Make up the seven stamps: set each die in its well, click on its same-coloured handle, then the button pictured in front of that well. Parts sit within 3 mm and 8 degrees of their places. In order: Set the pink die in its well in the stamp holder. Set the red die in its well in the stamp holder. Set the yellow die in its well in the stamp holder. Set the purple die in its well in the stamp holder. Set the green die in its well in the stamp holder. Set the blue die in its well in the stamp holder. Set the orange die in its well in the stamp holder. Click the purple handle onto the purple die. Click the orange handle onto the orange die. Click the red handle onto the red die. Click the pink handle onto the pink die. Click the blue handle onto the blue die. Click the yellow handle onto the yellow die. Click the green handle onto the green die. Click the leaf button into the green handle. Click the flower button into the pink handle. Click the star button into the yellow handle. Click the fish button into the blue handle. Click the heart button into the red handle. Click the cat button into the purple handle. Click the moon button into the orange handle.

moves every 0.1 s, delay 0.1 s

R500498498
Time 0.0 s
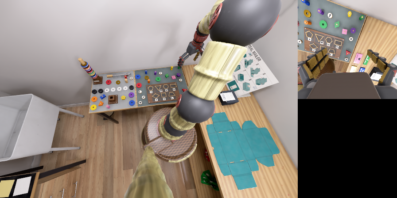C567 R580656390500600500589500545132e552533305

R499501499
R499508499e500510503
R499517499e500519503
R500524498e501525503
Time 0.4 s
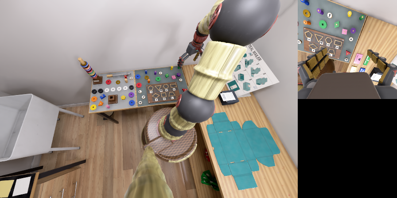C567 R580657391500600500589500545132e552532306

R500524499e501524503
R500522498e500523503
R499517498e500522501
R499510498e499518499
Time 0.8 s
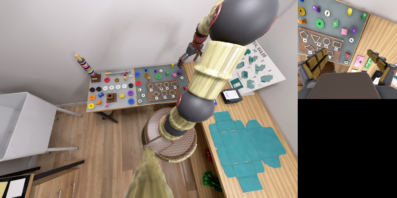C567 R580658390500600500589500545132e552532306

hold
hold
hold
hold
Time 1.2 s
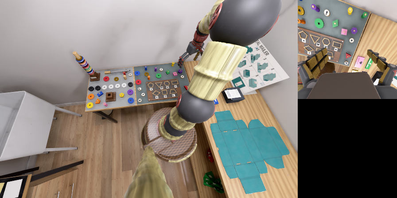C567 R580656390500600501589500545132e552533305

hold
R496506502500501500460
R492514506500503500460
R487525512500505500460
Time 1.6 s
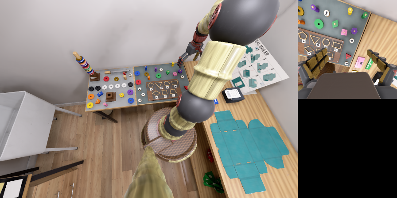C567 R579658391500600500590500544132e552533306

R484533516500507500500
R482541517501509500500
R483544516501510500460
R486543512501509500460
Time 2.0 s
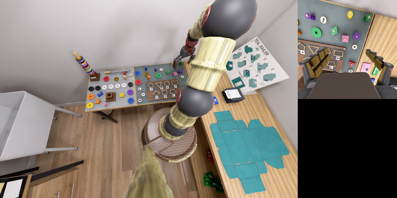C567 R573673398500600500594500534121e552539316

R490538507501508501460
R494528503501505501460
R497517500501503500460
R499507499501502500460
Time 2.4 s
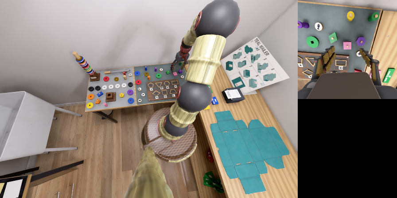C567 R569688401500600500597500525084e553546326

R500501499501501500468
hold
R500498499
hold
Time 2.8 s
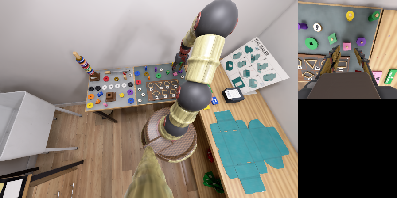C567 R569689402500600500597500524048e553547328

hold
R499497498
hold
R499497498
hold
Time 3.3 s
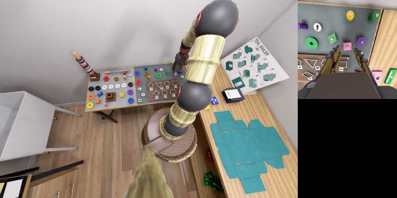C567 R569689401500600500597500524048e553547327

hold
R500506499
R500515499
R500524499
R500526499
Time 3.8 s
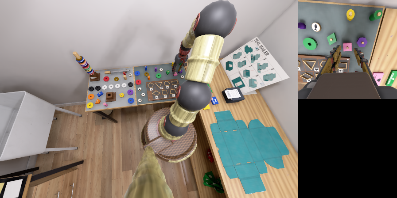C567 R569695402500600500597500524048e553550331

R499521499
R499512498500499500476
R499505498
R500502498
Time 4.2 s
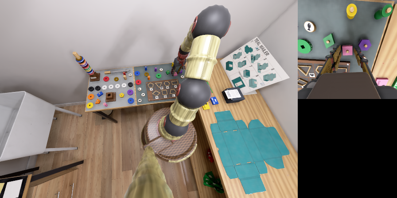C567 R569702401500600500597500524048e554554334

R500500499
hold
hold
hold
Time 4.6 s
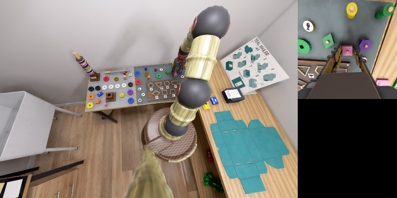C567 R569702401500600500597500524037e554554334

hold
hold
R500488499
R499476498
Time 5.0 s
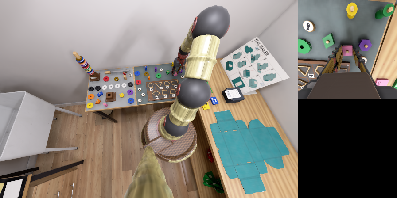C567 R569702401500600500597500524036e554554334

R496462492501501500500
R491457483500502500500
R483463469500502500500
R476477457499503500500
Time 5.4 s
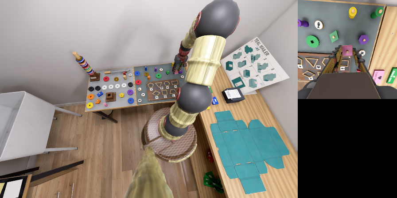C567 R567687397500600501597500523035e552546325

R471490448499503500500
R470495447499503500500
R470498446499503501500
R471499447499503501500
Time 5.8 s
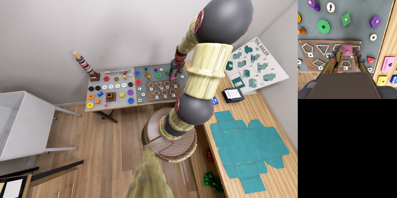C567 R556684377501600501598499519035e546537310

R471501446499503501500
R471504447499503500500
R475513455499503500500
R481522465499502501500
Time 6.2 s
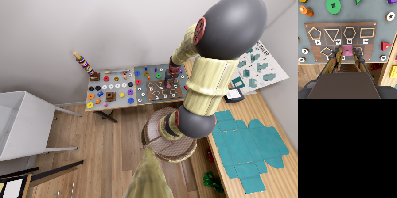C567 R544685357501600501599499515035e541532295

R489524480
R496519492499501501500
R500510498
hold
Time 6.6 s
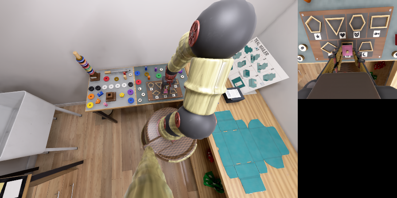C567 R540694350500600499599500513035e540534297

R501498499
hold
hold
hold
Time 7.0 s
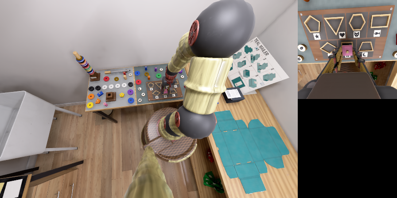C567 R540694350500600499599500513035e540535298

R501499500
R501499500
R501499500
hold
hold
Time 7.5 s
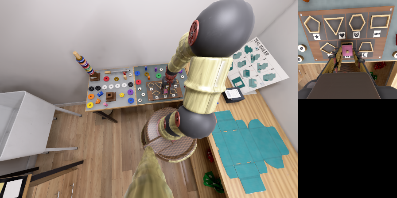C567 R540695350500600499599500513035e540535299

R499502500
R499504500
R499506500501499500500
R500506500
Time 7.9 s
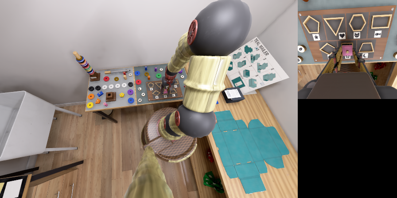C567 R540696350500600499599500513035e540536300

R500507499
R500507499
R500505499
hold
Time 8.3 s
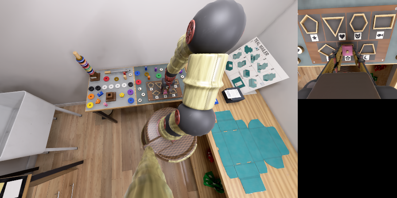C567 R540699350500600500599500514035e540537303

hold
R500500499500500500513
R500499499
hold
R500497499
R500490499
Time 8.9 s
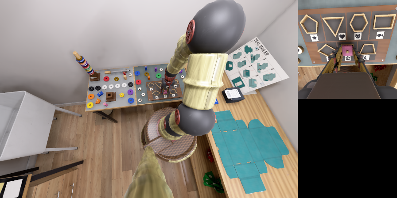C567 R540699350500600500599500514035e540537303

R502481500500500500518
R508471501500499500500
R516466503500497500500
R531472507500495500500
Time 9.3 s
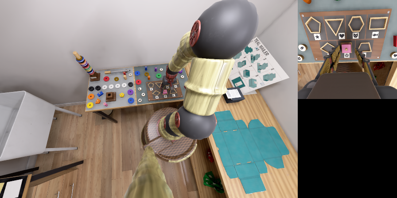C567 R542691351500600500599500515055e540534297

R544484510500494500500
R552494512499493499500
R553498514500492499500
R553499513500492499500
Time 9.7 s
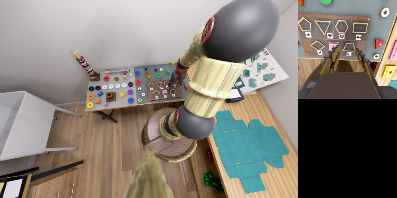C567 R559685355499600500597501524055e545532294

R553499512500492499500
R553500511500492499500
R552501511501493499500
R547503511501494498500
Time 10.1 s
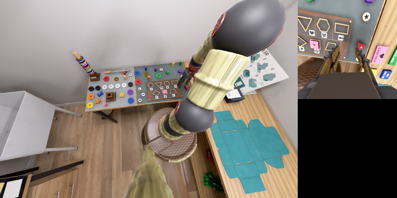C567 R580685360499600500594501535055e553535300

R540505509500494498500
R527508505500495498500
R516508503
R506505500501499499500
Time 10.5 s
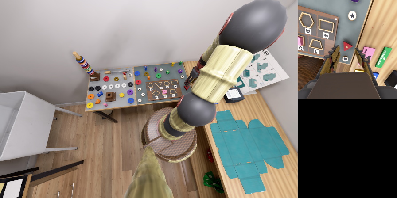C567 R594689364500600500591500542055e561539306

hold
hold
hold
hold
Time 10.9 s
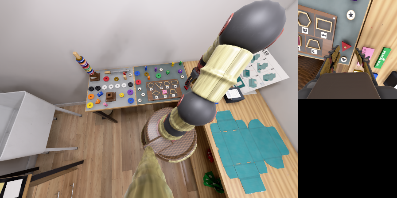C567 R595689364500600501591499542055e562539306

hold
R499507499
R498515498
R498523498
R499525499500501500500
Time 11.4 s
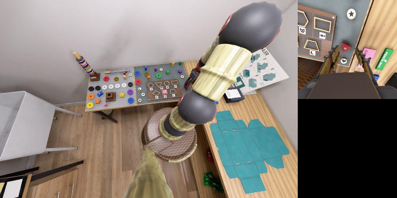C567 R595693364500600501591499542055e563541309

R499520498
R499513498500500500476
R500505499
R500502499
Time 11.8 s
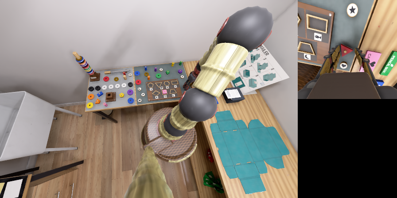C567 R595702364500600500591500541055e566545314

hold
hold
hold
hold
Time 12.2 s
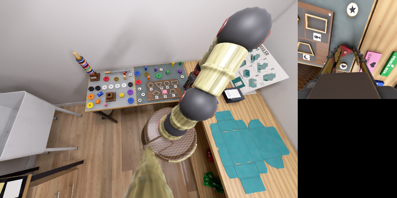C567 R595702364500600500591500541043e566545314

hold
hold
hold
hold
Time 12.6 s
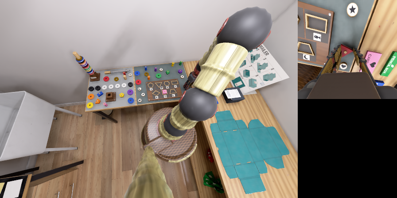C567 R595702364500600500591500541042e566545314

R499498498
hold
hold
hold
R500489499
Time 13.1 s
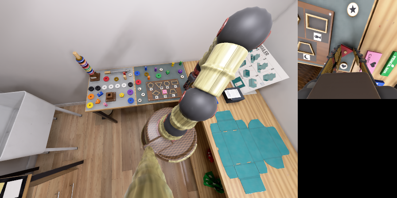C567 R595702364500600500591500541042e566545314

R499478499
R494464500500499500500
R485458500500498500500
R470464502500496500500
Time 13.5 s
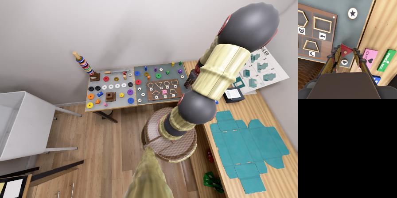C567 R593692364500600501591499542042e563541309

R455476504500495500500
R446489506500495500500
R443494507500495501500
R443498506500495502500
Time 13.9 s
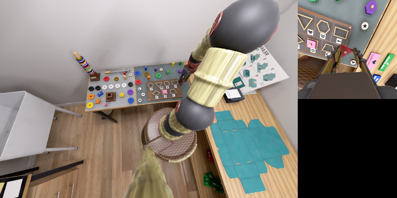C567 R575684366502600501588498548042e553535302

R443499506500495502500
R443500505500494501500
R442500505500494501500
R442501506500495501500
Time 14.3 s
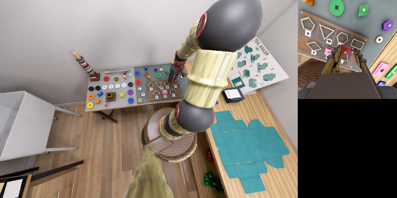C567 R552684369502600501584498554042e544535302

R444505506500495501500
R453515504500495501500
R465523503500496502500
R481524501
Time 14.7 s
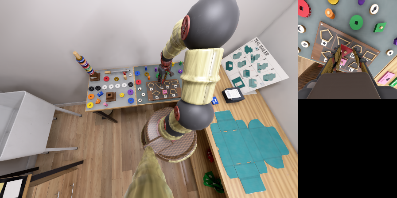C567 R532688372502600500580498560042e537536306

R493518500
R500510498
hold
hold
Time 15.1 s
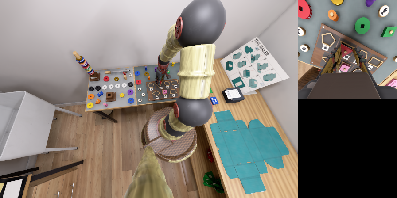C567 R529694372500600500579500561042e535540311

R500498500500499500500
R500499500
hold
hold
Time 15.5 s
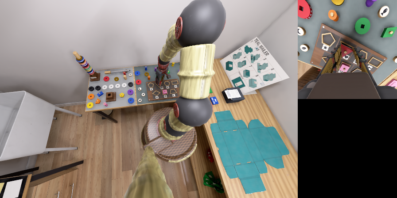C567 R529694372500600500579500561042e535540312

hold
R500501499
R500504499
R500506499
R500507499
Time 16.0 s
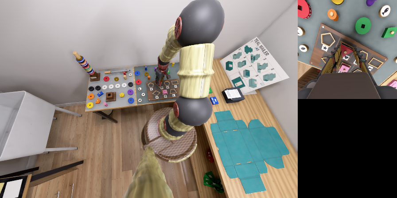C567 R529696372500600500579500561042e535540313

R500507499
R501507499
R501504499
R500501499
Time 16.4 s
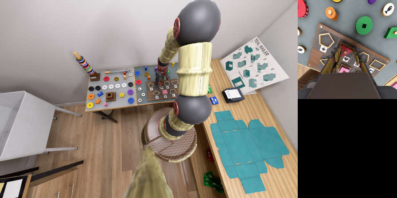C567 R529699372500600500579500561042e534542315

hold
hold
R500499499500501500512
hold
R500498499
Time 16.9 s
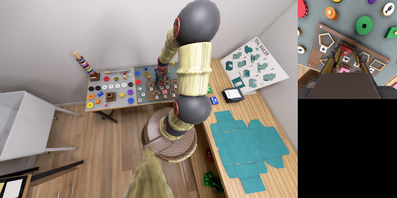C567 R529699372500600500579500561042e534542316

R500497499
R500488499
R499478498
R489468496
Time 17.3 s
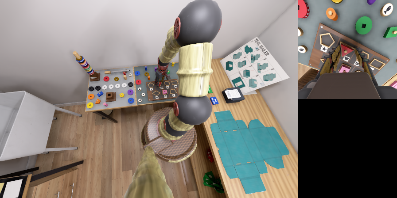C567 R529697372500600500579500561054e535541314

R477467491500501500500
R461475486500503500500
R450487482500503500500
R444495480500503500500
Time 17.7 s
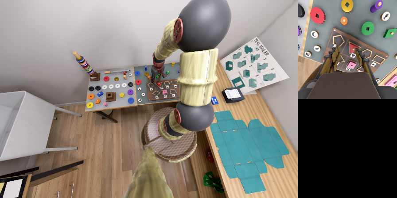C567 R514685367500600501581499558054e530535303

R444498481500503500500
R445499480499503501500
R445499480499503501500
R444499480500503502500
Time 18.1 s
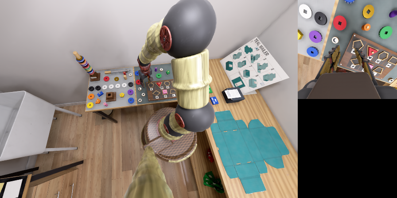C567 R492685359501600501584498555054e522535300

R444499480500503502500
R445499480499504502500
R445500480499504501500
R444500481500503501500
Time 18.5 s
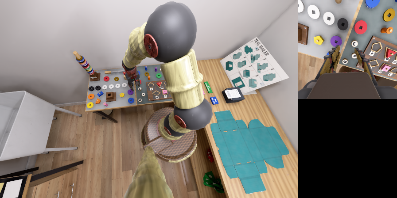C567 R472685352501600501586499551054e515536299

R445500481500503501500
R449501482499503502500
R455504484499503502500
R468507489
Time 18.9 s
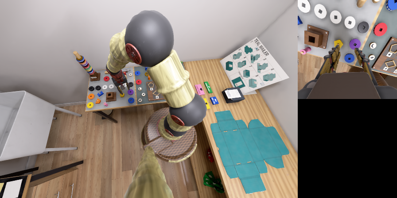C567 R448686344501600501588499547054e502540298

R482508493500501501500
R494506497
R499501499
hold
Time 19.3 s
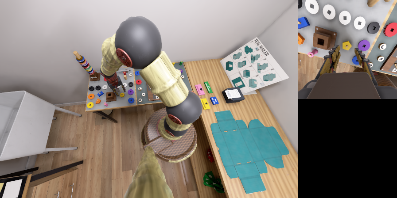C567 R443689342501600501589499546054e499542298

hold
hold
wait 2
R502499500
hold
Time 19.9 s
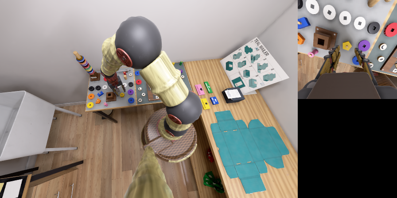C567 R443689343500600501589500546054e499542299

hold
hold
R501506501500502500500
R501515501500504500500
R501523501500505500500
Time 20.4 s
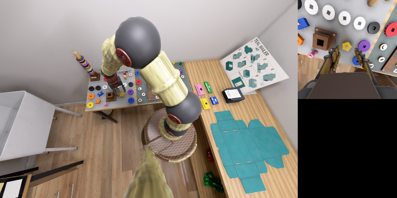C567 R443691343500600501590500544054e498543299

R501525500500504501500
R502520499
R502513499500500501476
R501505499
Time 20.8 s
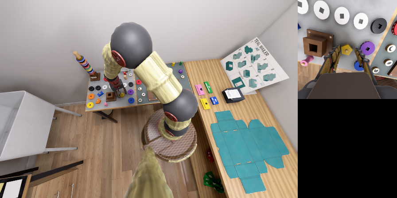C567 R443700343500600500592500540054e494548303

R501502499500500500500
R501500500
hold
hold
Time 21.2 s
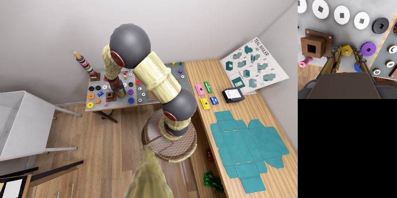C567 R443702343500600500591500540042e492549304

hold
hold
R501488499
R502477500
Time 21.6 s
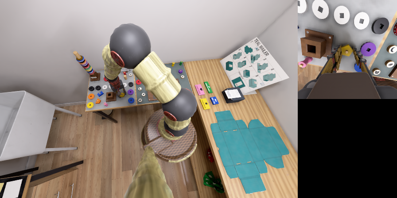C567 R443702343500600500591500540041e492549304

R508463502
R517458505
R532463512
R546476517
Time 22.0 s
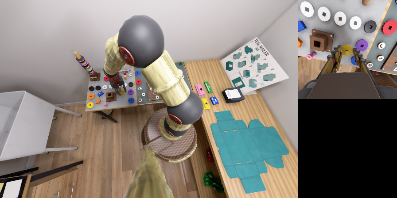C567 R447688345499600501591501541041e500542299

R554489520500499499500
R556496522
R557499521
R557499521
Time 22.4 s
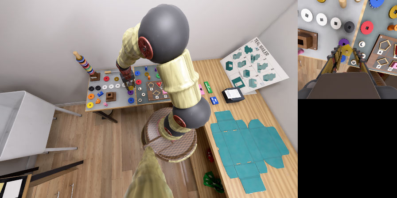C567 R468684353499600500591501541041e512537298

R558499520500499499500
R558499521
R558501521
R556504521501499498500
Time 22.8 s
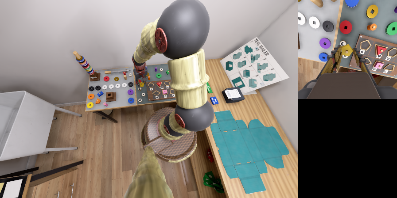C567 R491684361499600500591501542041e521536300

R548513518
R537522514
R522524508
R509519503
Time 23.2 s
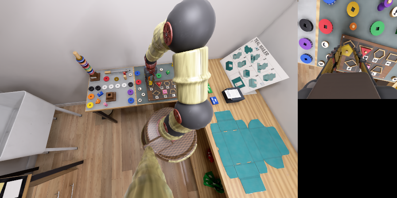C567 R508690368500600500590500543041e526538306

R502510500
hold
hold
hold
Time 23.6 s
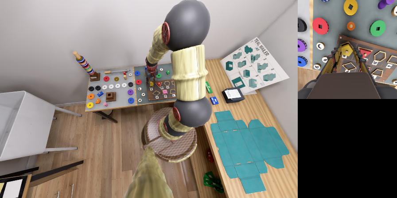C567 R509694368501600501590499543041e526540310

R501502499
R500505499
R500507499
R500506499
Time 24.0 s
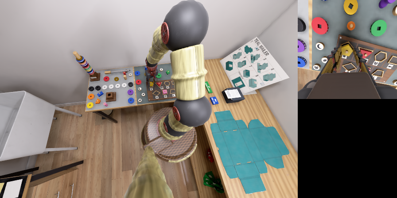C567 R509696369501600501590499543041e526541311

R501507499
R501507499
hold
R501501500
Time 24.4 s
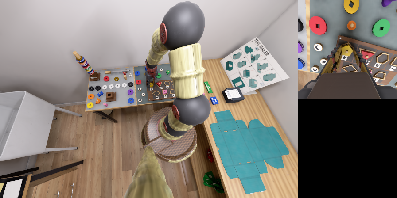C567 R509699368501600500590499543041e525543313

hold
hold
R501500499500500500512
R501499499
hold
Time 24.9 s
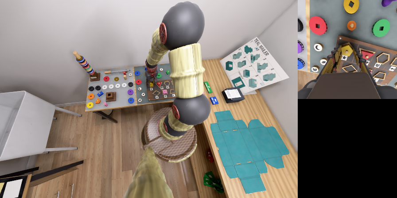C567 R509699369501600500590499543041e525543314

R501497500
R501489499
R502479500
R509469504500503501500
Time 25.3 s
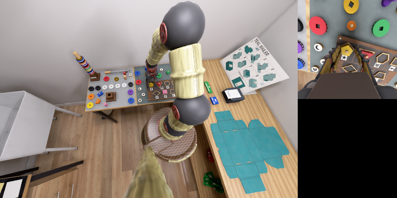C567 R509698368501600500590499543053e526542312

R520466510500506501500
R534474518500510500500
R544486524500512500497
R549495527499513500500
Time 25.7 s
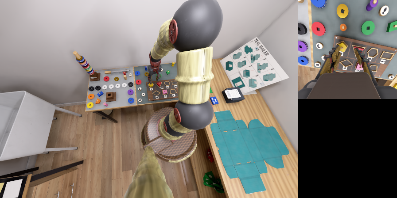C567 R516686373500600501593500536053e531537307

R551498528500513499500
R551499527500514499500
R551499527501514499500
R550499527501513499500
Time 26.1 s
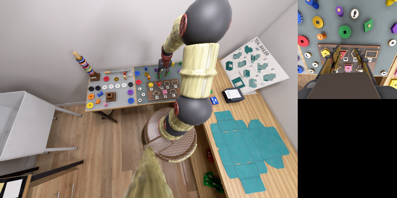C567 R536685383499600500598501518050e538539313

R550500526500513498500
R550500527500513498500
R550499527501513499500
R550499527501514499500
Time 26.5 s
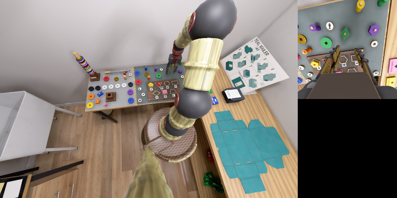C567 R556685395500600500600500499050e547543321

R549500526501513499500
R545502524501512499500
R538505520500511499500
R526507514500508499500
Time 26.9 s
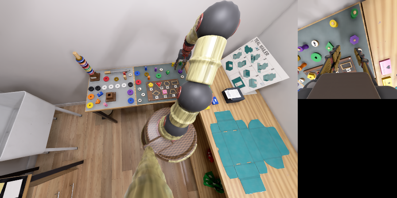C567 R576686406499600500598501481050e556549328

R515508508501505499500
R505504502
R501500499
hold
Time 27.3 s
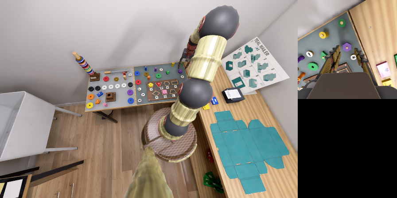C567 R584689410500600500596500473050e560553332

hold
hold
hold
R499498498
R498498497
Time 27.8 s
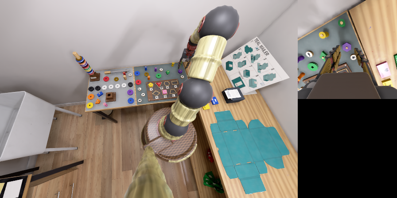C567 R584689410500600501596500473050e560553332

Re501500506
hold
hold
hold
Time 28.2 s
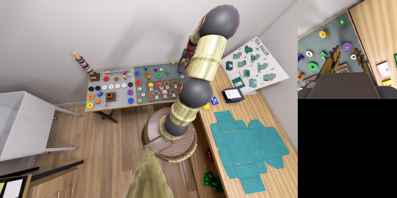C567 R584689410500600501596500473050e560553333

R499506499500501500500
R498515498
R498523498
R499524499
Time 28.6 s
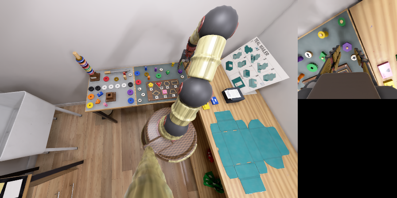C567 R583692410500600500596500472050e560554334

R500520498
R500512498500501500477
R500505499
R499502499
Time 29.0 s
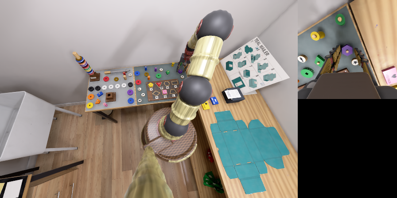C567 R583701409500600500596500471050e561558338

hold
hold
R500498498
hold
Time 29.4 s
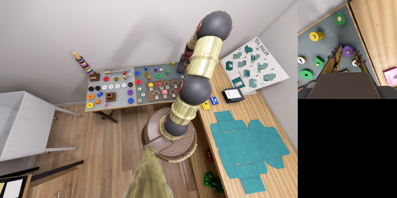C567 R583702410500600500596500471039e561559338

hold
hold
R499489499
R499479498
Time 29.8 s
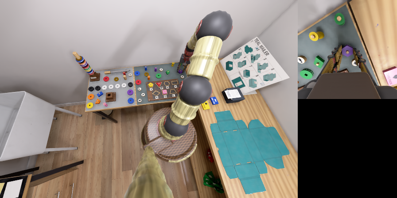C567 R583702410500600500596500471039e561559338

R496465496
R491460491500501500500
R480463480500502500500
R470475469500503500500
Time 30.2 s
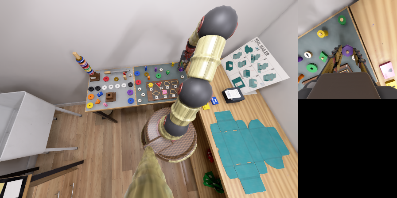C567 R582691408500600501596500471038e559552332

R463486462500503500500
R461493461499503500500
R461498461499503501500
R461500461499503501500
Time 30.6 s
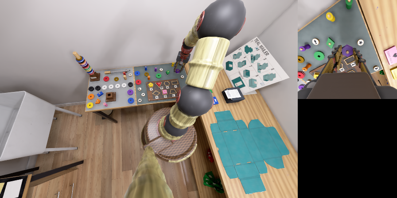C567 R568684395501600501594500467038e551543320

R461501460499503501500
R462505461499503501500
R469514468
R477522477499502501500e492503507
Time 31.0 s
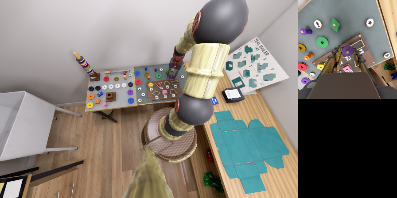C567 R553685379500600501593500463038e544538310

R488522488e497507514
R496517496e500507513
Re501505508
R501501498
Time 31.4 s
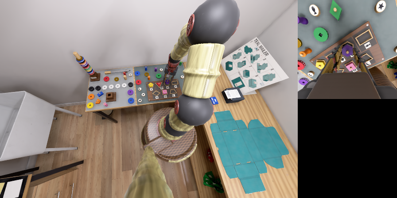C567 R546694374500600499592500461038e543540313

R500498499501500500500
hold
hold
R500501499
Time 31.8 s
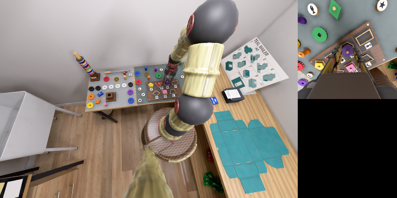C567 R546695373499600500592501461038e543541314

R500504499
R500506499
R500506499
R500507499
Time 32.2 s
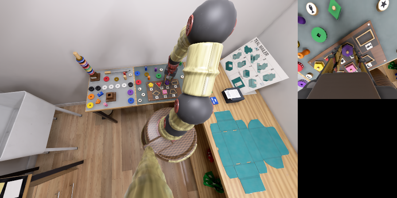C567 R546697374499600500592501461038e543542315

R500507499
R500504499
hold
hold
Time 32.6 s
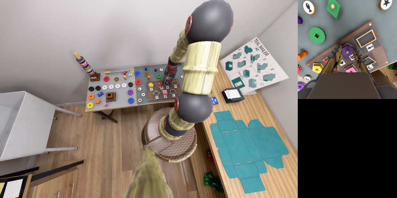C567 R547700374499600500592501461038e543543317

R500499498500500500512
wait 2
R499497498
R499490498
R500480500501500500504
R501473503501497500500
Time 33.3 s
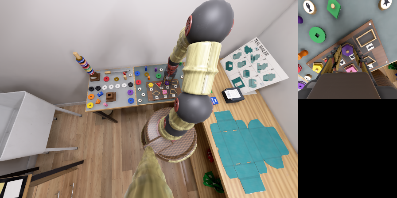C567 R546699373499600500592500461047e543542316

R501470507500493500500
R502476516500487500500
R504484523500483500500
R505491527500482499500
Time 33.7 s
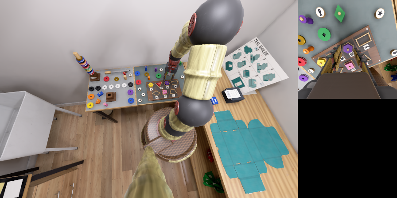C567 R547688377499600501595501470045e542538311

R505494529500482499500
R505496529500481500500
R505498528500481500500
R505499528501481500500
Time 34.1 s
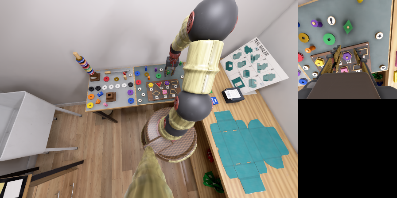C567 R549686389500600500600500496045e543541317

R504500529501482500500
R504501528501482500500
R504503526501482500500
R503506520501485500500
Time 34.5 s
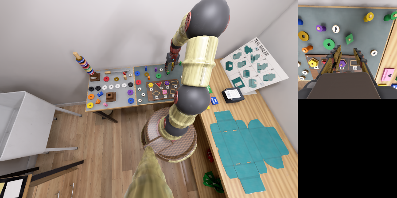C567 R551686401500600500597500523045e544545325

R502507512501489500500
R501504505501494500500
hold
hold
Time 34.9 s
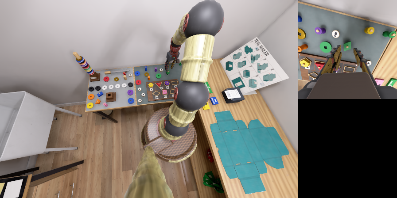C567 R552689407500600500592500539045e545549330

hold
R499507499
R499516499
R499524499
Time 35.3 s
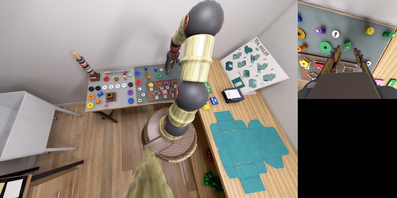C567 R552690407500600501592500539045e545549331

R499525499
R499520498
R500512498501500499476
R500505499
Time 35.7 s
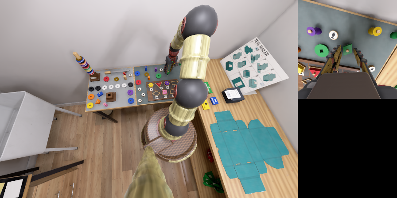C567 R551701407500600500592500539045e545554335

hold
hold
R500499499
hold
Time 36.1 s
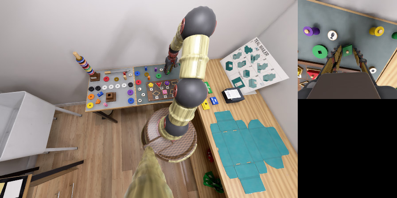C567 R552702407501600501592499539040e545555336

hold
hold
hold
R500489499
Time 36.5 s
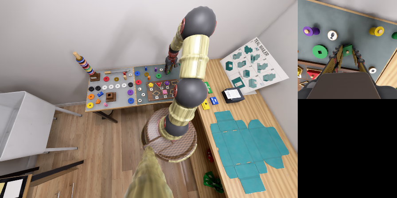C567 R552702407501600501592499539033e545555337

R499478498500501500500
R498466496500505500500
R495462490500509500500
R490465481500514500500
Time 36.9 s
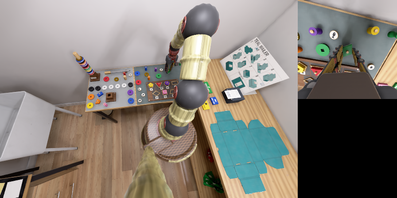C567 R551695406501600501593499536033e545551332

R485474471499518500500
R482485464499519501500
R480492462499519501500
R480497462499520500500
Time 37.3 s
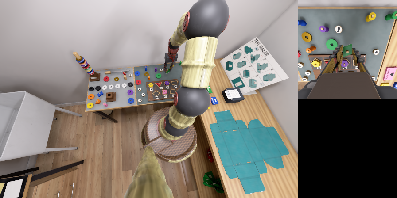C567 R546685397501600501599499514033e542543321

R480498462500520500500
R480499461500520500500
R480498461500519501500
R480498461499519501500
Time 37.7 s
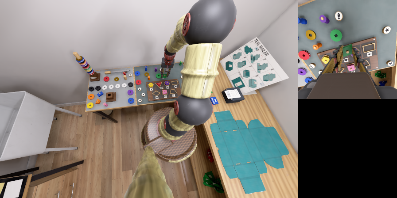C567 R538684381501600502599499486033e539538310

R480498461499519500500
R480499461499520500500
R480499461500520500500
R481501462500520501500
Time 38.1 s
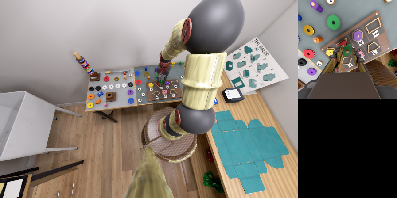C567 R530684366501600501591499459033e536534299

R482505463499519501500
R484514468499519501500
R487521475500518501500
R493522485500512501500
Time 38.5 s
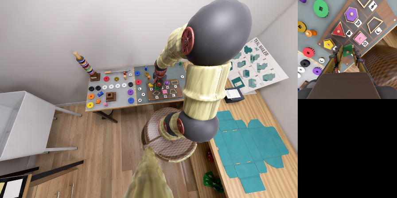C567 R522687352501600501577500436033e534533293

R498517494
R501509499
R502502500500500500500
hold
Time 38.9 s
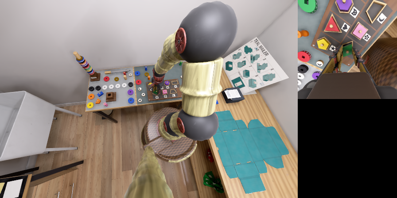C567 R520695348500600500569500428033e532535297

hold
hold
hold
hold
R501499500
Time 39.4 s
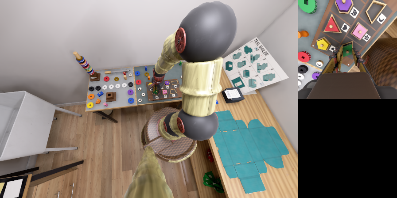C567 R520695348501600500569500428033e532535297

hold
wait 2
R501501499
R501504499
R501506499
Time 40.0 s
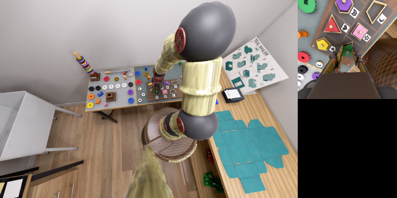C567 R520696348500600500569500428033e532536298

R501507499
R501507499
R501507499
R501504499
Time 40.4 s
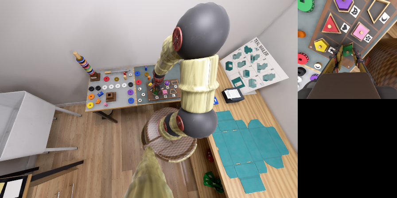C567 R521699348501600500569500428033e532537300

R501501499
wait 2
R501499499500500500512
hold
R501498499
R501497499
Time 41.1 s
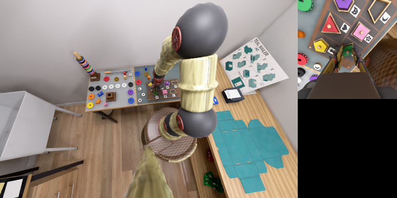C567 R521700348501600500569500428033e531538301

R501488500
R499478500500500500504
R488469500
R475467498500501500500
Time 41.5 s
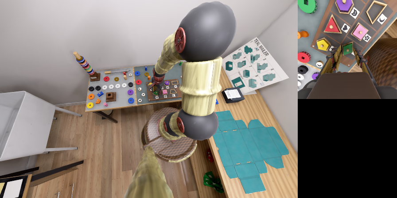C567 R520694348501600500569500428045e532536297

R458475499
R447486499
R441496499500501501500
R440498499
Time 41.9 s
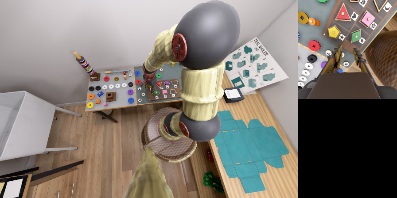C567 R502686348501600501569500427040e529533291

R440499498
R440499498499501501500
R440499498
R440499499500502502500
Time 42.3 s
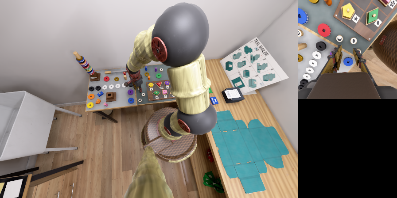C567 R478685347502600501567499426040e519535294

R441499498
R441499498
R440499499
R440500499500501501500
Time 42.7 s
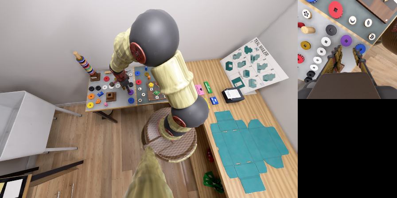C567 R454685346501600501566500425040e507539297

R441500498
R440499498500501502500
R441498498500501502500
R441499498
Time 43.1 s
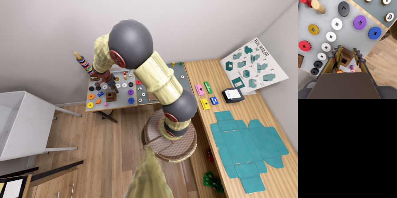C567 R430685346501600501565500424040e494544300

R441499499500501502500
R442500499
R445501499500501501500
R452504498500501501500
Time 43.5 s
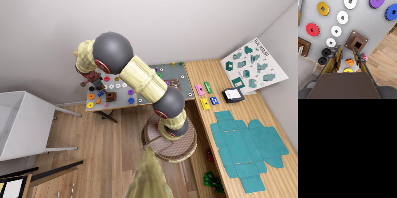C567 R406686345500600501564500423040e481552302

R466507499
R481508499
R494504499
hold
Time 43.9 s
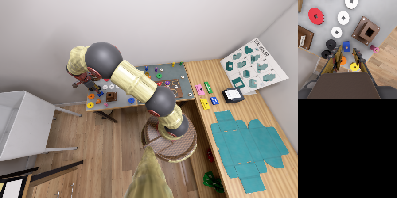C567 R394689345500600501564500423040e471560303

hold
R501499500
R500500500
R500507500
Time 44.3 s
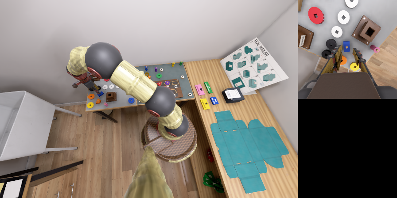C567 R393689345499600501564501423040e470561303

R501514500500498500500
R502523500
R501525500500498500500
R502521500
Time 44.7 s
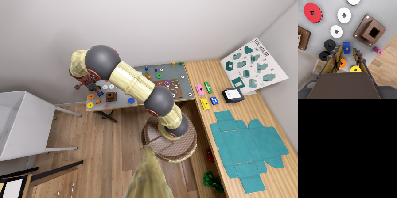C567 R393696345500600501565500424040e468564305

R501513500500499501476
R502505500
R502501499
R501499499
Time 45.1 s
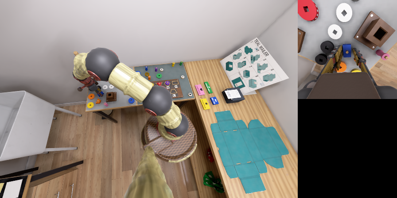C567 R393702345499600500566501425040e466567306

hold
hold
hold
hold
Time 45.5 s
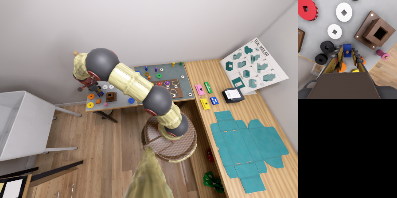C567 R393702345499600500566501425028e466568306

hold
hold
hold
R502497499
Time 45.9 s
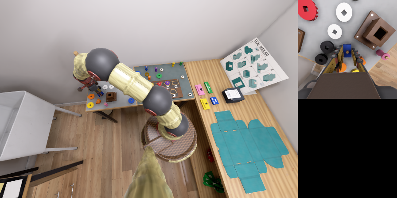C567 R393702345499600500566501425028e466568306

hold
hold
hold
R501489500
R502477500
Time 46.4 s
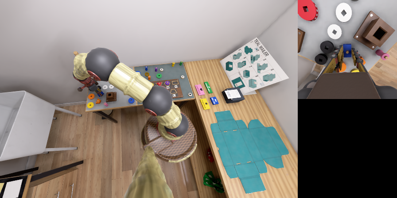C567 R393702345499600500566501425028e466567306

R508463501500501500500
R517457502500503500500
R533463505500504500500
R547476508500505499500
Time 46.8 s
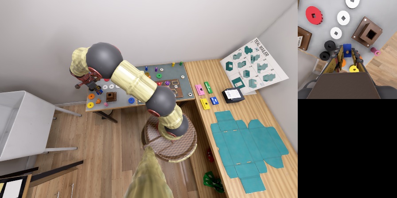C567 R396690346499600501565501424028e473560304

R557489509500505499500
R558495510500506499500
R559498509500506499500
R558499509500505499500
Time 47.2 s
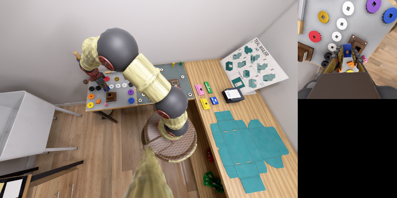C567 R416684349499600501559501419028e486550303

R558498510500505499500
R559498509500505499500
R558498510500505499500
R558499509500505499500
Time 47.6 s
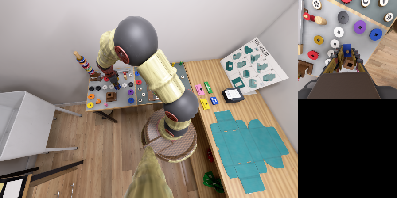C567 R440684354499600501553501415028e499543302

R558499510500506499500
R559498510500506499500
R559498510500505499500
R559498509500505499500
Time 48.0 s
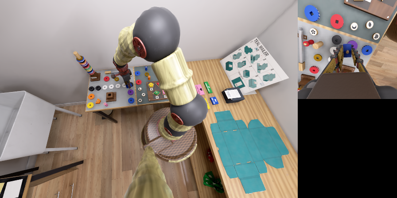C567 R463684358499600500545501411028e510539302

R558499510500505499500
R558499510501505499500
R559499510501505499500
R559499509500505499500
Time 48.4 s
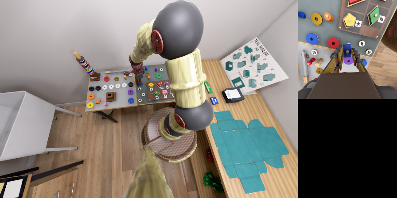C567 R489684362499600500538501408028e523536300

R559498510500505499500
R558498511500506499500
R558498511500506499500
R558499510500505498500
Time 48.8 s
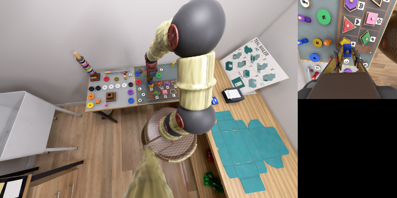C567 R509684366498600500532501405028e530536300

R559499510501505498500
R559499510501505499500
R558498511500505499500
R558499511500505499500
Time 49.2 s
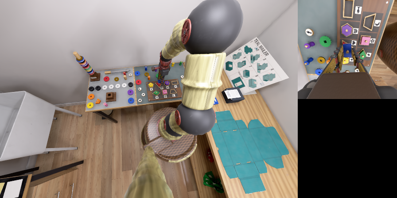C567 R533684370499600501524501403028e538536302

R558501511500506498500
R557504510500506498500
R548513508500505498500
R537521506501504499500
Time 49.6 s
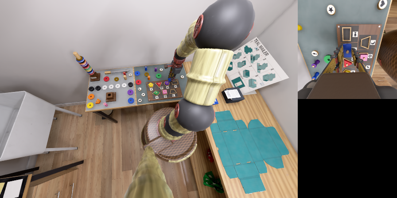C567 R556685374499600500516500401028e546537306

R520523503
R507518501
R500510500
hold
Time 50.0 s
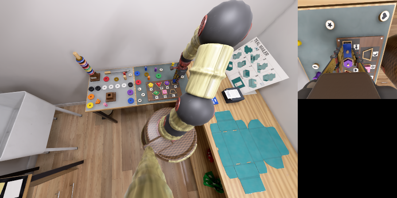C567 R566694376499600500513500401028e550542313

hold
hold
hold
hold
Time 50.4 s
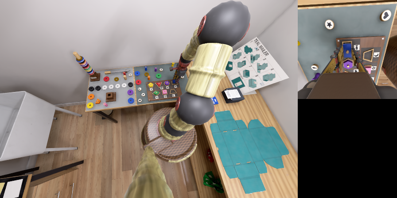C567 R566695376500600501513501401028e551543314

R499498499
R498499498
hold
hold
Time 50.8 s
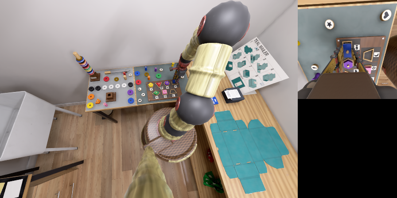C567 R566695376500600501513501401028e551543314

hold
R500501499
R499504499
R499506499
R499506499
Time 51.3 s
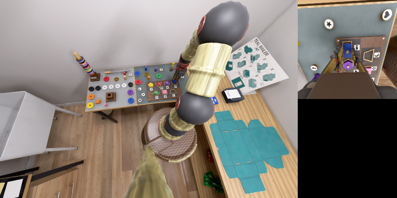C567 R565697376500600501513501401028e551544315

R500507498
R500507498
R500504499
R499501499
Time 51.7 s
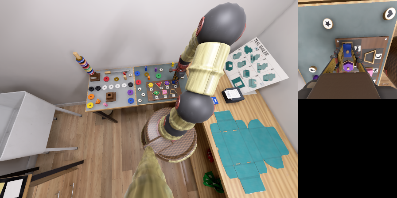C567 R566699376500600501513501401028e551545317

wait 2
R499499499500501500512
R499498499
hold
R499497499
R499489499
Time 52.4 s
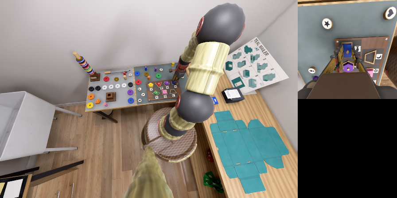C567 R565700376500600500512500401028e551545317

R498478498500499500511
R490468496500497500500
R479465493500495500500
R464473489500492500500
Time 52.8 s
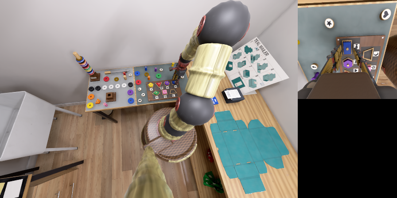C567 R564693375500600500514500401043e549541312

R452485486500490500500
R445495484499490500500
R444498484500490501500
R444500483500489501500
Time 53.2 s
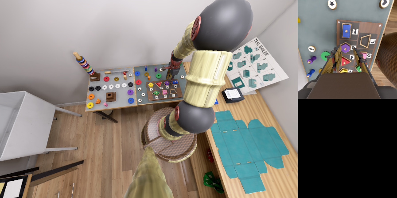C567 R547685371501600501526501404043e542536304

R445499482500489501500
R444499483499489501500
R444499484499489501500
R444500484500489501500
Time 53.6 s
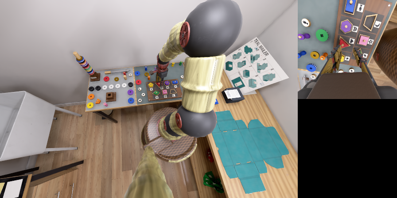C567 R524685364501600501541500409043e534535299

R445499484500489502500
R445499483500489502500
R445499484499489502500
R445500484499489501500
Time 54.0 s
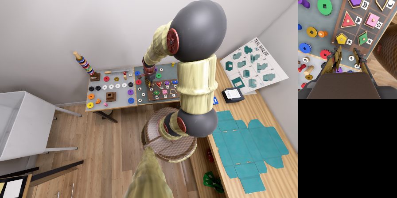C567 R499685357501600501556500417043e525535297

R445500485500490501500
R445500484500490502500
R445499484499489502500
R445499484499489501500
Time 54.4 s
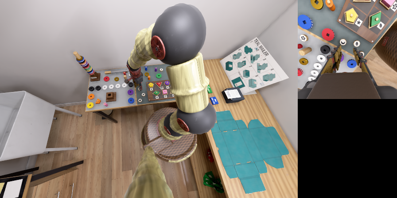C567 R479685352501600501566500425043e518536296

R445499484500489501500
R445499484500489502500
R445499484499489502500
R445499485499489501500
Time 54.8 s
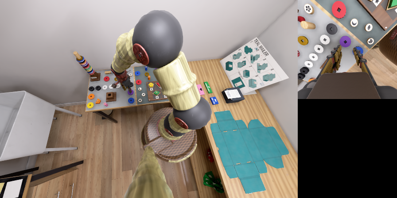C567 R457685345501600501577500437043e508539296

R445500485499489501500
R445500484500490501500
R445499484500490502500
R445499484500489502500
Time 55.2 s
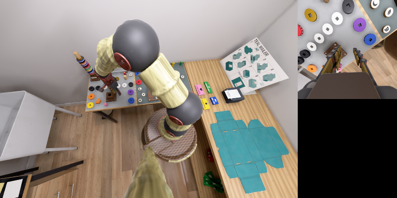C567 R434685339501600501586500449043e496543296

R446499485499489501500
R445499485499489501500
R446500485500489501500
R450502485500490501500
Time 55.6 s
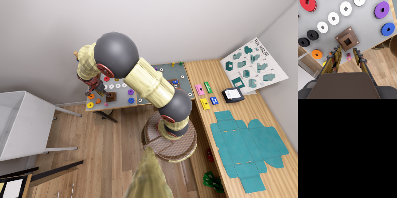C567 R411685333500600500593500463043e483549296

R457504487500491501500
R471506491500494501500
R483507495500496502500
R494504498
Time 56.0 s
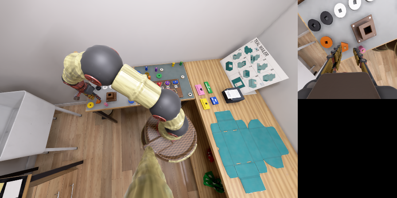C567 R394687328501600501597500475043e473556294

R500501499
hold
hold
hold
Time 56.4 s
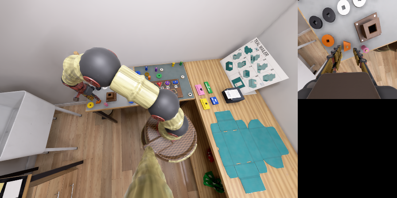C567 R392689327499600501597501476043e471557294

hold
R502498500
hold
hold
hold
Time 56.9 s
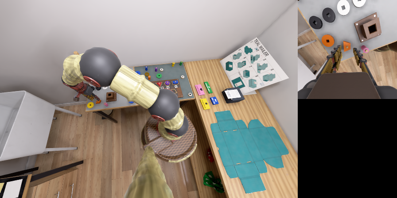C567 R392689327499600501597501476043e471557295

R501506500
R501515500
R501524500
R501525500500500500500
R501520499
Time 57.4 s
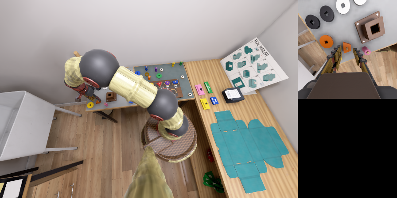C567 R392695327499600500597501476043e469560296

R502512499500500500476
R501505499
R502502499
R501499500
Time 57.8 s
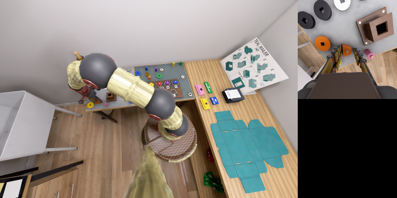C567 R392702327500600500597500476043e466564297

hold
hold
hold
hold
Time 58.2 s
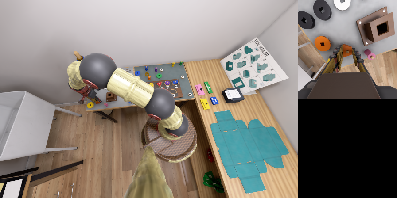C567 R392702327500600500597500476031e466564297

hold
R501488499
R502476500500499500500
R508462501500495501500
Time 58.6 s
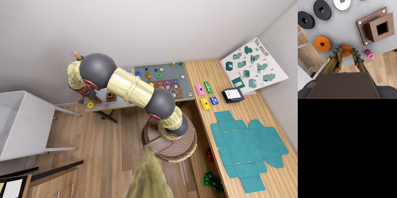C567 R392701327500600500597500476031e467564296

R519457502500491500500
R536463504500486500500
R550477507500483499500
R559490509499481499500
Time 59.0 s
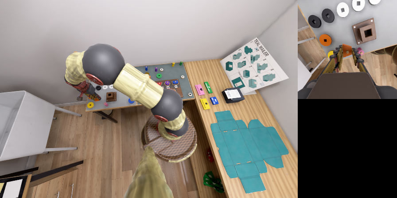C567 R399686328499600501599501488031e477553294

R560496509499481499500
R560498509500481499500
R561499508500481499500
R561498508500481499500
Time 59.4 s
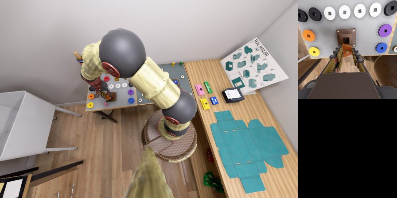C567 R422684332499600500599501515031e491545294

R561499508500482499500
R560498509500482499500
R560499509500481499500
R561499509501481499500
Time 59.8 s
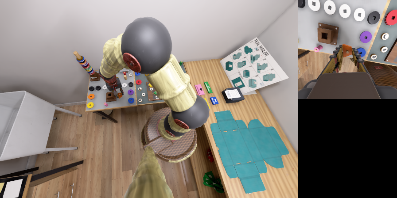C567 R449684336499600499590502543031e508538292

R561498509501481499500
R561498508500481499500
R560498508500481499500
R560499509501482498500
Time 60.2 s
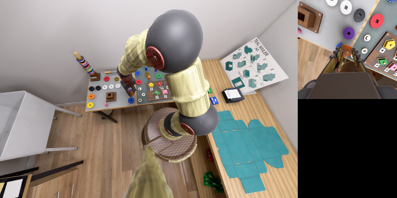C567 R471684339499600499577501563031e518535290

R560499509501482498500
R560499509501481499500
R561498509500481499500
R561498509500481499500
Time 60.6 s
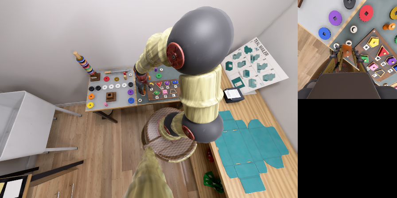C567 R494684343499600500558501581031e528533287

R561499509501481498500
R561499509501481498500
R561499509501481498500
R561499509501482499500
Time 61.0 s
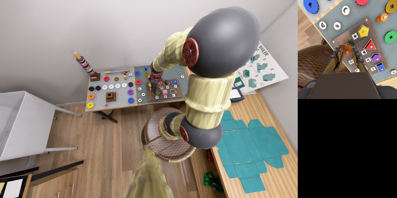C567 R519684347499600500534500594031e535532285

R561499509501482499500
R560501509500481498500
R559504509500481498500
R551514508500483498500
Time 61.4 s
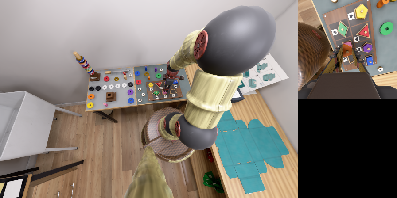C567 R543684350499600501508500600031e540532287

R540522506501485498500
R523524503501490498500
R509518502501495499500
R501510500
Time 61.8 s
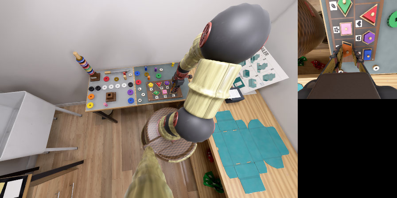C567 R559692352500600501488499599031e546536296

hold
hold
hold
hold
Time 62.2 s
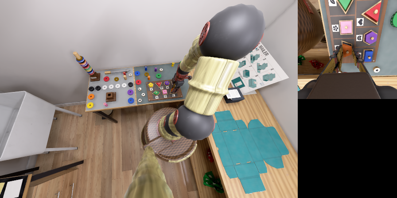C567 R559695353500600501486499599031e547537299

hold
R499499499
hold
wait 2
R499501498
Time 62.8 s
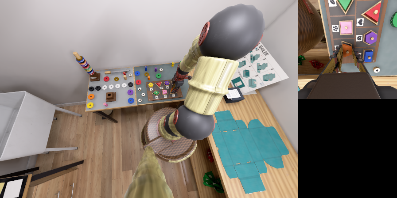C567 R559695353500600501486499599031e547537299

R499504498
R499506498
R500507499
R500507499
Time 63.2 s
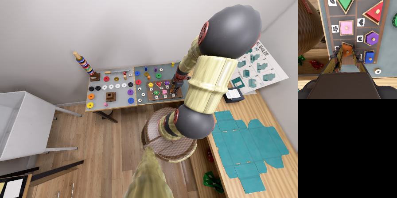C567 R559697353500600501486499599031e547538300

R500507499
R500504499
R500501499
hold
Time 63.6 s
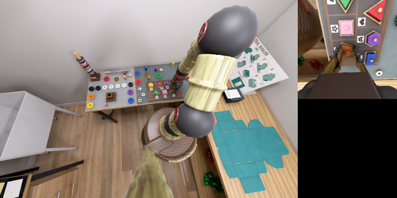C567 R559700353500600501486499599031e548539303

hold
R500500499500500500512
R500499499
hold
R500497499
R500489499
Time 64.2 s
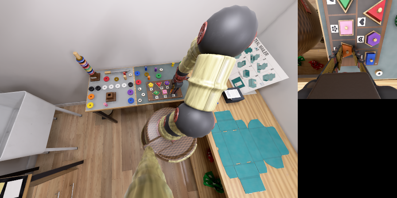C567 R559700353500600501486499599037e548540303

R499479500500501500493
R495470507501504500500
R490466516500508500500
R482474529500513500500
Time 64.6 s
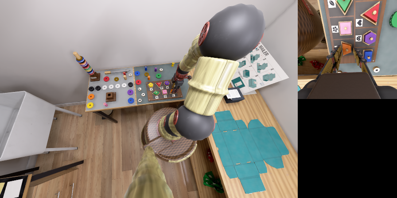C567 R558693354500600501489499599043e546536297

R475485540499517500500
R471495546499519500500
R471498548500519500500
R471499547501518501500
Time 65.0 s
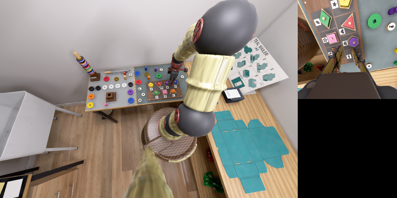C567 R549686369501600500511500599036e542536302

R471499546501518501500
R471499546501519501500
R471499547501519501500
R471500547501519501500
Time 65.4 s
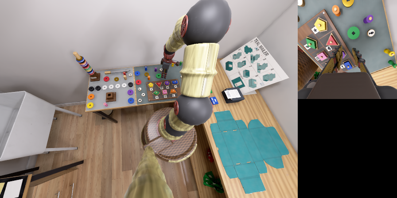C567 R536685390501600500539500592036e537543318

R472501545501518500500
R474502542501517500500
R477504536501515501500
R484506524501511501500
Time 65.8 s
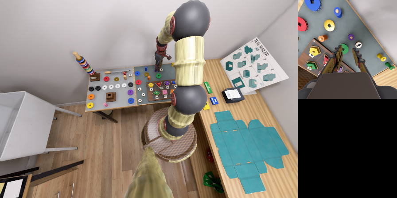C567 R526686406501600500559500581036e533548328

R491507513501507501500
R497504504
R499501500501501500500
R500499499
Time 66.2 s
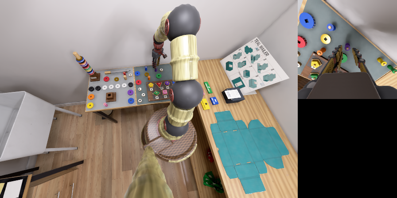C567 R521689413500600500568500574036e531553333

Re499498506
hold
hold
R500506499
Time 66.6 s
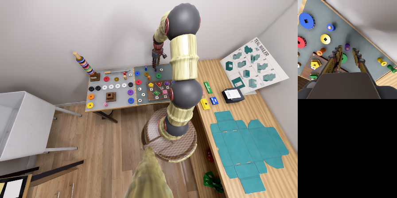C567 R521689414500600500568500574036e531552334

R500514499
R500524499
R500526499
R500522498
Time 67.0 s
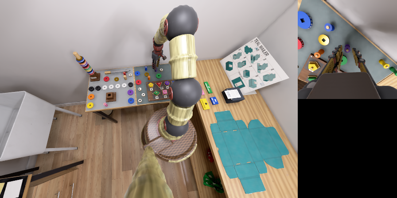C567 R521697414500600500568500574036e530557338

R500512499501500500476
R500505499
R500502498
hold
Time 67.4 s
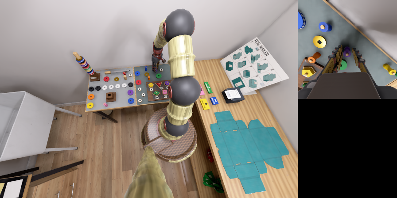C567 R521702414500600501568499574036e530559339

hold
hold
hold
hold
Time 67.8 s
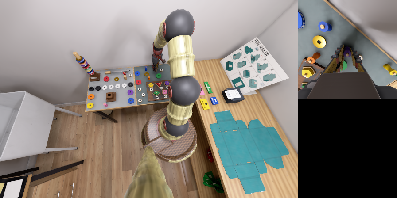C567 R521703414500600501568499574022e530559340

hold
hold
hold
hold
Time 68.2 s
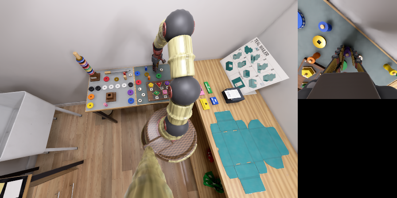C567 R521703414500600501568499574021e530559340

hold
R500489498
R500479498500501500500
R501467496500504500500
R504462491499507500500
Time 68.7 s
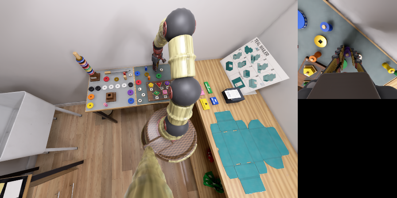C567 R521699413500600501568499573021e530557337

R512464481500512500500
R519473469500516500500
R524485460499518500500
R525492458499518500500
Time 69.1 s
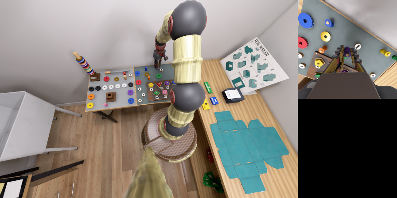C567 R526686406500600501579499562021e533547327

R526497458499518500500
R526498458499518500500
R526499457499518500500
R525500458499518499500
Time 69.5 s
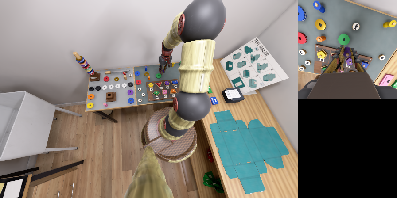C567 R536684390499600501592500539021e538541316

R523504461499517499500
R519507468499514499500
R511512480499509500500
R504512493
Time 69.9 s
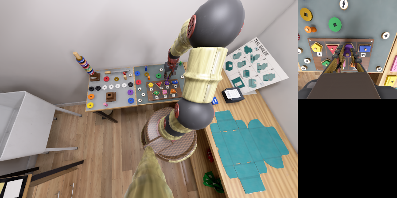C567 R545686375500600500599500517021e542538307

R500508499
hold
hold
hold
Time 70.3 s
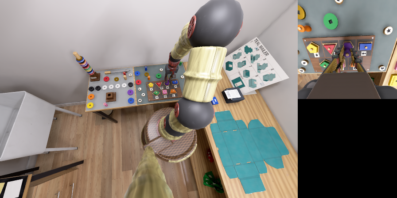C567 R546690373500600500599500514021e542539309

R500498498
R500499499
R500502499
R500506499
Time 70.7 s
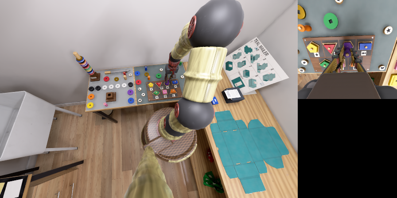C567 R546690373500600500599500514021e542539309

R500507499
R500506499
R500508499
R500510499
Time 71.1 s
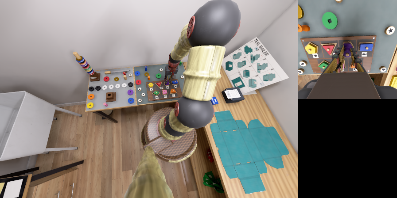C567 R546693373500600500599500514021e542540311

R500511499
R500510499
R500512499500500500500
R500514499
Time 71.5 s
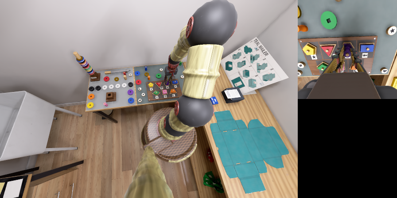C567 R547695374500600500599500514021e543542315

R500515499
hold
hold
R500507499
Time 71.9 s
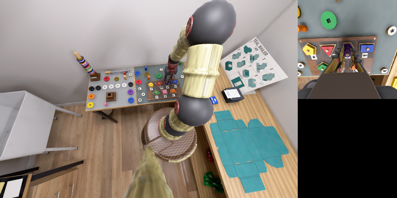C567 R546695375500600500599500514021e542542315

R500500499500500500512
R500498499
hold
R500498498
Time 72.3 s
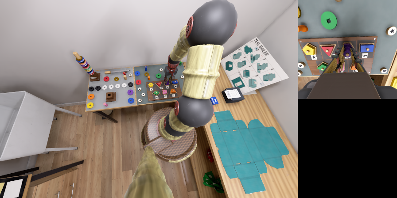C567 R546695373500600500599500514026e542541312

hold
hold
R500497499
R500489499
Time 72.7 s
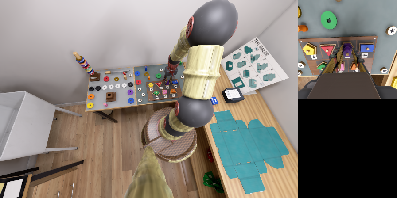C567 R546695373500600500599500514033e542541312

R499479499500500500503
R494466501
R486461504
R471469510
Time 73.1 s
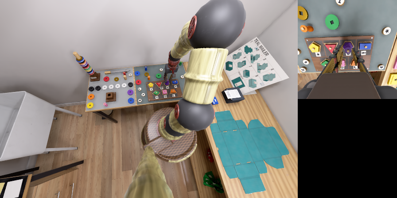C567 R545686374500600501599500514033e542538307

R456483515
R447494518
R445498519
R446501518500501501500
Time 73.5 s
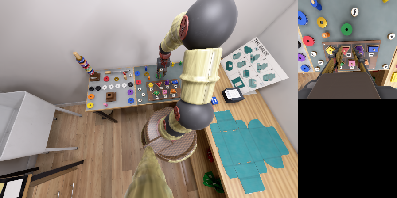C567 R527679380501600500599499514036e536536306

R448504517
R455512515
R464520512501500501500
R478522507
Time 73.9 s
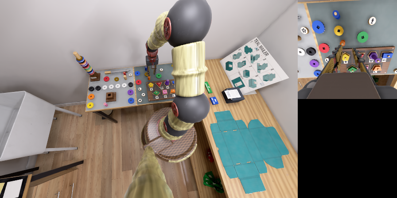C567 R508683387501600500599499513036e528540313

R491518503
R499510500
hold
hold
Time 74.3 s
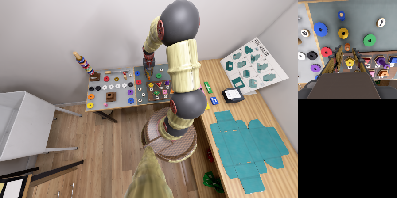C567 R503689388500600501599500513036e524544318

hold
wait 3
R501499500
hold
hold
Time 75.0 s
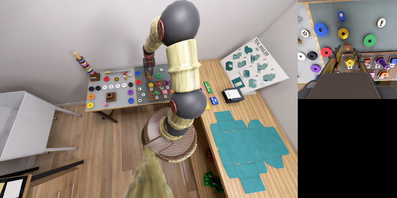C567 R504689389500600501599500513036e524544319

R501498499
hold
R501503499
R501511499
R501520498
R501525499
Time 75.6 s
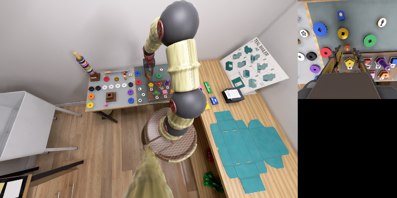C567 R504692389500600501599500513036e523546321

R501524498
R501517499
R500509499500500500476
R500504499
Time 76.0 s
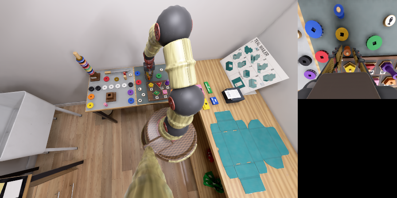C567 R504701388500600500599500513036e522550325

hold
R501499499
hold
hold
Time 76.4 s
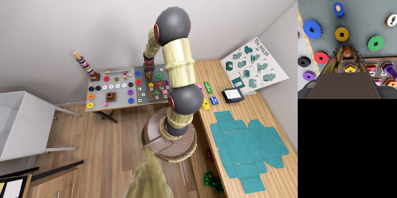C567 R504702388500600500599500513031e522551326

hold
hold
hold
R500488499
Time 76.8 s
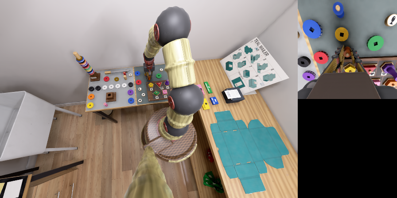C567 R504702388500600500599500513021e522551326

R501476499
R503460498
R508453495
R519452488
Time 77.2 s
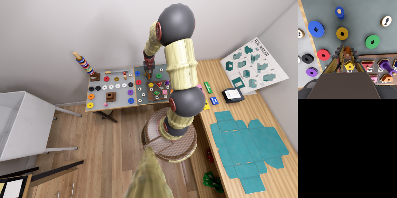C567 R504694388500600500599500513021e524546321

R532460479
R543475472
R548488468
R550497467
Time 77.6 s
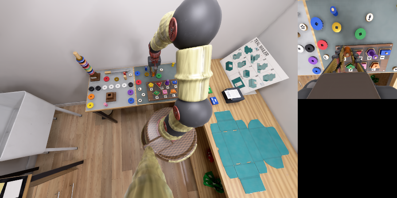C567 R515678381499600501599500513021e531537306

R551499467
R551500466
R551500466
R551502466
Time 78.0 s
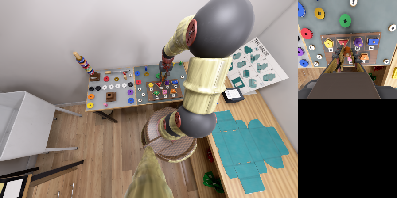C567 R536678368499600501599501513021e539533295

R549506467
R542516472499499498500
R531525479
R517527488
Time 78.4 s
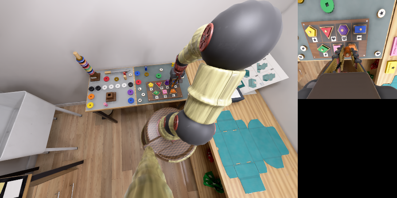C567 R555681356499600501599501513021e543532290

R507521495
R501511499
hold
hold
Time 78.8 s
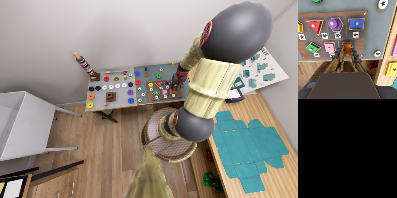C567 R559690352501600500599499513021e546535295

hold
hold
R500502499
R500505499
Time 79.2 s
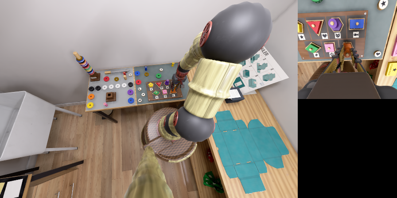C567 R559690353501600500599499514021e546535296

R500507499
R500507499
R500509499
R500510498
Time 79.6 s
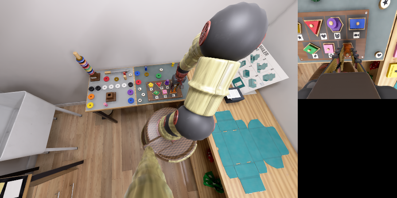C567 R559693353501600500599499514021e546536298

R500510498
R500510498
R500512499
R500514499
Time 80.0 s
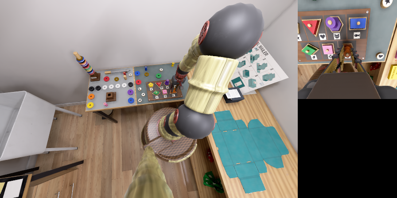C567 R559695353501600501599499514021e547537301

hold
hold
R500507499
R500500499500500500512
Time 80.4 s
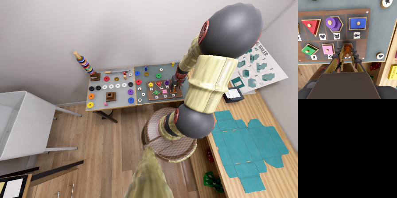C567 R559695354501600501599499514021e547537302

R500499498
hold
hold
hold
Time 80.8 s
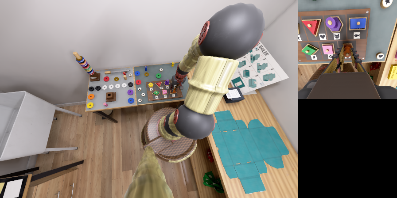C567 R559695353501600500599499514023e547537299

hold
R501496499
R500489499
R499479500500500500503
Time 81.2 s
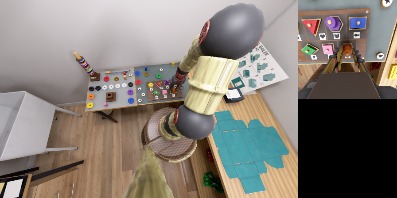C567 R559695352501600500599499514033e547537299

R495467502
R488461504
R472469511
R457482517
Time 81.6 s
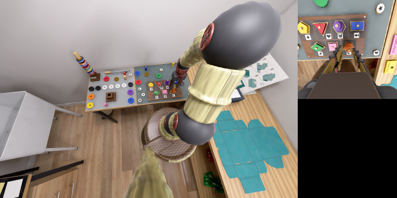C567 R556682354501600501599499513036e544533290

R449493521
R448498522
R448499521
R447499520
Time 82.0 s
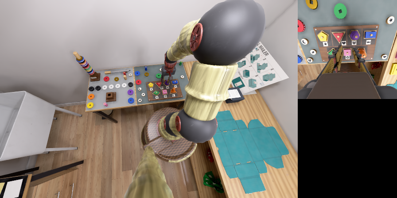C567 R536679362502600500599498514036e539532292

R447499520
R447500520
R447500521
R447499521
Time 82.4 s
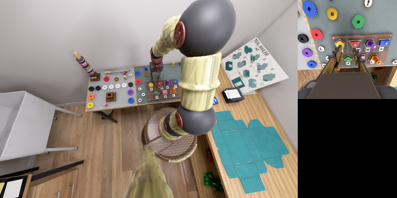C567 R514679371502600500599498514036e532534299

R448499521
R448499521
R448500521
R447500521
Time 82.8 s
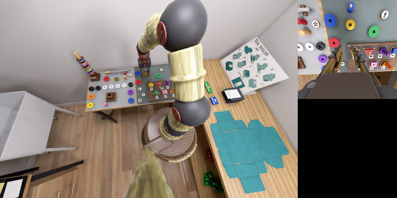C567 R493679380501600500599499514036e523538308

R447499522501501502500
R448499521
R449499521
R449500521
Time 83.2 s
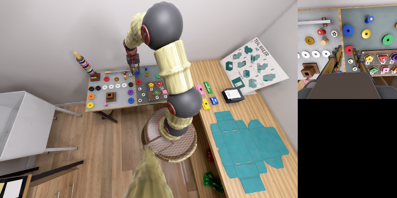C567 R469679389501600500599499513036e510545317

R449501521
R450505520
R457512518
R467520514
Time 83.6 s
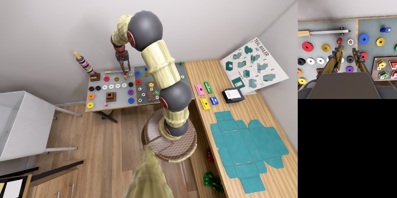C567 R451681397501600500599499513036e502552323

R482521508
R493516503
R500508500
hold
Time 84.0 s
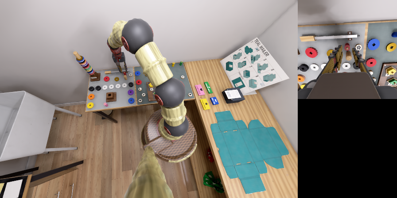C567 R444689400500600500599500513036e495560328

hold
hold
R501507500
R500515499
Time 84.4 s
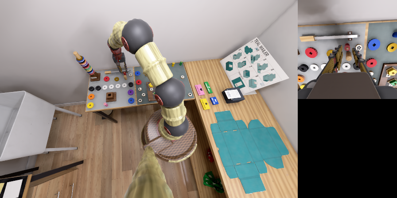C567 R444689400500600501599500513036e495560329

R501524499
R501526499
R502521499
R502513499500500500476
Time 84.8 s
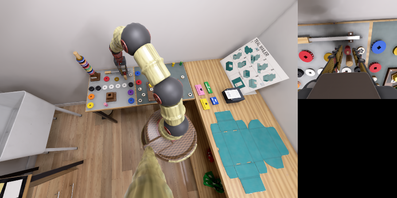C567 R444699400500600500599500513036e493564332

R501505500
R501502499
hold
hold
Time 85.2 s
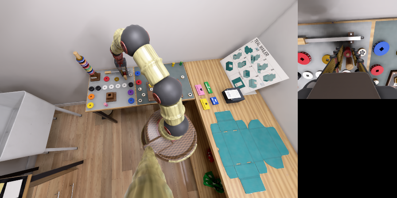C567 R443702400500600501599500513026e492567333

hold
hold
hold
hold
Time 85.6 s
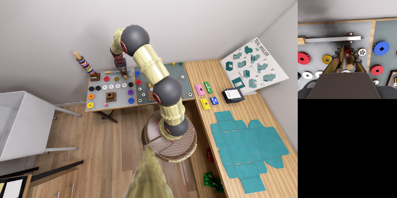C567 R443702400500600501599500513021e491567333

hold
R502498500
hold
hold
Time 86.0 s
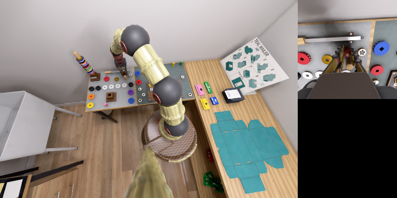C567 R444702400500600501599500513021e492567333

hold
R501488499
R502476499
R504460499
R510453496
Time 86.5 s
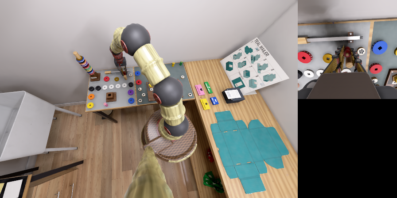C567 R444696399500600501599500513021e494562330

R522452492
R536460487
R548475484
R554488482
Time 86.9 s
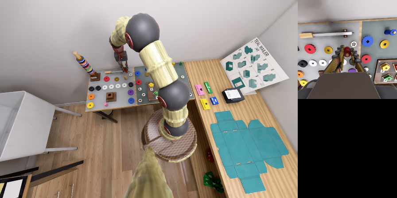C567 R452681397499600501599500513021e501552324

R557497480
R557498480
R557499480
R557498480
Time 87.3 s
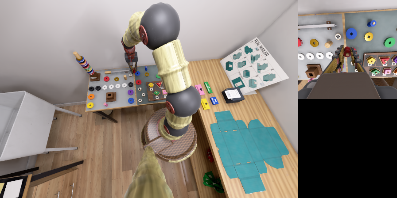C567 R476678388499600501599501513021e516542314

R557498480
R557499480
R557499480500499499500
R557499480
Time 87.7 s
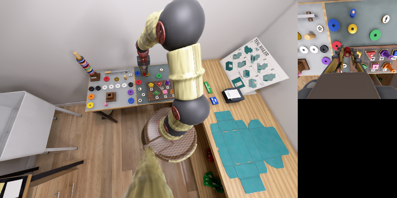C567 R499678381499600501599501513021e526537306

R557501480
R555506481
R546517484
R534526488
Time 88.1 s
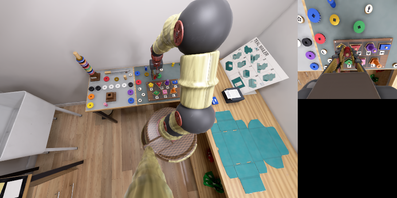C567 R518679374499600501599501514021e533535301

R519526493
R507520497
R501509499
hold
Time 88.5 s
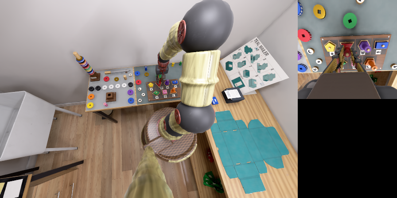C567 R528689371500600501599500513021e535538305

Re498498509
R500499499
hold
R500500500
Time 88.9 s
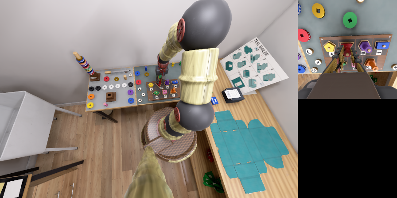C567 R528690371500600501599500514021e535538307

R500502499
R500505499
R500507499
R500507500
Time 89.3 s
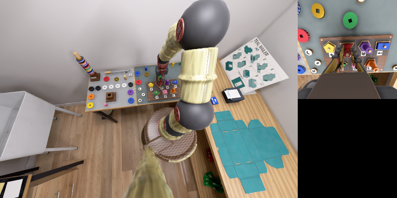C567 R528691371500600501599500513021e535539308

R500508500
R500510499
R501514499
R501515500
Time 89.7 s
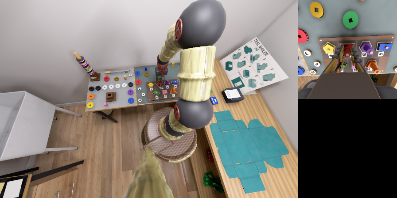C567 R527694372500600501599500513021e534540311

R501513501
R501515500
hold
hold
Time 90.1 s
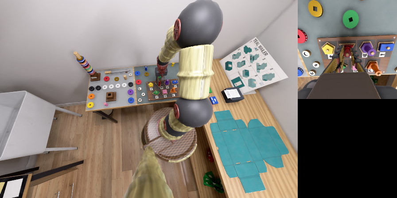C567 R527695373500600501599500514021e534541314

R501507500
R501500500500500500512
R501499500
hold
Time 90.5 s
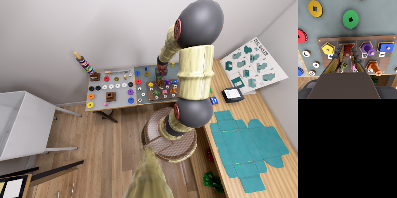C567 R527695372500600500599500514021e534541312

hold
hold
hold
hold
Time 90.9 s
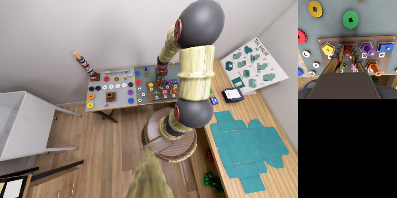C567 R527695371500600501599500514027e534540311

hold
R500496499
R500488499
R499478499500500500503
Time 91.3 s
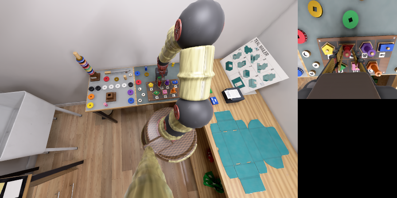C567 R528695371500600501599500514033e534540311

R495466497
R487461493
R471469487
R457483480
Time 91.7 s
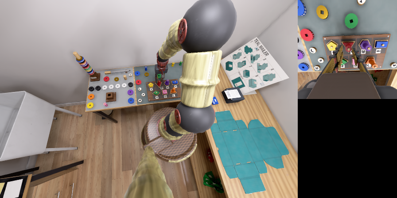C567 R525683370500600501599500513034e534535301

R448494477
R447498476
R447499476
R448499476
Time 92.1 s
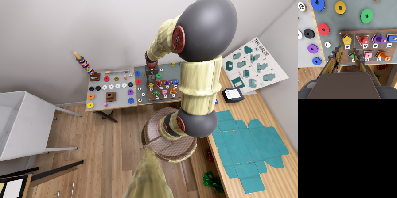C567 R506679362501600501599499513036e529533295

R447499476
R447499476
R447499477
R448500477
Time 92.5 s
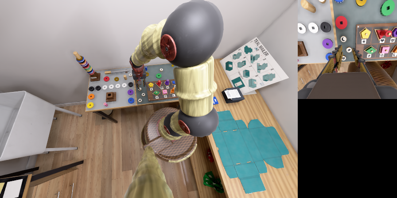C567 R482679351501600501599499514036e521533292

R448500476
R448499476
R448499476
R448499476
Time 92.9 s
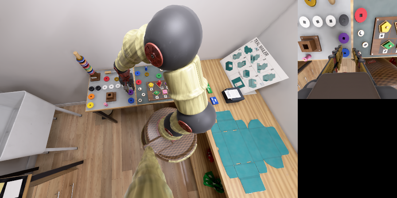C567 R463679343501600501599499514036e514535291

R448500476
R448500477
R447500477
R447500477
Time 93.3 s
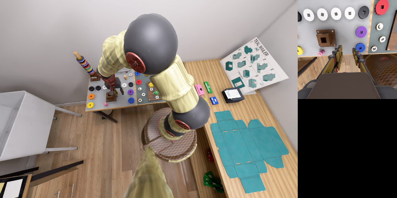C567 R442679333501600501599499513036e504537291

R448501476500501501500
R450504477
R456513480
R465520484
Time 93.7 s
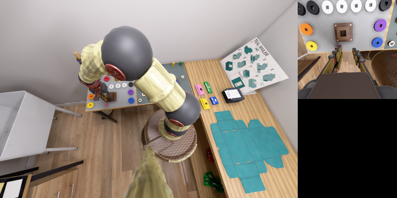C567 R420680324501600501599499513036e492542289

R480522490
R492517496
R499509499
hold
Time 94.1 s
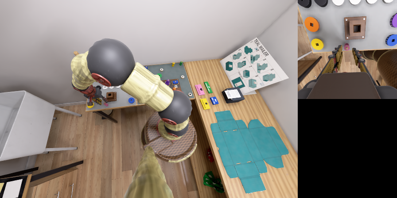C567 R411688319501600501599499513036e483548290

hold
R502499499500500501500
hold
hold
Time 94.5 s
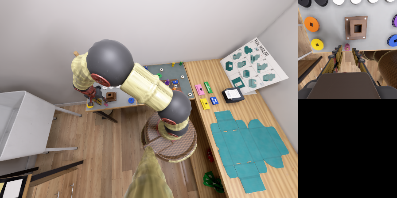C567 R410689319500600501599500513036e482548290

R501506499
R501515499
R501524499
R501526499
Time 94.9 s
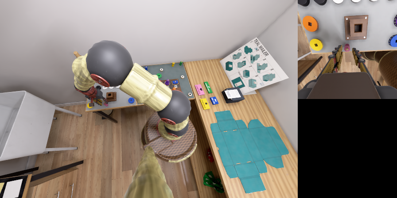C567 R410692319499600501599501513036e480550291

R501521499
R502513499500500500476
R502505500
R502502500
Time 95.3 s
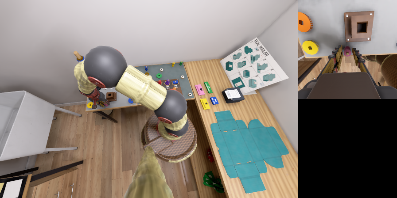C567 R410701319500600501599500513036e477555292

hold
hold
hold
hold
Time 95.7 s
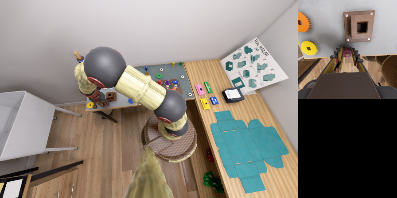C567 R410702319500600501599500513024e476555292

hold
hold
R501488499
R502477499
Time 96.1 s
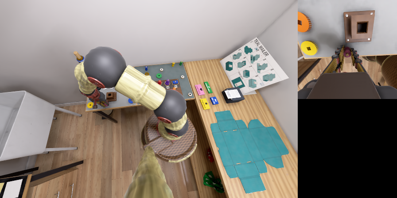C567 R410702319500600501599500513021e476555292

R504462500
R509454501
R520452505
R534459508
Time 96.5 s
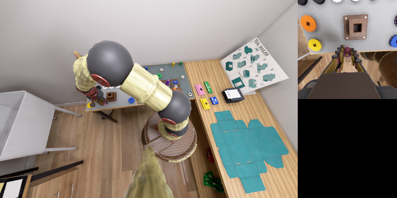C567 R412690319499600501599501513021e483548290

R548473511
R554486513
R558495513
R558498513
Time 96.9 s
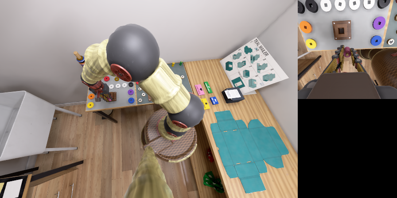C567 R428678324498600501599501513021e499539288

R558499513
R558499513
R558499513
R558499513
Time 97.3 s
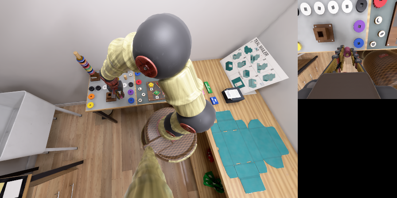C567 R454678330499600500599501513021e515533286

R558499513
R558499514
R558499514
R559499513
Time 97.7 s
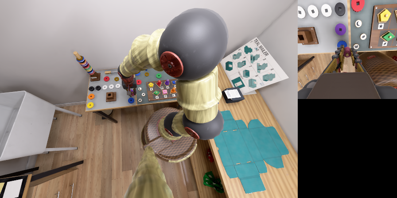C567 R477678335498600500599502513021e526531283

R558499513
R558499513
R558499514
R558499514
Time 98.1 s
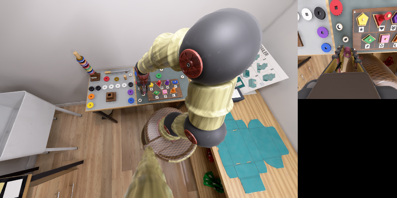C567 R497678340498600500599502513021e532530280

R558499514501499498500
R558499513
R558502513
R556507513
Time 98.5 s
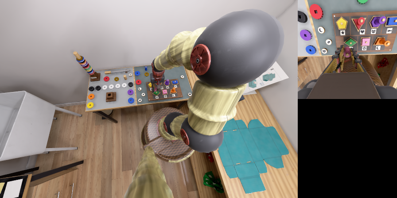C567 R520678346499600501599501513021e537530279

R547517511
R535526508
R519526504
R507519502
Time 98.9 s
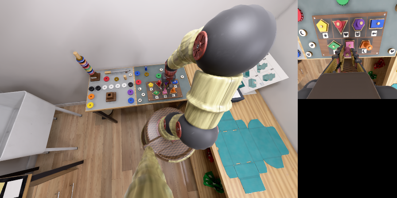C567 R539686350500600501599500513021e539533290

R501510499
hold
hold
hold
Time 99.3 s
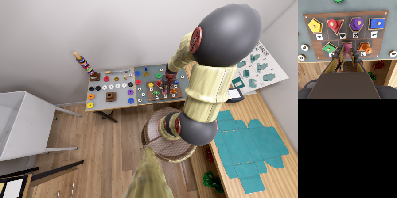C567 R540690350501600501599499513021e540534292

hold
hold
R500499500
hold
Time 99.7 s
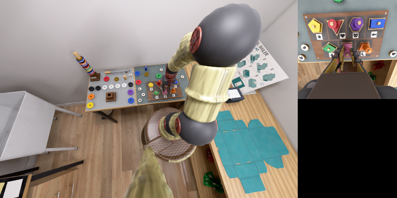C567 R540690350501600501599499513021e540534292

R499499499
hold
R500499499
hold
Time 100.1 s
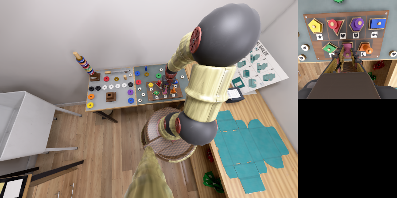C567 R540690351501600501599499513021e539534292

R501501499
R501503498
R501506498
R500506499
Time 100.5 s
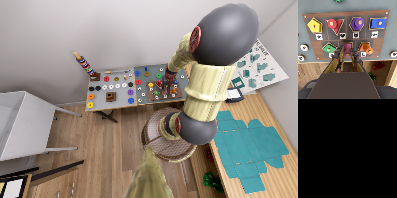C567 R540692350501600501599499513021e539535293

R500507499
R500509499
R501510499
R501510499
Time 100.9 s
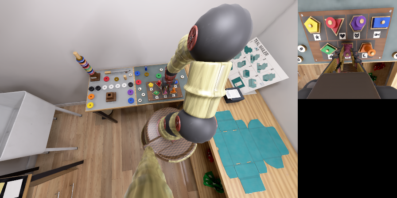C567 R540695350501600501599499513021e539536297

R501512499
R501515499
hold
R501516499
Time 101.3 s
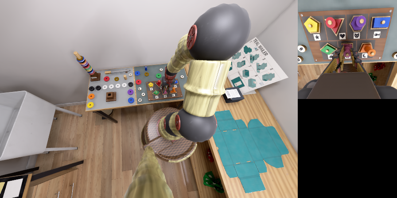C567 R540695352500600501599499513021e539537299

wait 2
R501508499
R501501499500500500512
R501500499
hold
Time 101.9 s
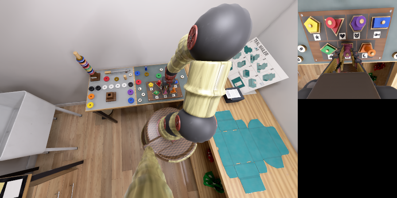C567 R540695351500600501599500514021e540536297

hold
hold
hold
hold
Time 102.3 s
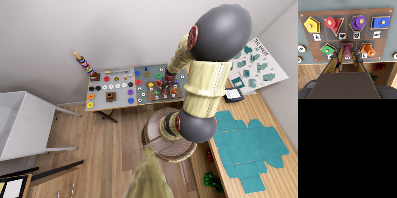C567 R540695350500600501599499514030e540536297

R500499499
R500497499
R500490499
R500480500500500500503
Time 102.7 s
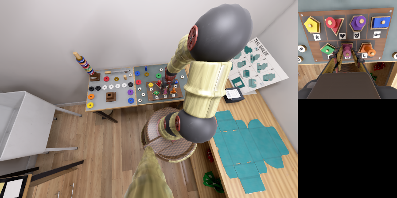C567 R540695350500600501599499514033e539536297

R498467504
R493461511
R484469525501500500500
R475482539502500501500
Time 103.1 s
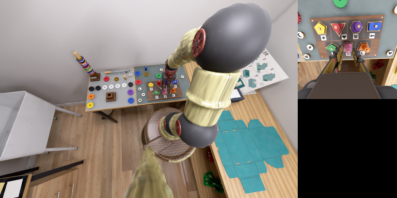C567 R537681356501600502599499513036e539532288

R470494547502500501500
R469498548502500501500
R469499547502500501500
R469498546503500501500
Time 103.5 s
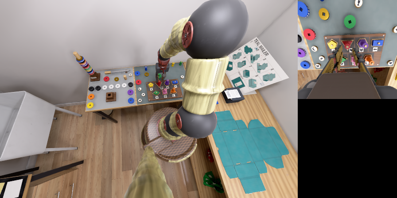C567 R526680372500600504599499513036e536534297

R470498546503500501500
R470498547503500501500
R469499548504500501500
R469500547
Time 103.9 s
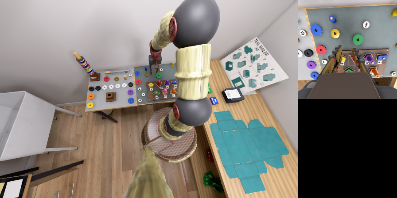C567 R513679391500600507599499513036e530538310

R470501546503500501500
R471504546504500501500
R475512539
R480520530503500501500
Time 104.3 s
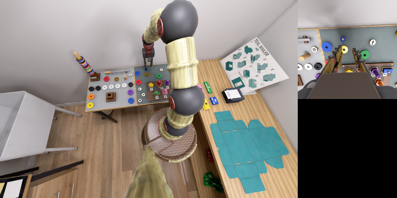C567 R501681410499599510599499513036e524545322

R488520518
R495516507
R500508501502500501500
hold
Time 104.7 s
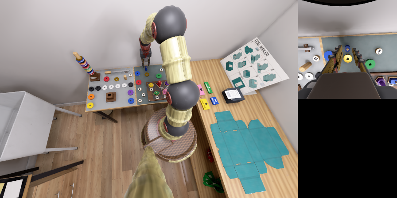C567 R496689416499599512599500513036e520552330

hold
hold
R501507499
R501515499
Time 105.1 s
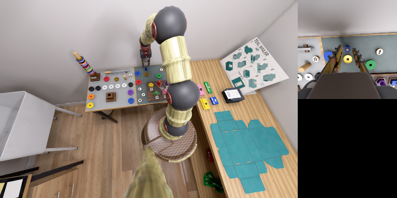C567 R496690417498599513599500513036e520553332

R501523498
R500524499
R500519499
R501512499500500500476
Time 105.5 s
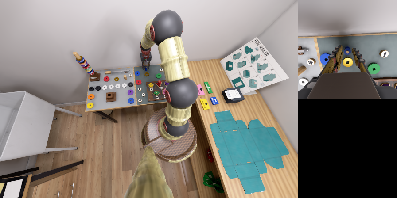C567 R496699417498599513599500513036e519557335

R501505499
R501502499
hold
hold
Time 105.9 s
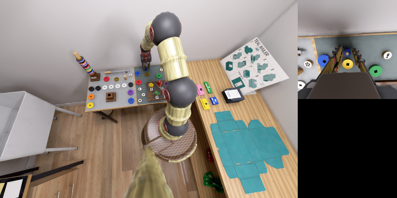C567 R496702417498599513599500513035e519559336

hold
hold
hold
hold
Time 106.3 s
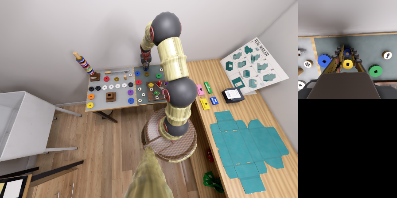C567 R496702417498599513599500513022e519559337

hold
hold
Re497499505
hold
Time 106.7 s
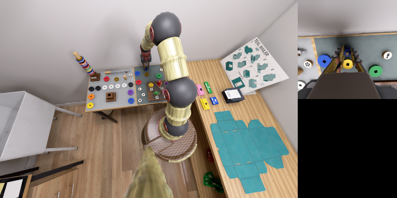C567 R496702417498599513599500513022e519559337

hold
hold
R501489498
R501478498
R502464498
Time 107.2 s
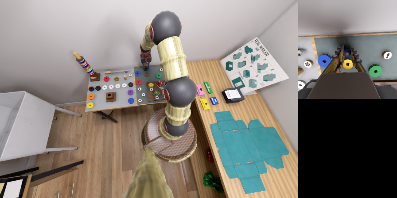C567 R497701416499599512599500513022e519558336

R506456496
R516454491
R527459484
R537473477
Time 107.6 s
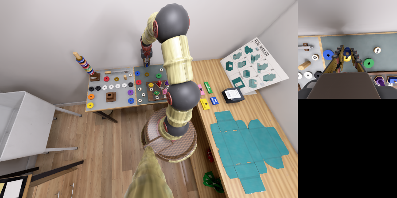C567 R499685415498599513599500513022e522549328

R544485473
R548495471
R548497472499500499500
R548499471
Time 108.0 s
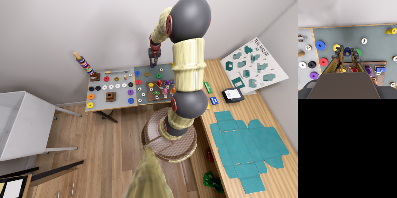C567 R516678405498599513599500513022e531541317

R548499471
R548499471499500499500
R548499471
R547499470
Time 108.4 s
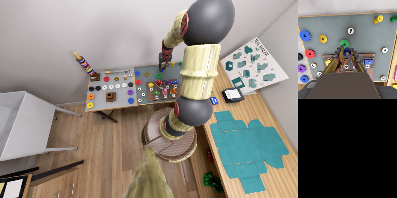C567 R535678394498599512599500513022e538537309

R547500470499500499500
R547502471
R546507473
R537518478
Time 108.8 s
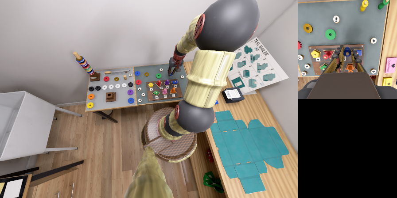C567 R555678382498599512599500513022e545535302

R526525484499500499500
R512525491
R504518497
R500509498
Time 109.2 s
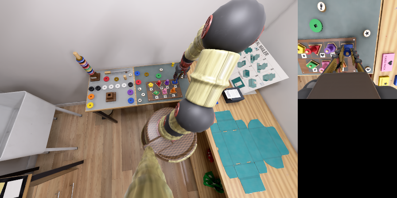C567 R566687376498599511599500513022e549538305

hold
hold
hold
R499502499
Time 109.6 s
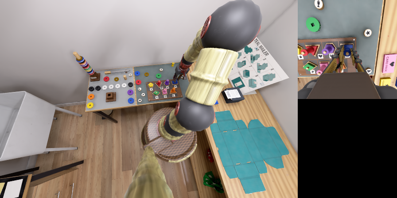C567 R566690375499599511599499513022e550539306

R499505500
R499507499
R499507499
R499508498
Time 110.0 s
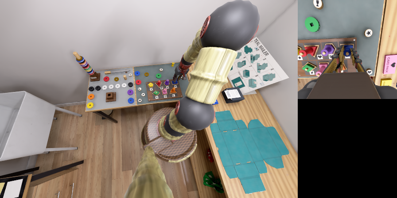C567 R566692376499599510599500513022e550540308

R500510498
R500511499
R500511499
R500513499
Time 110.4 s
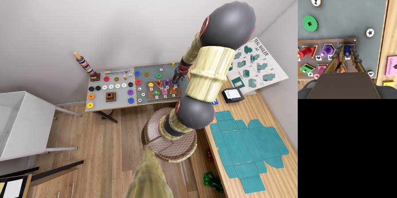C567 R566695376499599511599499513022e551541310

R500515499
hold
hold
R500507499
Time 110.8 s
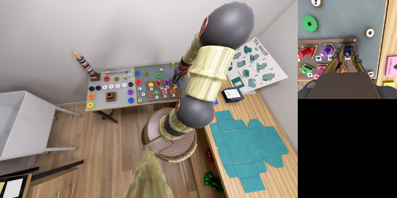C567 R566695377499599512599499514022e551541312

R500501499499500500511
R500499499
hold
hold
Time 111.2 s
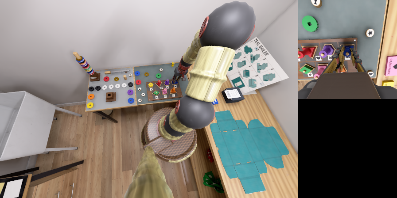C567 R566695376499599510599499514022e551541310

hold
hold
R500496498
R500489499
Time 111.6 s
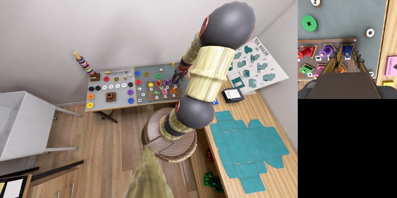C567 R566695376499599510599499514033e551541310

R500479500500500500503
R499468504
R499463511501500500500
R500469529
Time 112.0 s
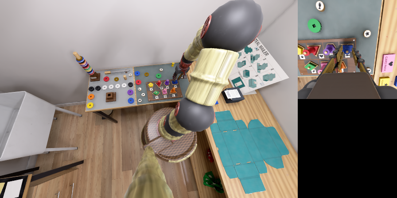C567 R566686377499599511599499513033e550538305

R500482544501500501500
R500494554502500501500
R501498556
R501498554503500500500
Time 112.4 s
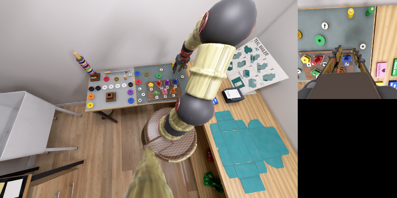C567 R566680395498599513599500513036e550539310

R500498554503501500500
R500500553503501500500
R500505552503500500500
R500513544504500500500
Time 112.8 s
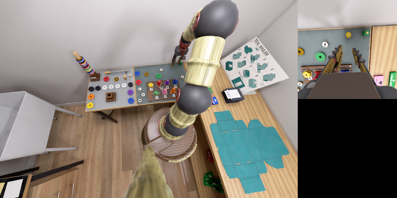C567 R566680418498599515599500513036e551546325

R499520534
R499520519503500500500
R500515507
R500507499
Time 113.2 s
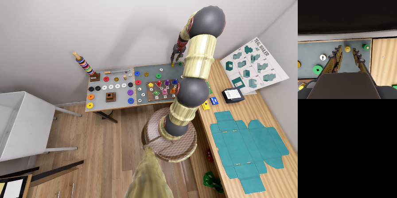C567 R566688430498598517599500513036e552555335

R500501498
hold
hold
hold
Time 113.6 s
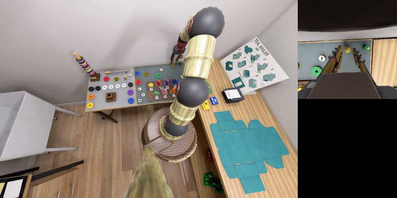C567 R566689430498598518599499513036e552556337

hold
hold
R499498498
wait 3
R500506498
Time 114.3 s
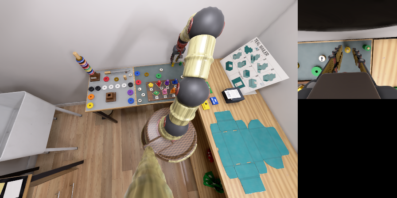C567 R566689430498598518599499513036e552556337

R500514497
R500522497
R500523498
R500519498
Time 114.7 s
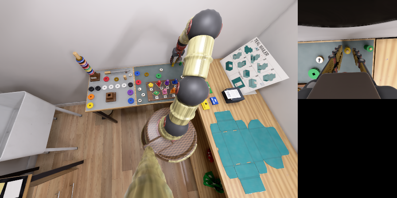C567 R566696430498598518599500513036e553558339

R499511498501500500476
R499504499
R499501499
R500499499
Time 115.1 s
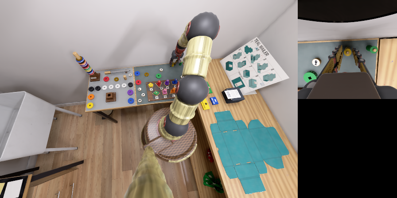C567 R566701430498598519599499513034e553561341

R500499499
hold
hold
hold
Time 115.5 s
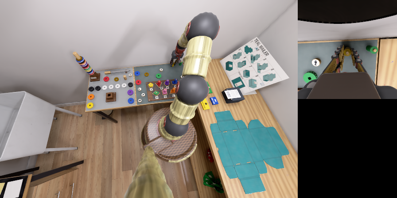C567 R566702430498598519599500513023e553562342

hold
R500489499
R500477498
R498462497500499500500
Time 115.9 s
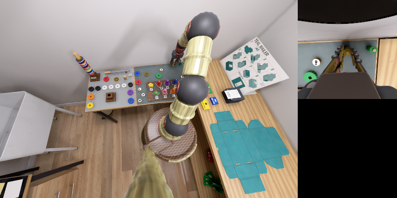C567 R566698429498598519599499513022e553560339

R494455493
R486453484499498500500
R477459474499497500500
R468473465499497500500
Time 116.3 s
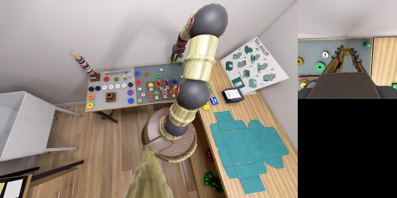C567 R562682425498598519599499515022e550552332

R462486460499497501500
R460496458499497501500
R461498457499497501500
R461499456499497500500
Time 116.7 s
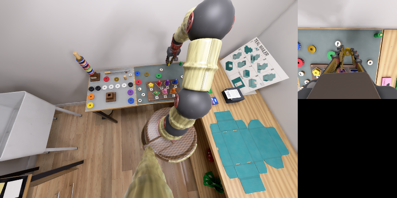C567 R548677410497598518598500519022e544543319

R461498457500497500500
R460499456499497501500
R460498457499497501500
R461498457499497501500
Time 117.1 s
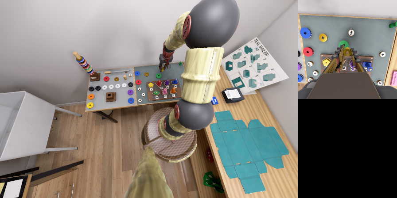C567 R532677393496598518597499523022e538537307

R461499458499497501500
R462502457499497501500
R463507459499497500500
R470517466499497501500
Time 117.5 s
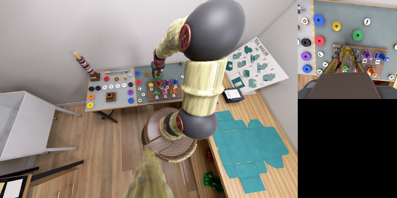C567 R516678376496598518596499527022e534534296

R478525476499497501500
R489525488
R496519496
R501509499
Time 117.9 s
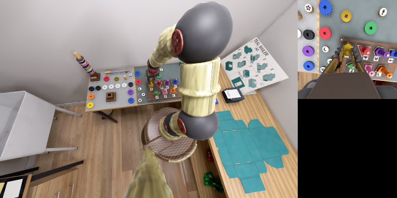C567 R508688368495598517595500530022e531535296

R502502499
hold
hold
hold
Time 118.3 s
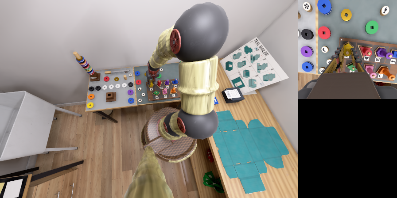C567 R508689368495598517595500530022e530536298

hold
R501499500
R501499500
R501499500
hold
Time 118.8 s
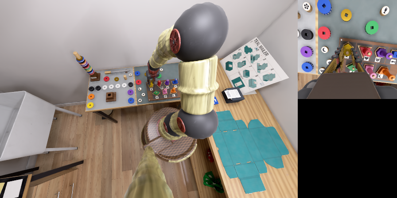C567 R508689368495598517595500530022e530537298

hold
R501502500
R501505500
R501507500
R501507499
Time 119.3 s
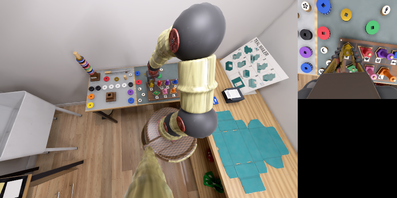C567 R508691368495598517595500530022e529537300

R501508499
R501510499
R501510499
R501512498
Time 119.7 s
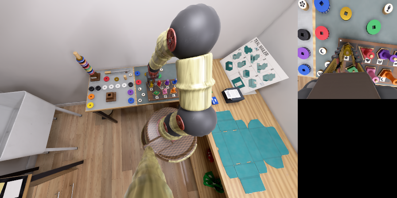C567 R508694369495598517596500530022e529539302

R501513498
R500514499
hold
R501514499
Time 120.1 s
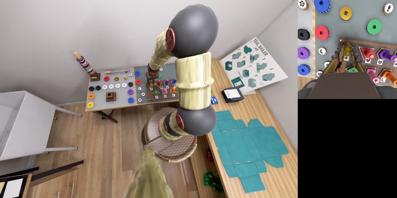C567 R508695370495598518595500530022e528539305

hold
hold
R501507499
R501500499499500500511
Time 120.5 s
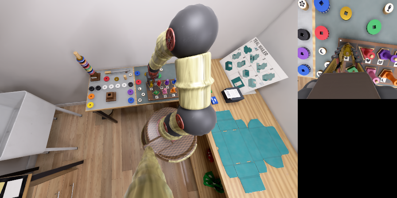C567 R508695370494598517595500530022e528539305

R501499498
R501499498
R501499498
hold
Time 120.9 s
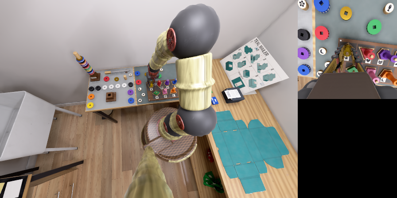C567 R508695368494598517595500530023e529539302

hold
hold
hold
R501497499
R501489499
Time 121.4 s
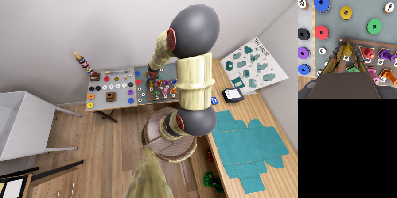C567 R508695368494598516595500530033e529539303

R502479500500500500503
R505467504
R511463509501500500500
R524470520
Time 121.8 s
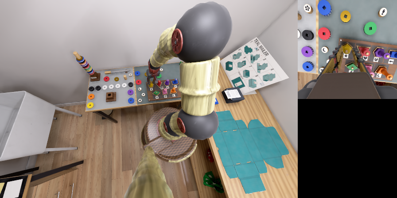C567 R510685369494598517595500530036e531536297

R537483529
R543494536500500500500
R545498537501500500500
R545499536
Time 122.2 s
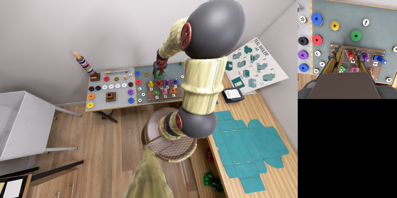C567 R524679381494598517595501530036e535534298

R545499535502500500500
R544499535
R544499535502501499500
R544499536502501499500
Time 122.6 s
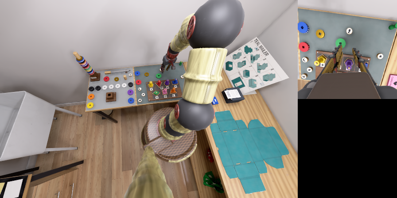C567 R541679396493598519595501530036e541538307

R543499536502500499500
R543499535
R543499535502500500500
R543499535
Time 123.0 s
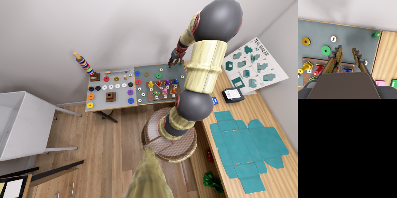C567 R559679411493598520595501530036e548543317

R543499535502500499500
R542501535502500499500
R541504534
R536512529502501500500
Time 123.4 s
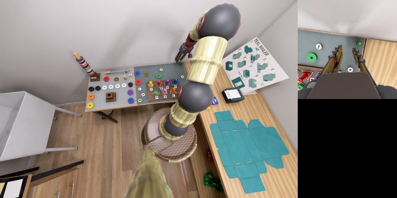C567 R577680425493597521595500530036e557550328

R528520522
R516521512
R505515504502500499500
R500507499
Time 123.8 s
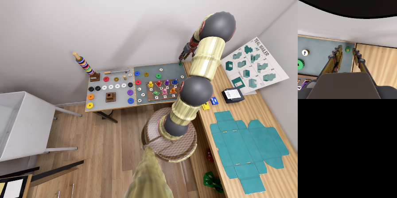C567 R587688433492597522595501530036e563559337

R499501498
hold
hold
hold
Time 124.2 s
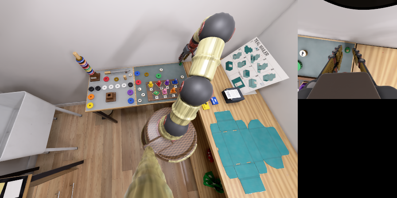C567 R587689434493597524595500530036e564560338

hold
R499497498
R498497497
hold
hold
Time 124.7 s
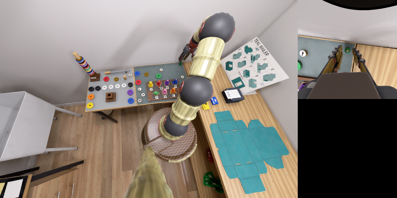C567 R587689433493597524595500530036e564560337

hold
R500506499
R500513499
R500521499
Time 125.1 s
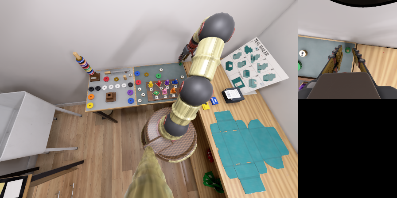C567 R587691434493597524595500530036e564560338

R500522499
R500518498
R500511498500500500476
R500504499
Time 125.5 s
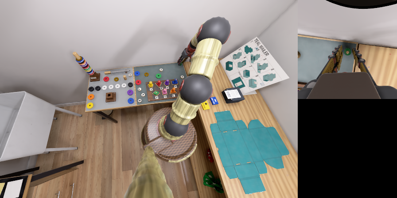C567 R587700433493597523596500530036e565565341

hold
R499499499
hold
hold
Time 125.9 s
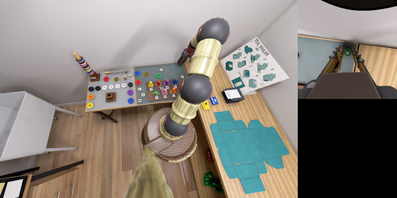C567 R587701433493597523595500530025e565566342

R500498499
hold
hold
R500489499
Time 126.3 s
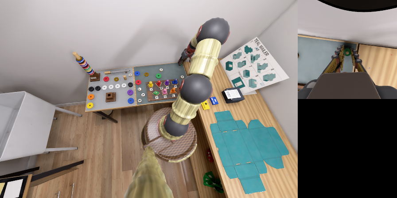C567 R587701434493597523595500530022e565566342

R499477498
R498462497500503500500
R495453493500506500500
R487453483500509500500
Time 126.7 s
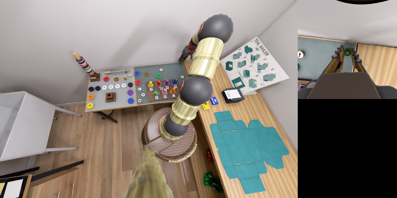C567 R586691433494597524596500527022e564562338

R478460471499510500500
R470474461499511500500
R467486456499511500500
R465497453499511501500
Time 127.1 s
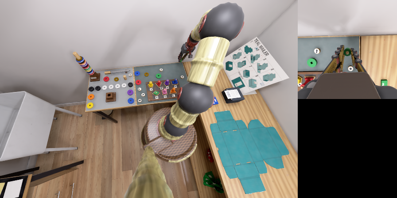C567 R577677421497597524599500513022e557548326

R465498454499512501500
R464499453498512501500
R465498454499511501500
R465499453499511501500
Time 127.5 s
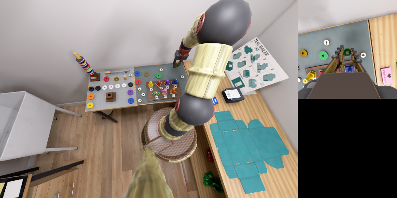C567 R563677403501597524600500496022e549540312

R465498453499511501500
R464498453499511501500
R465498454499512501500
R465499454499512501500
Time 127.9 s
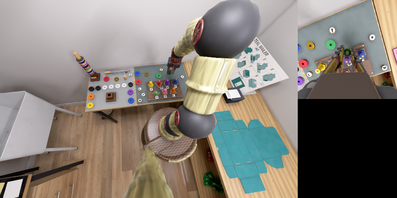C567 R547677382504597524598501478022e541534294

R465498454499511501500
R465499454499511501500
R465499454499512501500
R465502454499512501500
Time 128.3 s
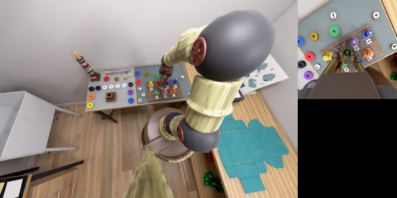C567 R535677366507597523593501464022e538532283

R467507456499511501500
R473517464499510501500
R480525474499509501500
R490526486499506502500
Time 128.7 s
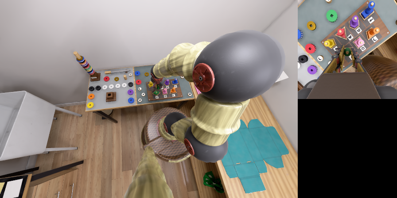C567 R522682350511597521587501450022e537533274

R497520495
R501510499
R501502499500500500500
hold
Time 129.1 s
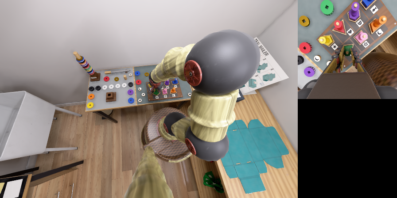C567 R520689347510597520585502447022e535536278

hold
hold
hold
R502499501
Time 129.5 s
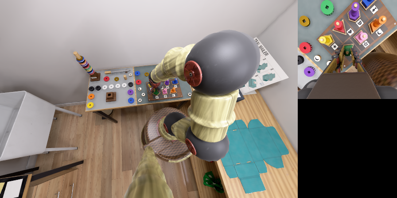C567 R520689347510597520585502447022e535536278

R503499501
hold
hold
hold
R501502500
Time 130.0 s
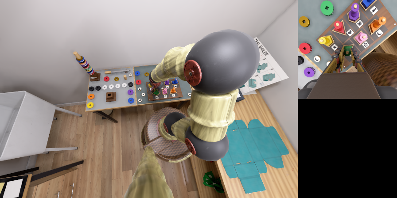C567 R521689348510597520585502447022e535536279

R501506500
R501507499
R501507499
R501508499
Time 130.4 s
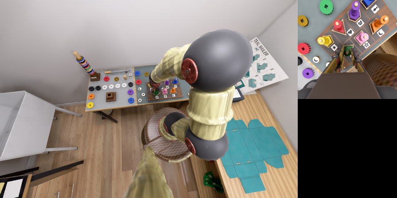C567 R521692348510597520585502447022e534537280

R501510499
R501510499
R501512499
R501514500
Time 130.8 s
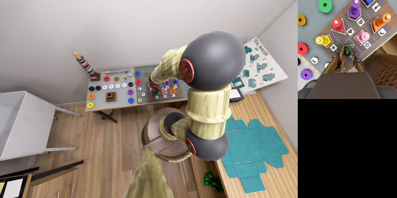C567 R520694349510597521585503447022e533539283

R501516500
hold
R501515500
hold
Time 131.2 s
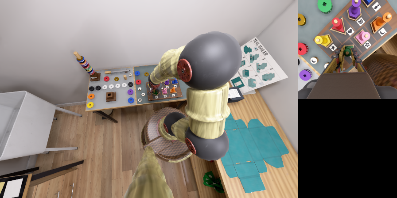C567 R520695349511597521585502447022e533540284

hold
R501507500
R501501500499500501511
R501499500
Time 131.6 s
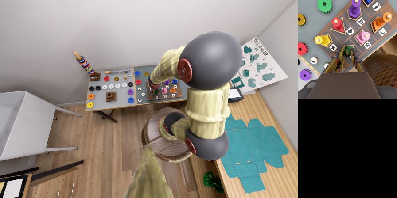C567 R520695348511597521585502447021e533539284

hold
hold
hold
hold
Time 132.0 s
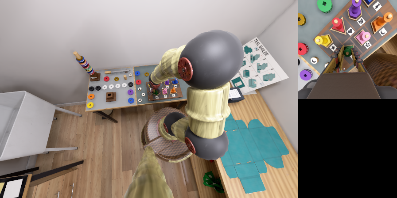C567 R520695348510597520585502447030e533539283

R501497499
R501488500
R500478500500499500510
R495467499499497501500
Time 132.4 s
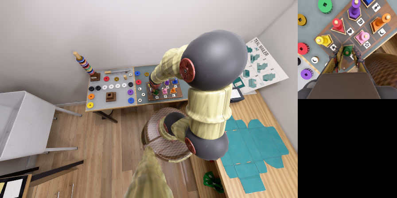C567 R520692348510597520585502447033e534538282

R487463498497493501500
R473471498495488502500
R461484497493484503500
R454496496491481503500
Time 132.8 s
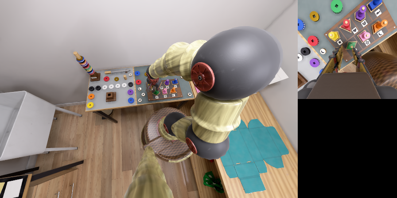C567 R512680347506598517591502458037e536532275

R454503496491480502500
R458512496492481502500
R465520496492482502500
R478522496493486502500
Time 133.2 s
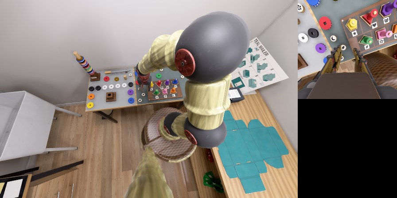C567 R495683346501600506599500483043e530533283

R491519498495490502500
R499511499
R501503499500498501500
R501499499
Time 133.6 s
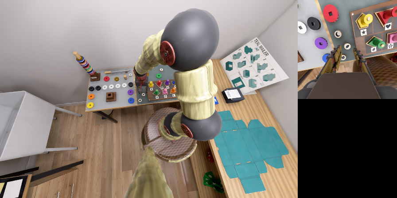C567 R491689345500600501600500495043e524536292

hold
hold
hold
R501508500
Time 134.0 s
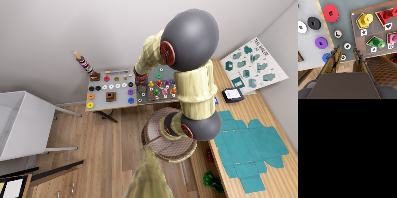C567 R491689345500600501600500495043e524536292

R501517499
R502527499
R501529499
R502524499
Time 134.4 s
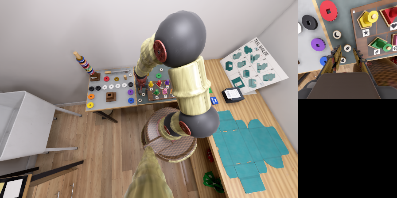C567 R491699345500600501600500495043e519541299

R502515499500500500476
R501506500
R501503499
hold
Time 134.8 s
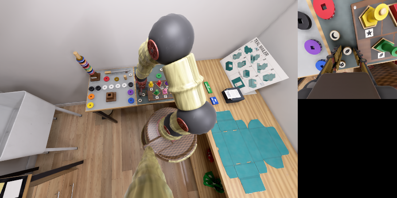C567 R491704345500600501600500495041e517543302

hold
hold
hold
hold
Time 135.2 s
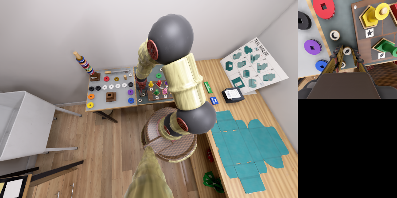C567 R491704345500600501600500495030e517543303

R501489499
R502478499
R503465500500498500500
R507457500500497500500
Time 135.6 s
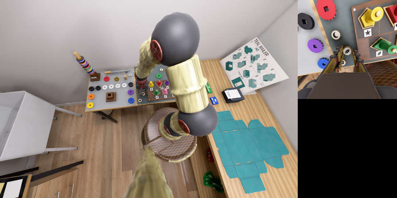C567 R491699344500600501600500495030e519541299

R517454501500495500500
R529457503500494500500
R543471504499493499500
R551485505499493499500
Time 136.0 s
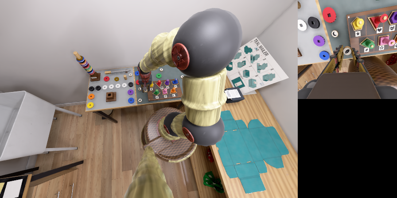C567 R499681346499600502600501503030e529533287

R551497505499494499500
R546502504500494498500
R533505502
R520506500501497499500
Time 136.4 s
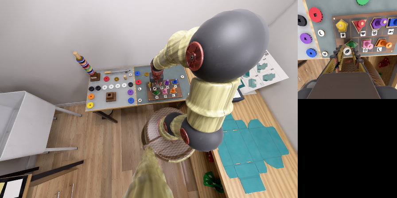C567 R517681348499600501599501512030e535532282

R509504499
Re497497510
R501499500500500499500
hold
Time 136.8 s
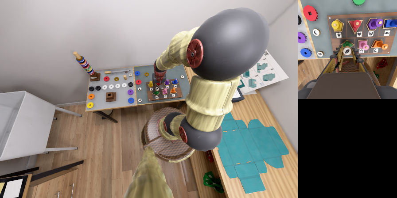C567 R521682348500600501599500513030e535531284

hold
R501502499
R501505499
R501507500
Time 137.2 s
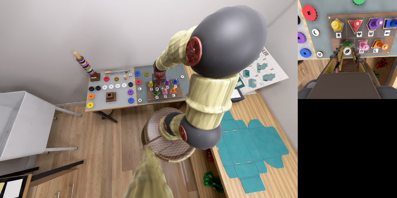C567 R521683348500600501599499513030e535531285

R501506500
R501507499
R501508499
R501506499
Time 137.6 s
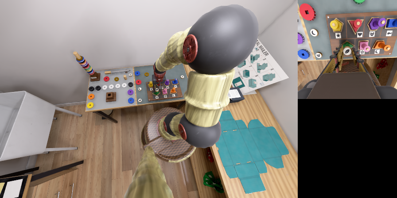C567 R521686348500600501599499513030e535532287

hold
hold
R501501499500500500510
R501500499
R501499499
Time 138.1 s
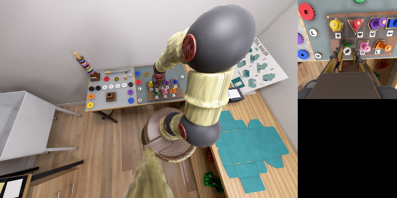C567 R521687348500600501599499513030e534533289

R501498499
R501493499
R501487500500500501490
R501488500500500501482
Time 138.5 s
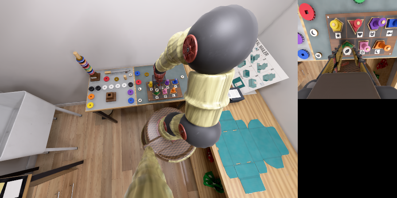C567 R521685348500600501599499513040e535533287

R500492499
hold
hold
R501499500
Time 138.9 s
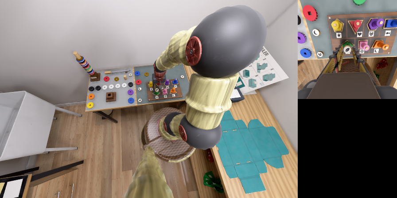C567 R521683348500600501599500513029e535532285

R501499500500500500489
hold
hold
hold
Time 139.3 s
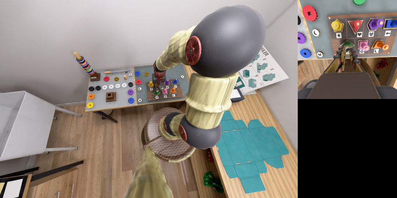C567 R521683348500600501599500513014e535532285

R501500499
R501504499
R501508499
R501510499
R501510499
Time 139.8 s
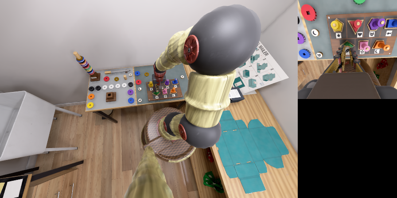C567 R520685348500600501599500513014e535532287

R501513499
R501514499
hold
hold
R501505499
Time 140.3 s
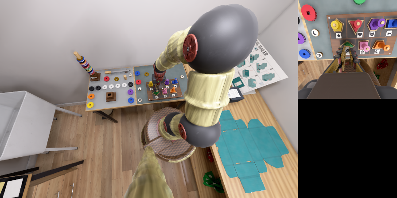C567 R520685350500600501599500513014e534532289

R499496500
R490486508500501500500
R479478517500502500529
R468481525500503500500
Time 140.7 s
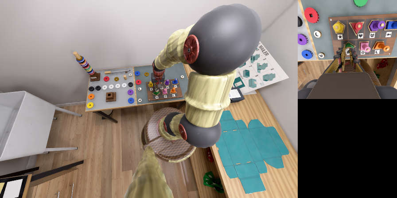C567 R518682351500600501599500512014e535532286

R461490531500503500500
R457496535500503500500
R457498535500503501500
R458499534500503501500
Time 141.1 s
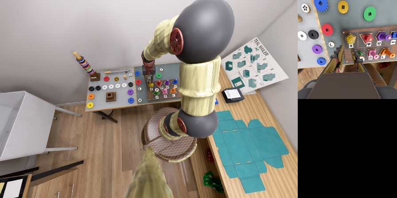C567 R501678363501600500600499508031e529533294

R459498534501503501500
R458498535501503501500
R458499535501503501500
R458499535501504501500
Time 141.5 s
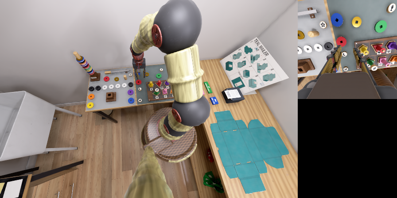C567 R484678378501600500600499504043e520538306

R458499534501504501500
R458502534501503501500
R460506533500503501500
R467516528500503501500
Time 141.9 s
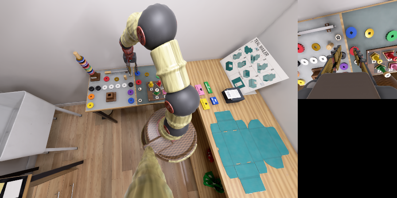C567 R466679392501600500600499499043e510545317

R476523521
R488523511501502502500
R496516504
R501507500
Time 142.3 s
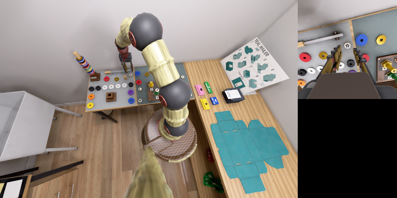C567 R458688399500600500600500495043e502555326

hold
hold
hold
R502508499
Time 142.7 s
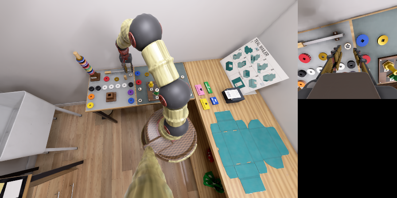C567 R457689399499600501600501495043e502556328

R502517499
R502527499
R501529500
R502525499
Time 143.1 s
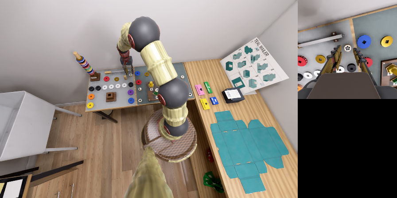C567 R457697399499600500600501495043e500559330

R501515499501500500476
R501506499
R502502498500500500500
hold
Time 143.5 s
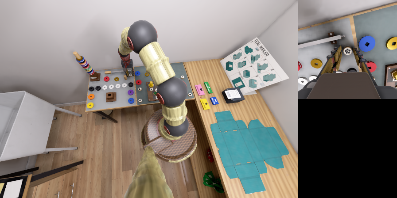C567 R457704399500600501600500495043e498563332

R501499500
hold
hold
hold
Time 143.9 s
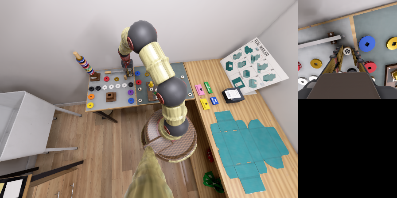C567 R457704399500600501600500495030e498563333

hold
hold
hold
R502498499
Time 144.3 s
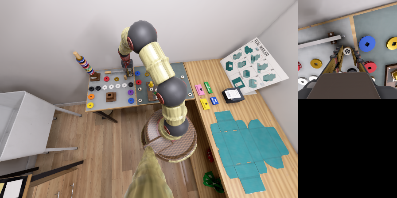C567 R457704399500600501600500495029e498563333

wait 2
R501498499
hold
R501497499
R501488499
R501476499
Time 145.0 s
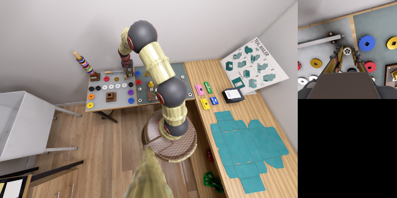C567 R457703399500600501600500495029e498563332

R503460499500499500500
R508451496
R519450489500498500500
R532458481500497500500
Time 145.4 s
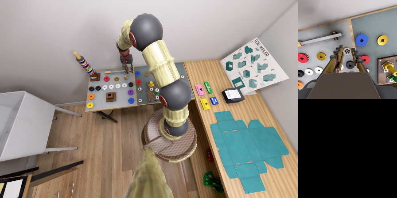C567 R459688397499600501600501496029e502555327

R544472475500497500500
R550486471499497499500
R553496469499497499500
R553499469499497499500
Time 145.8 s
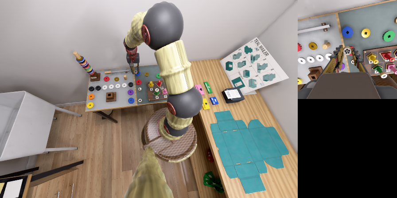C567 R476678387499600502600501501029e513544316

R553499469499498499500
R553499469499498499500
R554499469499497499500
R554500468500497499500
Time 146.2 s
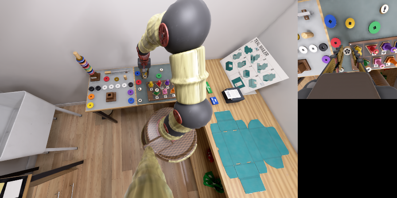C567 R497678375499600501600501504029e524537305

R553499468500497499500
R553499468500497499500
R553499469499497499500
R552499470499497499500
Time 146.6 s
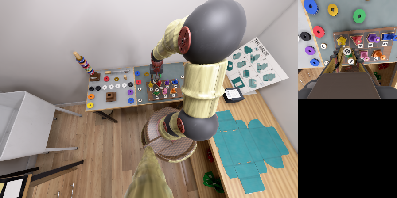C567 R519678363499600502600501509029e533533294

R549502471500497499500
R544504474
R531508481500499498500
R518509489499499498500
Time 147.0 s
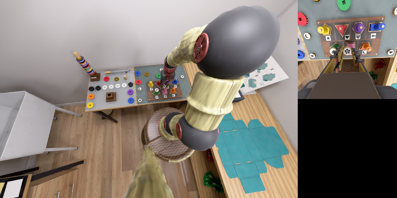C567 R538680351499600502599501512029e539531284

R507507496
hold
hold
hold
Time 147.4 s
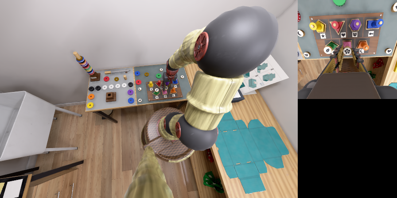C567 R540682350500600501599500513029e540532285

hold
hold
R501502499
R501505499
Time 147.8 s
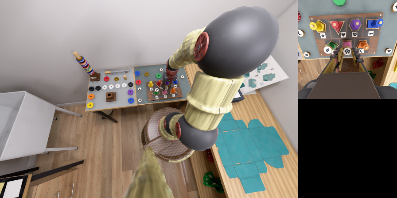C567 R540682350500600501599500513029e539532285

R500507499
R500507499
R500507499
R501508499
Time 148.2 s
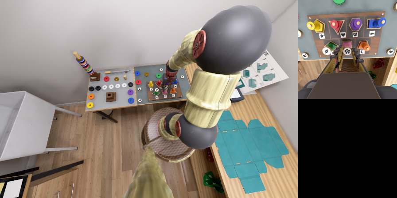C567 R540686350500600501599500513029e539533287

hold
R501503499
hold
hold
R501501499500500500510
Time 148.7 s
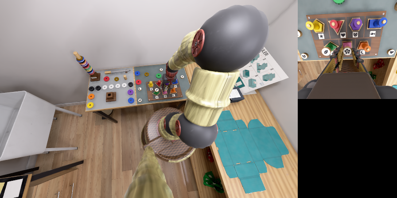C567 R540687351500600501599500513029e540533289

R501499499
hold
R501498499
R500493499
R500489499500500500490
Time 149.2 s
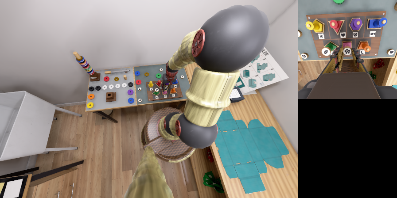C567 R540686350500600501599500513031e540533288

R500489499500500500483
R500493499
hold
hold
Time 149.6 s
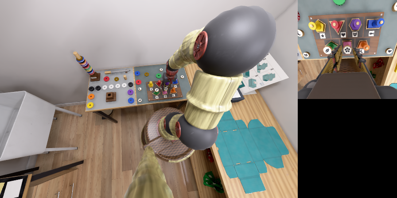C567 R540683350500600501599500513038e539532286

R501499499500500500479
hold
hold
hold
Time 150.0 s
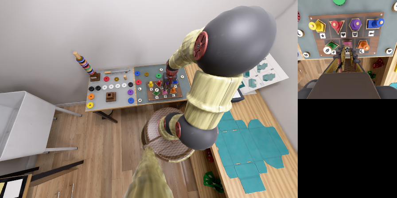C567 R540683350500600501599500513014e540532285

R500499500
R500502500
R500506499
R501509499
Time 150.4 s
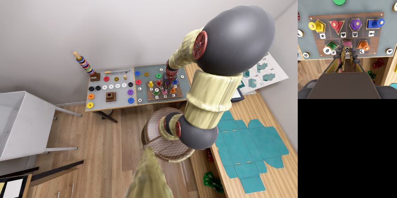C567 R540684350500600500599500513014e539532286

R501509499
R501512499
R501514499
R501515499
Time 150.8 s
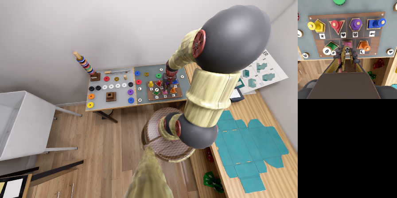C567 R540685351500600501599500513014e540533289

hold
hold
R501504499
R503494501500500500529
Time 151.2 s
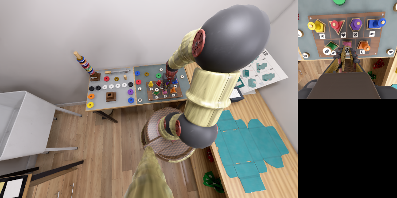C567 R540685352500600501599500513014e539533290

R514485511
R526477522
R537482531
R542491536
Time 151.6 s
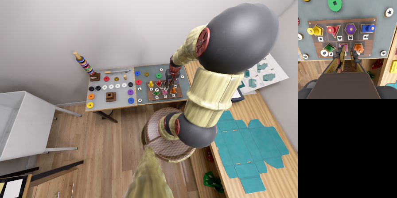C567 R546679357500600501599500513021e541532287

R545498540
R545498541
R544498540
R544499539
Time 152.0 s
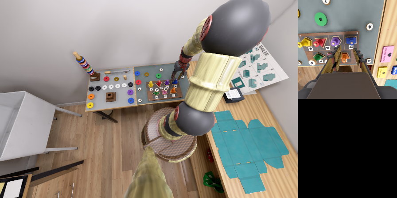C567 R564678372499600500599501513043e546535299

R544501538
R542505538
R536514533
R528524525
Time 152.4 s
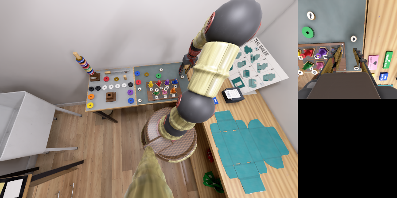C567 R583681390499600500599501513043e557543316

R516524514
R506518505
R500508500
hold
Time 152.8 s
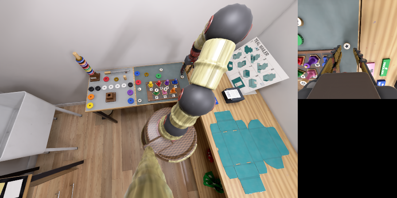C567 R587689394500600500599500513043e560548322

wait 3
R500499499
R499499499
hold
hold
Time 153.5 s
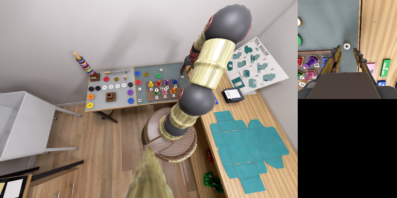C567 R587690394500600501599500513043e560548323

R499498498
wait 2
R499507499
R499517499
R499527498
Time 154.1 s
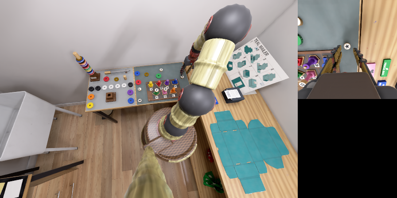C567 R587690394500600501599499513043e560548323

R499528499
R499523497
R500514498501500500476
R500506499
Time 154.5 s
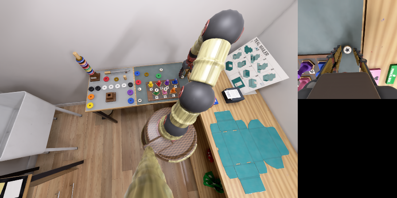C567 R586702393500600500599500513043e562554328

R500502499
hold
hold
hold
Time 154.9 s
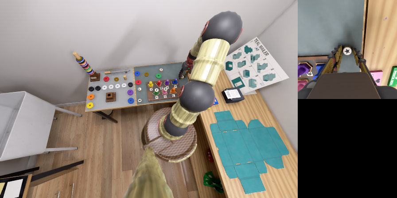C567 R587704394500600501599500513032e563555330

hold
hold
hold
hold
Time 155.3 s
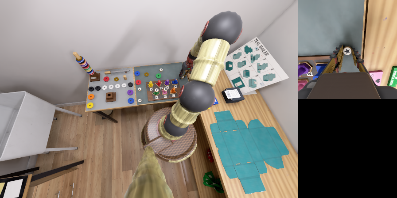C567 R587704394500600501599500513030e563555330

R499498499
hold
hold
hold
R499488498
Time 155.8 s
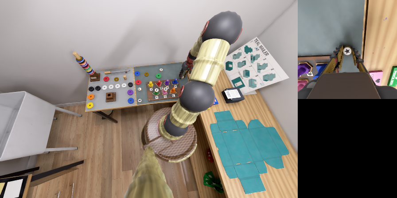C567 R587704394500600501599500513029e563555330

R499476498
R497460498
R493452497
R481450493
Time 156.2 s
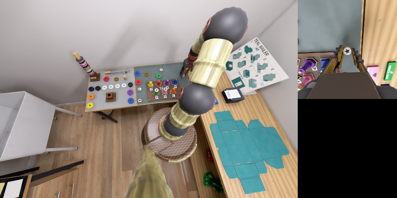C567 R586693393500600502599499513029e561550325

R467457488
R454472484
R446486482
R443496481
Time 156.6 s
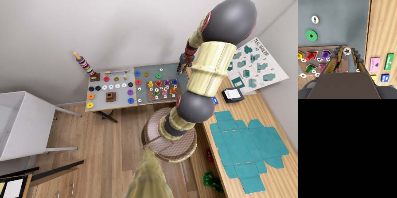C567 R572679389501600502599499513029e552541313

R443498480
R443499480
R443499480
R443499480
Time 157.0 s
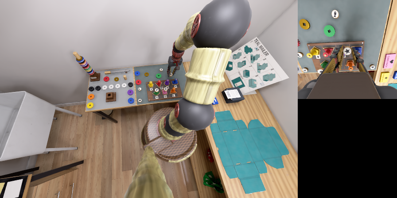C567 R549678381501600502599499513029e543537306

R442499479
R442499479
R443500481500499501500
R447502482
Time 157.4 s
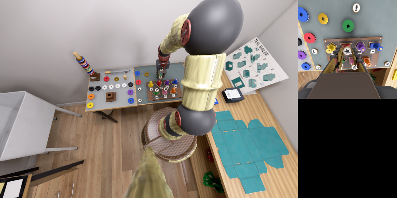C567 R526678374501600502599499513029e536535300

R454504484
R468507488
R482509493
R493507497
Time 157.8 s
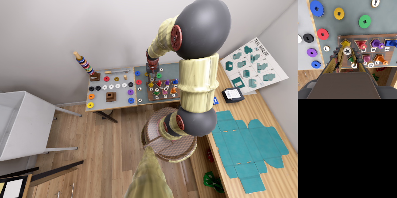C567 R509680368501600502599499514029e530535299

Re498498507
hold
hold
R501502500
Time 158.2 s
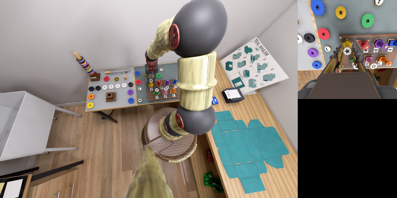C567 R508682368500600501599500514029e529535300

R501506500
R501507500
R501506500
R501507499
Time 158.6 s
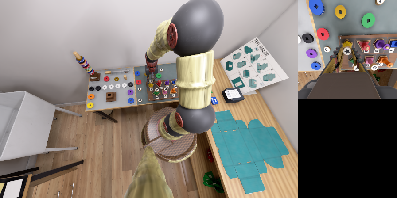C567 R508684368500600501599500514029e529536302

R501508498
R501506498
hold
hold
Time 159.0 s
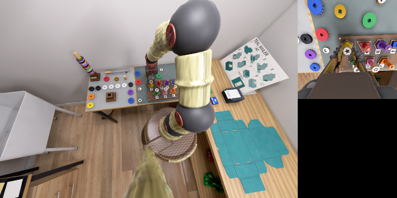C567 R508687368500600502599500514029e528537303

R501500499500500500510
R501499499
hold
R501497499
R500492499
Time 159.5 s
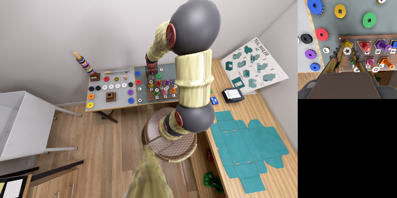C567 R508687368500600501599500514033e528537303

R500487500500500500483
R500488500
R501492500
hold
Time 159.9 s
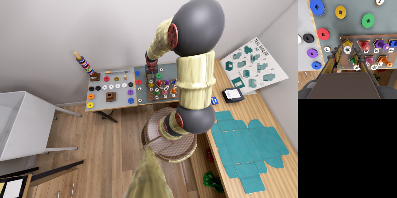C567 R508683368500600501599500514040e529536301

hold
R501499499500500500476
hold
hold
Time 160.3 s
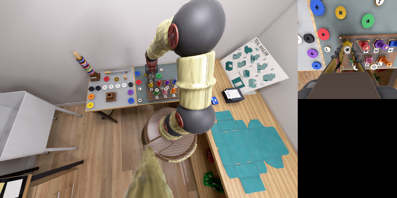C567 R508683368500600501599500514019e529536301

hold
hold
R500502500
R500506500
R501509499
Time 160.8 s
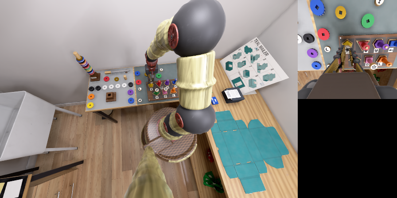C567 R508683368500600501599500514014e529536301

R501509499
R501511499
R501513499
R501514499
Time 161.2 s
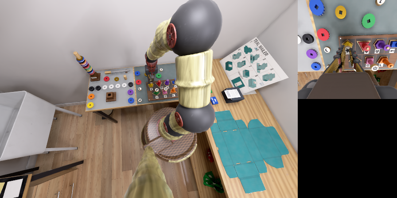C567 R507685370500600502599500514014e528537304

hold
hold
R502505499
R503497500
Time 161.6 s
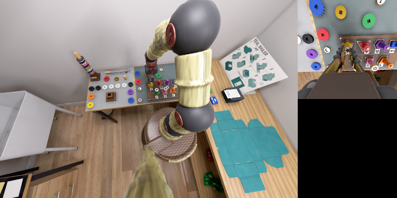C567 R507685370500600501599500514014e528537304

R508487509
R514478521500500500529
R521479532
R525488540
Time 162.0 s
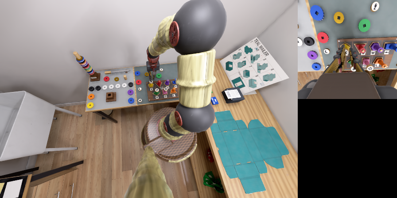C567 R511679374500600501599500514014e530536302

R527496545
R527499547501501500500
R527499545
R527499545
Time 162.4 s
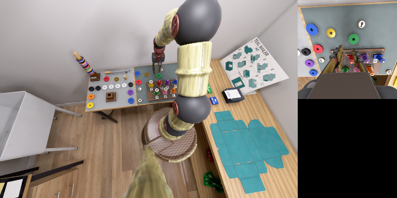C567 R523678395499600500599501513040e533540316

R527503544
R526508543
R520517535
R514523524
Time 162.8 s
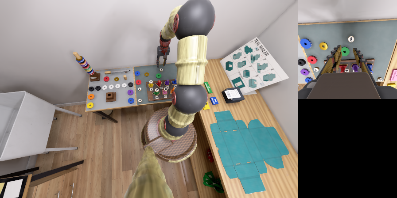C567 R533682412499600500599501513043e537548329

R507522511
R503515504
R500507499
hold
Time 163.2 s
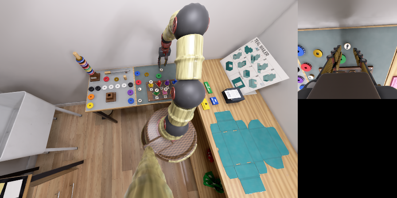C567 R535689416500600501599500513043e538552334

hold
hold
R499507498
R499517498
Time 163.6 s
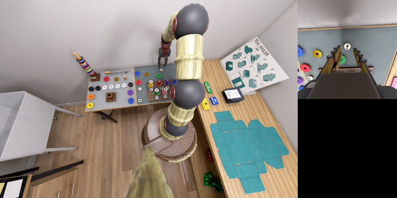C567 R535689416500600501599500513043e537553334

R500527498
R500528499
R500524498
R499514498500500500476
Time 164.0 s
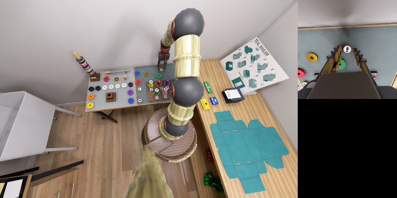C567 R535701415500600501599500513043e537558339

R499506498
R500502499
hold
hold
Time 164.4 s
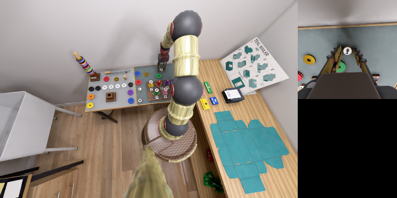C567 R535704415500600501599500513042e537560341

hold
hold
hold
hold
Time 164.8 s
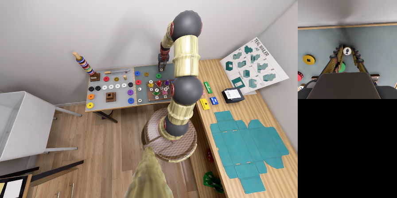C567 R535704415500600501599500513030e537560341

R499489498
R499479498
R500464498
R503457495
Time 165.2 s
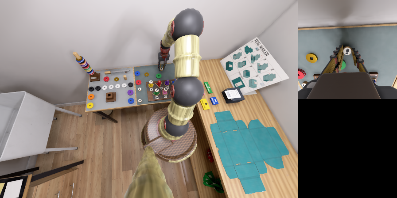C567 R535699415500600501599500513029e537558339

R509452488
R515457478
R523467468
R529480460
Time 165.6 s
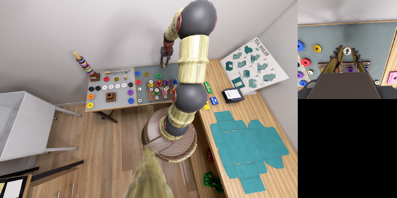C567 R540681409500600502599500513029e539548328

R532491456
R533497456
R533500456
R533501456
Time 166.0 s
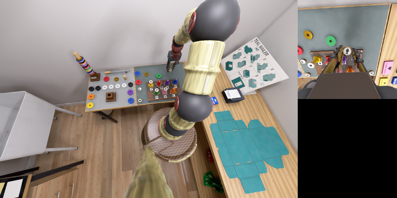C567 R553678393499600501599500513029e544540315

R530502459
R525504464
R517507476500499499500
R509508486
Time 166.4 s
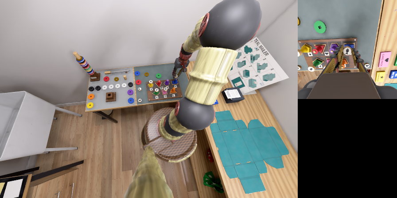C567 R564680378499600501599500513029e548537306

R503506494
hold
hold
hold
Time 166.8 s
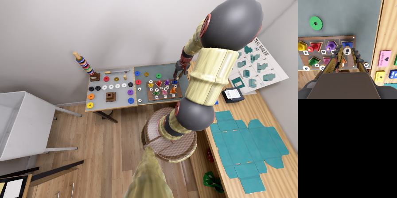C567 R566682376500600501599500514029e549537305

R500501498
R500505499
R500507499
R500506499
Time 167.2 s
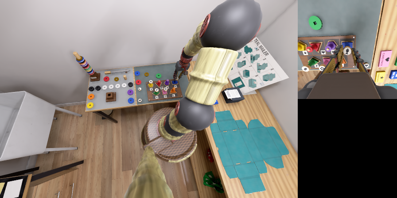C567 R566684376500600501599500514029e549538307

R500506499
R499507498
R499507498
hold
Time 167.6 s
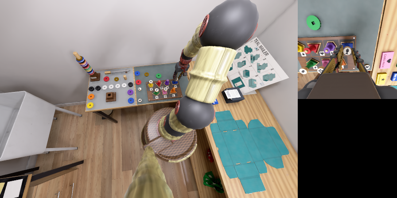C567 R566687376500600501599500514029e549539308

hold
R500500498500500500510
R500498498
hold
R500497498
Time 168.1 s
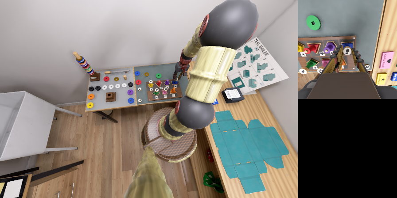C567 R566687376500600501599500514032e549539308

R499492498500500500500
R499487499500500500479
R499488499
R499493499
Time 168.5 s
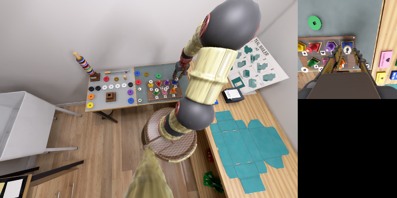C567 R566684376500600501599500514040e549538306

hold
R500498500
R500498499
R500498498500500500484
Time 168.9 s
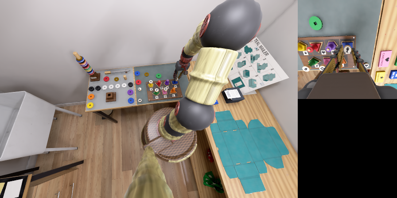C567 R566683376500600501599500514025e549538306

hold
hold
R500502499
R500506499
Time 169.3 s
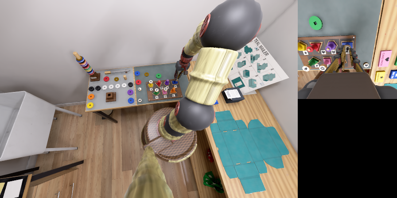C567 R566683376500600501599500514013e549537306

R499509499
R499509499
R499511498
R499513499
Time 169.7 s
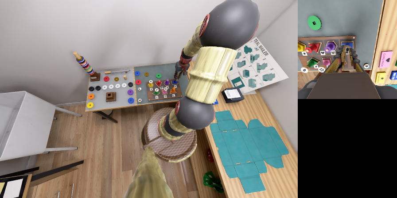C567 R566685377500600501599500514013e549539309

R499514499
hold
hold
R500505499
R501497497500501500500
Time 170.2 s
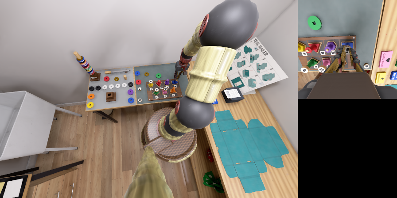C567 R566685377500600501599500514014e549539310

R509486490500504500500
R519477480501508500529
R529479470501513500500
R535488463500515500500
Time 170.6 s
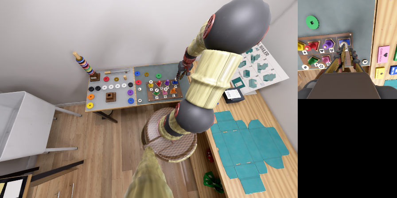C567 R571679371500600501600500506014e550536301

R538496463499516500500
R538499464499516499500
R538504464499516499500
R536509464499516499500
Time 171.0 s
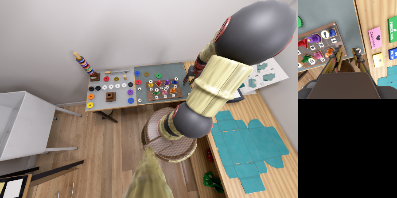C567 R586678357500600501599500484039e552534293

R529517470499514499500
R521523478499512499500
R511522488499509499500
R505516495500506499500
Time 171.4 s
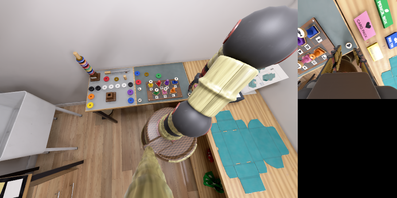C567 R597686346500600501594501465042e558535293

R500508498500503499500
hold
hold
hold
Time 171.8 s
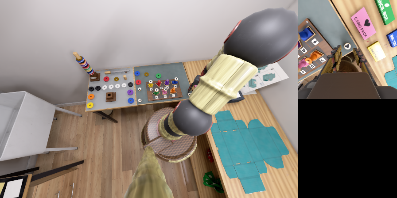C567 R598689346500600501592500461042e560537295

R500508499
R500518498
R500527498
R500529499
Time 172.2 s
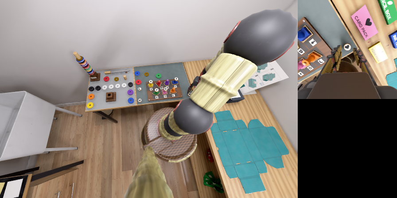C567 R598696346500600500592500461042e563540300

R499523498
R499514498501500500476
R499506498
R500503499
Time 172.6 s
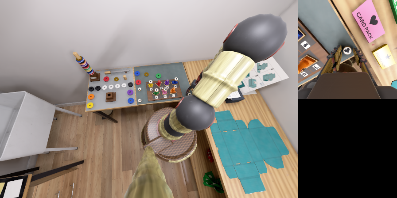C567 R598704345500600501592500461042e566543303

R500500499
hold
hold
hold
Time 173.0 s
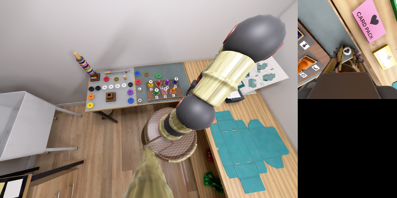C567 R598704345500600501592500461030e567544304

hold
hold
R500489499
R499478499
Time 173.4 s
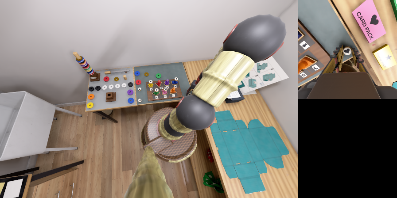C567 R598704345500600501592500461030e567544304

R498464500500498500500
R495456500500495500500
R486453504500493500500
R474456508499491500500
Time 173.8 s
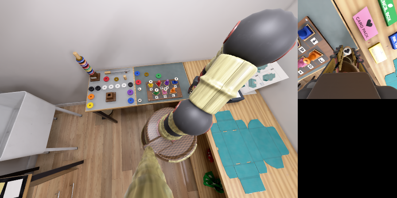C567 R595687346501600502594500467029e558536293

R462468514499490500500
R453482517500490501500
R448493518500490501500
R447497518500490502500
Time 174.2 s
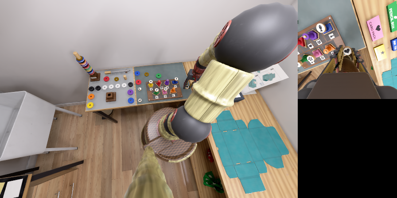C567 R581678352502600501598499478029e550532289

R446499518501490502500
R446499519501490502500
R446499518501490501500
R446499518500490501500
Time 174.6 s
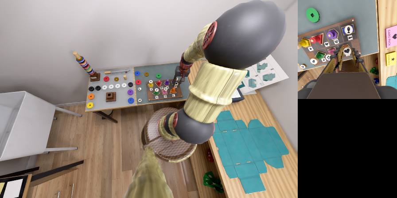C567 R559678360501600501600499492029e545532290

R447499519501490502500
R447500519501490502500
R451502517500491502500
R458504515500492501500
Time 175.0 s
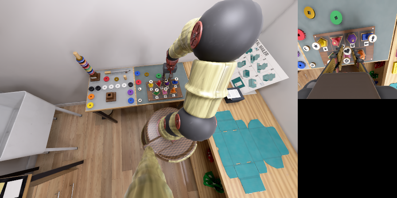C567 R538678367501600501600499506029e540533294

R471508510500494502500
R484509505501496501500
R494506501
hold
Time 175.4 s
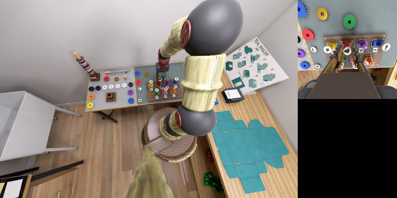C567 R528682371500600501599500513029e536535300

R500499499500500501500
hold
hold
hold
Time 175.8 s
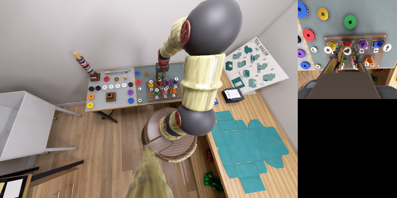C567 R527682371499600501599501513029e536535300

hold
R501499499
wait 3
R501502499
R501505499
R501507499
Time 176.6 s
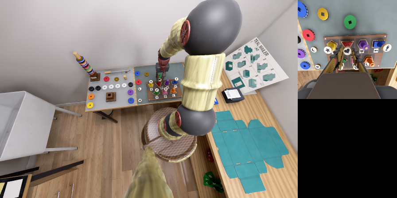C567 R528682371499600501599500513029e536535301

R500507500
R500508499
R500508499
hold
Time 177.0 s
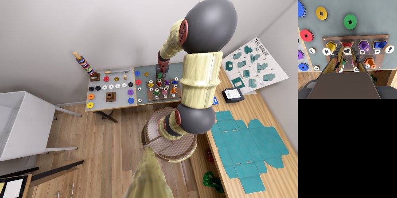C567 R528686371499600501599500513029e535537304

hold
R501502499
hold
R501502499500500500510
R500500499
R500499499
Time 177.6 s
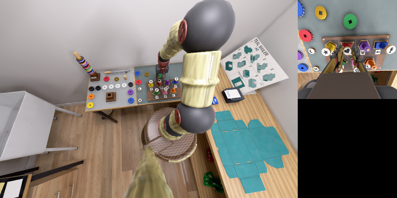C567 R528687371499600501599501514029e535537305

Re498497503
R501497499
R501491499
R501487499500500500479
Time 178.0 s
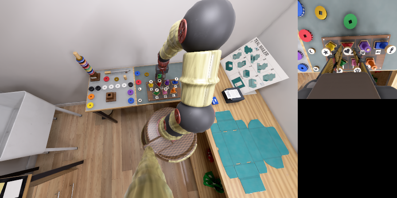C567 R527687371499600501599501514040e535537304

R500488499
R500493499500500499500
hold
hold
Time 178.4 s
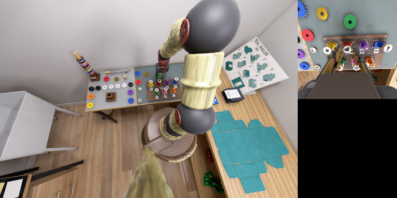C567 R527683371500600501599500513040e535535302

R500498499
R500498499500500500484
hold
hold
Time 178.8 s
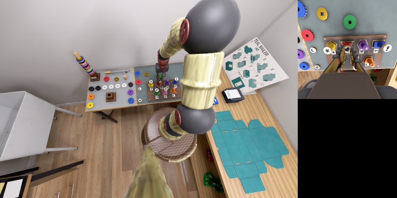C567 R527683371500600501599500514014e535535302

R500503499
R501506499
R501509499
R501509499
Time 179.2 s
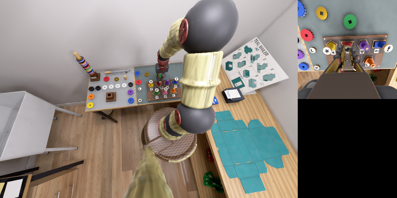C567 R527684371500600501599500514014e535536303

R500511499
R500514499
hold
R501514499
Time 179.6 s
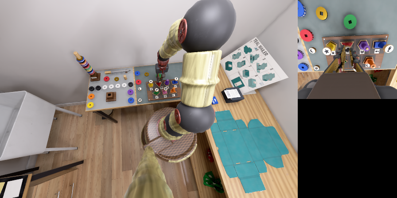C567 R527685373500600501599500514014e535537306

hold
hold
R501505499
R499496497
R490486489500498500500
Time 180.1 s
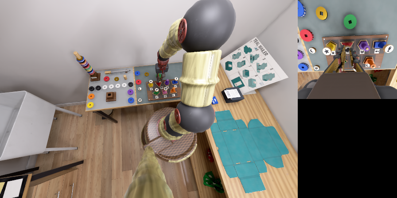C567 R527685372500600501599500514014e535536305

R479477478501495500529
R468479467501493500500
R462489461500492501500
R459497461499492501500
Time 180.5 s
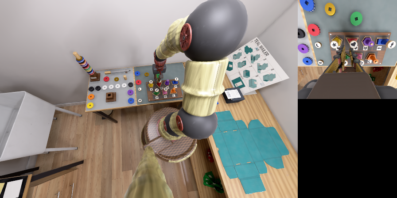C567 R520678364501600502598499519014e534533293

R459499462499492501500
R460499461499492501500
R460500460499491501500
R460502461499491501500
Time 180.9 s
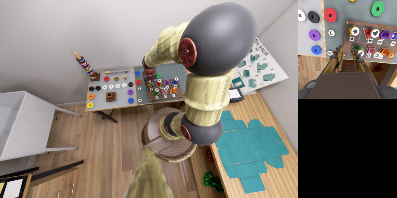C567 R503678348501600502595499530034e532531284

R461507463499492501500
R468516469499493501500
R476523476499493501500
R487523486499495502500
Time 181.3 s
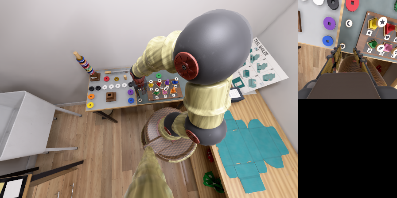C567 R487681334501600502591498541043e528531282

R495518494499497502500
R500509498
hold
R501499500
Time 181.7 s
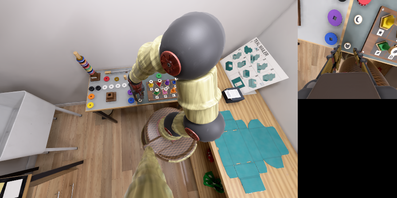C567 R484689330500600501589500546043e523534286

hold
hold
hold
hold
R502498500
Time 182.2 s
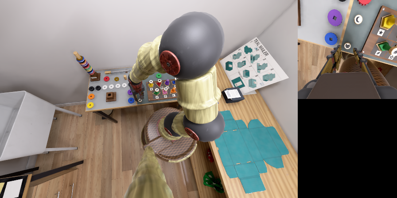C567 R483689330499600501589500546043e523534286

hold
hold
R501499500
hold
R501504500
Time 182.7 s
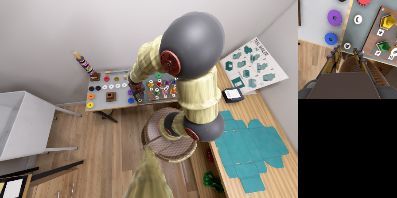C567 R484689330499600501589500546043e523534286

R501512500
R501522500
R501529500
R501527499
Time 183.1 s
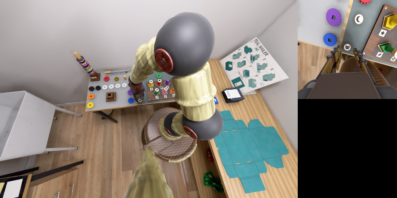C567 R483696331500600500589500546043e517538292

R502519499
R501510499501500500476
R502505499
hold
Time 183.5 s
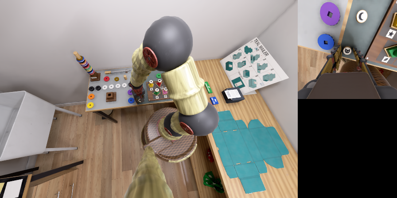C567 R484704330500600501589500545043e514541296

R501499500
hold
hold
hold
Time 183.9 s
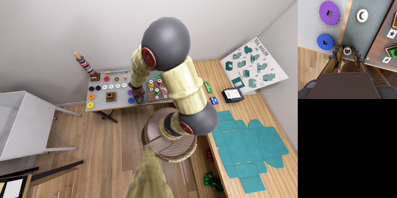C567 R484704330500600501589500546031e514541296

hold
hold
R501489500
R501478500
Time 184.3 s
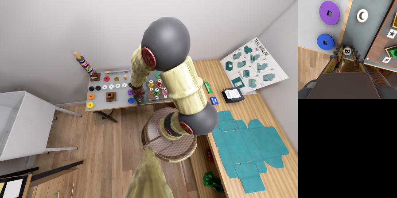C567 R484704330500600501589500546030e514540295

R502464501500501501500
R506455502500503500500
R515452508500504500500
R525456516499506499500
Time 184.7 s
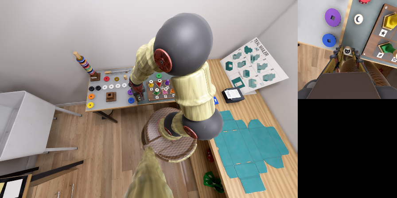C567 R484692331499600501590500544029e522535287

R536470524499507499500
R543483530500507499500
R547494532500506499500
R548497532501506499500
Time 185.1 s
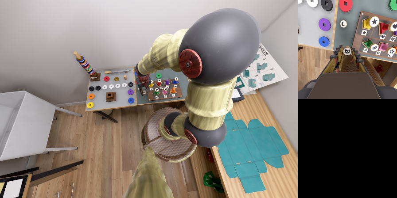C567 R497679340499600501593501536029e531530281

R549499531501506498500
R549499531501507498500
R549499532501507498500
R549500532501506499500
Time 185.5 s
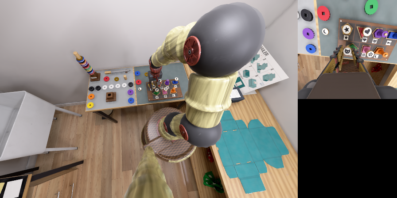C567 R516678353499600501596501528029e534531286

R549500532500506499500
R548501531500506498500
R545503528500506498500
R539505524501505499500
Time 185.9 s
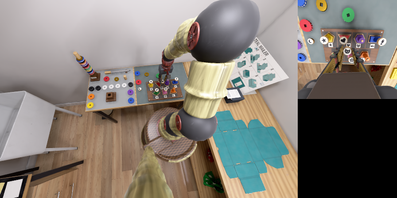C567 R535678366499600500598501519029e538533295

R527507516501504499500
R515508509501503499500
R506506503
hold
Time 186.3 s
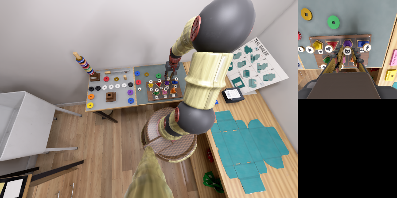C567 R546681373500600501599500513029e541535302

hold
hold
hold
hold
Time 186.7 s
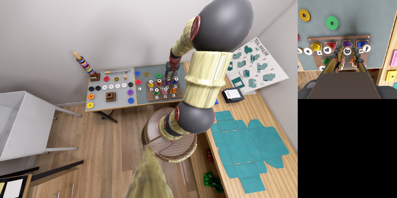C567 R547682374500600501599499513029e542536303

R499499499
hold
R499499498
hold
hold
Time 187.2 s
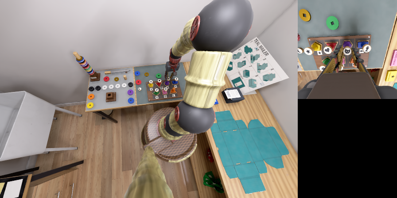C567 R547682373500600501599499513029e542536303

hold
R500501499
R500505499
R500507499
R500506499
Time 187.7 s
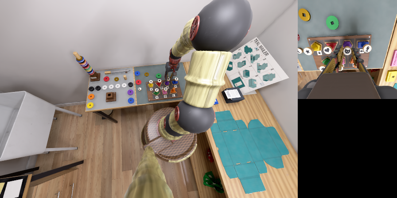C567 R547683373500600501599499513029e542536304

R500507499
R500508499
R500505499
hold
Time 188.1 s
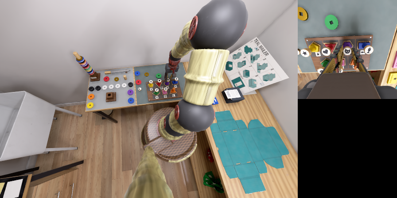C567 R547687374500600501599499513029e542537306

hold
R500500499500500500510
R500499499
hold
R500498498
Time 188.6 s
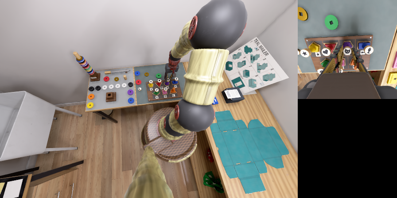C567 R546687374501600501599499513029e542537306

R500492498
R500487499500500500490
R500487499500500500483
R500493499
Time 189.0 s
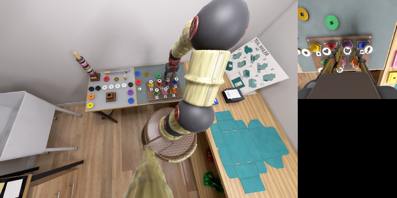C567 R546684373501600501599499513040e542536304

R500497499
hold
R500498499500500500483
hold
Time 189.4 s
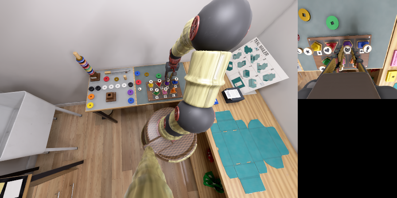C567 R546683373501600501599499513018e542536303

R500499499
R500503499
R500507499
R500509499
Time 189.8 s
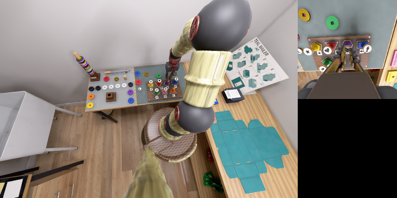C567 R546683374501600501599499513014e542536304

R500509499
R500511499
R500514499
hold
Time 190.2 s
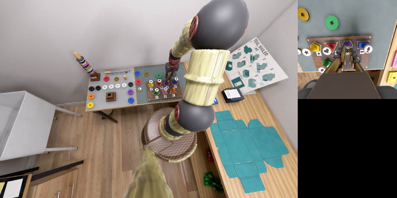C567 R546685375500600501599499513014e542537307

hold
R500504499
R497494498500499500525
R483484495500497500500
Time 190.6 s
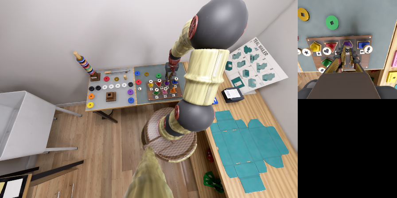C567 R546685375501600501599499513014e542537307

R466477491501495500500
R451481486500493500500
R444490485500492501500
R442497486500492501500
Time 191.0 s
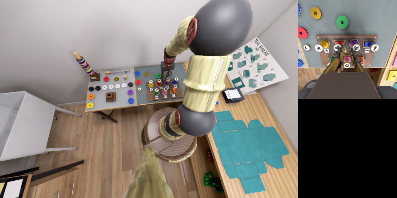C567 R534678371501600501598499519022e537534298

R442499487500492501500
R442499487500492501500
R441499486499492501500
R441500486499492502500
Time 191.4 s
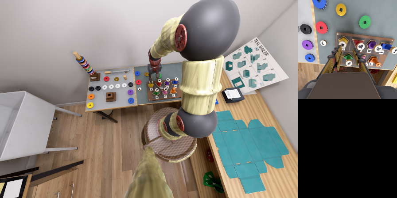C567 R511678366501600501595498530039e531533296

R443504487500492502500
R451514489500492502500
R462523491500493501500
R478525494499495501500
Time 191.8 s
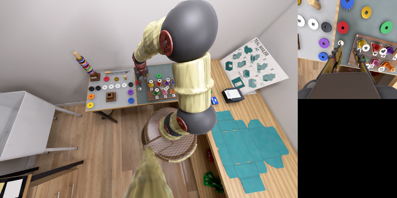C567 R488681361501600501591499541039e522535298

R491519498500497502500
R499509500500498502500
hold
R501499499
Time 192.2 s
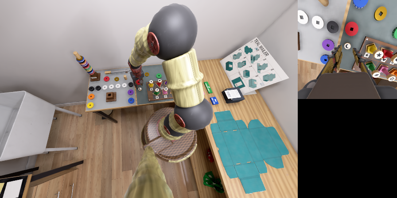C567 R482689359500600501589499546039e517539302

hold
hold
hold
R502499500
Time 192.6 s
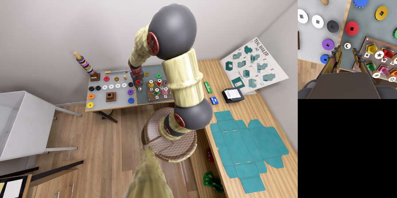C567 R482689359500600501589500546039e517539303

hold
R502498500
hold
hold
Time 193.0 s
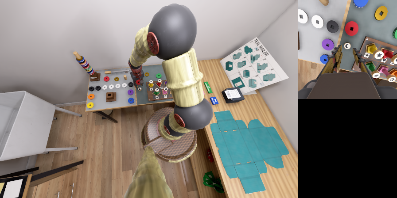C567 R482689359500600501589500546039e517539303

hold
R501508500
R501518500
R501527500
R501529500
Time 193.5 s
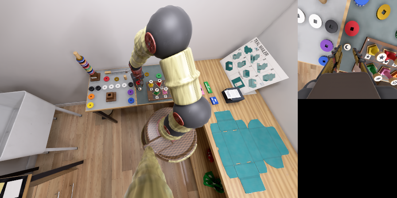C567 R482694360500600501589500546039e516541305

R501524499
R501515499501500500480
R501506500
R502503498
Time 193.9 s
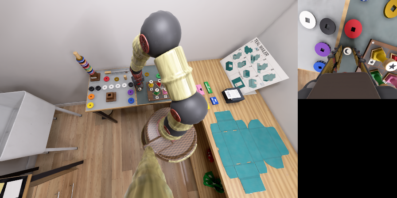C567 R482703359500600501589499546039e512546311

hold
hold
hold
hold
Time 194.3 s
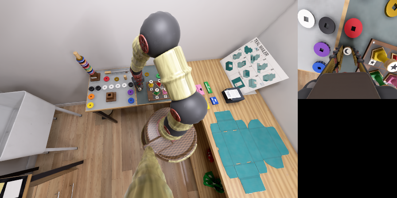C567 R482704359500600501589499546031e511546311

hold
hold
R501489500
R501478500
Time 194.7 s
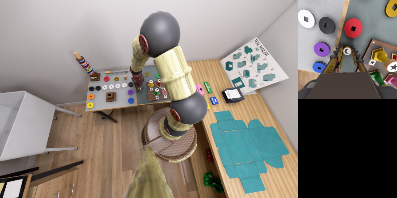C567 R482704359500600501589499546030e511546311

R503463500500501501500
R507454499499503500500
R518451498499505500500
R531457497499506500500
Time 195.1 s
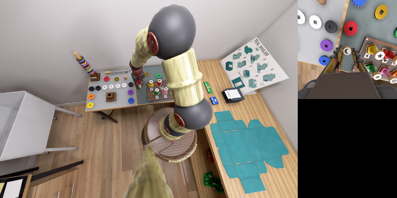C567 R484689359500600501590500544029e517540303

R544470496500506500500
R553483496500507499500
R558493494500507498500
R559498494500507499500
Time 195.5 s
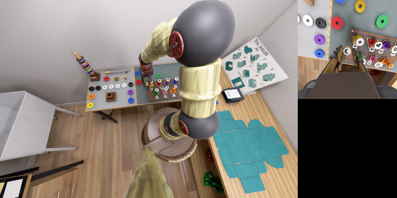C567 R501678358499600501593501536029e528533293

R559499494500506499500
R559500494500506499500
R559499494500507498500
R559500494500507498500
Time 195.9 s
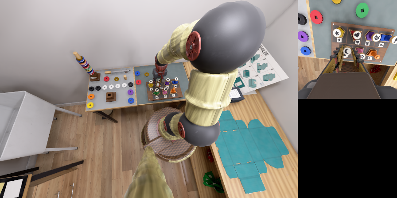C567 R524678356499600502596501527029e536531287

R558499495500506498500
R557500494499506498500
R554502494500506498500
R547505495500506498500
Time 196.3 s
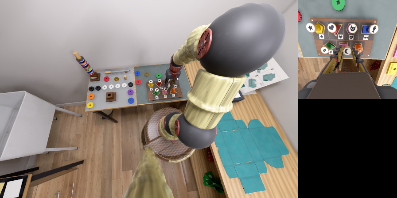C567 R547678354499600501598501519029e541531285

R533508496
R519509498500502499500
R508506498500501499500
R502502498
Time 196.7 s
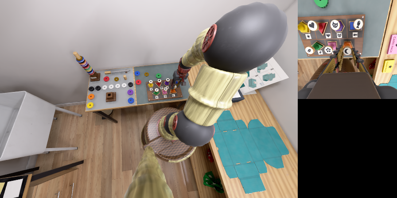C567 R559682353500600501599500514029e544532287

hold
hold
hold
hold
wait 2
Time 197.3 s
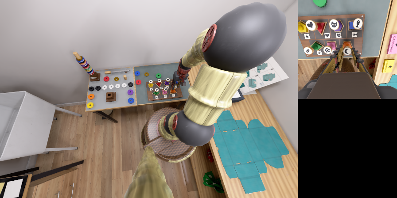C567 R559682353501600501599499514029e544532288

hold
R499502498
R499505498
R499507498
R500506499
R500507499
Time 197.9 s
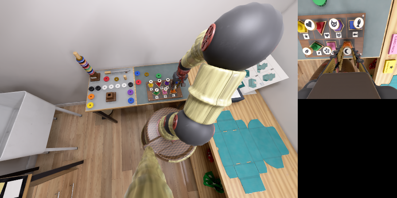C567 R559684353501600501599499514029e544533290

R500508499
R500506499
hold
hold
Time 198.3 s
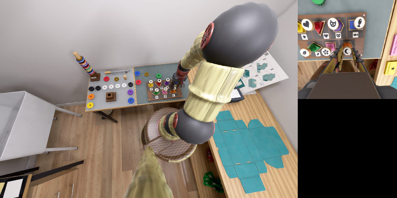C567 R559687353501600501599499514029e545534292

R500501499500500500510
R500499499
hold
R500498499
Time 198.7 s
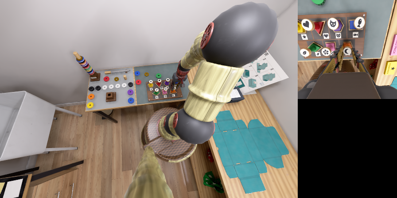C567 R559687353501600501599499514030e545534292

R500492498
R500487499500500500479
R500488499
R500493500
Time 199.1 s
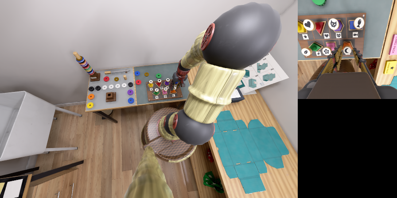C567 R559685353501600501599499514040e544533290

hold
R500498499
hold
R500498499500500501484
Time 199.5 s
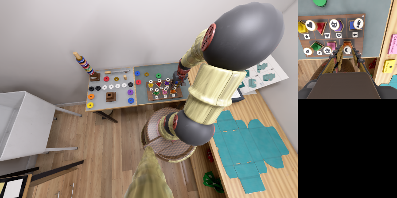C567 R559683353501600501599499514029e544532289

hold
hold
hold
R500501499
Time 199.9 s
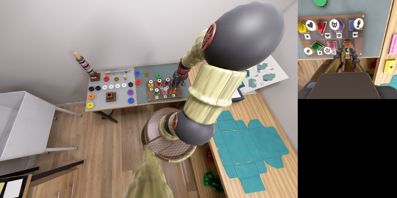C567 R559683353500600501599500514013e544532289

R500505498
R500508498
R500509499
R500510499
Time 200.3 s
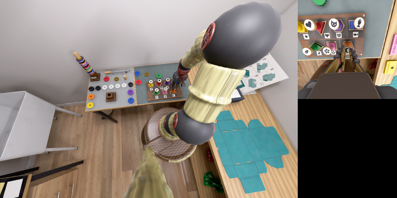C567 R559685353500600501599500514013e545533291

R500513499
R500514499
hold
hold
R500506499
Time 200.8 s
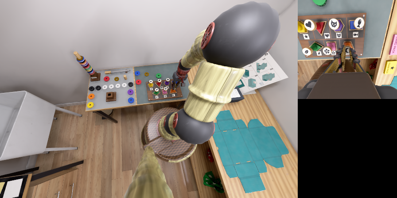C567 R559685354500600501599500514013e545533293

R500497499500500500540
R500481497500500500540
R499463493500500500540
R498452484501500500540
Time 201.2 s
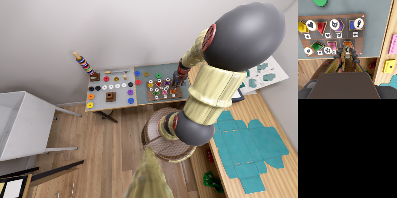C567 R559681352500600501599500514014e544532288

R496453478500500500540
R495458476500500500540
R495466479499500500539
R496476483
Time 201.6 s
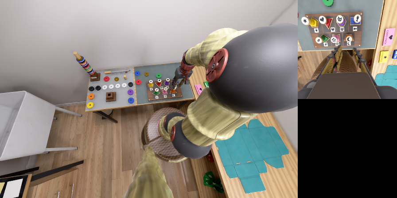C567 R557663345500600502599499514044e540528268

R498484489
R500492494
hold
R501498499
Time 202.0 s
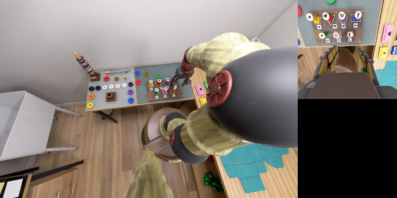C567 R556658341500600501599500514070e538527259

hold
hold
hold
hold
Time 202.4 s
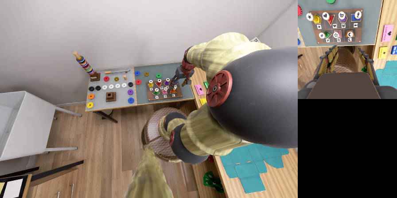C567 R556657341500600501599500514070e537527258

hold
hold
hold
hold
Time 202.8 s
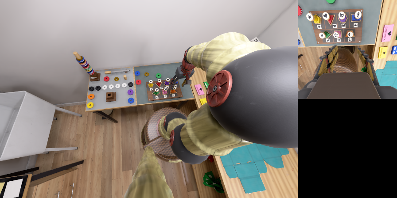C567 R556657341500600501599500514070e538527258

hold
hold
hold
hold
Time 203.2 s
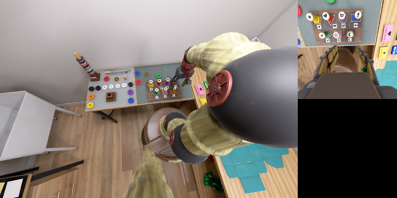C567 R556657341500600501599500514070e538527259

done
